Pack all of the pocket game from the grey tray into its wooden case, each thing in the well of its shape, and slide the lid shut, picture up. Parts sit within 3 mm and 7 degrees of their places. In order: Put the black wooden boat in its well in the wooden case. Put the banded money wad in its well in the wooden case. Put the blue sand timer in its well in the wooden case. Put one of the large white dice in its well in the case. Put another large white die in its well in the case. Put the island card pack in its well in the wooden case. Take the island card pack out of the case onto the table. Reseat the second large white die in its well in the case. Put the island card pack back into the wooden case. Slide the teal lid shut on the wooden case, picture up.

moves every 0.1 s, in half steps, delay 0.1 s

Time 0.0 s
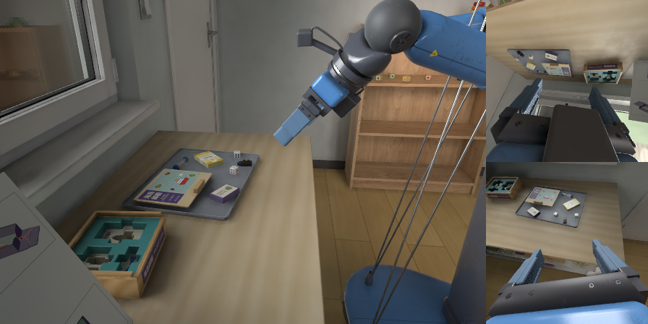C525 R562570512424565493483490598094e683511511 L522559407447577535449505414094e628529409

hold
B501500496
B503501486
B505501472
B508501459
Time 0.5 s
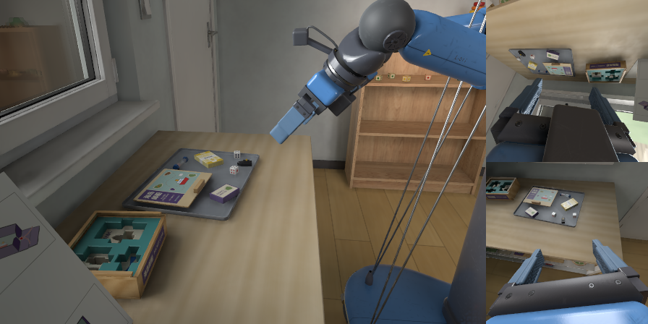C525 R563570515424565497488490599094e685511509 L519559412449577538445505416094e624529410

B510502448
B512502439
B513502432
B514502429
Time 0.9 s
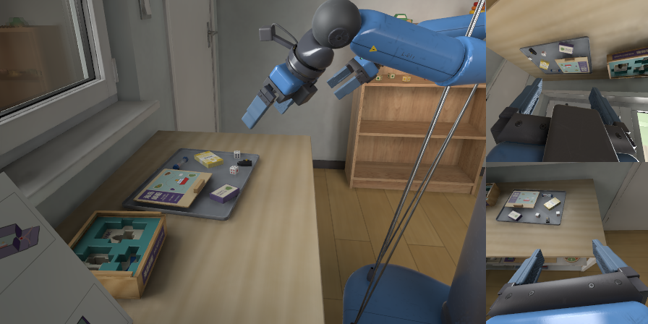C525 R570570529425565511506490599094e688511500 L507559435457577546431505428094e610529414

B513502429
B513502431
B512502436
B511502443
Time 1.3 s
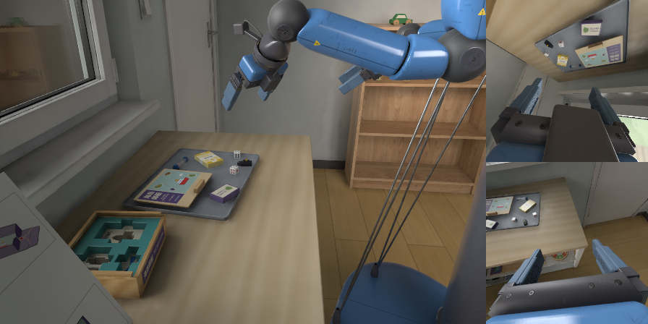C525 R580570543429565526527490596094e690511490 L499559465468577554417505444094e596529422

B509501453
B506501466
B503501479
hold
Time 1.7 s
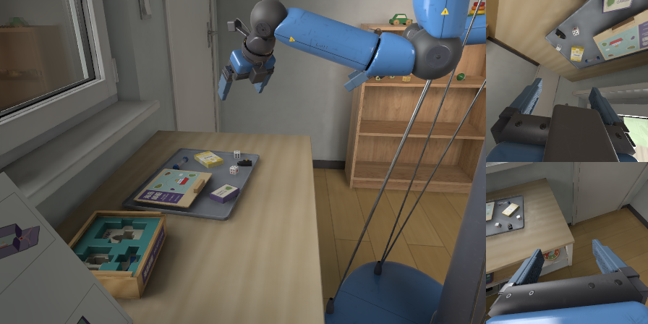C525 R587570549432565534537491592094e690511484 L497560481474578558411505454094e589529427

hold
hold
hold
hold
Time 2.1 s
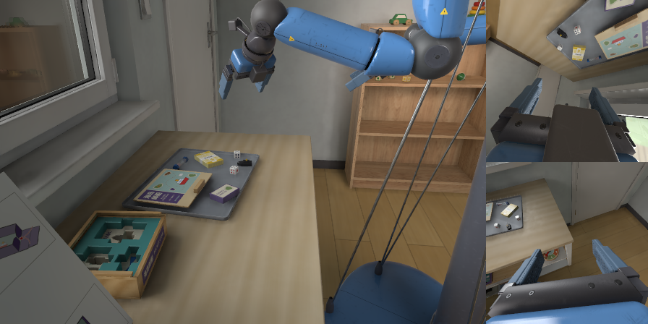C525 R587570549432565534538490592094e690511484 L498559481474577558411505454094e589529427

L499498503500500500460
L501488502500500500460
L501478502499502503460
L504474505493510515500
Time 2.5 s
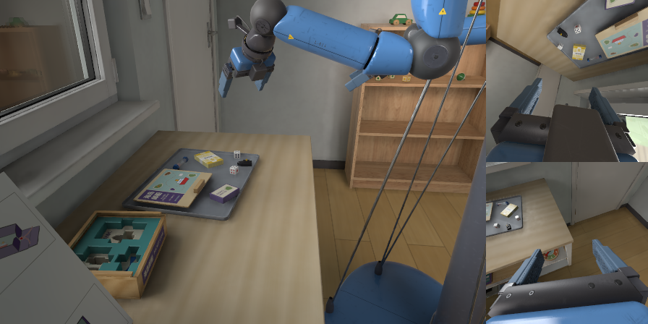C525 R587570549432565534538490592094e690511484 L498557481474577558411504454089e589529427

L505474509486520526460
L506472511479528536460
L508470514474534544460
L511474517468538546460
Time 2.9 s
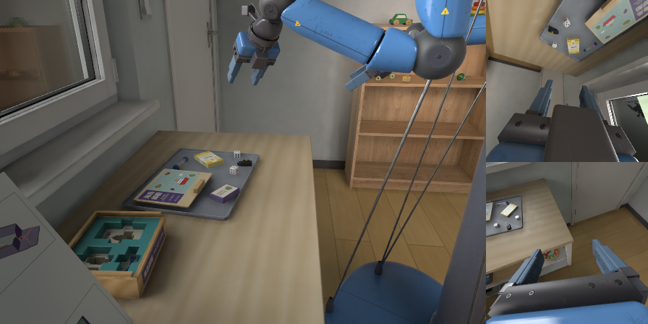C525 R587570549432565534538490592094e690511484 L499551484464577552407474475050e591529425

L511478517466538545500
L509480518462536542500
L506484517459536539500
L502486510458538537500
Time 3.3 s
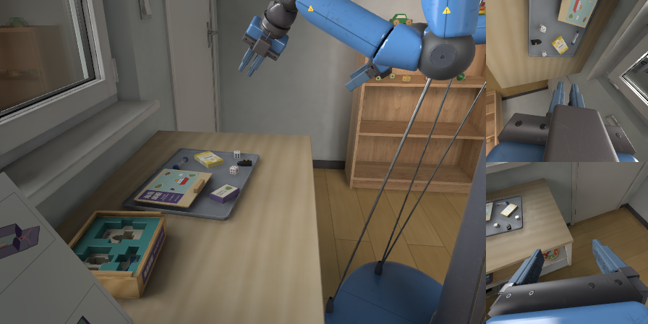C525 R587570549432565534538490592094e690511484 L501547487452577541419443514014e592529422

L496488501455538534500
L489486498452536531500
L485482499451536529500
L490482512450538525500
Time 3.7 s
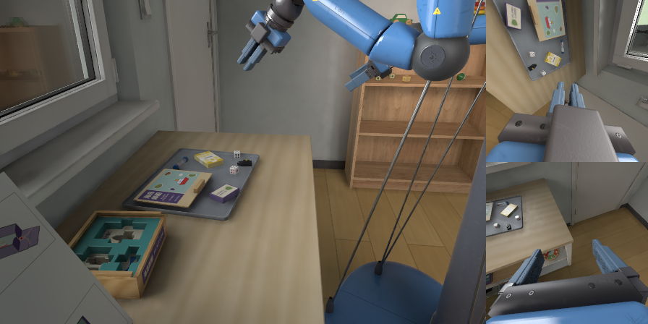C525 R587570549432565534538490592094e690511484 L499543488443577528445438556014e588529423

L499486526448538522500
L502488533447536518500
L503490537445536514500
L504494539445536512500
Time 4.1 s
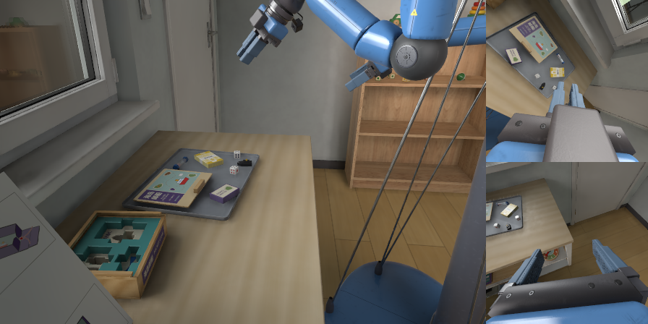C525 R587570549432565534538490592094e690511484 L499540494438577514474463589014e581530430

L506500538448534509500
L506504532456528504500
L504506526467522502500
L503506520478514500500
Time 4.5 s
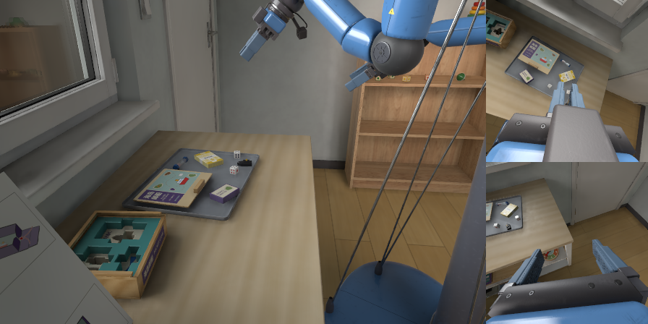C525 R587570549432565534538490592094e690511484 L500541502436576501497495600014e576529439

L502508512489506500500
L500506506
hold
L500500500
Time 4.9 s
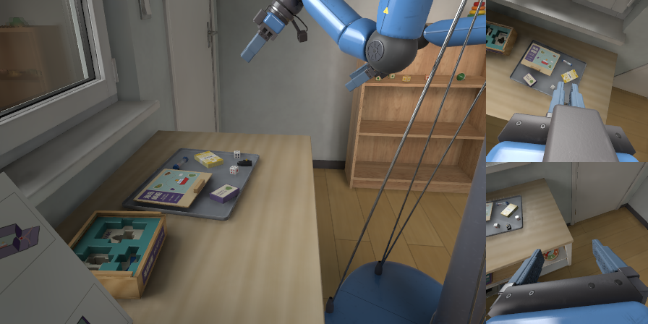C525 R587570549432565534538490592094e690511484 L500542504436577499499500600014e575529440

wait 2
R500502500 L500502500
R500508500e500508500 L500508500e500508500
R500516500e500518500 L500516500e500518500
R500524500e500526500 L500524500e500528500
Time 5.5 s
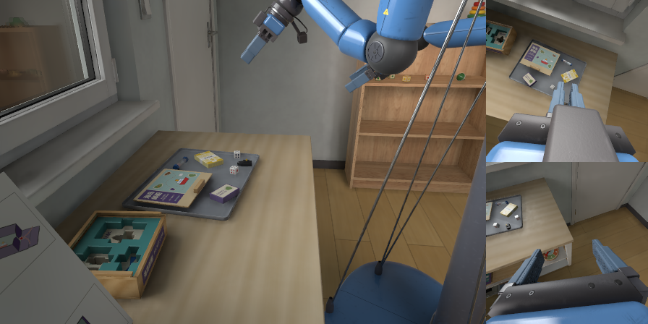C525 R587572549432565534538490592094e690513484 L500545504436577499499500600014e575531440

R500532500e500534500 L500532500e500534500
R500540500e500540500 L500540500e502540499
R500546500e498542501 L500548500e501542497
R500550500e498542501 L500552500e502542495
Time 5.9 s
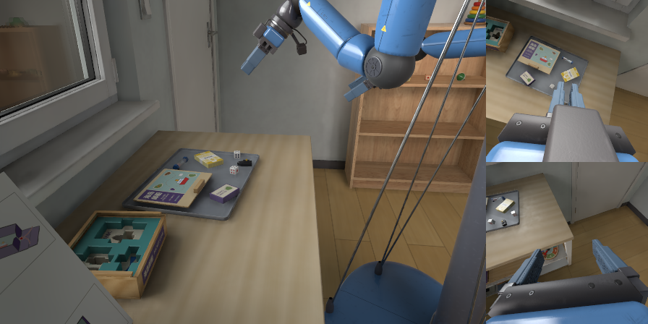C525 R587581549432565534537490592094e690522484 L500554504436577499499500600014e575539440

R500546500e498540501 L500544500e501540497
R500540500e500540500 L500538500e500540500
R500538500e500540500 L500538500e500540500
R500540500e500540500 L500540500e500540500
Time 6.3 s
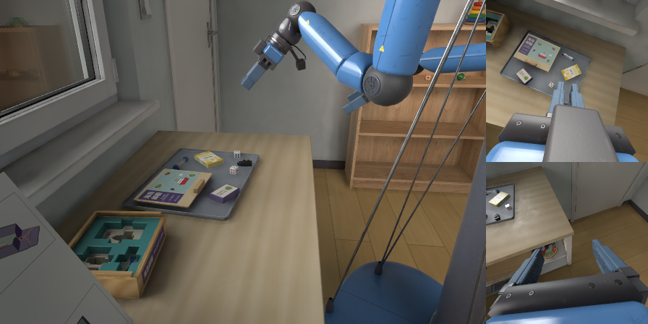C525 R587591549432565534538490592094e690531484 L500563504436577499499500600014e575548440

R500538500e500540500 L500538500e500540500
R500538500e500540500 L500538500e500540500
R500538500e502538499 L500538500e500540500
R502536499e502538499 L502538499e500540500
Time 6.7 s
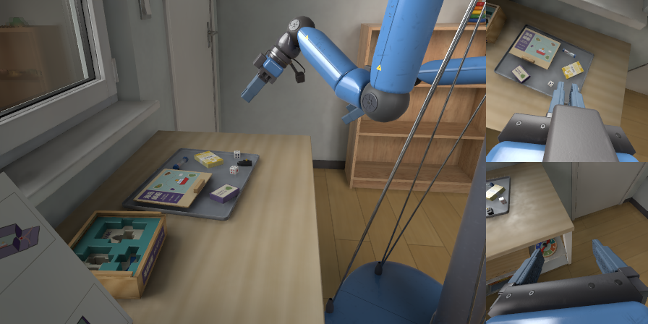C525 R587600549432565534538490592094e690540484 L500572504436577499499500600014e575557440

R500538500e500540500 L502540499e500540500
R500540500e500540500 L500538500e500540500
R500542500e500540500 L500540500e500540500
R500538500e500540500 L500538500e500540500
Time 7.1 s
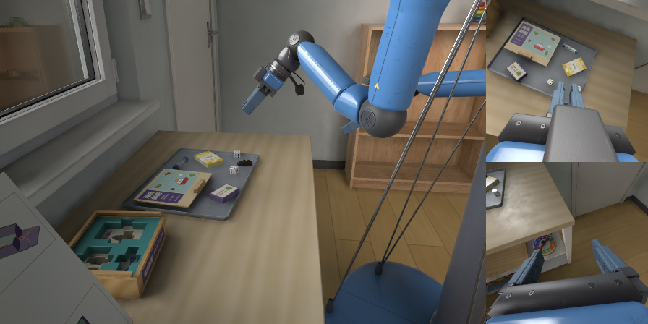C525 R587609549432565534538490592094e690549484 L501581504436577499499500600014e575566440

R500538500e500540500 L500540500e500540500
R500538500e502540499 L500538500e500540500
R500538500e500540500 L500538500e500540500
R500538500e500540500 L500538500e500540500
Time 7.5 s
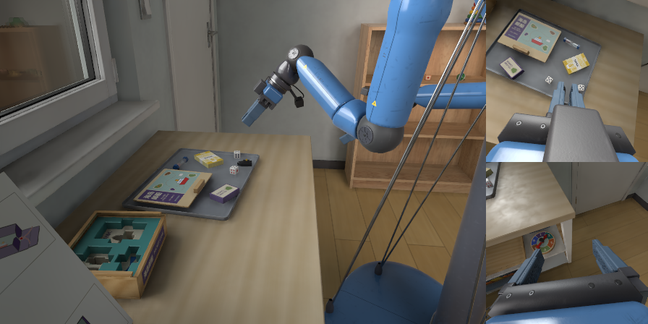C525 R587618549432565534538490592094e690558484 L501590504436577499499500600014e575575440

R500542500e500540500 L500540500e500540500
R500540500e500540500 L500538500e500540500
R500536500e502538499 L500538500e500540500
R502538499e502538499 L500538500e500540500
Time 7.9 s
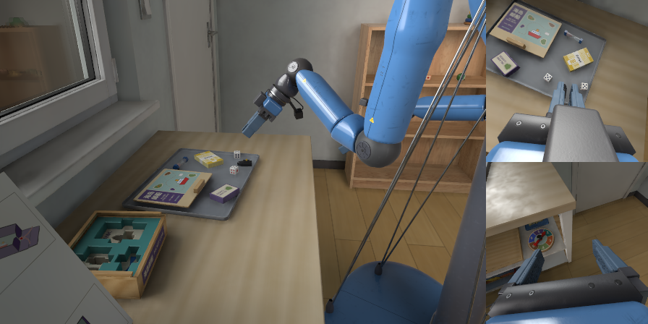C525 R587627549432565534538490592094e690566484 L501599504436577499499500600014e575584440

R502540499e500540500 L500540500e500540500
R500540500e500540500 L500540500e500540500
R500534500e500540500 L500534500e498540501
R500526500e502538499 L500526500e497538503
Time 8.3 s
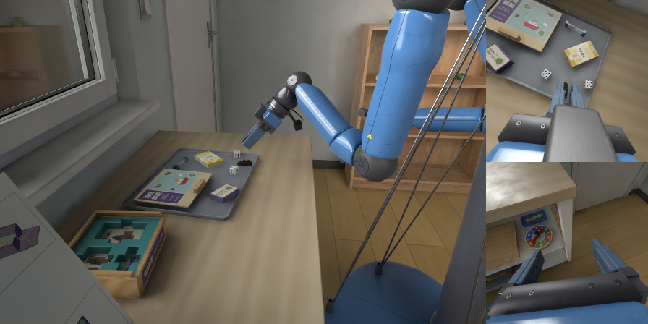C525 R587635549432565534538490592094e690575484 L501607504436577499499500600014e575593440

R500518500e502526499 L500518500e499526503
R500508500e500512500 L500508500e500512500
hold
hold
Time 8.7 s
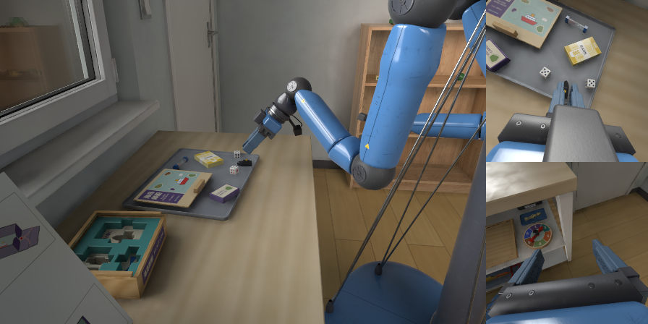C525 R587637549432565534538490592094e690579484 L501610504436577499499500600014e575596440

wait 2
L497508499
L493514498
L491518499500502500500
L494522500
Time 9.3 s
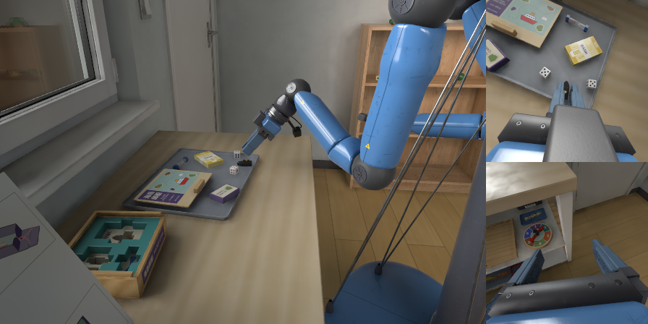C525 R587637549432565534538490592094e690579484 L499612504436577500499500600014e575596440

L496522500
L498516501
L500508500
L500502500
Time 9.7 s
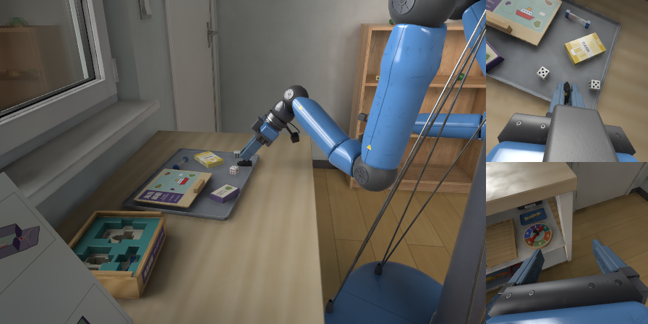C525 R587637549432565534538490592094e690579484 L499616504436577500500500600014e575597439

hold
L500500500500500500492
hold
hold
hold
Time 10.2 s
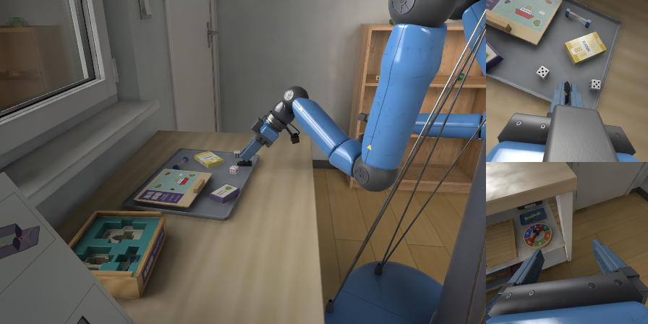C525 R587638549432565534538490592094e690579484 L499616504436577500500500600005e575597439

hold
hold
L499490496
L493478488
L480464469
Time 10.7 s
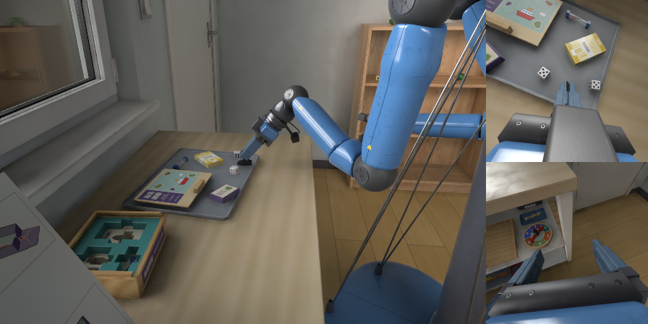C525 R587638549432565534538490592094e690579484 L498614502436577500500500600005e575597439

L466458449499500498500
L454460430500500496500
L446464418500502496500
L442472413
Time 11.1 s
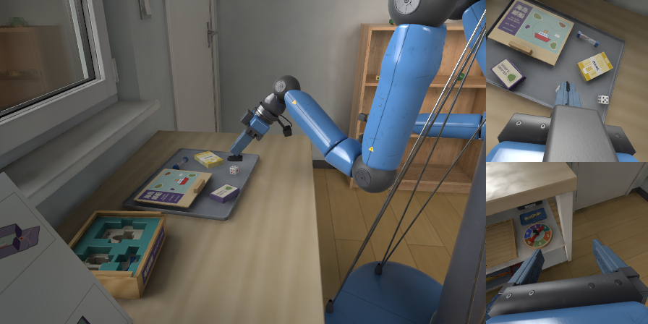C525 R587638549432565534537490592094e690579484 L488605488438578501501500600005e574597437

L443478410499500498500
L442482409499500496500
R500500500 L440484409499502496500
L441488411
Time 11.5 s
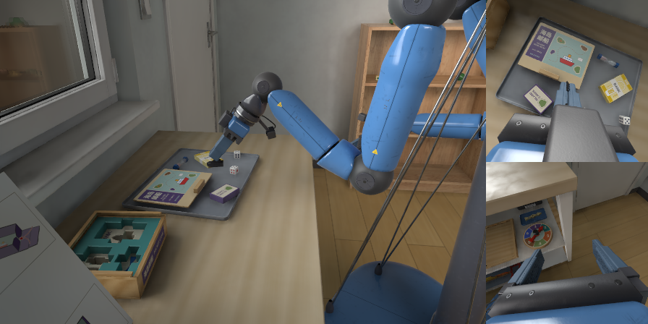C525 R587638549432565534538490592094e690579484 L475601468440580502502500600005e570596435

L441492411499500496500
L440492409500500496500
L442494409500502496500
L442496409499502496500
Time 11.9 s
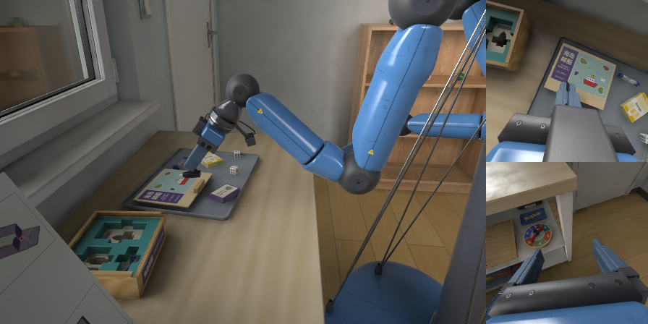C525 R587638549432565534537490592094e690579484 L462599447443582503504499600005e561595433

L440498409
R500500500 L440500409499500498500
L440500409499502496500
L440502409499502496500
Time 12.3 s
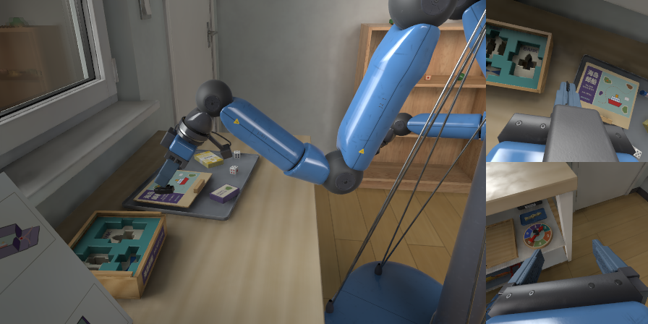C525 R587638549432565534538490592094e690579484 L448599427445583503505500600005e549591428

L443506410
L448508419499500498500
L455508431
L469506452499500498500
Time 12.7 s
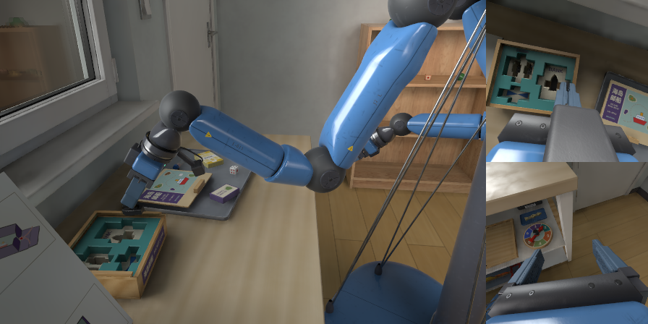C525 R587638549432565534537490592094e690579484 L437601409446584503506500600005e539586421

L483506472
L493504488
hold
hold
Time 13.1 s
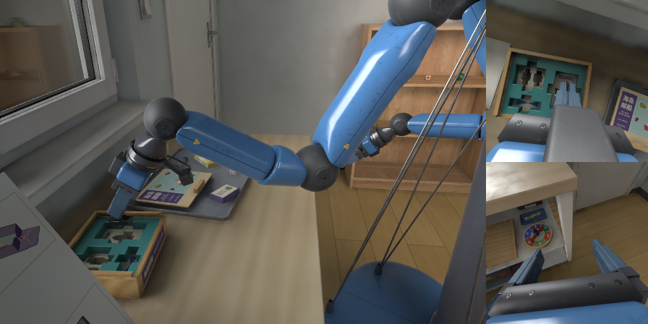C525 R587638549432565534538490592094e690579484 L434602405447585503506500600005e536585419

hold
L498500501
hold
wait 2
L504516499
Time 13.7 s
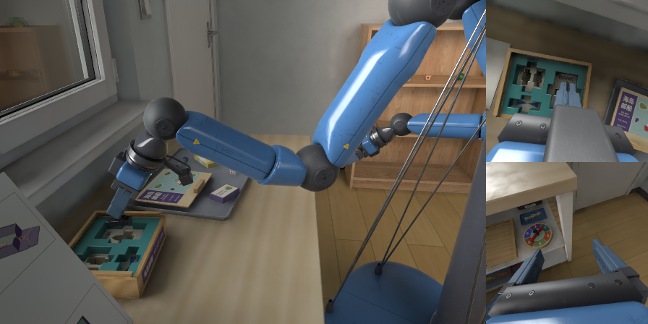C525 R587638549432565534538490592094e690579484 L434602405447585503506500600005e536585419

L504534499499500498500
L504540499
L500532500
L498518501
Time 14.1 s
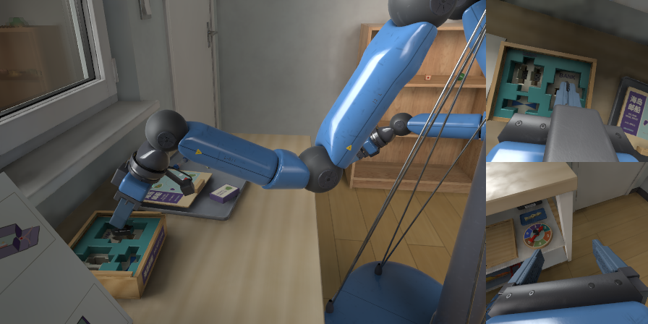C525 R587638549432565534538490592094e690579484 L435610405448585503506500600005e539586420

L496506500501500502500
L498504501500500506500
L502504499500500513500
L504506500502500516500
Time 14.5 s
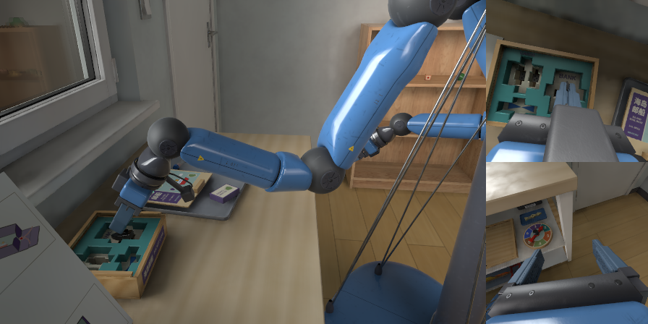C525 R587638549432565534538490592094e690579484 L434611405444582503506500600005e541588420

L506512500501500519500
L504520499
L502522499501500504505
L500514500
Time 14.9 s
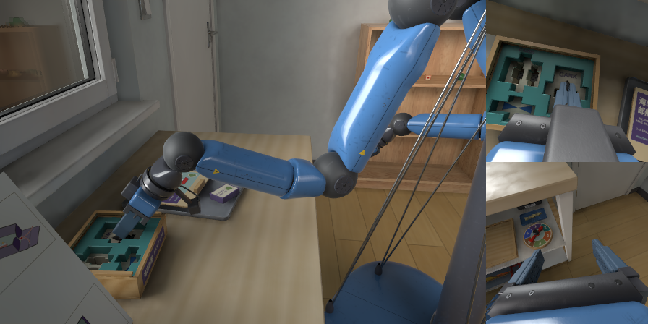C525 R587638549432565534538490592094e690579484 L435615405437577504506500600005e547590421

hold
hold
hold
L500500500
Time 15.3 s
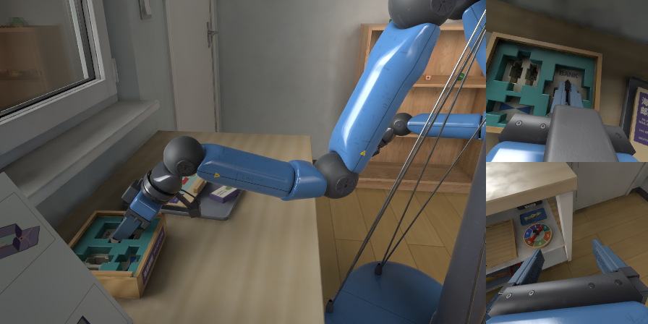C525 R587638549432565534538490592094e690579484 L435616405437577504506500600010e547590421

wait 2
L500488500
L500474500
L500460500
L501454504500500500540
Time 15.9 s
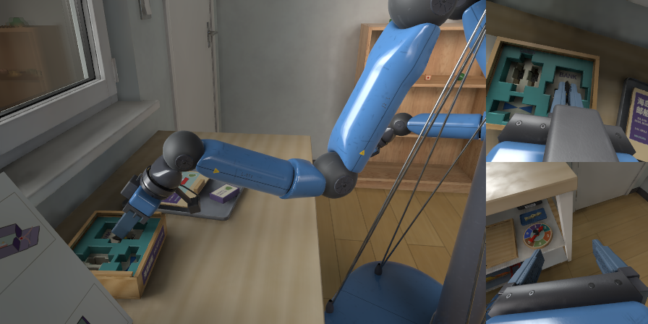C525 R587638549432565534538490592094e690579484 L435610405437577504506500600010e546590421

L506466515500500500540
L510480533500502500540
L519486557500508500540
L527488582500516500540
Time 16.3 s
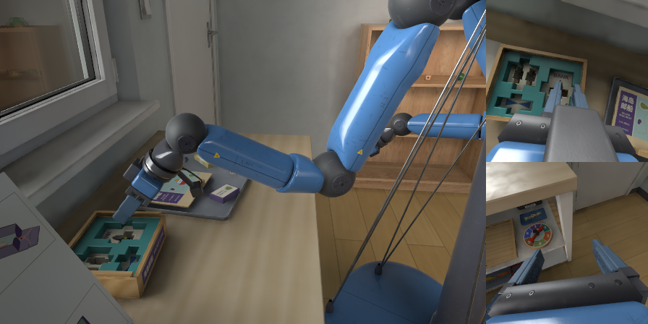C525 R587638549432565534538490592094e690579484 L437605412437577506508500600038e547590423

L531492595500522500532
L534494602500524500500
L536496606500526500500
L536498606500528500500
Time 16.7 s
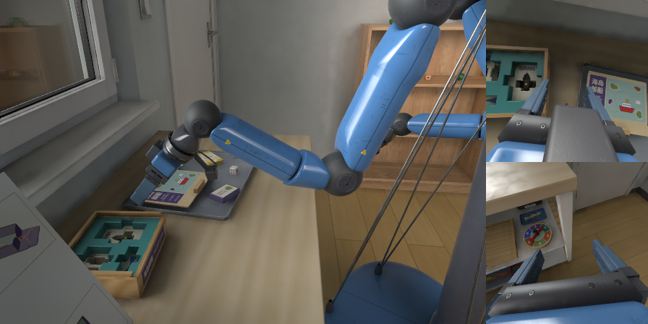C525 R587638549432565534538490592094e690579484 L445603435438577516526500597070e553593428

L535500604500530500500
L535500604500530500500
L535502604502530499500
L536502606502530499500
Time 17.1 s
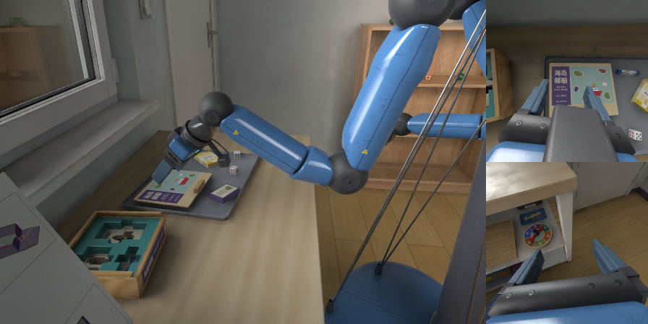C525 R587638549432565534538490592094e690579484 L453603458444577530547500588070e557594432

L536504606500530500500
L535506604501530502500
L535508604503530501500
L537510604502528499500
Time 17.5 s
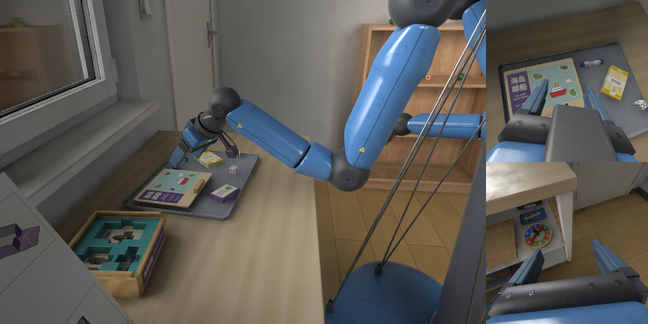C525 R587638549432565534538490592094e690579484 L461605482451577542566501575070e558594436

L537512604500526500500
L535514600500526500500
L532518591502522499500
L524520576502516499500
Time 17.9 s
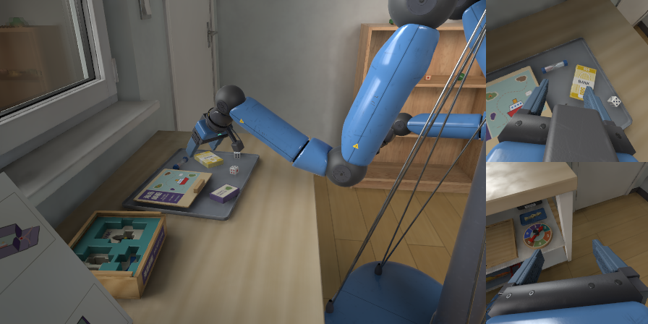C525 R587638549432565534538490592094e690579484 L469608504460577550579500562070e558593441

L517516551500510500500
L511512528500506500500
L505506513
L501502504
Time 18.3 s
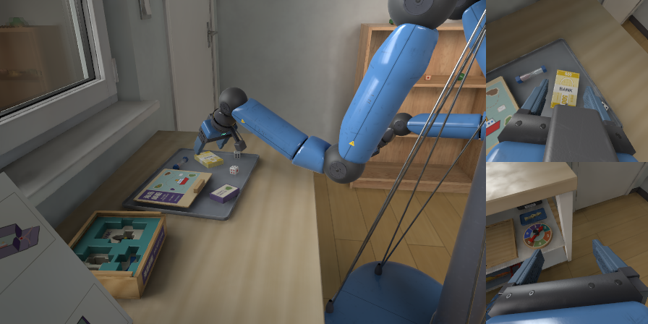C525 R587638549432565534538490592094e690579484 L471611512463577552582500557070e558593443

hold
hold
hold
L497506503
L495514508
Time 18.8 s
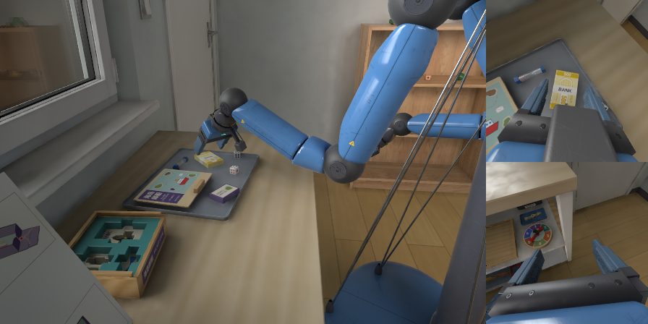C525 R587638549432565534538490592094e690579484 L471612512463577552582500557070e558593443

L495520508
L496526506502500499500
L497524503
L498518501
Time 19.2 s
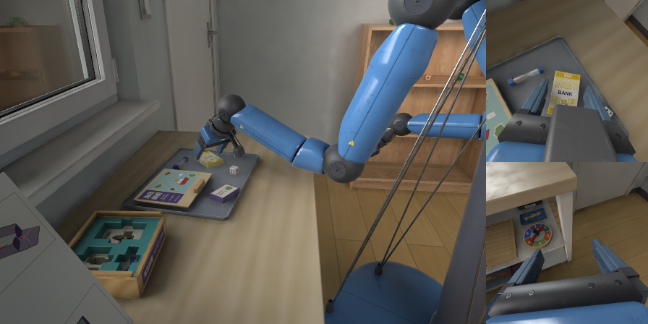C525 R587638549432565534538490592094e690579484 L470617514463576553582500557070e558593443

L500510500
hold
hold
L500498500500498500482
hold
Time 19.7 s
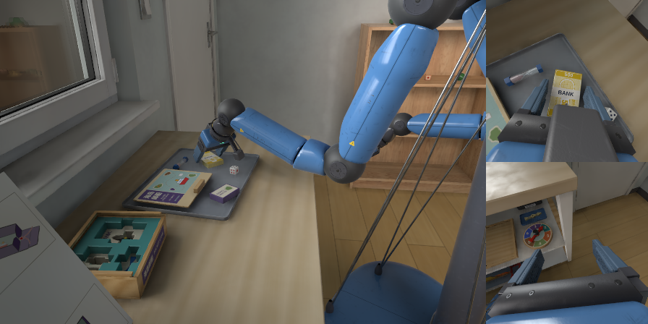C525 R587638549432565534538490592094e690579484 L470618514463576553582500557070e558593443

hold
hold
hold
hold
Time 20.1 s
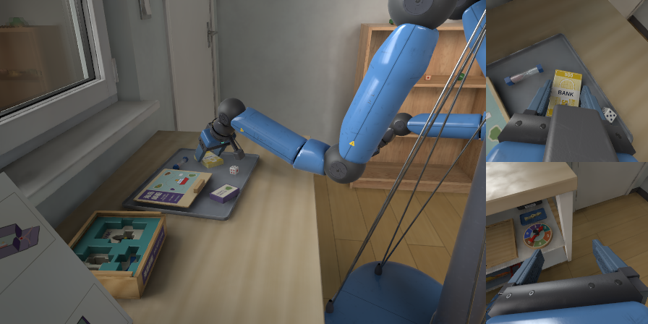C525 R587638549432565534538490592094e690579484 L470618514463576553581499558055e558593443

hold
hold
L501490497
L498478490
L491466469498496501500
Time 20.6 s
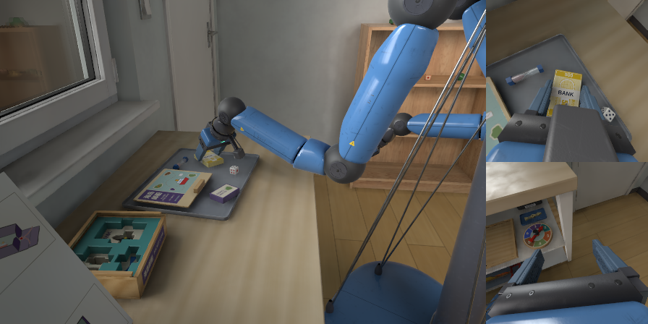C525 R587638549432565534538490592094e690579484 L470616513463577553581500558055e558593443

L482456447498490501500
L474456424498484501500
L469462411498480501500
L468470403496476501500
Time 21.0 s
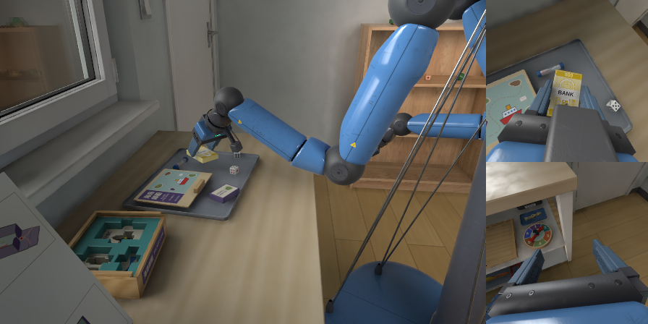C525 R587638549432565534538490592094e690579484 L464607497457577547575501567055e557593440

L467476401496474501500
L466480399496474501500
L466484399496474501500
L466486399496472500500
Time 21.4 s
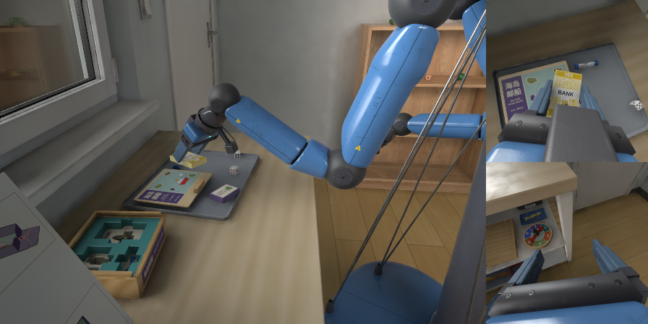C525 R587638549432565534538490592094e690579484 L457603475448578536560503580055e556594436

L466488398496472500500
L466492398496472500500
L466494398496470500500
L466496398496472500500
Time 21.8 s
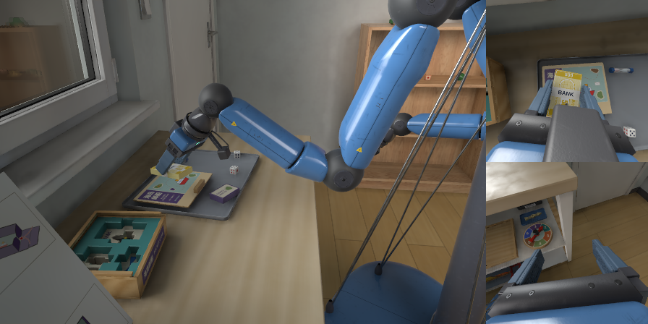C525 R587638549432565534538490592094e690579484 L449601452442579521541505591055e553593432

L466496399496472500500
L468498397496472500500
L466500399496474500500
L466504399497476499500
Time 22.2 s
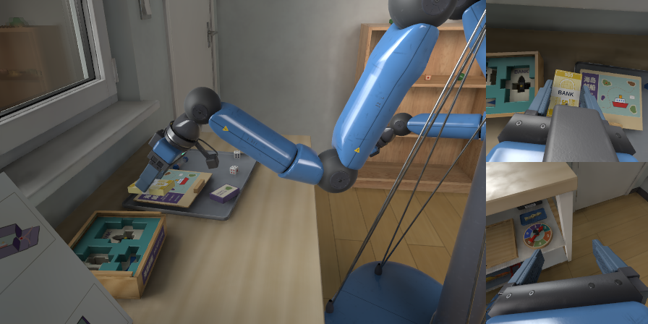C525 R587638549432565534538490592094e690579484 L442601429440580507522508597055e548591428

L469506401497478499500
L472508410497482499500
L476508424498484501500
L485508448498490501500
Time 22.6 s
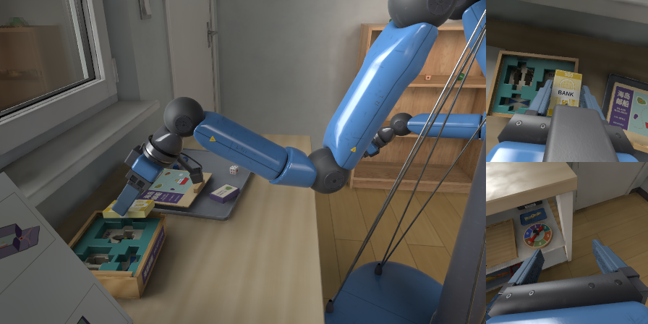C525 R587638549432565534538490592094e690579484 L435602409440580497507509599055e542588423

L491504471
L497502486
hold
hold
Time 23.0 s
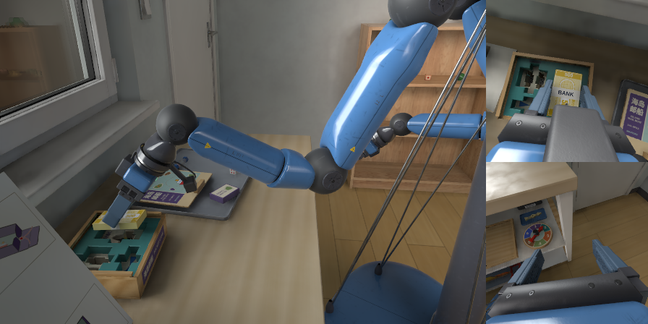C525 R587638549432565534538490592094e690579484 L434603405440580496506509599055e541588421

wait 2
L498516501499498498500
L498528501
L497522503500498500500
L496508506
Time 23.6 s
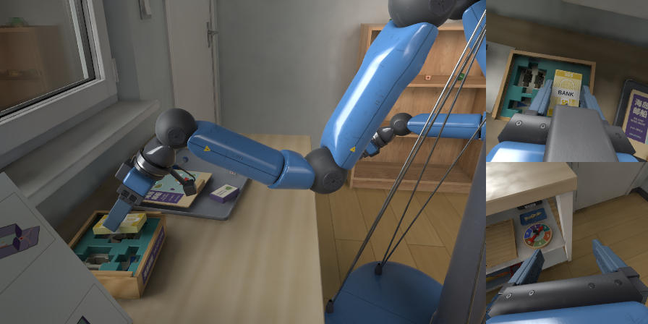C525 R587638549432565534538490592094e690579484 L434607405441581495505510599055e542588422

L498504505505500502500
L500504500511500507500
L501510497514500508500
L501516497514500508500
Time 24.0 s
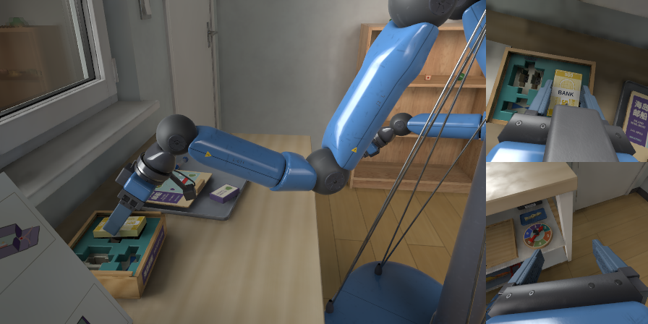C525 R587638549432565534537490592094e690579484 L433609405438579499504504600055e544589421

L502518499508500505500
L502516499503500501510
L502510499500500500505
hold
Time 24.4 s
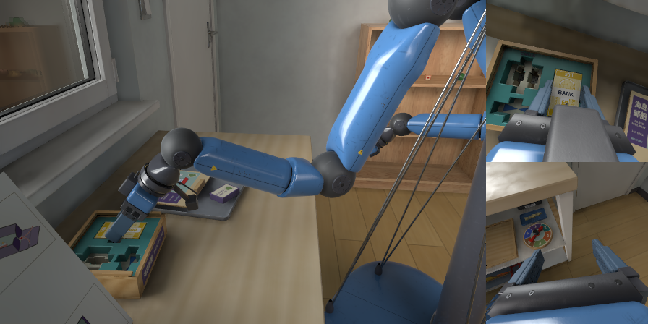C525 R587638549432565534538490592094e690579484 L434612405436577503504499600055e546590421

hold
hold
hold
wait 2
L500488500
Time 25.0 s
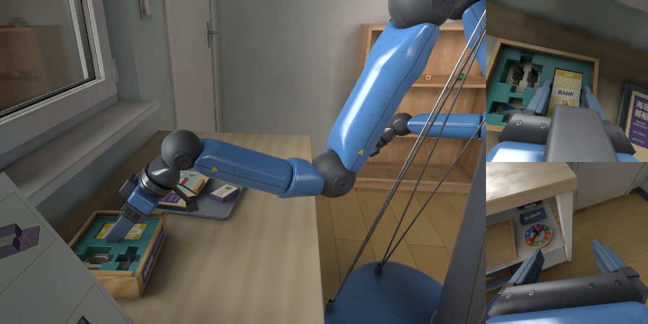C525 R587638549432565534538490592094e690579484 L434612405436577503504500600060e546590421

L500478500
L501472502
L501472508500500500468
L504476526500506500500
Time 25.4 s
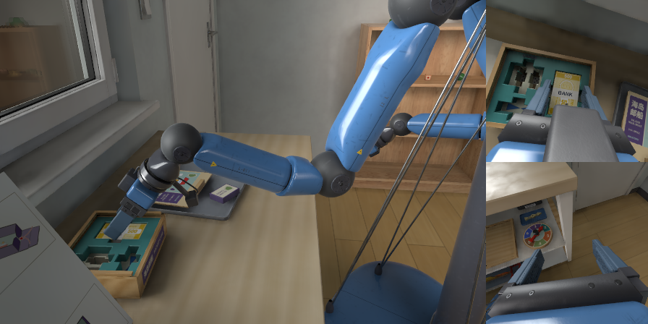C525 R587638549432565534538490592094e690579484 L434608405436577503504499600060e545589421

L506484549500514500500
L509488576500530500500
L513490598500544500500
L514494610500554500500
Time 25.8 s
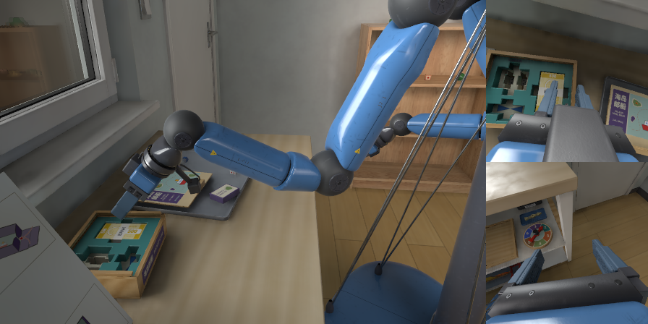C525 R587638549432565534538490592094e690579484 L435604419437577514521500598028e545590424

L516496616500562500500
L517496613500564500500
L517498609502564499500
L516502605502566499500
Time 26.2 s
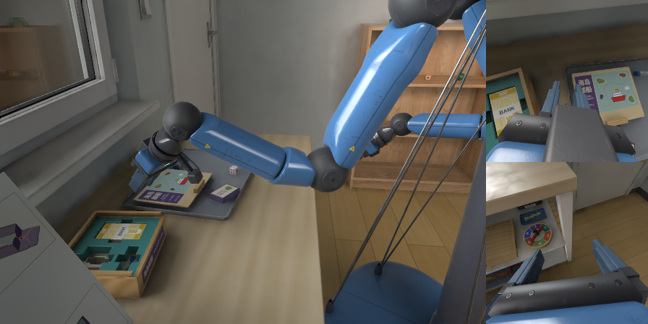C525 R587638549432565534538490592094e690579484 L439603444450577540562500578028e541588427

L517502603502566499500
L517504603500564500500
L517506603500564500500
L520508604502564499500
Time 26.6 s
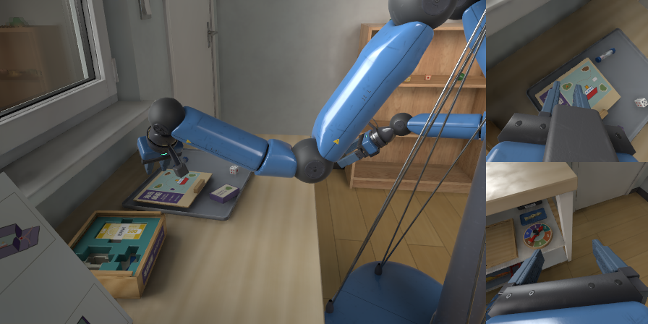C525 R587638549432565534538490592094e690579484 L443604467476577559592500538028e532583431

L520510604502562499500
L519514606500562500500
L519520606501558502500
L517522590501546502500
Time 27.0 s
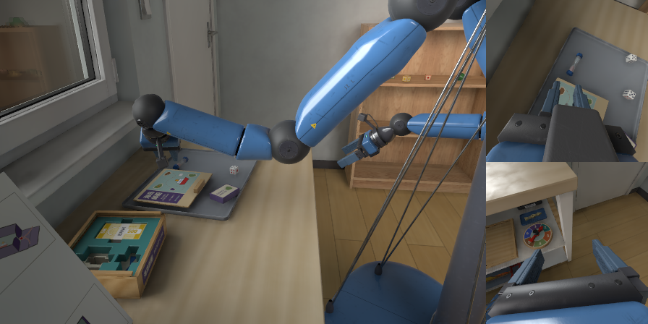C525 R587638549432565534538490592094e690579484 L447607491507577564600499491028e520573441

L513524568500534500500
L508520544500520500500
L505514524500508500500
hold
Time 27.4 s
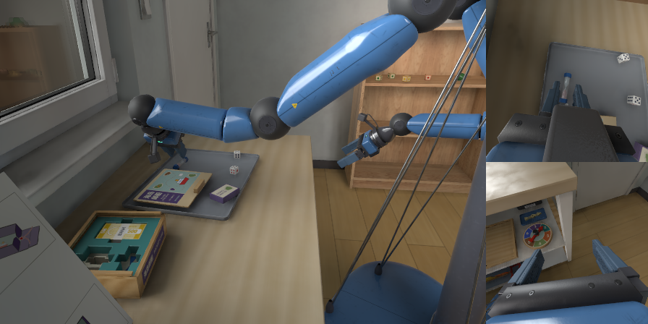C525 R587638549432565534538490592094e690579484 L450612504521576561595500468028e515566448

L500502500
L500502500
hold
hold
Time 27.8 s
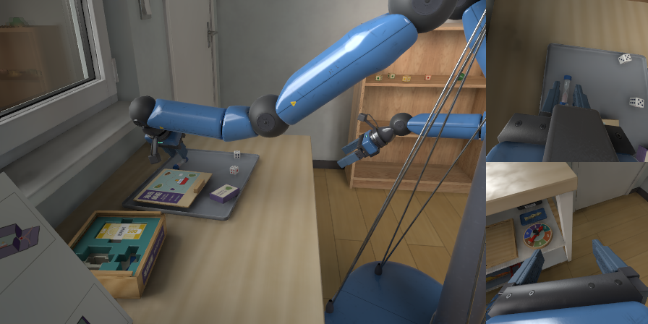C525 R587638549432565534538490592094e690579484 L450613505521576561595500468028e515566448

hold
L501504502
L504512505500502500500
L505520509499502503500
L505522509
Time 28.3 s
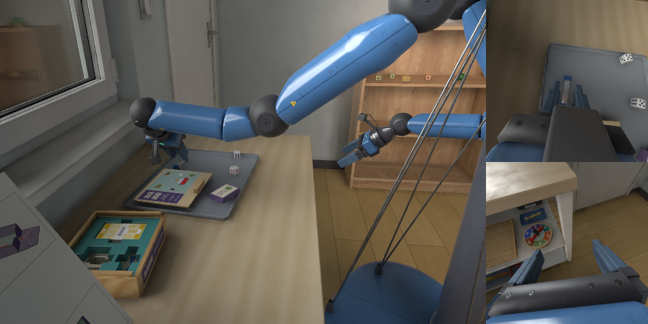C525 R587638549432565534538490592094e690579484 L450615506521576561595500467028e515566448

L504520505
L501516502
L500508500
hold
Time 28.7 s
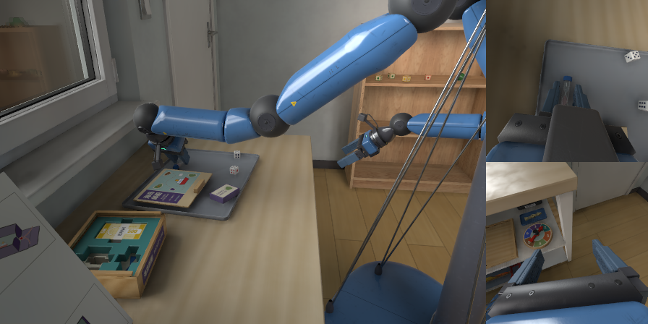C525 R587638549432565534538490592094e690579484 L451619507521577561595500467028e515566449

hold
L500500500500500500483
hold
L500498500
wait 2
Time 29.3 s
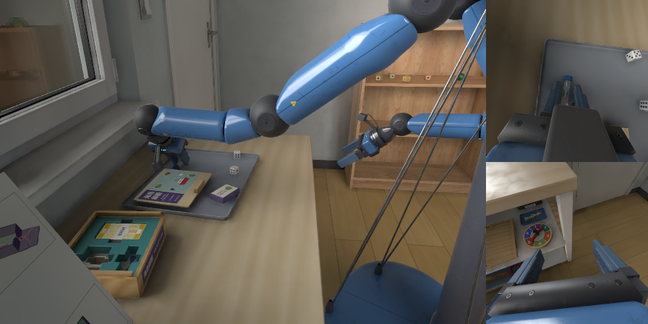C525 R587638549432565534538490592094e690579484 L451619507521577561595500467014e515566449

hold
hold
L500500500500500500497
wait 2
L500490496
L500478487500498500500
L498468471500484500500
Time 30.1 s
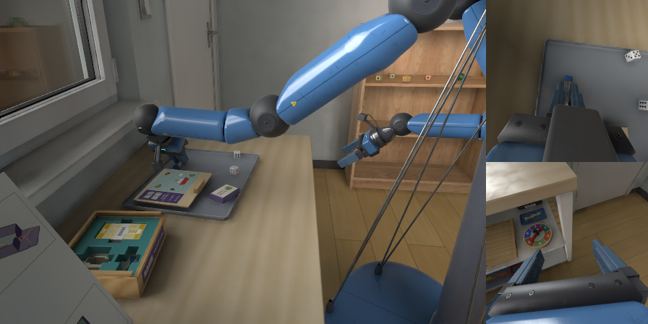C525 R587638549432565534538490592094e690579484 L451618506520577561595500468014e516567448

L494460451500466500500
L494462432500452500500
L493466419500440500500
L492472416499434498500
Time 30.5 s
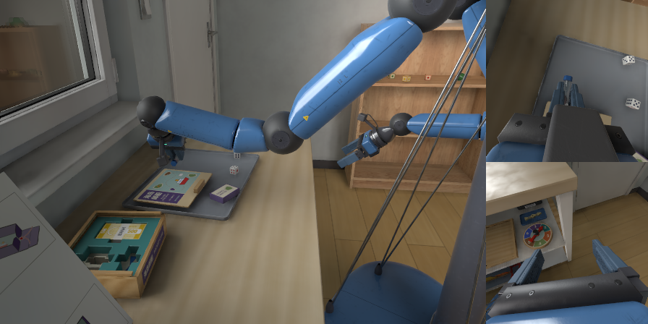C525 R587638549432565534537490592094e690579484 L450610494502577564600501496014e528579439

L492478417497434499500
L491484420497434499500
L489486421500434500500
L490488423500432500500
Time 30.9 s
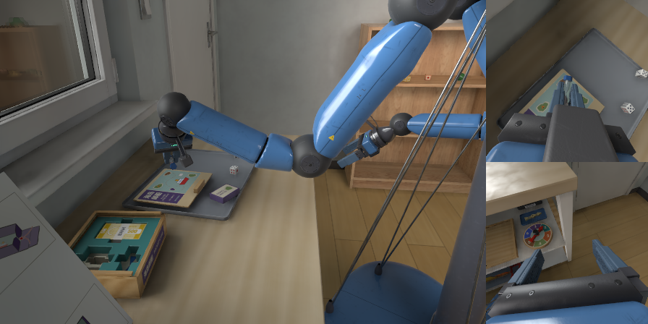C525 R587638549432565534538490592094e690579484 L448605476471578556589500546014e541588434

L492490422499432498500
L493492424497434499500
L493494424497434499500
L493494426499434498500
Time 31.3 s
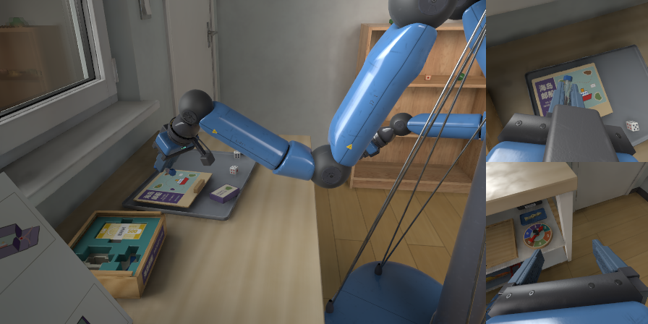C525 R587638549432565534538490592094e690579484 L446603458448579533555500584014e549591432

L495494425499434498500
L497496424499434498500
L497496424499434498500
L496496422499432498500
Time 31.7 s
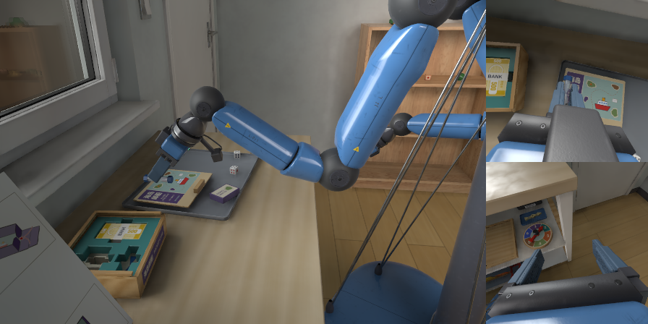C525 R587638549432565534538490592094e690579484 L445602441439579504507500600014e551592432

L496498422499432498500
L497498424501434497500
L499500423501434497500
L499500419499432498500
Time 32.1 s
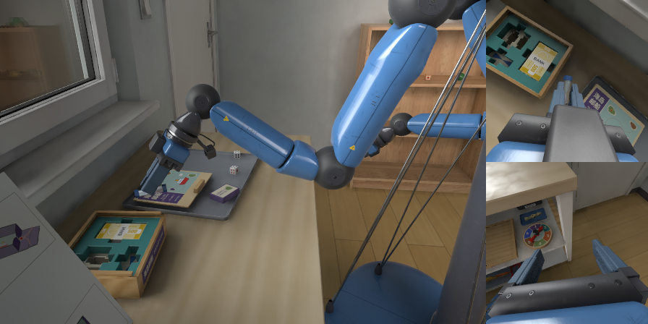C525 R587638549432565534538490592094e690579484 L444601424446580475457499590014e546590432

L501500418499434498500
L502500416502434499500
L502502416502434499500
L504504413502434499500
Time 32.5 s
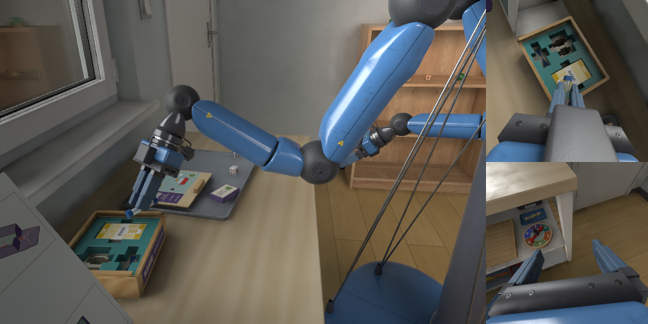C525 R587638549432565534538490592094e690579484 L445602405467581452418499557014e536585430

L504504413502436499500
L502506420502446499500
L501506434500456500500
L501506452500472500500
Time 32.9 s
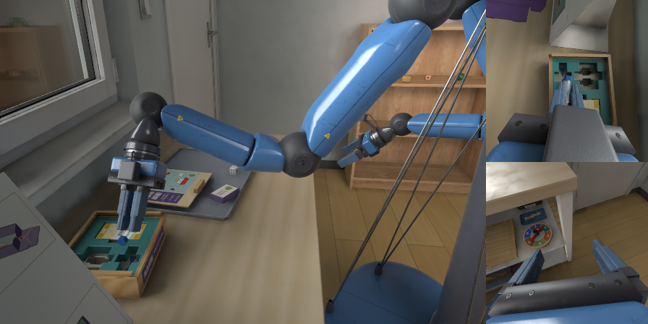C525 R587638549432565534537490592094e690579484 L445603387491582444401500515014e525578425

L500504472500488500500
L500502487
L500500496
hold
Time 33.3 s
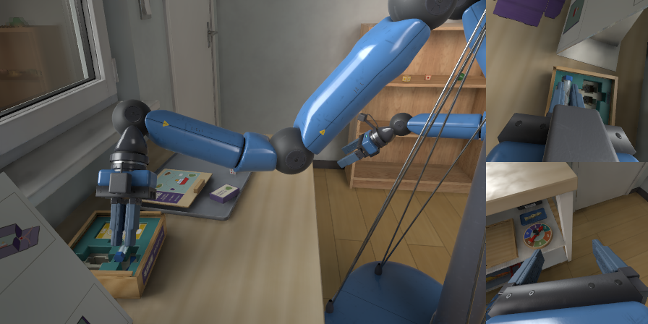C525 R587638549432565534538490592094e690579484 L445604381497582443400500505014e524577423

L500500500
hold
hold
L502518499
L504534499499498498500
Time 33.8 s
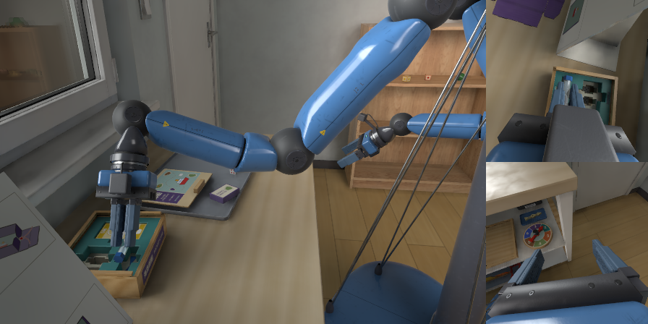C525 R587638549432565534538490592094e690579484 L445606381496582443400500506014e524577423

L503526497
L500508496
L501502497496500501500
L500504500492500501500
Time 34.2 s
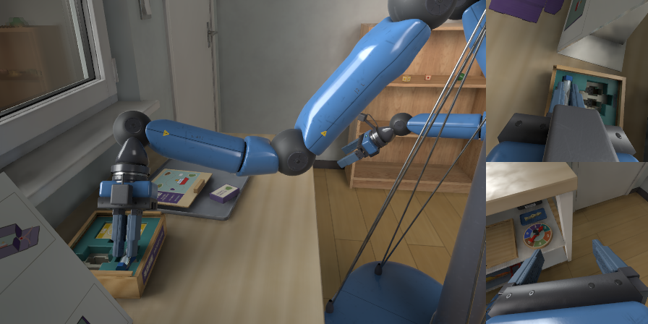C525 R587638549432565534538490592094e690579484 L446609380497581442400500505014e525578423

L500508500489500500500
L501510502489502500500
L501514502
L500512500498500501505
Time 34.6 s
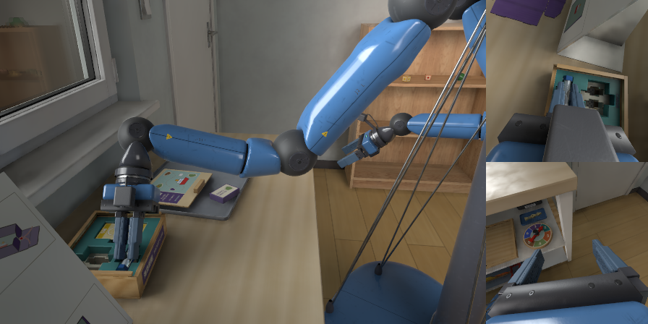C525 R587638549432565534538490592094e690579484 L446612380497577436400501505014e526579425

L500506500
hold
hold
hold
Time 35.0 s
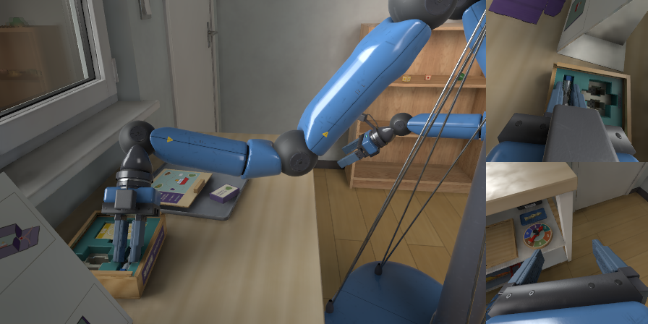C525 R587638549432565534538490592094e690579484 L446613380497577436400500505019e526579425

hold
L500488500
L500476500
L501468504
L504470511500500500515
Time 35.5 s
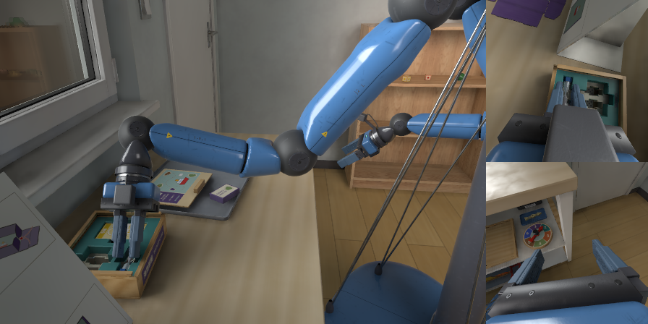C525 R587638549432565534538490592094e690579484 L446608381497577436400500505019e526578425

L514476531500508500500
L524484553500518500500
L532488580500532500500
L540490600502546499500
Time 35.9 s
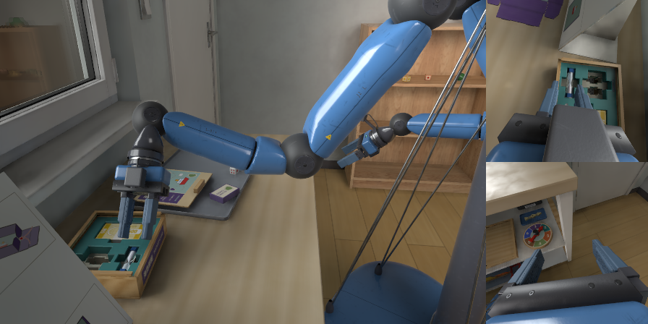C525 R587638549432565534538490592094e690579484 L450604393488577438402500520034e534584429

L547494613504556499500
L548496617504564499500
L546498617501568497500
L546502617501568497500
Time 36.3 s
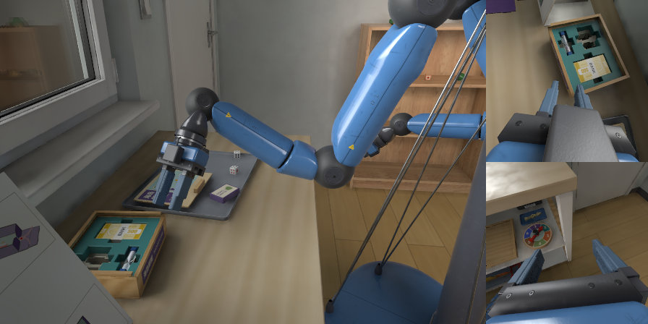C525 R587638549432565534538490592094e690579484 L461603418462578451422500562034e554593434

L544504616503568497500
L543504614503570497500
L544504616503570497500
L546506617503570497500
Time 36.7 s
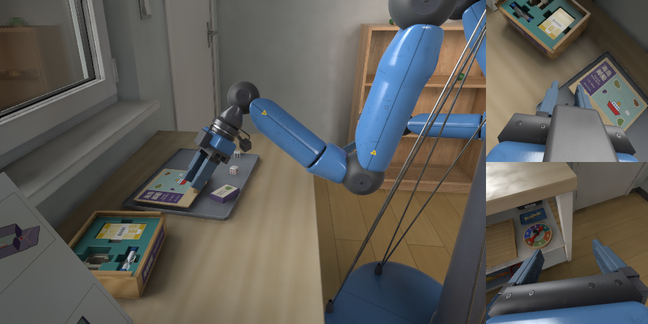C525 R587638549432565534538490592094e690579484 L471603444444580478464501593034e569596434

L550508620501568497500
L551510624501568497500
L551514624501566497500
L549518618501562497500
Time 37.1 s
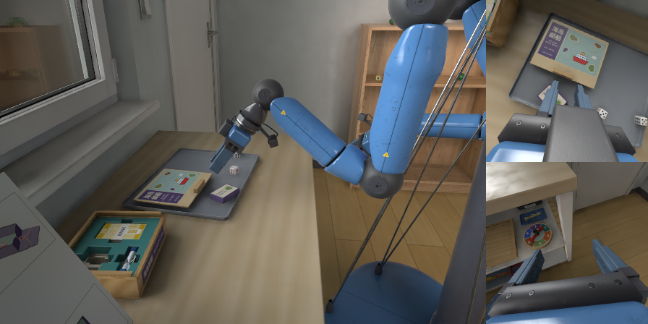C525 R587638549432565534538490592094e690579484 L483605470442581508514501599034e577597431

L543520603501550497500
L536522585501538497500
L524518557501524497500
L515514533501512497500
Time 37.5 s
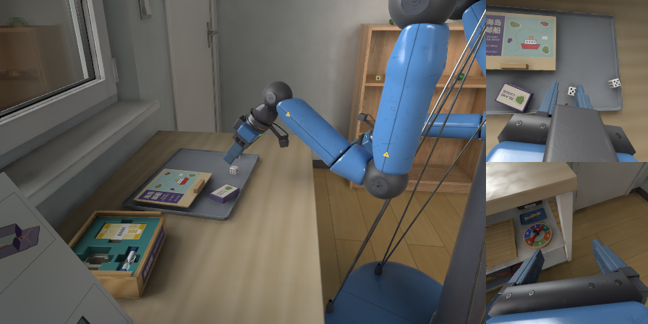C525 R587638549432565534538490592094e690579484 L490610489448582524543501590034e578597431

L506506515
L502502506
hold
hold
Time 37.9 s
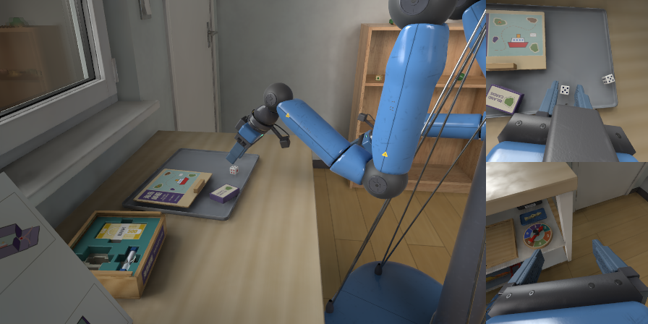C525 R587638549432565534538490592094e690579484 L491611491449582526544500590034e578597432

hold
L496506501
L491514504500498500500
L491520505
L493524505500498500500
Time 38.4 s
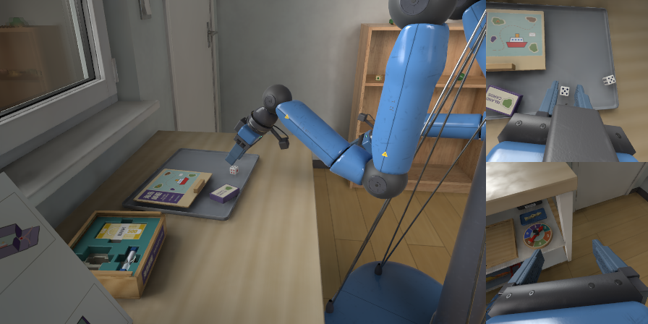C525 R587638549432565534538490592094e690579484 L490613491449582525544500590034e578597432

L496522501
L500516500
L502510499
hold
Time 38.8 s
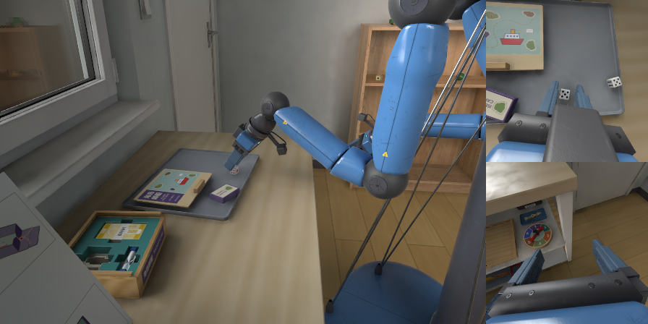C525 R587638549432565534538490592094e690579484 L490617492449582525543500590034e579597431

hold
L498498501500500500483
hold
L500500500
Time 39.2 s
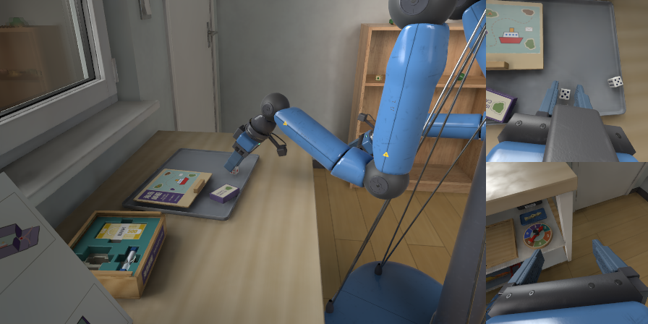C525 R587638549432565534538490592094e690579484 L489617492448582525543500590027e579597431

hold
hold
hold
L499490496500500500497
L495480491500498500500
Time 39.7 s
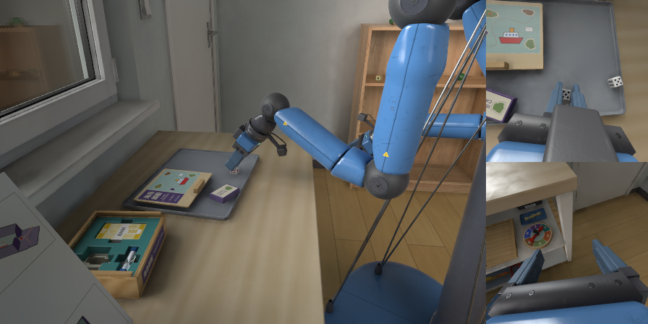C525 R587638549432565534538490592094e690579484 L490617492449582525543500590019e579597431

L484470474500490500500
L472462453500482500500
L458460428500470500500
L447464411500458500500
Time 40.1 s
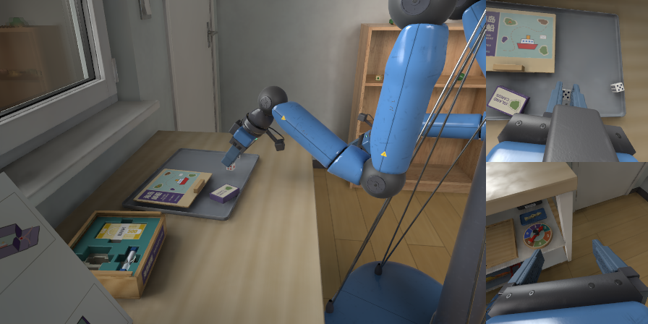C525 R587638549432565534538490592094e690579484 L485610484446582520534500594019e575597433

L441470400498448501500
L440476397498444501500
L440480392500440500500
L440484392500438500500
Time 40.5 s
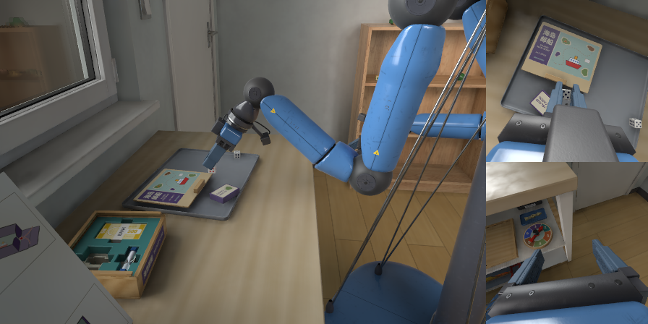C525 R587638549432565534538490592094e690579484 L472604462443582497495500600019e567596435

L440488392498438501500
L440490392498436501500
L443492393500434500500
L443494393500436500500
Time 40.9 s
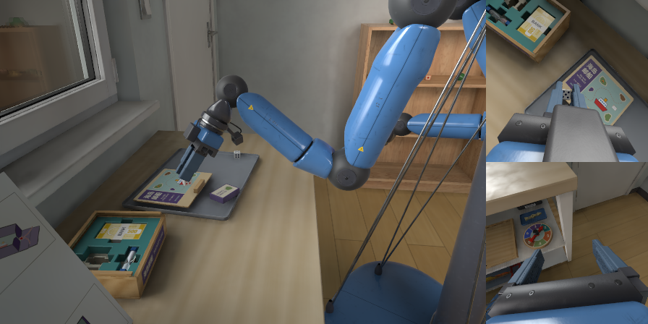C525 R587638549432565534538490592094e690579484 L459601438451582471449500586019e552592437

L443496393497436499500
L443496395498438501500
L443498395498440501500
L443502395500442500500
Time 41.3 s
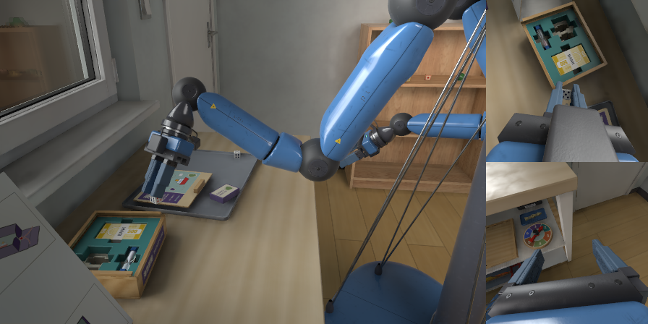C525 R587638549432565534538490592094e690579484 L446600414470582452415500553019e534584434

L445504399500446500500
L447506405498452501500
L454506419499462503500
L463506437501472502500
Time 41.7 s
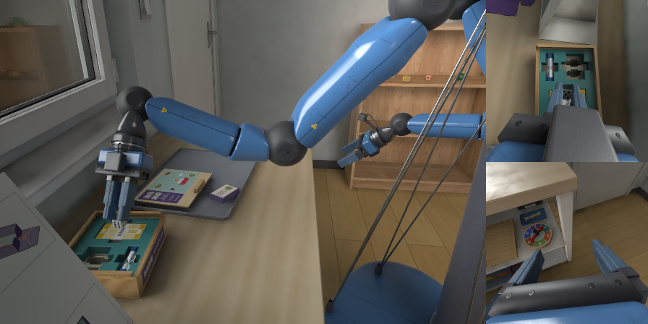C525 R587638549432565534537490592094e690579484 L434602392491582443401501516019e516570427

L476506458500484500500
L485506476500494500500
L492504490
hold
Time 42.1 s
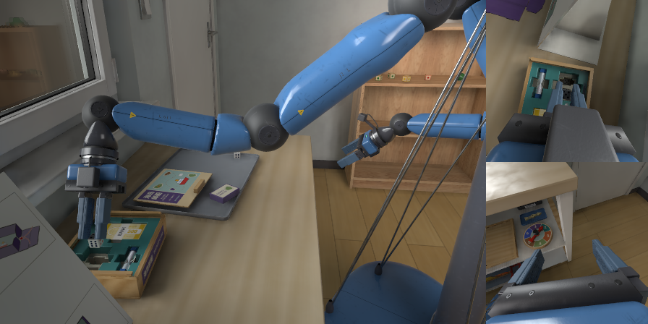C525 R587638549432565534538490592094e690579484 L430603384497582443400500505019e510563424

L500500500
hold
hold
L500514500498500501500
L500528500499500503500
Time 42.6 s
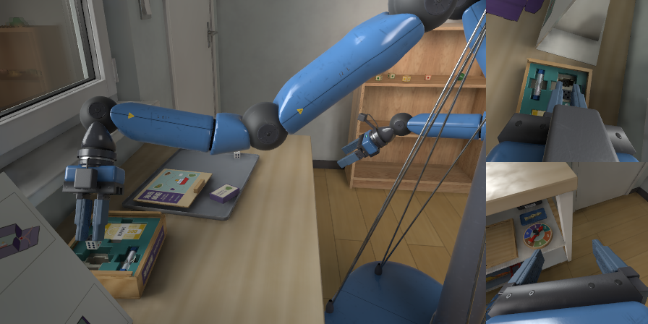C525 R587638549432565534538490592094e690579484 L429604384497582443400500506019e511564424

L501532502
L500530500
L498526501
L500520500
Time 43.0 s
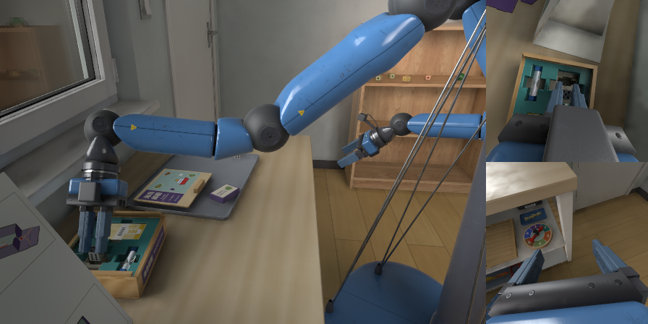C525 R587638549432565534538490592094e690579484 L429611384496582443400499505019e511564424

L500522500
L500526500500500500504
L500516500
L500504500
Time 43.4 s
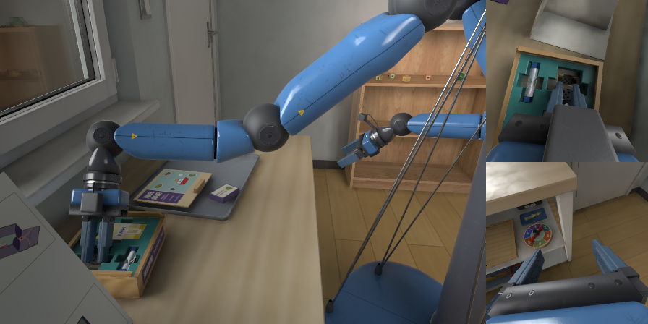C525 R587638549432565534538490592094e690579484 L429616384496582442400499505019e511564424

hold
hold
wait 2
L500488500
L500474500
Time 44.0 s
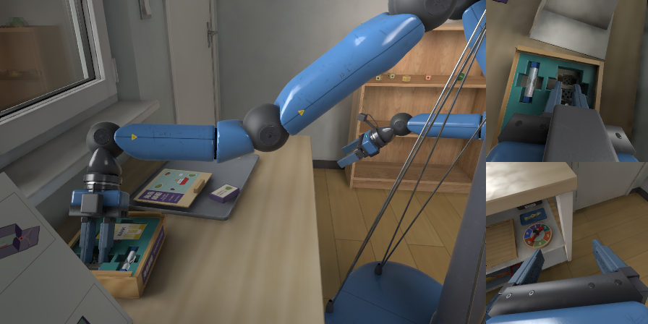C525 R587638549432565534538490592094e690579484 L429616384496582443400499506023e511564424

L500460500
L503454503500500500511
L508464516500502500500
L516482532500504500500
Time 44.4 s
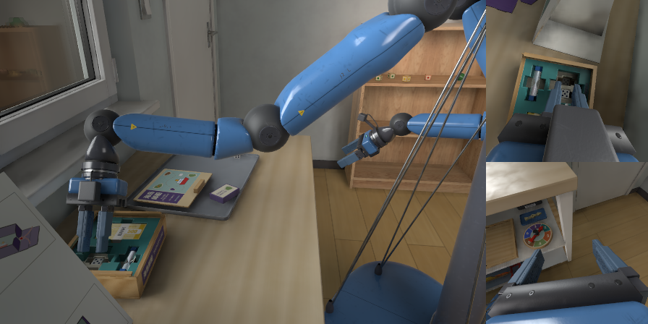C525 R587638549432565534538490592094e690579484 L430607385496582443400499506023e512565425

L527490556497510499500
L535490577497518499500
L542492589498524501500
L547494596498528501500
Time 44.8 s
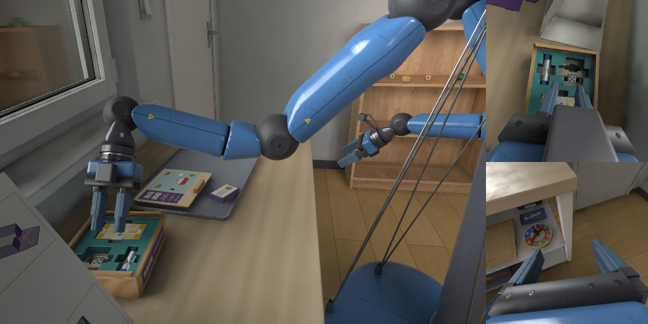C525 R587638549432565534538490592094e690579484 L436605399490581443401499517034e522576432

L546496598497530499500
L545498596497530499500
L546498598498532501500
L546498598500534500500
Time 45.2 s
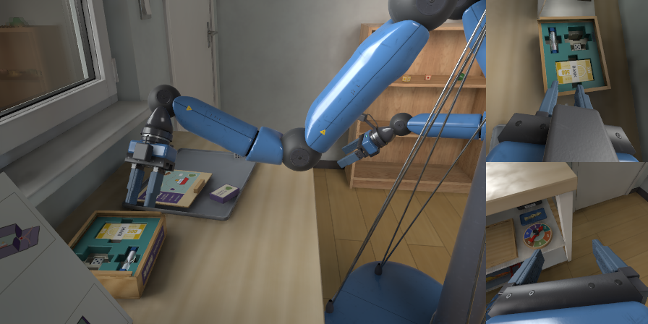C525 R587638549432565534538490592094e690579484 L446604420476580445408499539034e536585439

L546500598498536501500
L546502600498536501500
L544502601498536501500
L544502599498536501500
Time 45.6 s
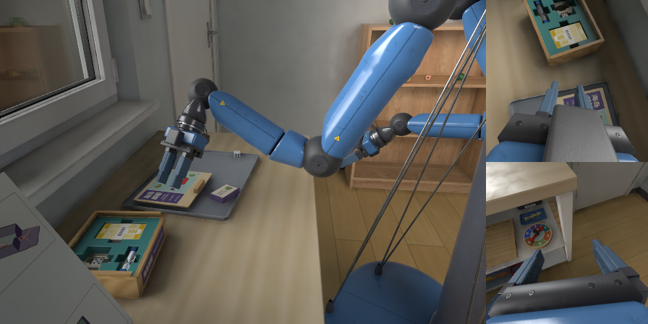C525 R587638549432565534538490592094e690579484 L457603443461579453422499563034e549590443

L546502600498538501500
L546504600500538500500
L546504600500536500500
L546504600498536501500
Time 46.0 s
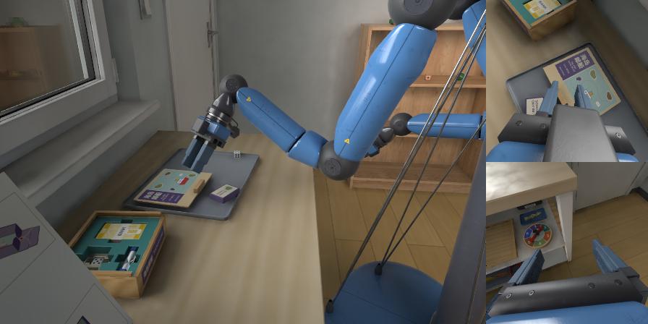C525 R587638549432565534538490592094e690579484 L467604465449578465443500582034e558593446

L546506600498536501500
L547506602501534502500
L547508602501534502500
L546510600500534500500
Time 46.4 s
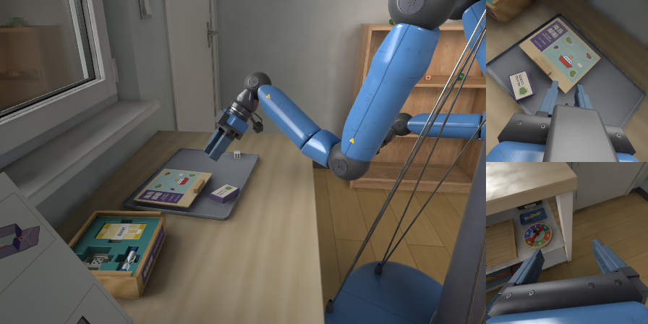C525 R587638549432565534538490592094e690579484 L478605488440577479467500595034e564594448

L548512599500530500500
L546514598501528502500
L542516589501526502500
L536516574500520500500
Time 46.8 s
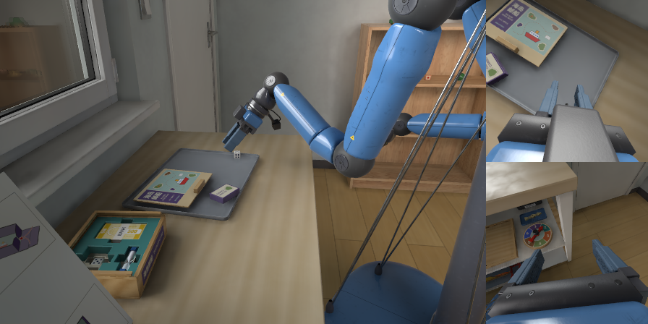C525 R587638549432565534538490592094e690579484 L488608509436576493490501599034e567593452

L525514550500512500500
L513510529502506499500
L505504513
L502500506
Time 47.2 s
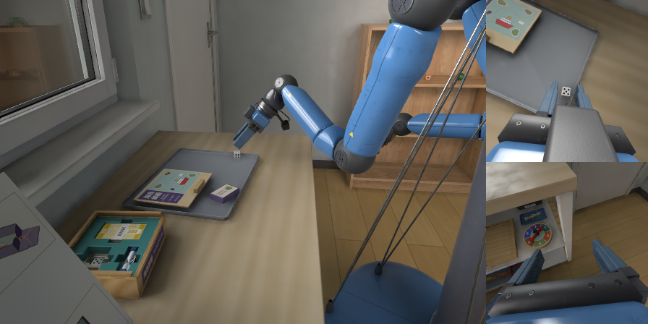C525 R587638549432565534538490592094e690579484 L493611519436576498498500600034e567593454

hold
hold
hold
L495506498
L492512496
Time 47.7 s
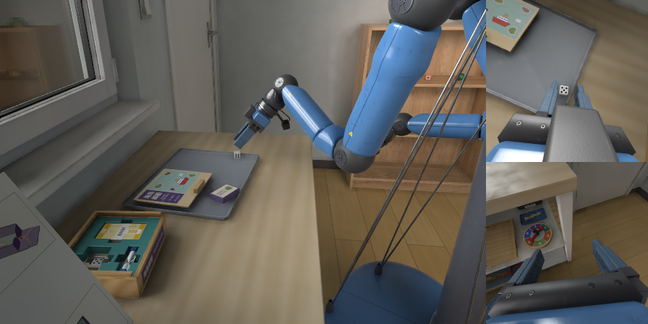C525 R587638549432565534538490592094e690579484 L493611520436577499498500600034e567593454

L492518496
L495522498
L497520499
L498516501
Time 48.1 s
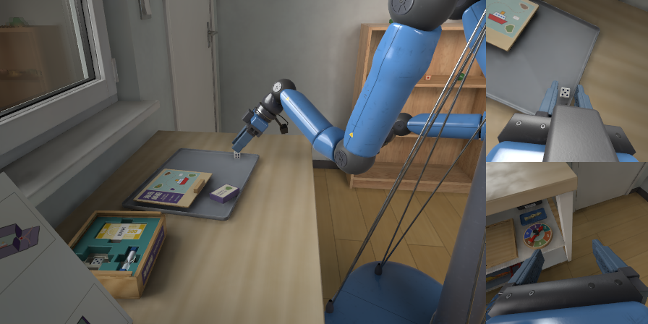C525 R587638549432565534538490592094e690579484 L492615519436577499498500600034e567593453

hold
L500502500
L500500500500500500482
hold
hold
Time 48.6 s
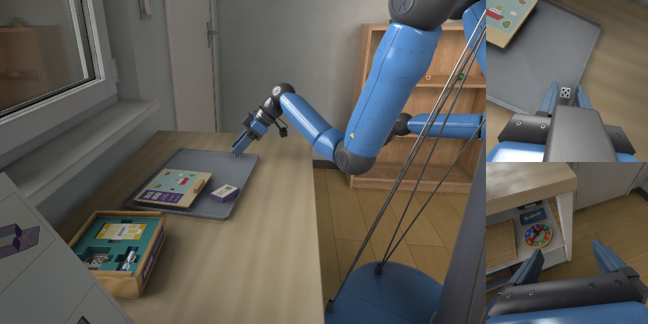C525 R587638549432565534538490592094e690579484 L492617519436577499498500600034e568593453

hold
hold
hold
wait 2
L498490494
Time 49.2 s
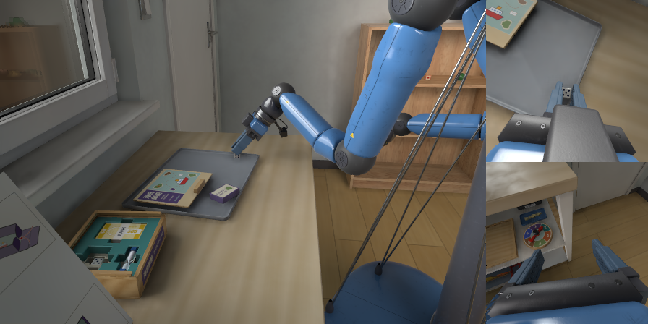C525 R587638549432565534538490592094e690579484 L492617519436577499498500600019e568593453

L494478485500498500500
L485470465500492500500
L474464443500486500500
L464464422500480500500
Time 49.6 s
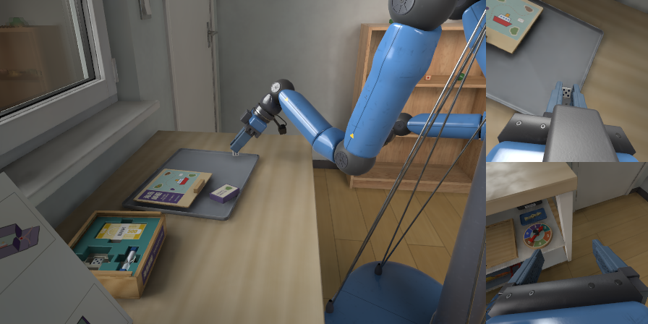C525 R587638549432565534538490592094e690579484 L489612514436577496494500600019e567593452

L457470407500476500500
L454476402500474500500
L456478401498470501500
L456480401498468501500
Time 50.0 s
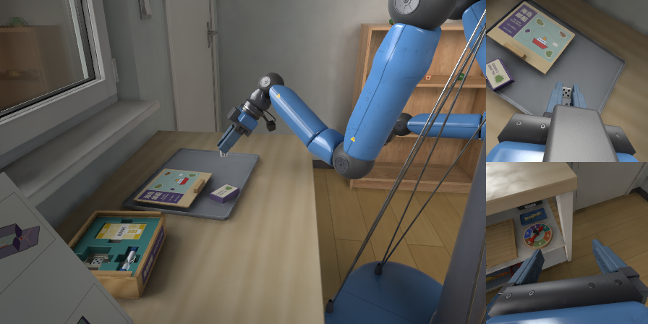C525 R587638549432565534537490592094e690579484 L480606493438577485476500597019e564594448

L456484399500468500500
L456488399501468502500
L456488399499466503500
L456490399498466501500
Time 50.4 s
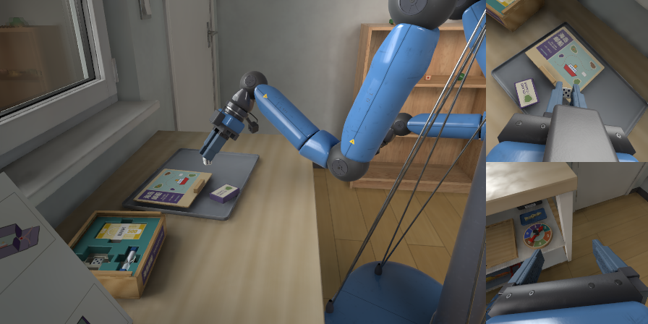C525 R587638549432565534538490592094e690579484 L470602471443577470453499588019e559593445

L456492401500464500500
L456492401500464500500
L456494401498466501500
L456496399498466501500
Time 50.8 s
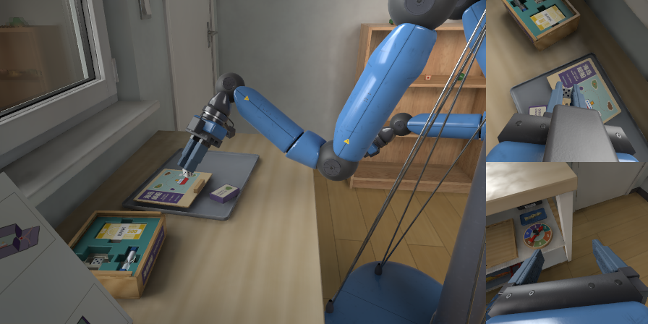C525 R587638549432565534538490592094e690579484 L460601448454577456431500572019e551591443

L456496399500464500500
L456496401500464500500
L457496403500466500500
L456498401500468500500
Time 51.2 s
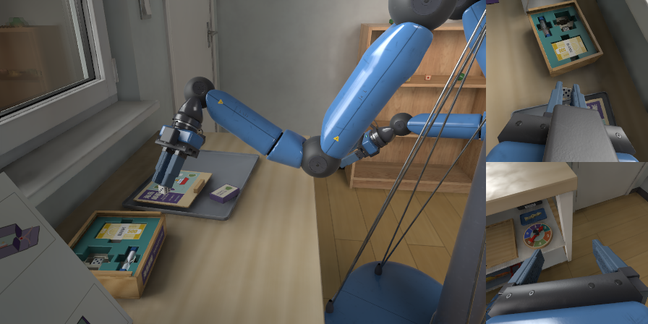C525 R587638549432565534538490592094e690579484 L450600426468577445414500551019e538586439

L458500400500468500500
L457500403498470501500
L455502404499472503500
L457504403501472502500
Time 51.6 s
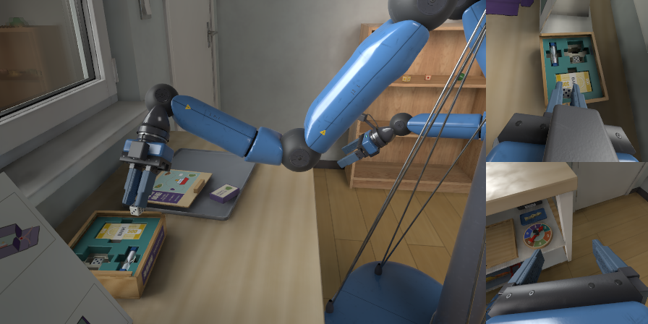C525 R587638549432565534538490592094e690579484 L440600404482576438404500528019e525578433

L458504405500474500500
L461506414500478500500
L466506427500482500500
L475506452501490502500
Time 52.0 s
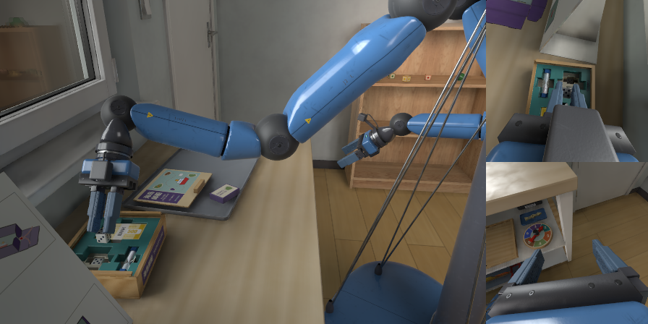C525 R587638549432565534537490592094e690579484 L432602383495577436400500509019e513566424

L486504473501496502500
L493502488
L495500498
hold
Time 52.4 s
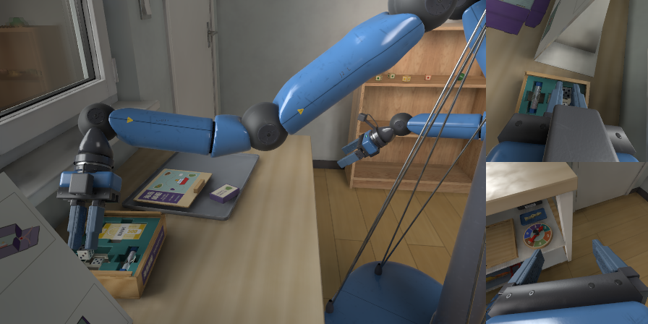C525 R587638549432565534538490592094e690579484 L429603377497577436400500505019e510563422

hold
hold
L501512502498502501500
L503526501
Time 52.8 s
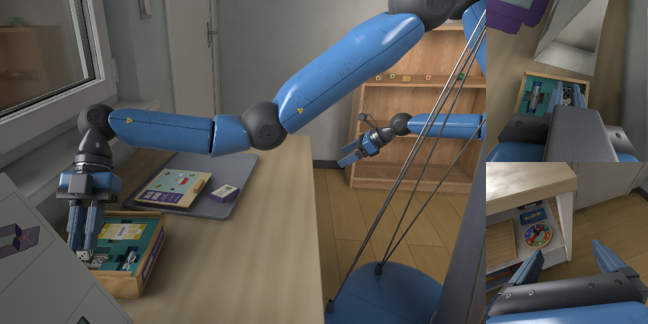C525 R587638549432565534538490592094e690579484 L429604377496576436400500506019e510563423

L502534499
L500532500
L500526500
L500520500
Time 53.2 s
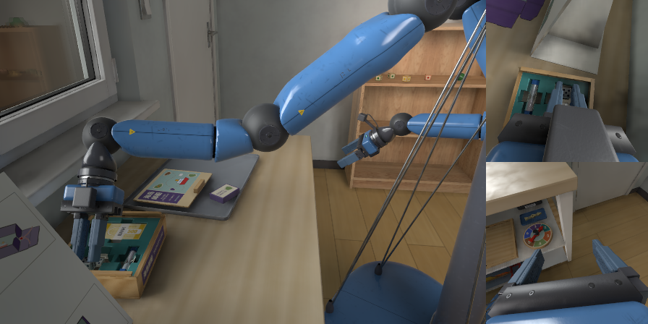C525 R587638549432565534538490592094e690579484 L429611377496576435400500506019e511564423

L500518500
L502524499500500500510
L502524499502500499503
L499514498
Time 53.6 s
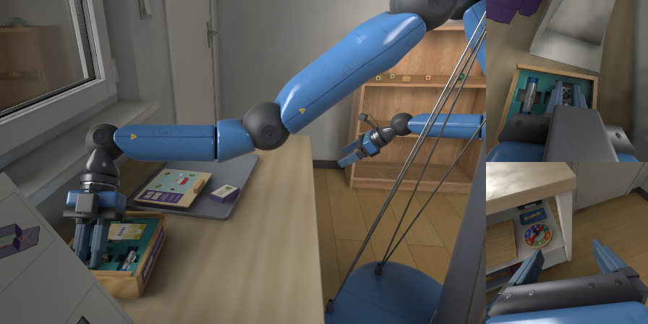C525 R587638549432565534538491592094e690579484 L429614378495576435400499506026e511564423

hold
hold
hold
hold
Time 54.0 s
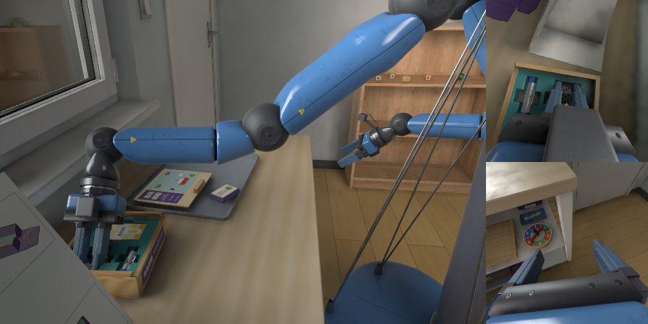C525 R587638549432565534538490592094e690579484 L429615377496576435400499506022e511564423

hold
L500488500
L500476500
L500464500
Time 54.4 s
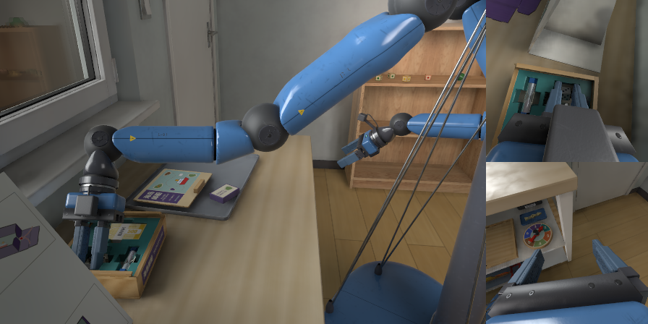C525 R587638549432565534538490592094e690579484 L429612377495576435400499506022e511564423

L503460503500500500533
L513470517
L525482533500504500500
L539486554497508499500
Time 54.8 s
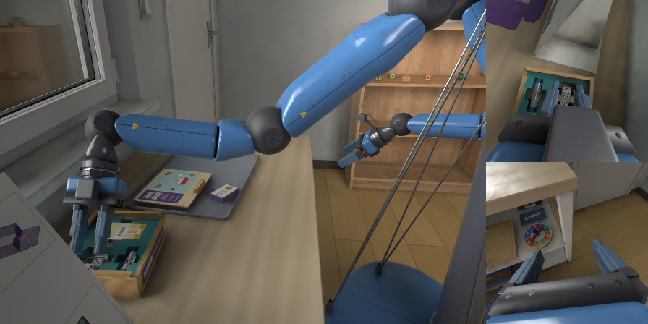C525 R587638549432565534538490592094e690579484 L432605381494576436400499508046e514568425

L552488570497512499500
L560492580498516501500
L563496583496518501500
L562498586496518500500
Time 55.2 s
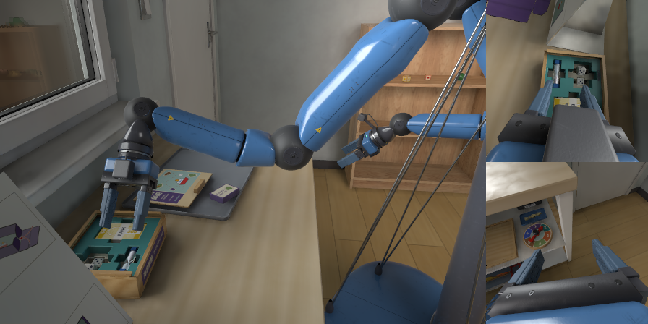C525 R587638549432565534538490592094e690579484 L444603398486575435402499520055e529581432

L562500586497518499500
L562502586497520499500
L562502586496522500500
L562504586496522500500
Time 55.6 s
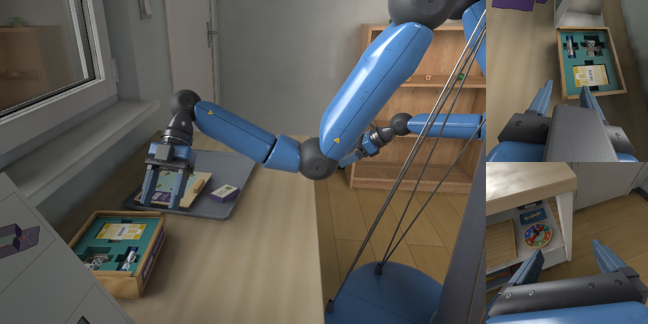C525 R587638549432565534538490592094e690579484 L458603417476573437406500535055e545589438

L562506586496520501500
L562508586498520501500
L562512586498520501500
L562514586498518501500
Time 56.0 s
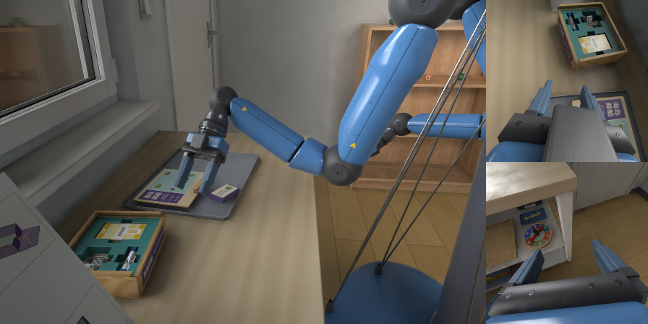C525 R587638549432565534538490592094e690579484 L472605436465572440413499549055e559594440

L560518584498518501500
L554520576498516501500
L547522563498512501500
L532520546
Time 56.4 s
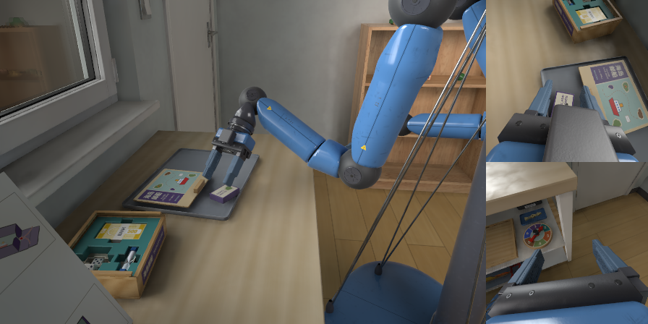C525 R587638549432565534538490592094e690579484 L484609453458570443420500559055e568596440

L516516526499502498500
L506510511
L501504504
hold
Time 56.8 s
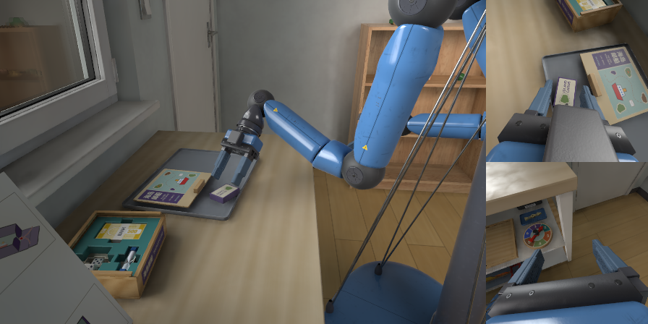C525 R587638549432565534538490592094e690579484 L487611456458571443420500560055e569596440

hold
hold
L495506498
L491514493501500502500
L491520493
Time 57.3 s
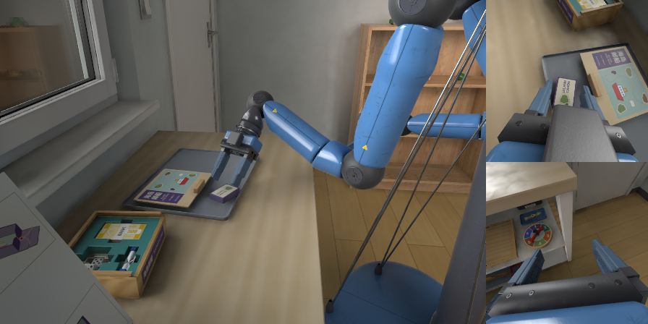C525 R587638549432565534538490592094e690579484 L486613456457570443420500560055e569596440

L494524496
L497522499
L499518498
L500510500
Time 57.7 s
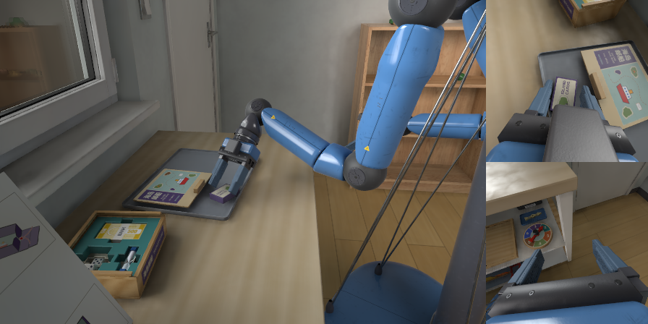C525 R587638549432565534538490592094e690579484 L485618455457570443420500560055e570596439

hold
hold
L500498500500502500487
hold
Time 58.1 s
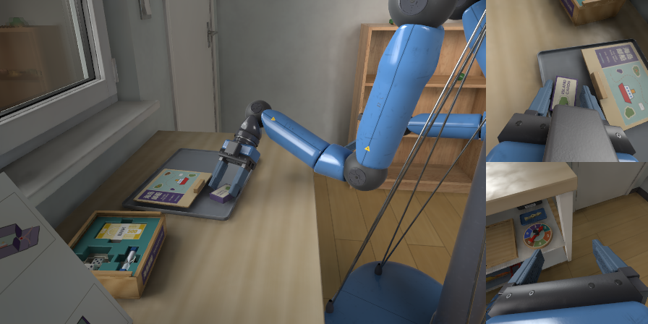C525 R587638549432565534538490592094e690579484 L485618455457570444420500561055e570596439

hold
hold
hold
hold
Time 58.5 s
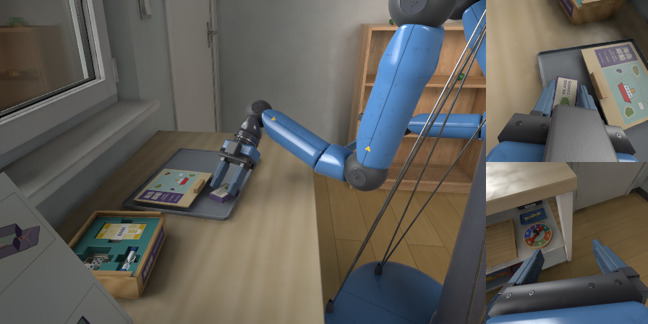C525 R587638549432565534538490592094e690579484 L485618455457570444421500561045e570596439

hold
L500500500500500500497
L500500500500500500497
L500500500500500500497
hold
L500498500
L500490500
L499478498
L491468488500498500500
L482460475502496499500
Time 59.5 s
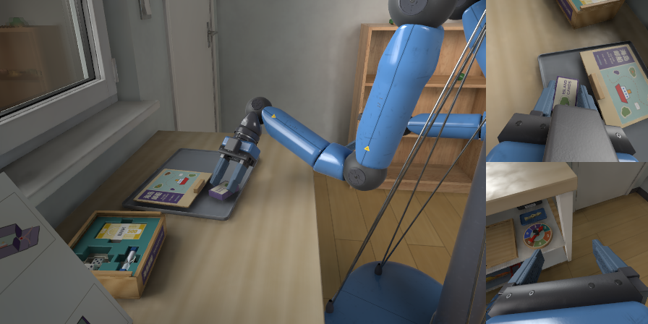C525 R587638549432565534538490592094e690579484 L484614454457570444420500560045e569596439

L465456453503490501500
L451456437503486503500
L445464427503484501500
L441472422503482503500
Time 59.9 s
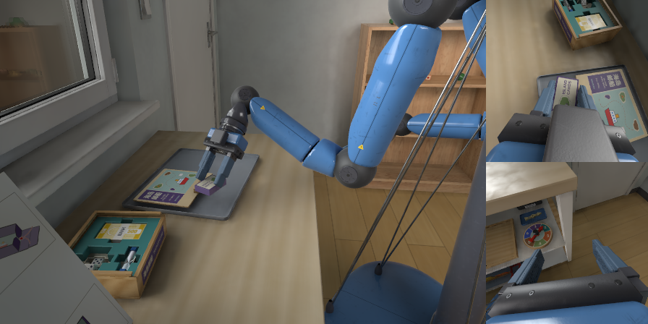C525 R587638549432565534538490592094e690579484 L474605441462572442415498552045e561594440

L440478420503480503500
L440482420505480502500
L439486418505480502500
L439490418503478503500
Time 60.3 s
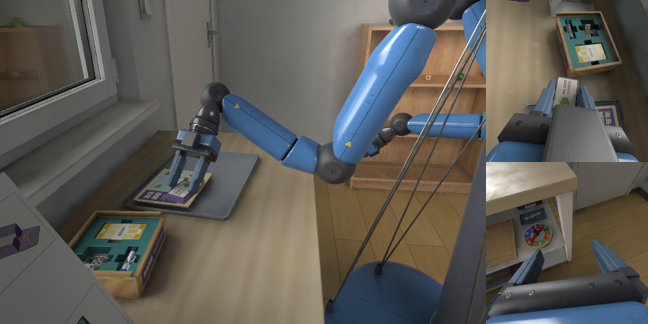C525 R587638549432565534538490592094e690579484 L461601423470573439408495538045e548591439

L439492418504478505500
L440494420504480505500
L438498421504480505500
L437500419503480503500
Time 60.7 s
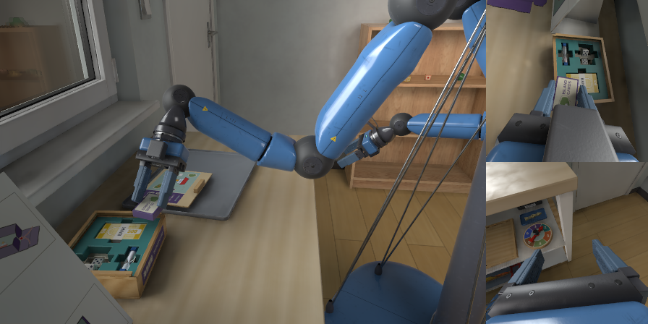C525 R587638549432565534538490592094e690579484 L447600405478575437403491522045e534584434

L437502419503480503500
L439506423504482505500
L446508431503486503500
L455510442501490504500
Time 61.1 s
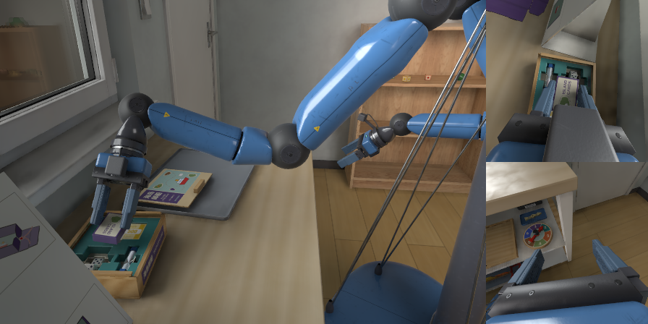C525 R587638549432565534537490592094e690579484 L434601387486576436401489508045e520574427

L469508463501494502500
L481506479
L491504493501500502500
L497502499
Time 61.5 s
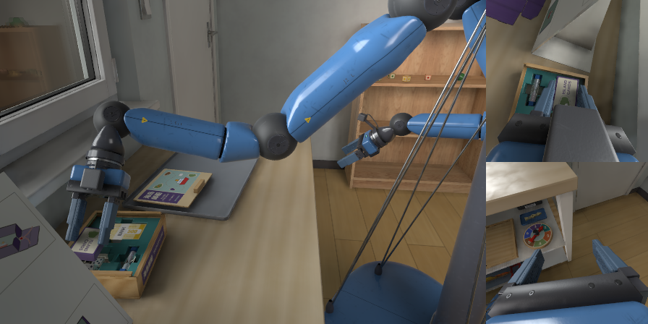C525 R587638549432565534538490592094e690579484 L429602381487576436401488505045e515569424

hold
L500500500
hold
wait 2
L502516499
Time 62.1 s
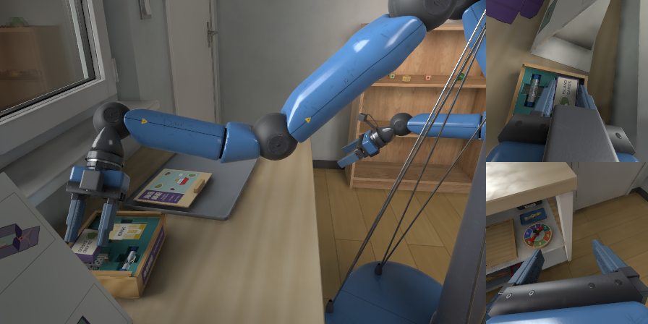C525 R587638549432565534538490592094e690579484 L429603381487576436401488505045e516569424

L502532499497500499500
L503526497
L505508496
L503502497496500495500
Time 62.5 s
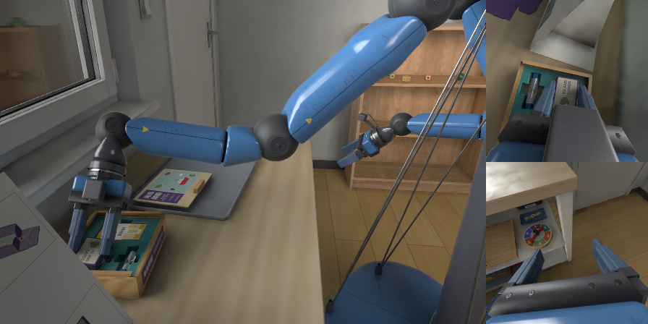C525 R587638549432565534538490592094e690579484 L430607380487575435401488506045e516570424

L500506500491500488500
L498510501488500485500
L497516503488500485500
L499524503
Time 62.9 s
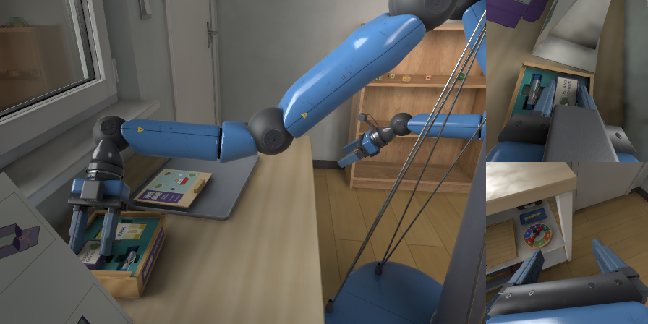C525 R587638549432565534538491592094e690579484 L429609381495570429400499506046e512565426

L500526500499500496510
L499520498501500497504
L499514498502500499500
hold
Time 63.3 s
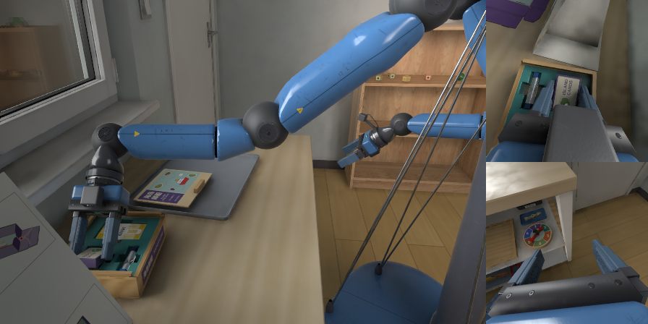C525 R587638549432565534538490592094e690579484 L429612381496570428400500506054e511564426

hold
hold
hold
hold
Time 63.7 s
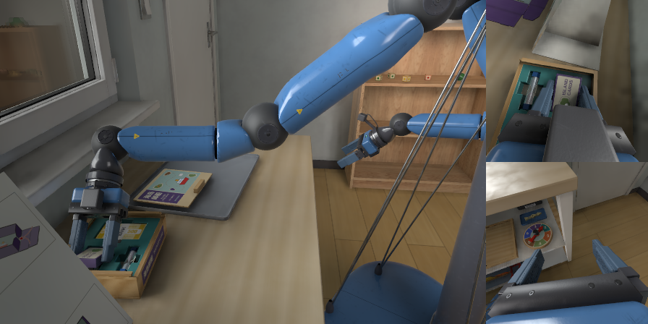C525 R587638549432565534537490592094e690579484 L429613381496570429400500506050e511564426

hold
hold
L500486500
L500476500
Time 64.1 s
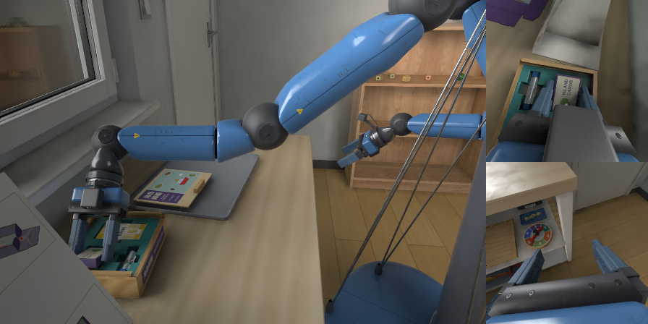C525 R587638549432565534538490592094e690579484 L429611381496570429400500506050e511564426

L501472504
L505470509500502500520
L515476529500508500500
L525484548502518499500
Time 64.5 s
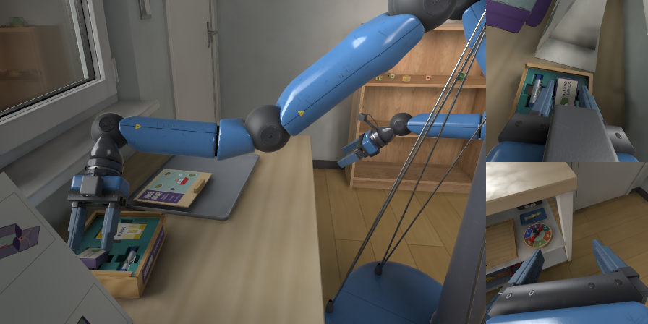C525 R587638549432565534538490592094e690579484 L431605384494570429400500509050e514568428

L534490568506534498500
L542492583507548497500
L545494590507558497500
L545496592509564496500
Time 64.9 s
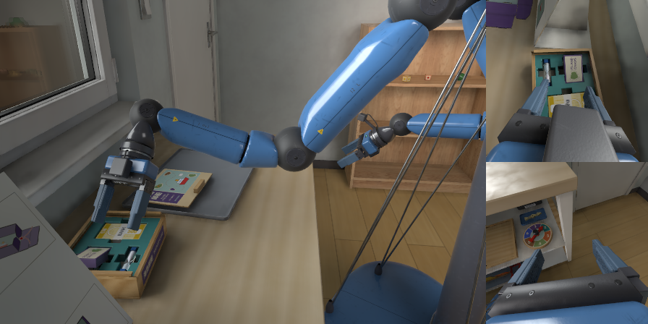C525 R587638549432565534538490592094e690579484 L439603401472574439409500542070e532583432

L543498591509566495500
L542500589508566493500
L541504591507566491500
L541506591505566492500
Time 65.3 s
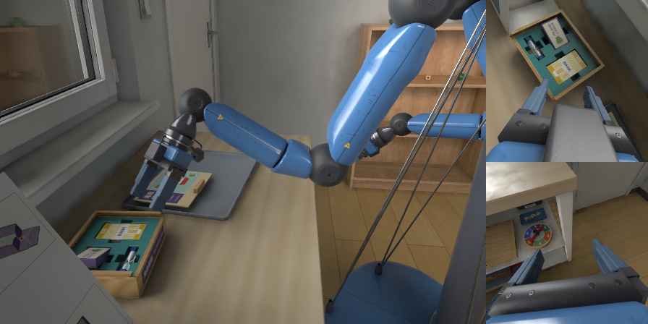C525 R587638549432565534538490592094e690579484 L449603421451579464441500581070e549591433

L543506593505566490500
L544506595505566490500
L546510598503566490500
L549514601502566489500
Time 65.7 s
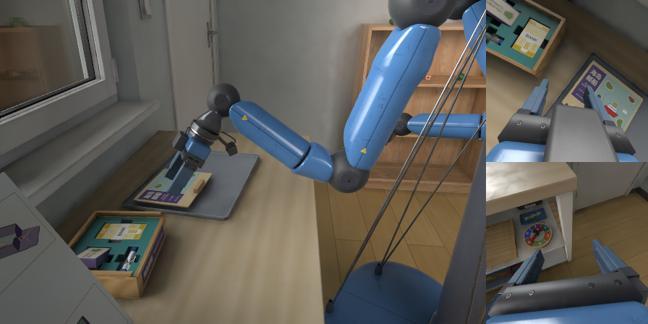C525 R587638549432565534538490592094e690579484 L459604442445583492487501599070e560595433

L546516594500556489500
L540516579501544491500
L528516558500530496500
L517512534501514497500
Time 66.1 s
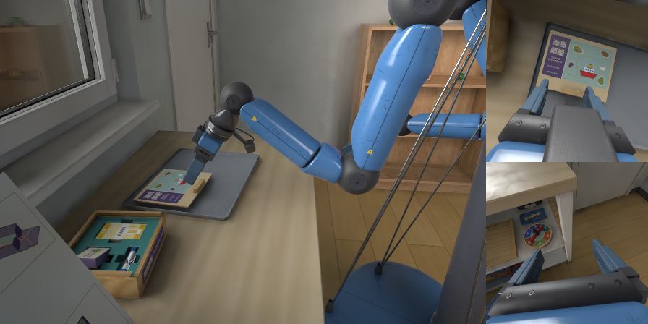C525 R587638549432565534538490592094e690579484 L468608459451586510522501598070e564595434

L508508516501506497500
hold
L500502500500500500500
L500500500
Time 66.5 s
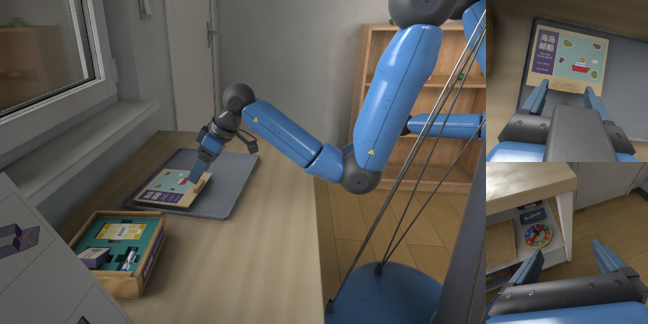C525 R587638549432565534538490592094e690579484 L469609461452587512524500597070e565596434

hold
hold
hold
L495492493500500500485
L491484482500498500500
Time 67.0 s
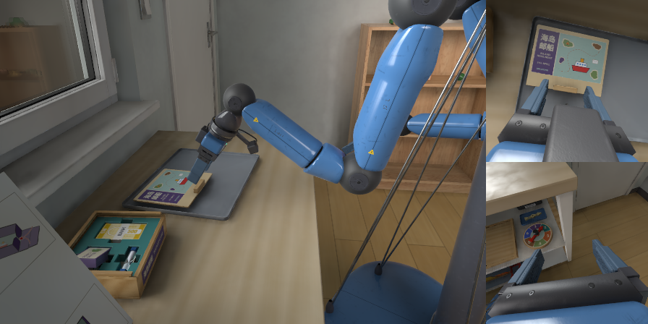C525 R587638549432565534538490592094e690579484 L468608461452587512524500597070e564595434

L481478462501486502500
L469474441501470504500
L458474422500454506500
L452478407499442509500
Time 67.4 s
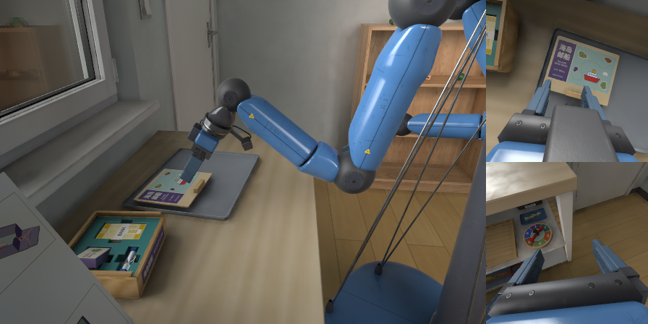C525 R587638549432565534538490592094e690579484 L462603449448585502503500600055e559594434

L451484403497438510500
L454488406496436508500
L455490410496436508500
L458492411495436508500
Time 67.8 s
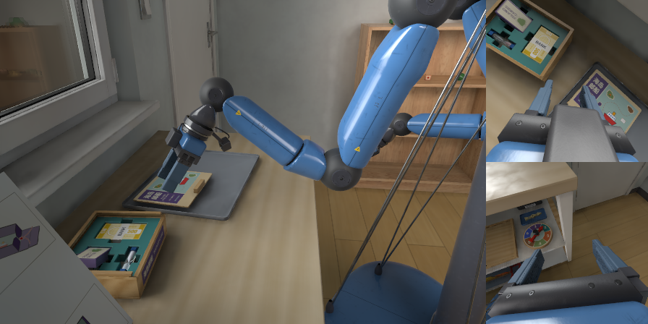C525 R587638549432565534538490592094e690579484 L451600428448582475456500590055e550592433

L459494413494434507500
L459496413494434507500
L459498413492436507500
L458500411491436505500
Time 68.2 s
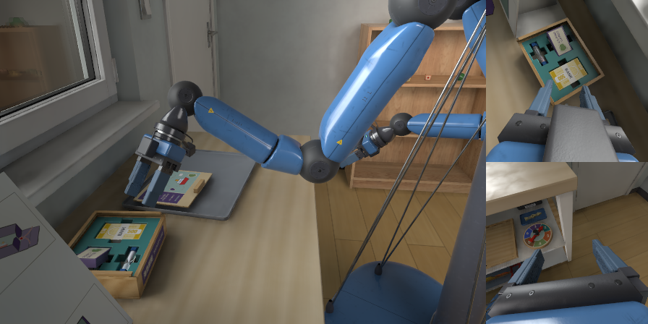C525 R587638549432565534538490592094e690579484 L442599408464578449418500558055e537585433

L457502407491436504500
L455506410491440504500
L460508421493450503500
L466510434494462502500
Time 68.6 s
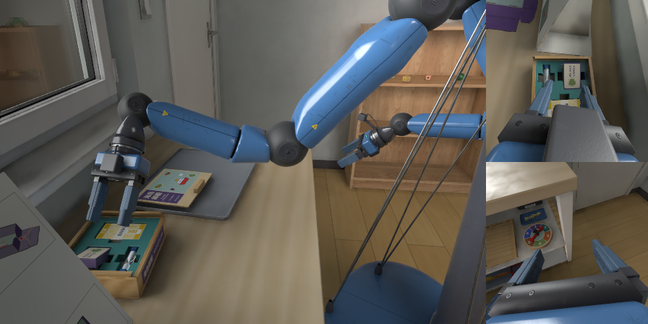C525 R587638549432565534538490592094e690579484 L433601389489573433401501516055e518572429

L479508455496478501500
L488506474500490500500
L494504489
L497500497500500500500
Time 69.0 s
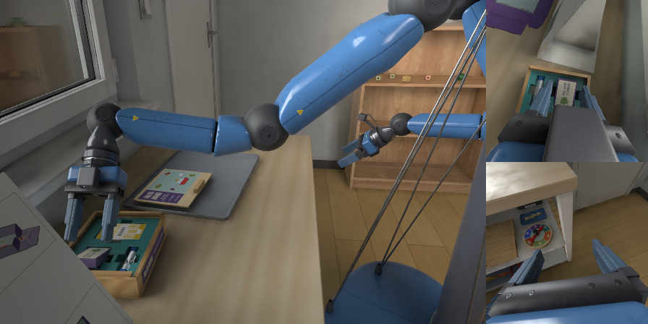C525 R587638549432565534538490592094e690579484 L429602382497573431400501505055e511564426

hold
hold
hold
L500510500498500501497
L500518500
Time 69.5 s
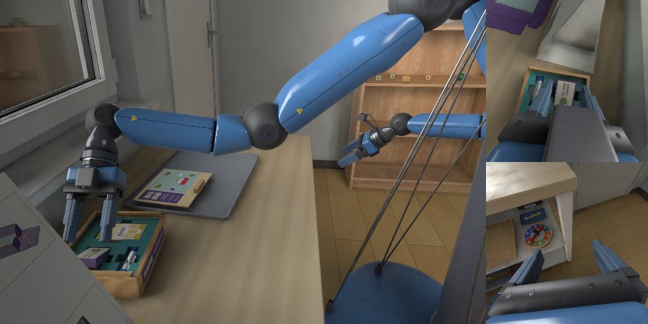C525 R587638549432565534538490592094e690579484 L429603382497572431400500505055e511564426

L500524500498502501500
L498526501
L500524500
L500516500
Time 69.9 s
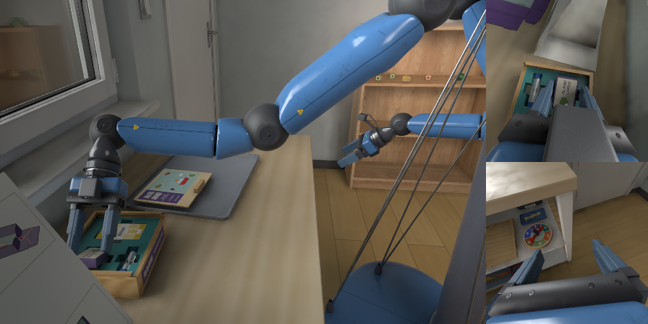C525 R587638549432565534538490592094e690579484 L429608382496571430400500506052e511565426

L500510500
hold
hold
L502498499500500500490
hold
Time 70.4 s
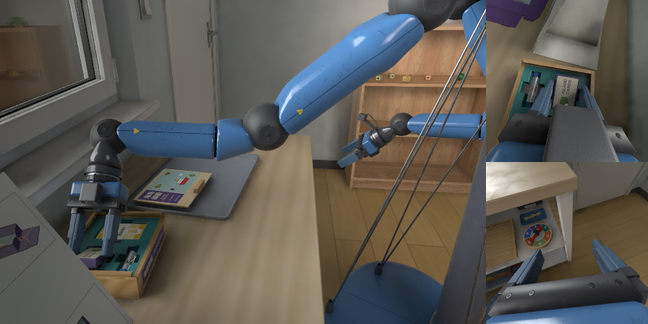C525 R587638549432565534538490592094e690579484 L429610382496571430400500506052e511565426

L500500500
hold
hold
hold
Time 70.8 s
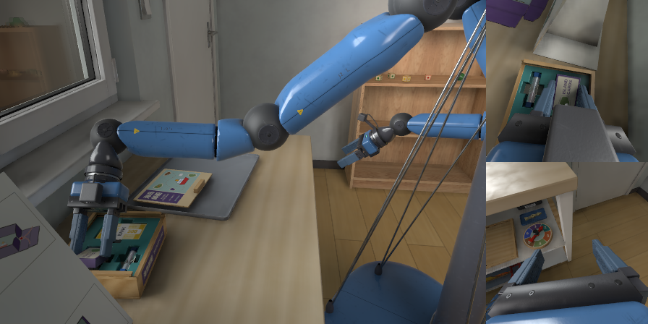C525 R587638549432565534538490592094e690579484 L429610382496571430400500506045e511565426

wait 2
L500488500
L503474501
L509466501
L521464499503500501500
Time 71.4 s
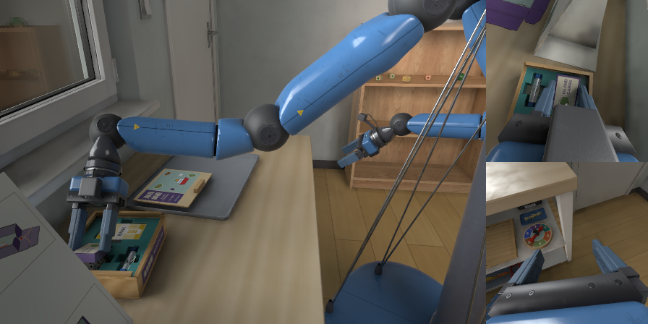C525 R587638549432565534538490592094e690579484 L430605382496572430400500506045e512566426

L550468496508500499500
L577476495515500499500
L598492493521498499500
L606506492525498497500
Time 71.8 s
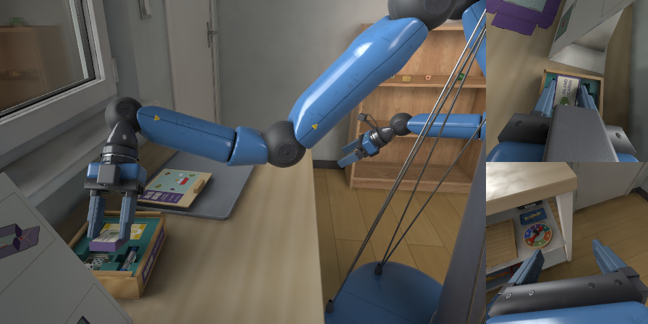C525 R587638549432565534538490592094e690579484 L445600381495579439400499506045e524577424

L609520493526500496500
L605534495526500496500
L594552494525498497500
L579562494520498497500
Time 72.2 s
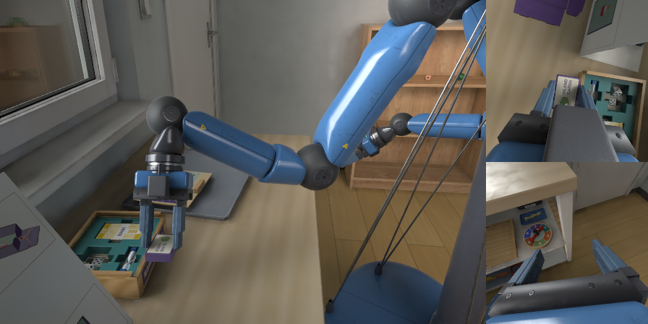C525 R587638549432565534538490592094e690579484 L468607379497589455400499506045e541588421

L554560497515500499500
L530550499508500499500
L513538500504500499500
L502524499502500499510
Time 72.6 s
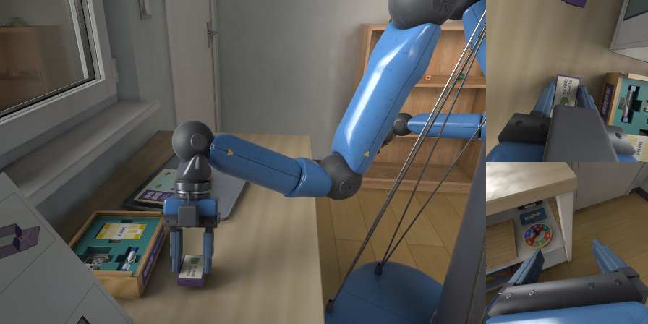C525 R587638549432565534538490592094e690579484 L476619379498592462400500506045e550591421

L500510500500500500508
hold
L500500500
hold
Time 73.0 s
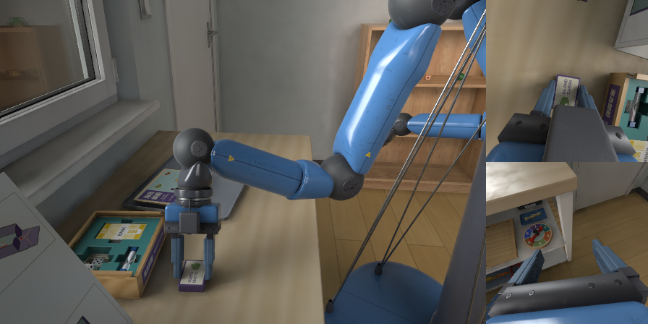C525 R587638549432565534538490592094e690579484 L476620379498592462400500506055e550591421

hold
hold
hold
L500488500
L500474500
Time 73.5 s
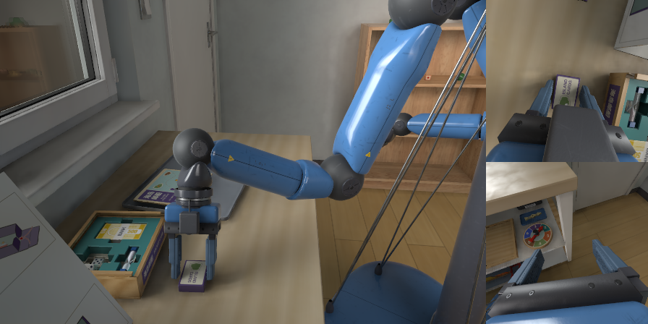C525 R587638549432565534538490592094e690579484 L476619379498592462400500506053e550591421

L494460500
L478450500498500501472
L451444499492500501500
L425446500485498499500
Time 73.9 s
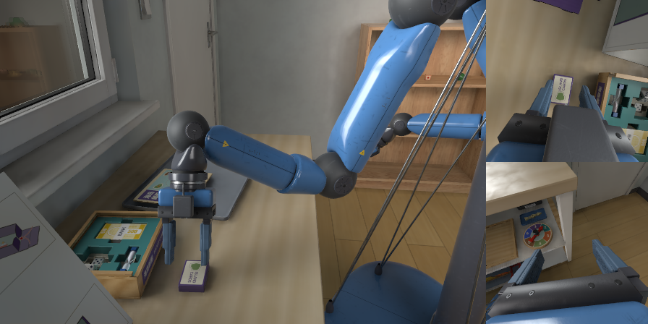C525 R587638549432565534538490592094e690579484 L470609379497591459400500506048e543588420

L408456500479498501500
L399470499477500502500
L395482499477500502500
L395492499479500501500
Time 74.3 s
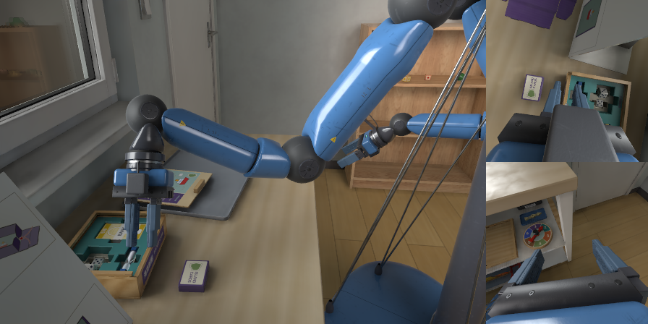C525 R587638549432565534538490592094e690579484 L448602379497583445400500505025e525578422

L404502500482500503500
L417508501485502501500
L444512500492502501500
L468510501
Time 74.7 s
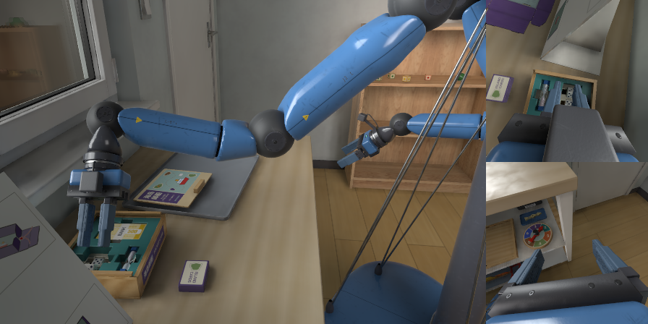C525 R587638549432565534538490592094e690579484 L431603379497577436400501505025e512565423

L487508500499500503500
hold
L500502500
hold
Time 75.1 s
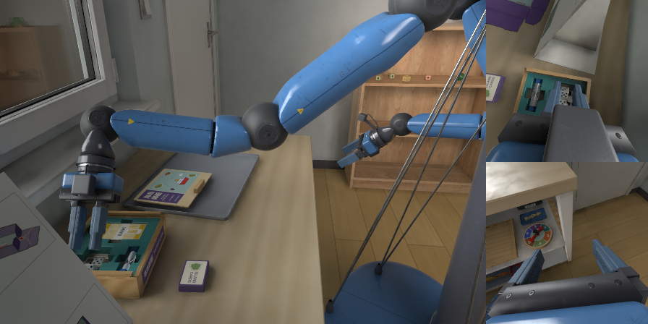C525 R587638549432565534538490592094e690579484 L429604379497576436400500505025e510563423

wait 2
L500510496
L502518493502500499500
L502522495
L499522498
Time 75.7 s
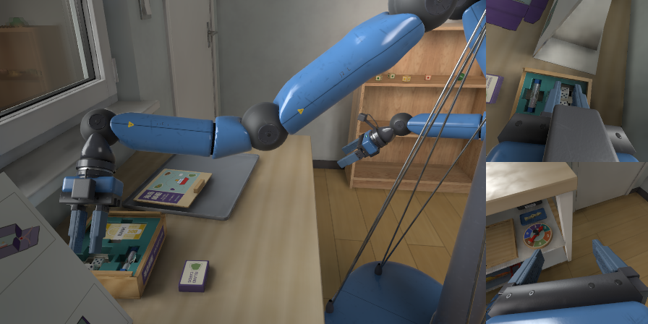C525 R587638549432565534538490592094e690579484 L429607378497577436400500505025e510563423

L500522500
L500522500
L501520502
L500516500
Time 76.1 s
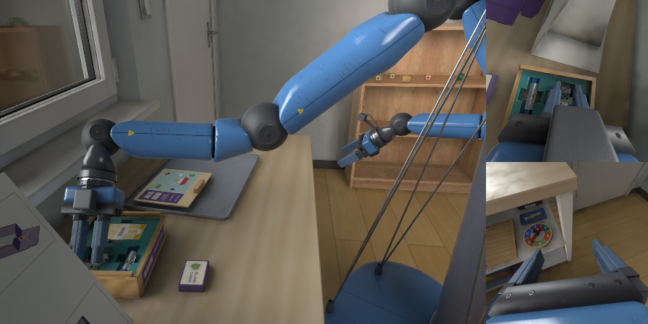C525 R587638549432565534538490592094e690579484 L429612378497577436400500505025e510563423

L500510500
hold
hold
L500498500500500500491
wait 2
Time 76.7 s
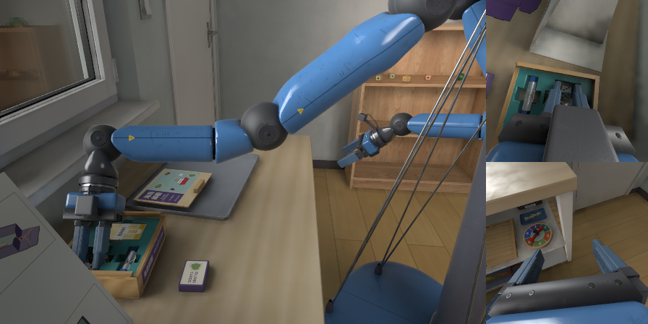C525 R587638549432565534538490592094e690579484 L429614378497577436400500505025e510563423

hold
hold
hold
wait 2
L500490500
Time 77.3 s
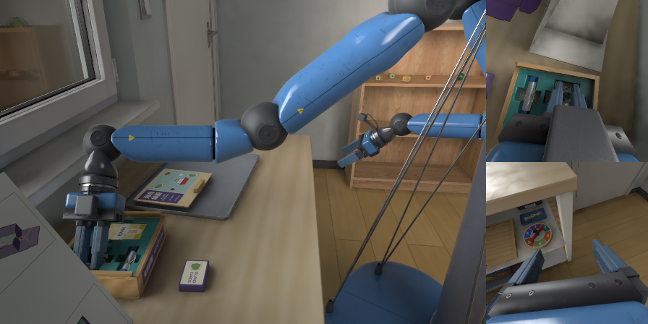C525 R587638549432565534538490592094e690579484 L429614378497577436400500505019e510563423

L501478502
L500466506
L500462511502500499500
L503466518510500498500
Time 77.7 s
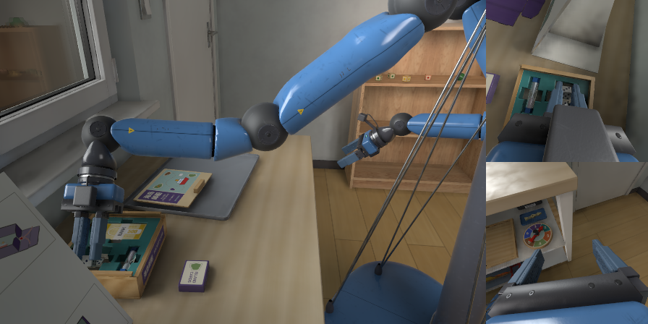C525 R587638549432565534538490592094e690579484 L429607379497577437400500505019e510563423

L503474525521500499500
L502484527527500498500
L502490527532500499500
L501494525535500497500
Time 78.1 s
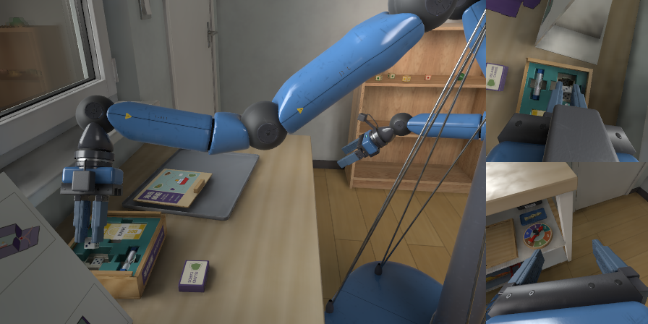C525 R587638549432565534538490592094e690579484 L429603385497588453400500505019e510562421

L500498523535500497500
L503502525535500497500
L503502525536500499500
L501502525536500499500
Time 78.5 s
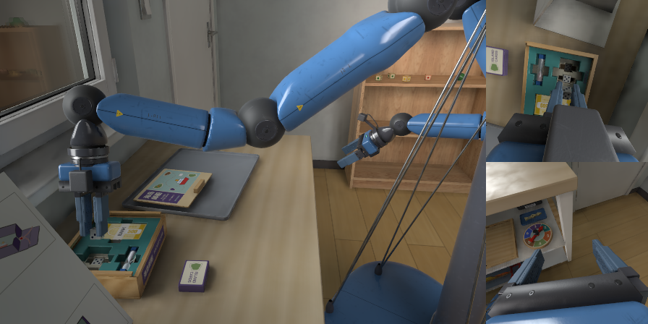C525 R587638549432565534538490592094e690579484 L430603390499598478400500506019e508559417

L501506525533498498500
L502512527531498497500
L502514527527500498500
L502518523522500500500
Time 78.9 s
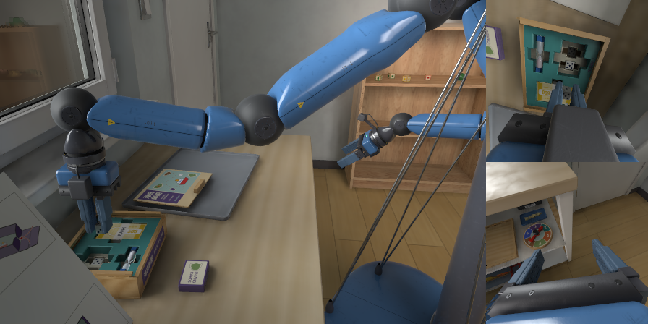C525 R587638549432565534538490592094e690579484 L430606396501600502400501505019e507556413

L501520519513500500500
L501518515506500500500
L502514510503500501511
L501508504500500500500
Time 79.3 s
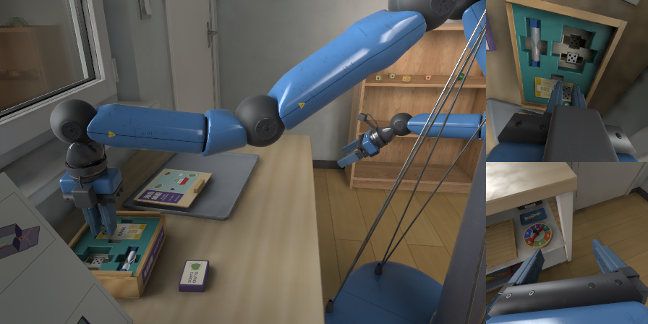C525 R587638549432565534538490592094e690579484 L430610400501600509400500505019e508557412

hold
hold
L500500500
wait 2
L500498500496500501500
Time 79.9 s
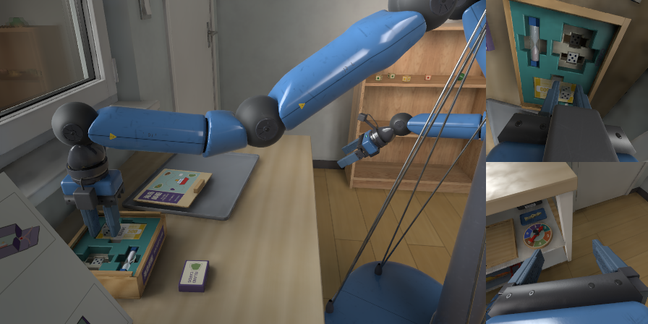C525 R587638549432565534538490592094e690579484 L430610400501600509400500505030e507557413

L500498500492500501500
L501498502483500500500
L501496502477500500500
L500496500473500502500
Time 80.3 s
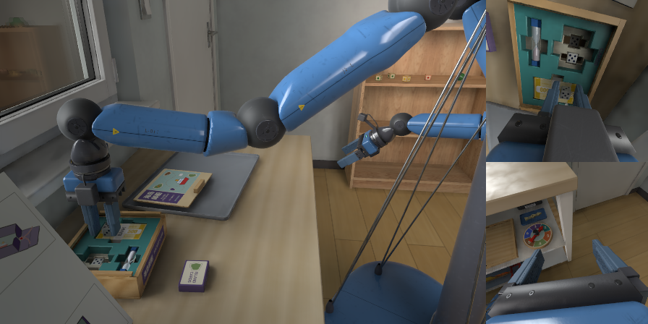C525 R587638549432565534538490592094e690579484 L430609400500600497400500505030e508559416

L500496500469500503500
L501494502468500501500
L501496502468500501500
L501496502467500502500
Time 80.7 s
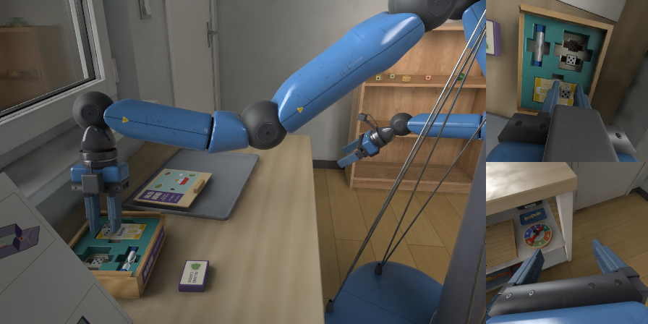C525 R587638549432565534538490592094e690579484 L430609400499596473400500505030e510563423

L501496502464500501500
L501496502464500501500
L501496502467500502500
L501494502469500503500
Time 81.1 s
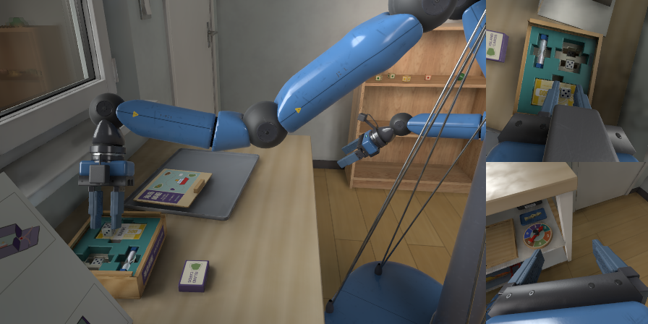C525 R587638549432565534538490592094e690579484 L430608401498586449400500505030e511565430

L501496502473502502500
L501498502481500501500
L501498502489500500500
hold
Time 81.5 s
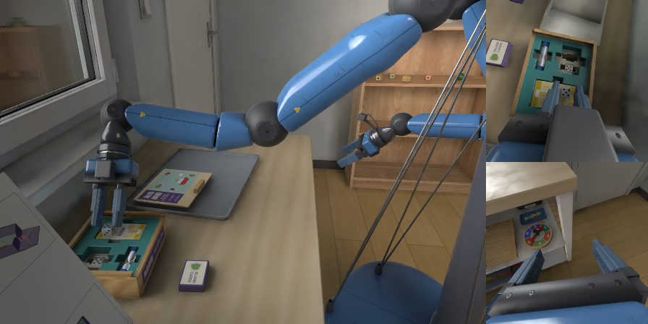C525 R587638549432565534538490592094e690579484 L430607401497577436400500505030e512565434

hold
L500500500500500500486
hold
hold
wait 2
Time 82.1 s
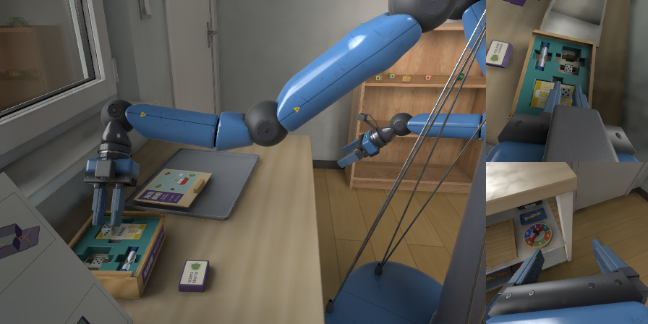C525 R587638549432565534538490592094e690579484 L430607401497577436400500505019e512565434

hold
L502500499500500500497
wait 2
L500500500
hold
L500498500
L500492496
L500484487
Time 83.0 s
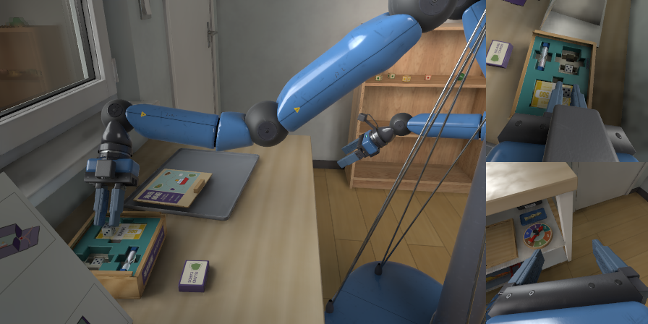C525 R587638549432565534538490592094e690579484 L430606401497577436400500505019e512565433

L499478468
L497476452
L496484439
L495494436
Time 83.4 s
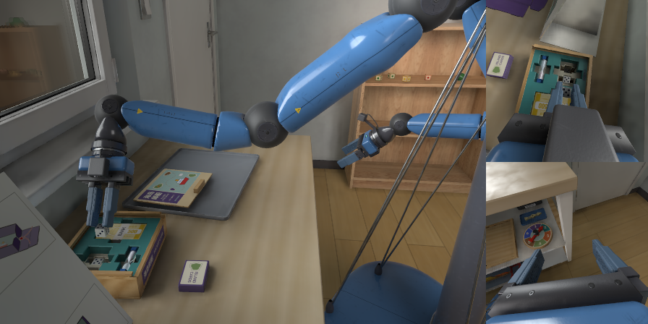C525 R587638549432565534538490592094e690579484 L430602391497577436400500505019e511565429

L496506438
L498512443
L498512460
L498510477
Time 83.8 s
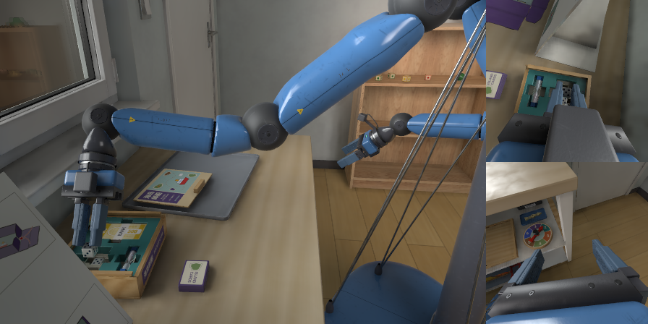C525 R587638549432565534538490592094e690579484 L429604379497577436400500505019e510563423

L500506489
hold
L500502500
hold
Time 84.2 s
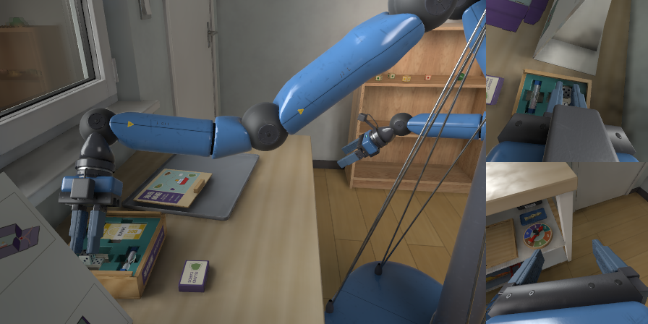C525 R587638549432565534538490592094e690579484 L429605378497577436400500505019e510563423

hold
hold
L501508502
L501518502
L501520502
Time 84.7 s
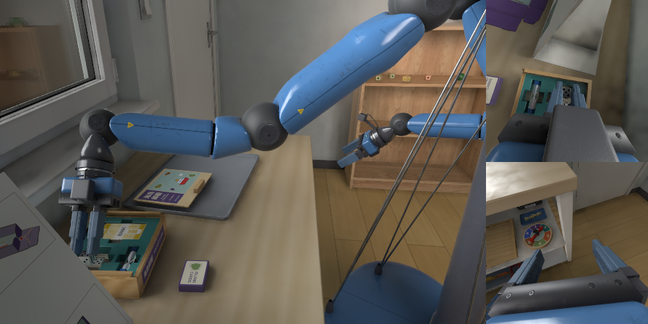C525 R587638549432565534538490592094e690579484 L429607378497577436400500505019e510563423

L501516502
L500510500
hold
L500500500
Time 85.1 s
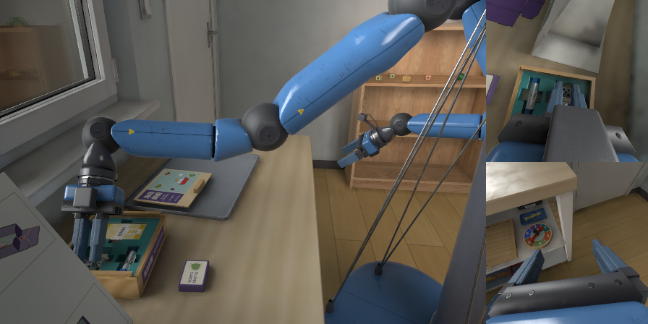C525 R587638549432565534538490592094e690579484 L429610378497577436400500505019e510563423

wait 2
L502500499
L502502499
L502508499
L500512500
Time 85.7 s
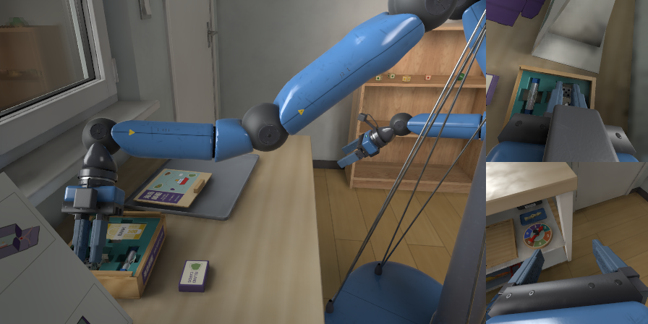C525 R587638549432565534538490592094e690579484 L429611378497577436400500505019e511564423

L500514500
L500514500
L500514500
L500512500500500500504
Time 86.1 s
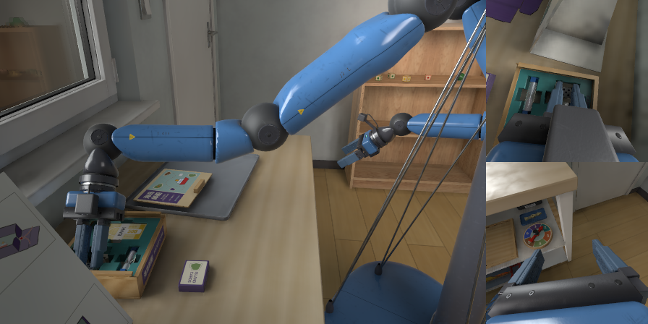C525 R587638549432565534538490592094e690579484 L429614378497577436400500505019e510563423

L500506500
hold
hold
hold
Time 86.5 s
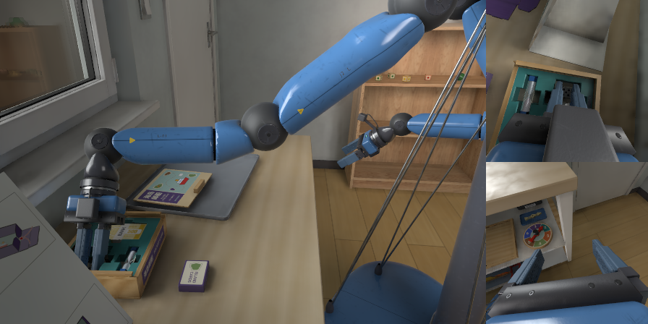C525 R587638549432565534538490592094e690579484 L429615378497577436400500505023e510563423

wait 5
L502498499
hold
hold
L502488499
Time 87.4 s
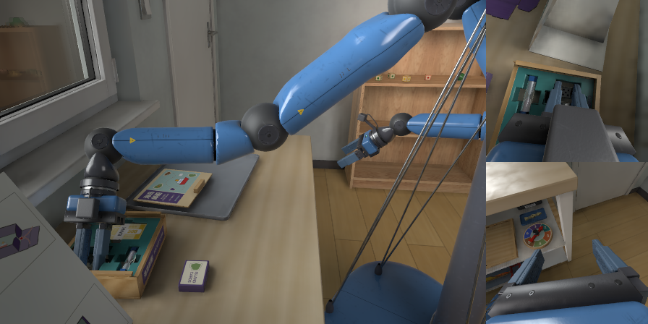C525 R587638549432565534538490592094e690579484 L429615378497577436400500505023e511563423

L502476499
L500462500
L503456501500500500537
L516462503
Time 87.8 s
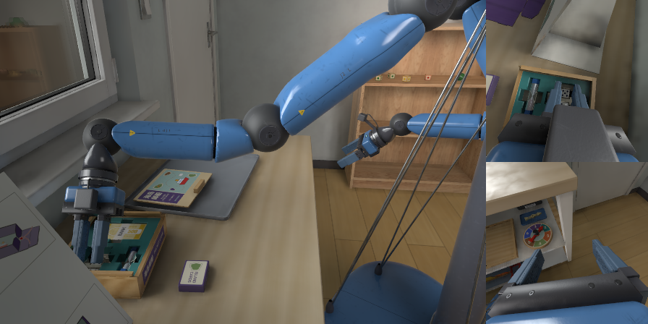C525 R587638549432565534538490592094e690579484 L430608378497577436400500505023e511564423

L536476504
L562484505
L583488505
L598496506
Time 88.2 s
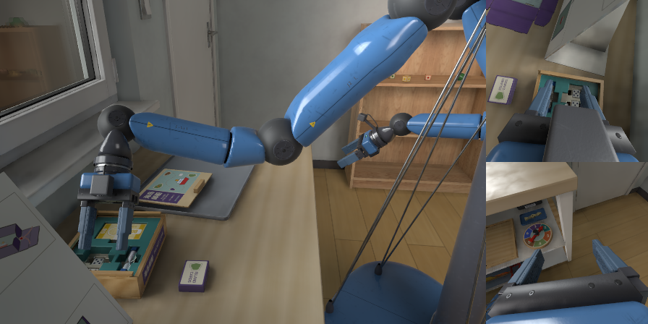C525 R587638549432565534538490592094e690579484 L442603379496577436400500506060e522575424

L603502506
L603512506
L601520507
L589528505
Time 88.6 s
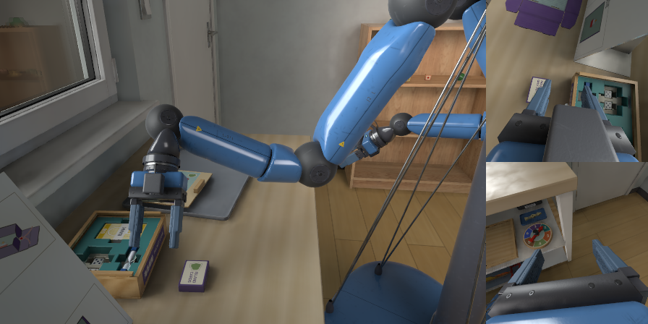C525 R587638549432565534538490592094e690579484 L465606381496577436400500506060e542588425

L572532503
L546528502
L524520502
L509512501
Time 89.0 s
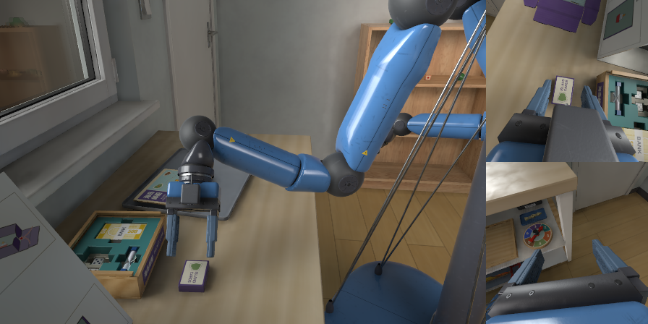C525 R587638549432565534538490592094e690579484 L476611381496577436400500506060e553593426

hold
hold
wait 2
L500506496
L501514491
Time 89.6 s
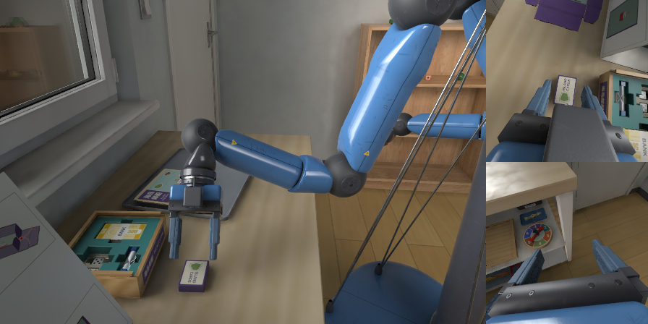C525 R587638549432565534538490592094e690579484 L476612381497577436400500505060e553593426

L500522489
L498526490
L499524496
L500518500
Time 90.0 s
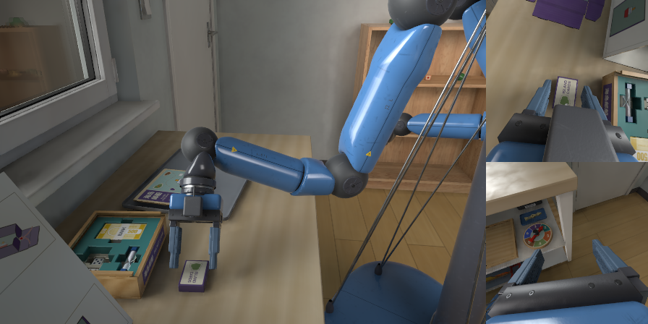C525 R587638549432565534538490592094e690579484 L476617379497577436400500505060e554593426

L500510500
hold
hold
L500500500500500500482
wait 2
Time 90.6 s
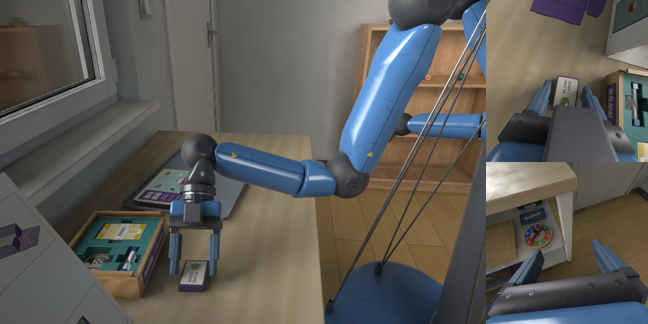C525 R587638549432565534538490592094e690579484 L476619379497577436400500505060e555593426

hold
hold
hold
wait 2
L500488500
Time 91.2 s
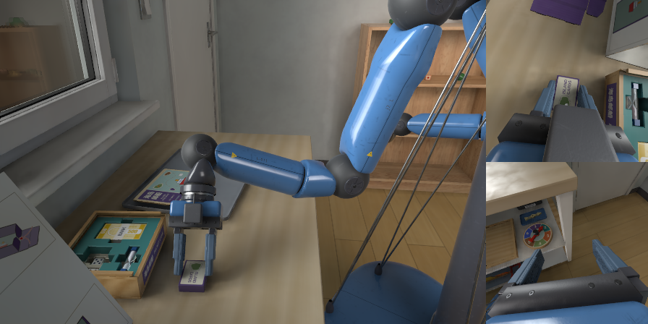C525 R587638549432565534538490592094e690579484 L476619379497577436400500505045e555593426

L496476501
L484458502501500502500
L467444502501500504500
L443440502504500505500
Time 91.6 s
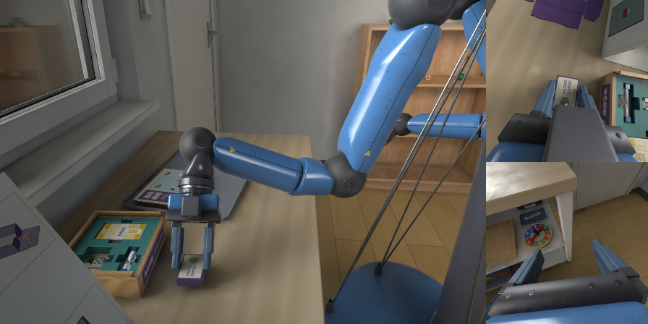C525 R587638549432565534538490592094e690579484 L473612379496577436400499505045e550592426

L423444501505500507500
L412458503505498507500
L403472504507500508500
L401482503507500508500
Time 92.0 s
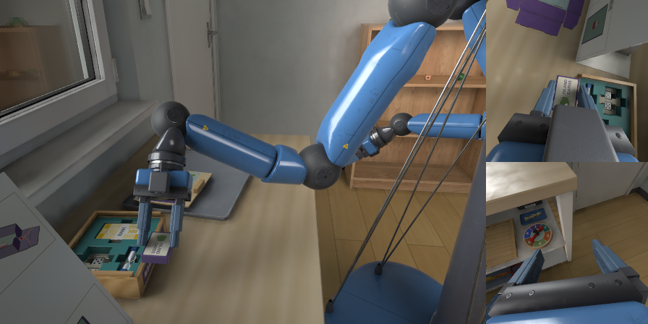C525 R587638549432565534538490592094e690579484 L456602380493579439400494504045e532583424

L403492502507500508500
L412504503505500507500
L427510504504500505500
L452512503
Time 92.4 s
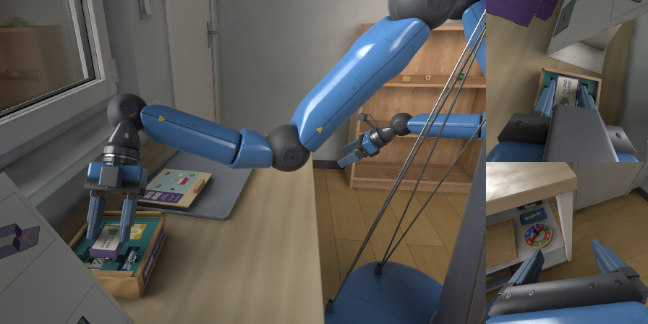C525 R587638549432565534538490592094e690579484 L435601380489581442401490504045e517571423

L473510502
L487508500
hold
L500500500501502502500
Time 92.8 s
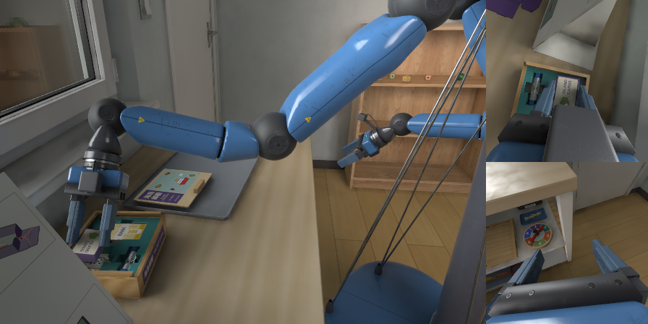C525 R587638549432565534538490592094e690579484 L430603381489581443401489504045e515568422

hold
hold
hold
L500516500
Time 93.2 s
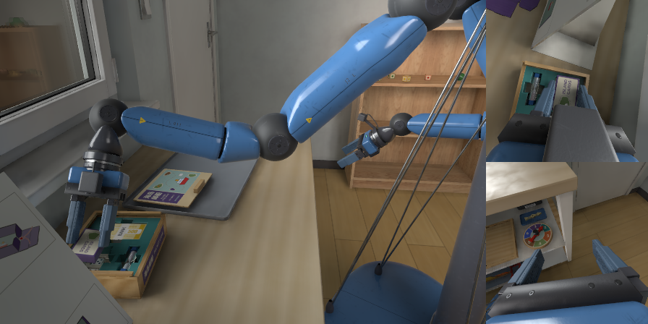C525 R587638549432565534538490592094e690579484 L430603381488582443401488504045e515569422

L499532498498500501500
L503524497
L505508496497500499500
L503504497495500493500
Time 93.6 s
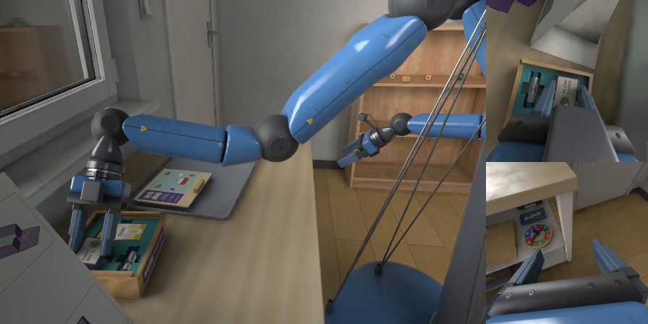C525 R587638549432565534538490592094e690579484 L430608380488581443401488504045e516570422

L500506500491500488500
L498510501488500485500
L498514501488500485500
L498518501492500490500
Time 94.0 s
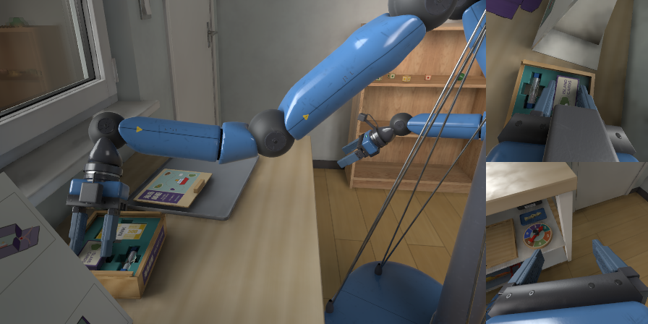C525 R587638549432565534538490592094e690579484 L430610380495577437400497505045e512565424

L500516500497500499510
L500508500500500500505
hold
L500500500
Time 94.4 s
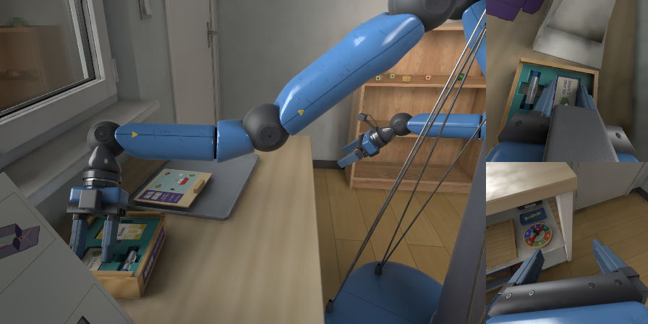C525 R587638549432565534538490592094e690579484 L430612381497576435400500505046e511564424

hold
hold
hold
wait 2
L500488500
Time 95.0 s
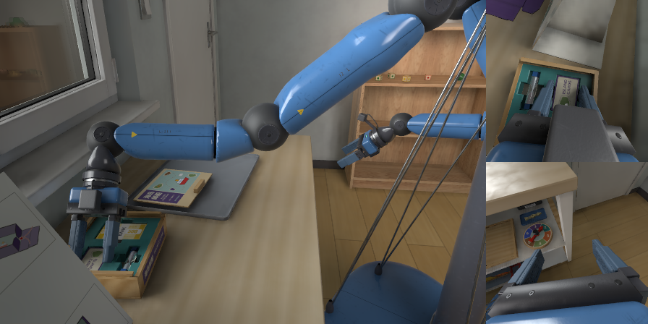C525 R587638549432565534538490592094e690579484 L430612380497576435400500505050e511564424

L500476500
L501472504
L505470509500502500520
L514476527500508500500
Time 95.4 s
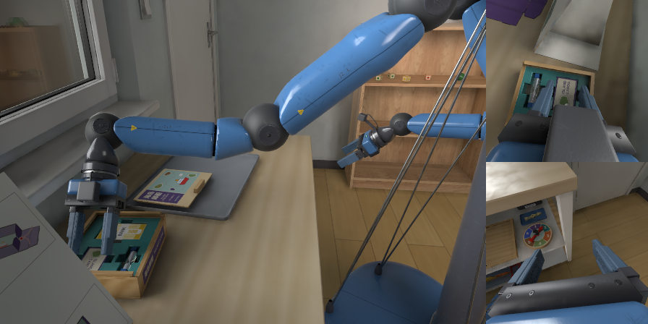C525 R587638549432565534538490592094e690579484 L430607381497576435400500505050e512565425

L525484548503518501500
L535490570504536500500
L543490586504550499500
L545492592505558496500
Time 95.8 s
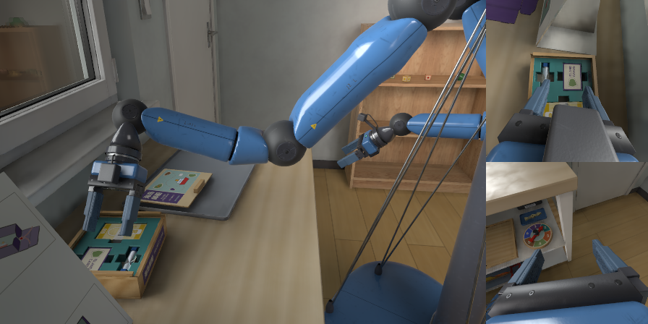C525 R587638549432565534538490592094e690579484 L437604396480578440405500531070e526579430

L544496595505564496500
L543500593505568496500
L543502591505568496500
L540504590506566493500
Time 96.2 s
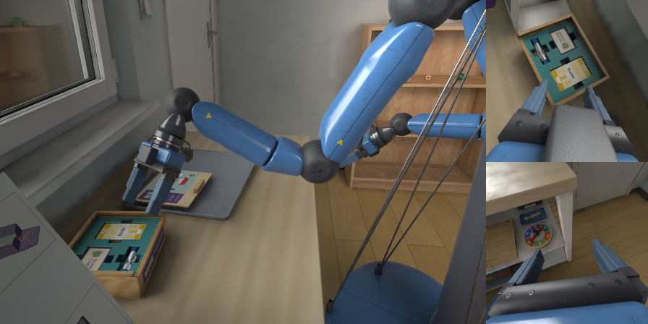C525 R587638549432565534538490592094e690579484 L447603417457580459432500573070e545589433

L541504591504566494500
L542506593504568494500
L544506595504568492500
L547508598502566493500
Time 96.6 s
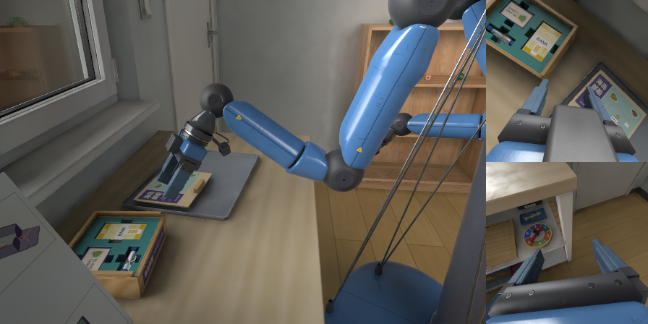C525 R587638549432565534538490592094e690579484 L457604437447584487476500597070e557594433

L549514601502564493500
L545516592500556494500
L538516580500544494500
L527516556500528496500
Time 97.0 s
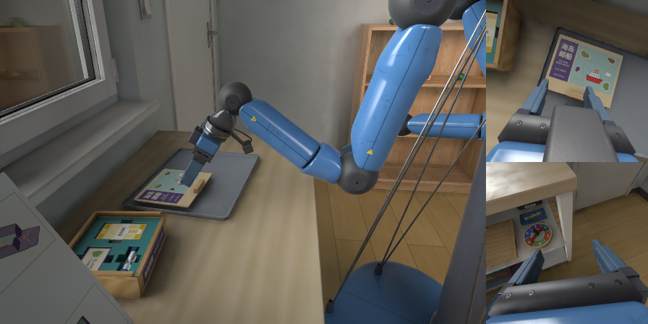C525 R587638549432565534538490592094e690579484 L467607457450586509518501598070e563595434

L516514530501514497500
L508508514
hold
hold
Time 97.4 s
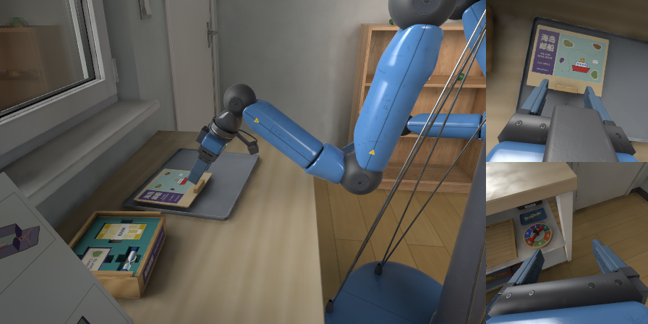C525 R587638549432565534538490592094e690579484 L469609461451586512524500597070e565596434

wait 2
L494508502
L489518504
L491524504
L496526501
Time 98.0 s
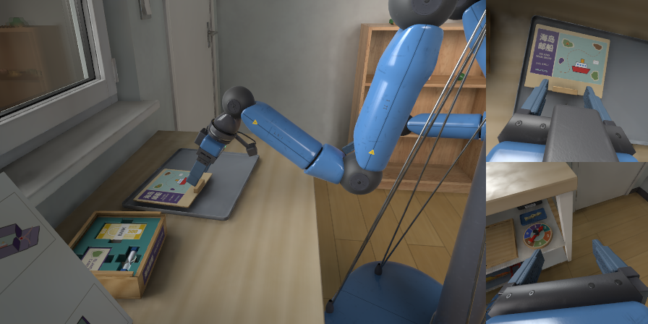C525 R587638549432565534538490592094e690579484 L467611462451587512524500597070e565596434

L498526501
L500522500
hold
hold
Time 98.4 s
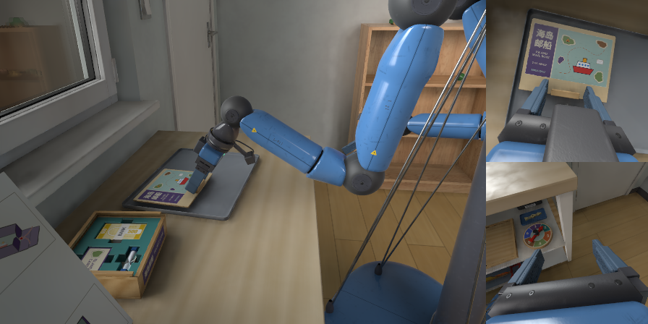C525 R587638549432565534538490592094e690579484 L467617462451587512524500597070e567596434

L500500500500500500479
hold
hold
hold
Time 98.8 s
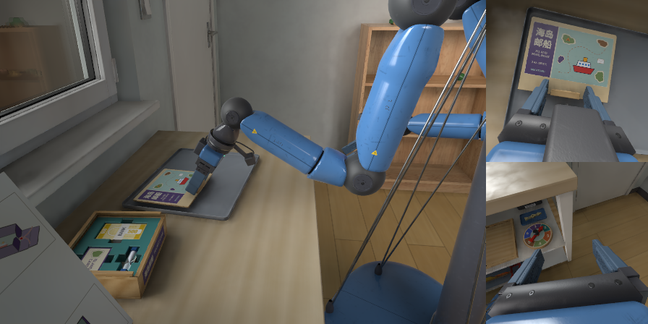C525 R587638549432565534538490592094e690579484 L467617462451587512524500597056e567596434

hold
hold
L500500500500500500492
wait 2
L501490497
L503476490
L509462473500498500500
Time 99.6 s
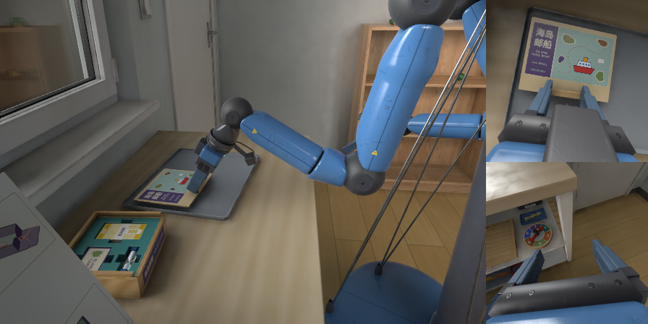C525 R587638549432565534538490592094e690579484 L467615461452587512524500597055e566596434

L517452453500496500500
L523452431500494500500
L528460417500492500500
L531468407500492500500
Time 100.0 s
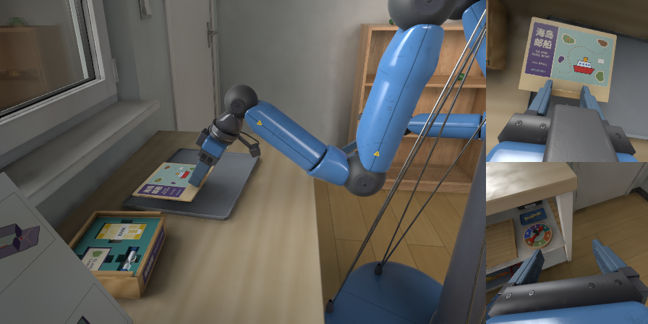C525 R587638549432565534538490592094e690579484 L471606449451587511521499598055e568596431

L534476402498492501500
L535486399498490501500
L533490400500490500500
L534496402500492500500
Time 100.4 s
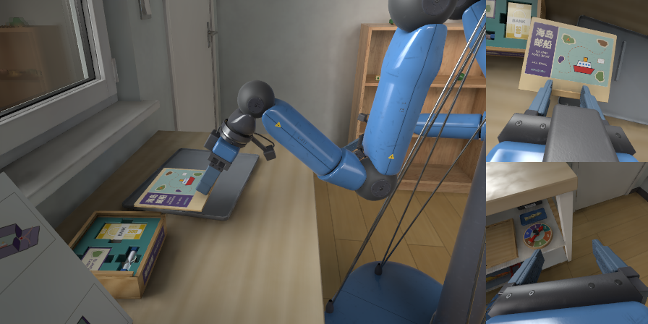C525 R587638549432565534538490592094e690579484 L479601428450587508514500599055e573597428

L534500402498492501500
L533506400498490501500
L534512402500490500500
L530518414500492500500
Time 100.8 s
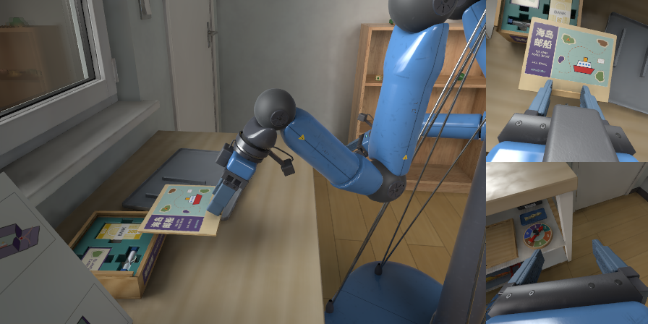C525 R587638549432565534537490592094e690579484 L486602406450586504508500600055e577597427

L524520429
L517518453
L509514473498498501500
hold
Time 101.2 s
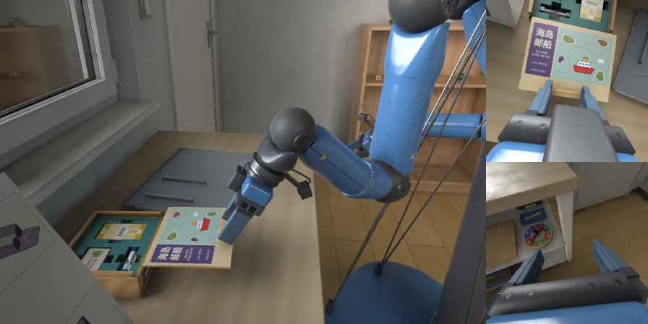C525 R587638549432565534538490592094e690579484 L491606392450586503505500600055e578597427

L501502497
hold
hold
hold
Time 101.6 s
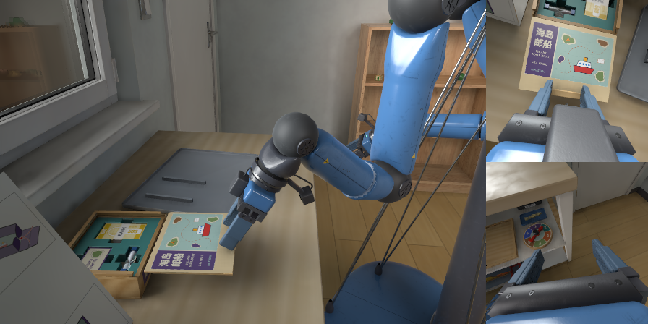C525 R587638549432565534538490592094e690579484 L491607391450586502505500600055e578597427

L487506500
L477512502
L484510502501500497500
L492504501500500496500
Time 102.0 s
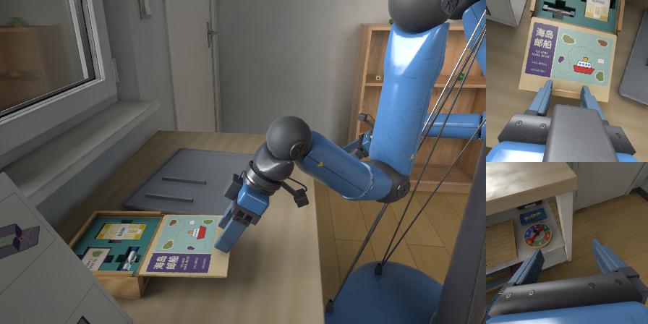C525 R587638549432565534538490592094e690579484 L488609392450587503505500600055e577597427

L493500498
L489500500
L481500501
L475500503501500502500
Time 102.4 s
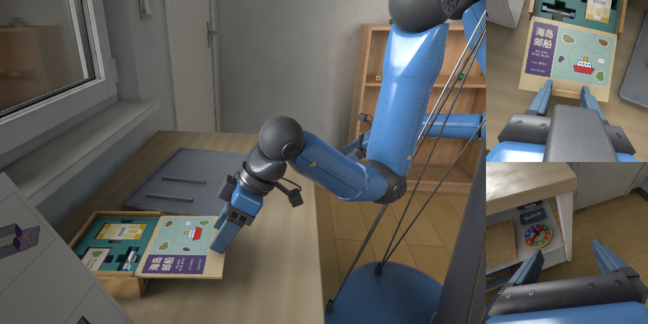C525 R587638549432565534538490592094e690579484 L486609392451587502505500600055e574597425

L477500502
L483500500
L491498499
hold
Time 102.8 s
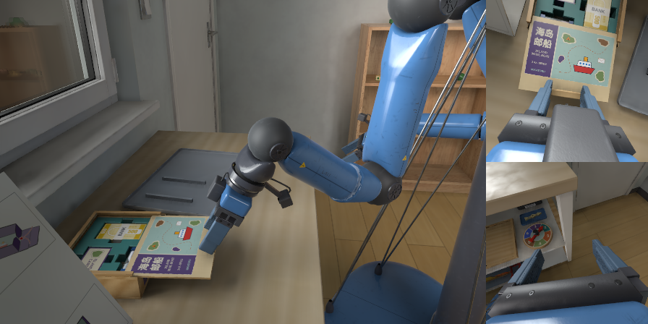C525 R587638549432565534538490592094e690579484 L482609392451587503505500600055e572597424

hold
hold
L484500502501500502500
L467500502
L448500503
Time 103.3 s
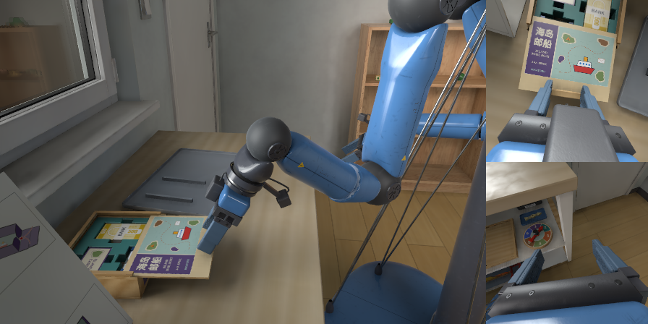C525 R587638549432565534538490592094e690579484 L479609392450587503505499600055e569596423

L430500503
L422500504
L422500504501500502500
L429498503
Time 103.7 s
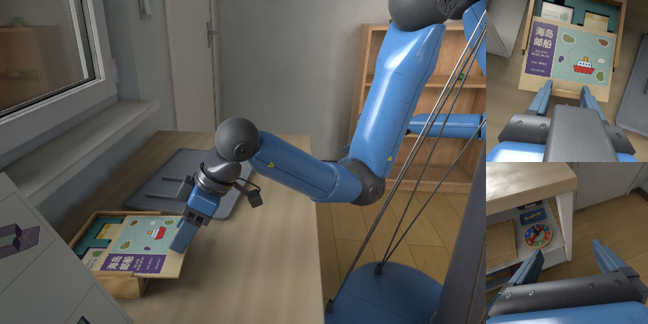C525 R587638549432565534538490592094e690579484 L464609393451587503505499600056e557593419

L441498503
L458498503
L473498502
L483498500
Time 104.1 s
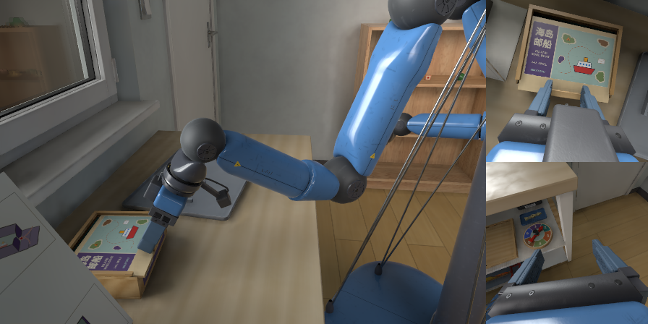C525 R587638549432565534538490592094e690579484 L452609393450587503505499600055e549591417

L489498500500500500510
L496500500500500500509
hold
hold
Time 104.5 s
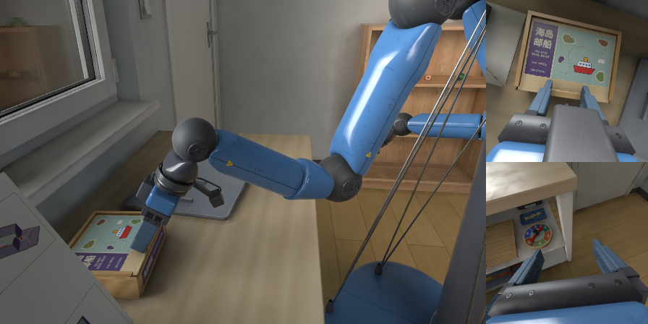C525 R587638549432565534538490592094e690579484 L450609393450587503505499600057e548590417

hold
hold
hold
hold
L502488499500500500512
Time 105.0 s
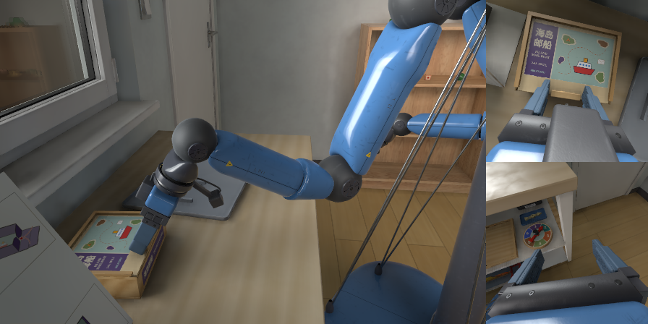C525 R587638549432565534538490592094e690579484 L450609393450587503505499600064e548590417

L504474500498500501530
L514456503498498501500
L526440507501494502500
L547430512501488504500
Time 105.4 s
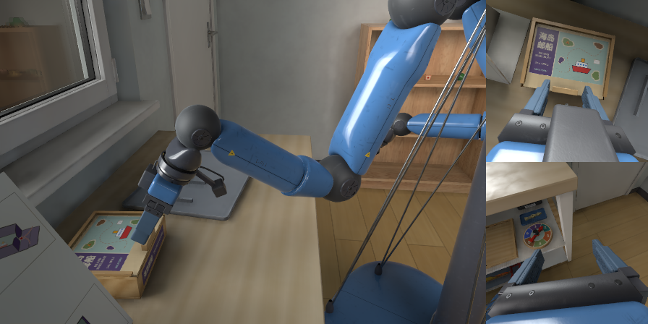C525 R587638549432565534538490592094e690579484 L453600394449586501503500600078e547590417

L567432518500484504500
L579440522500480506500
L585450521500478506500
L581464521500480504500
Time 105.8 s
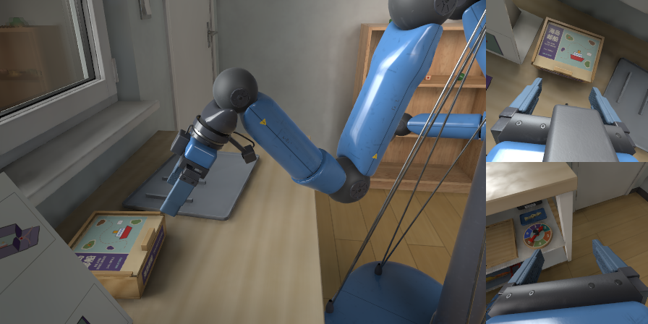C525 R587638549432565534538490592094e690579484 L470586398445584494488500599094e556593421

L569474519500484504500
L549484511499488503500
L531494508
L513498506500498500500
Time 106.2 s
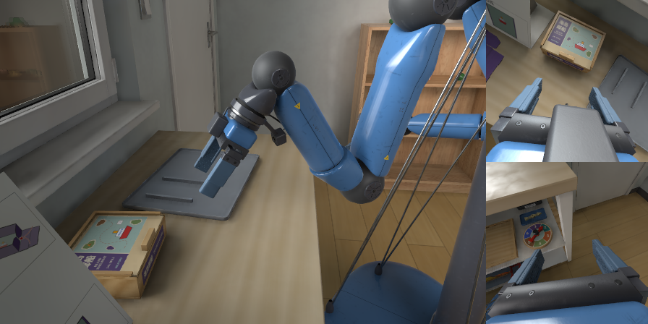C525 R587638549432565534538490592094e690579484 L482582401444582488479500598094e563595424

L503500501
hold
hold
hold
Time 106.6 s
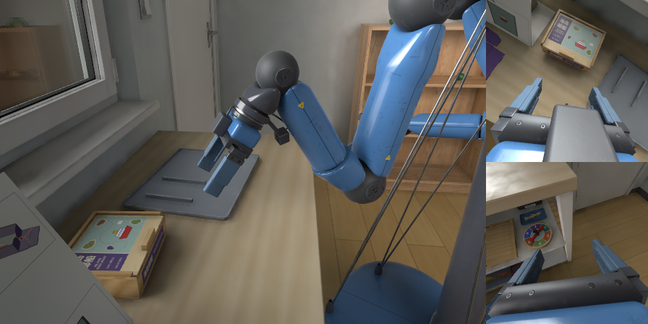C525 R587638549432565534538490592094e690579484 L482582401444582488479500598094e563595424

hold
hold
hold
hold
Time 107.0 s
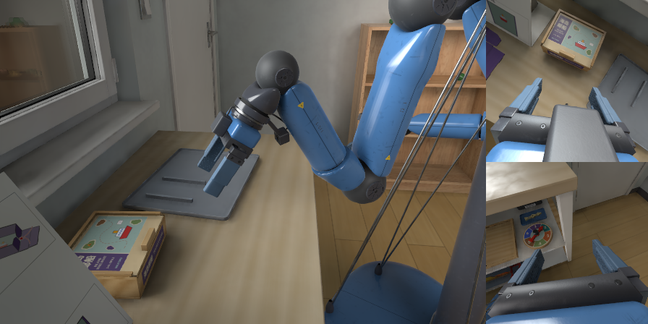C525 R587638549432565534538490592094e690579484 L482582401444582488479500598094e563595424

hold
hold
hold
hold
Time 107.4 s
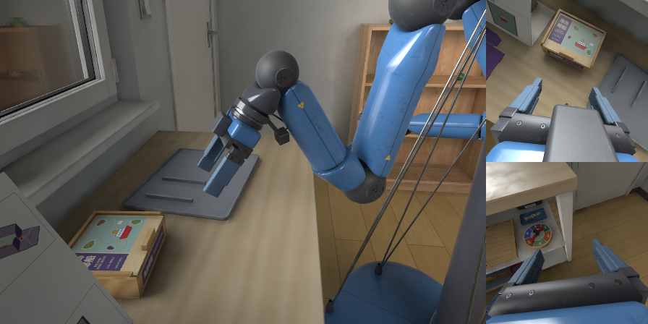C525 R587638549432565534538490592094e690579484 L482582401444582488479500598094e563595424

done
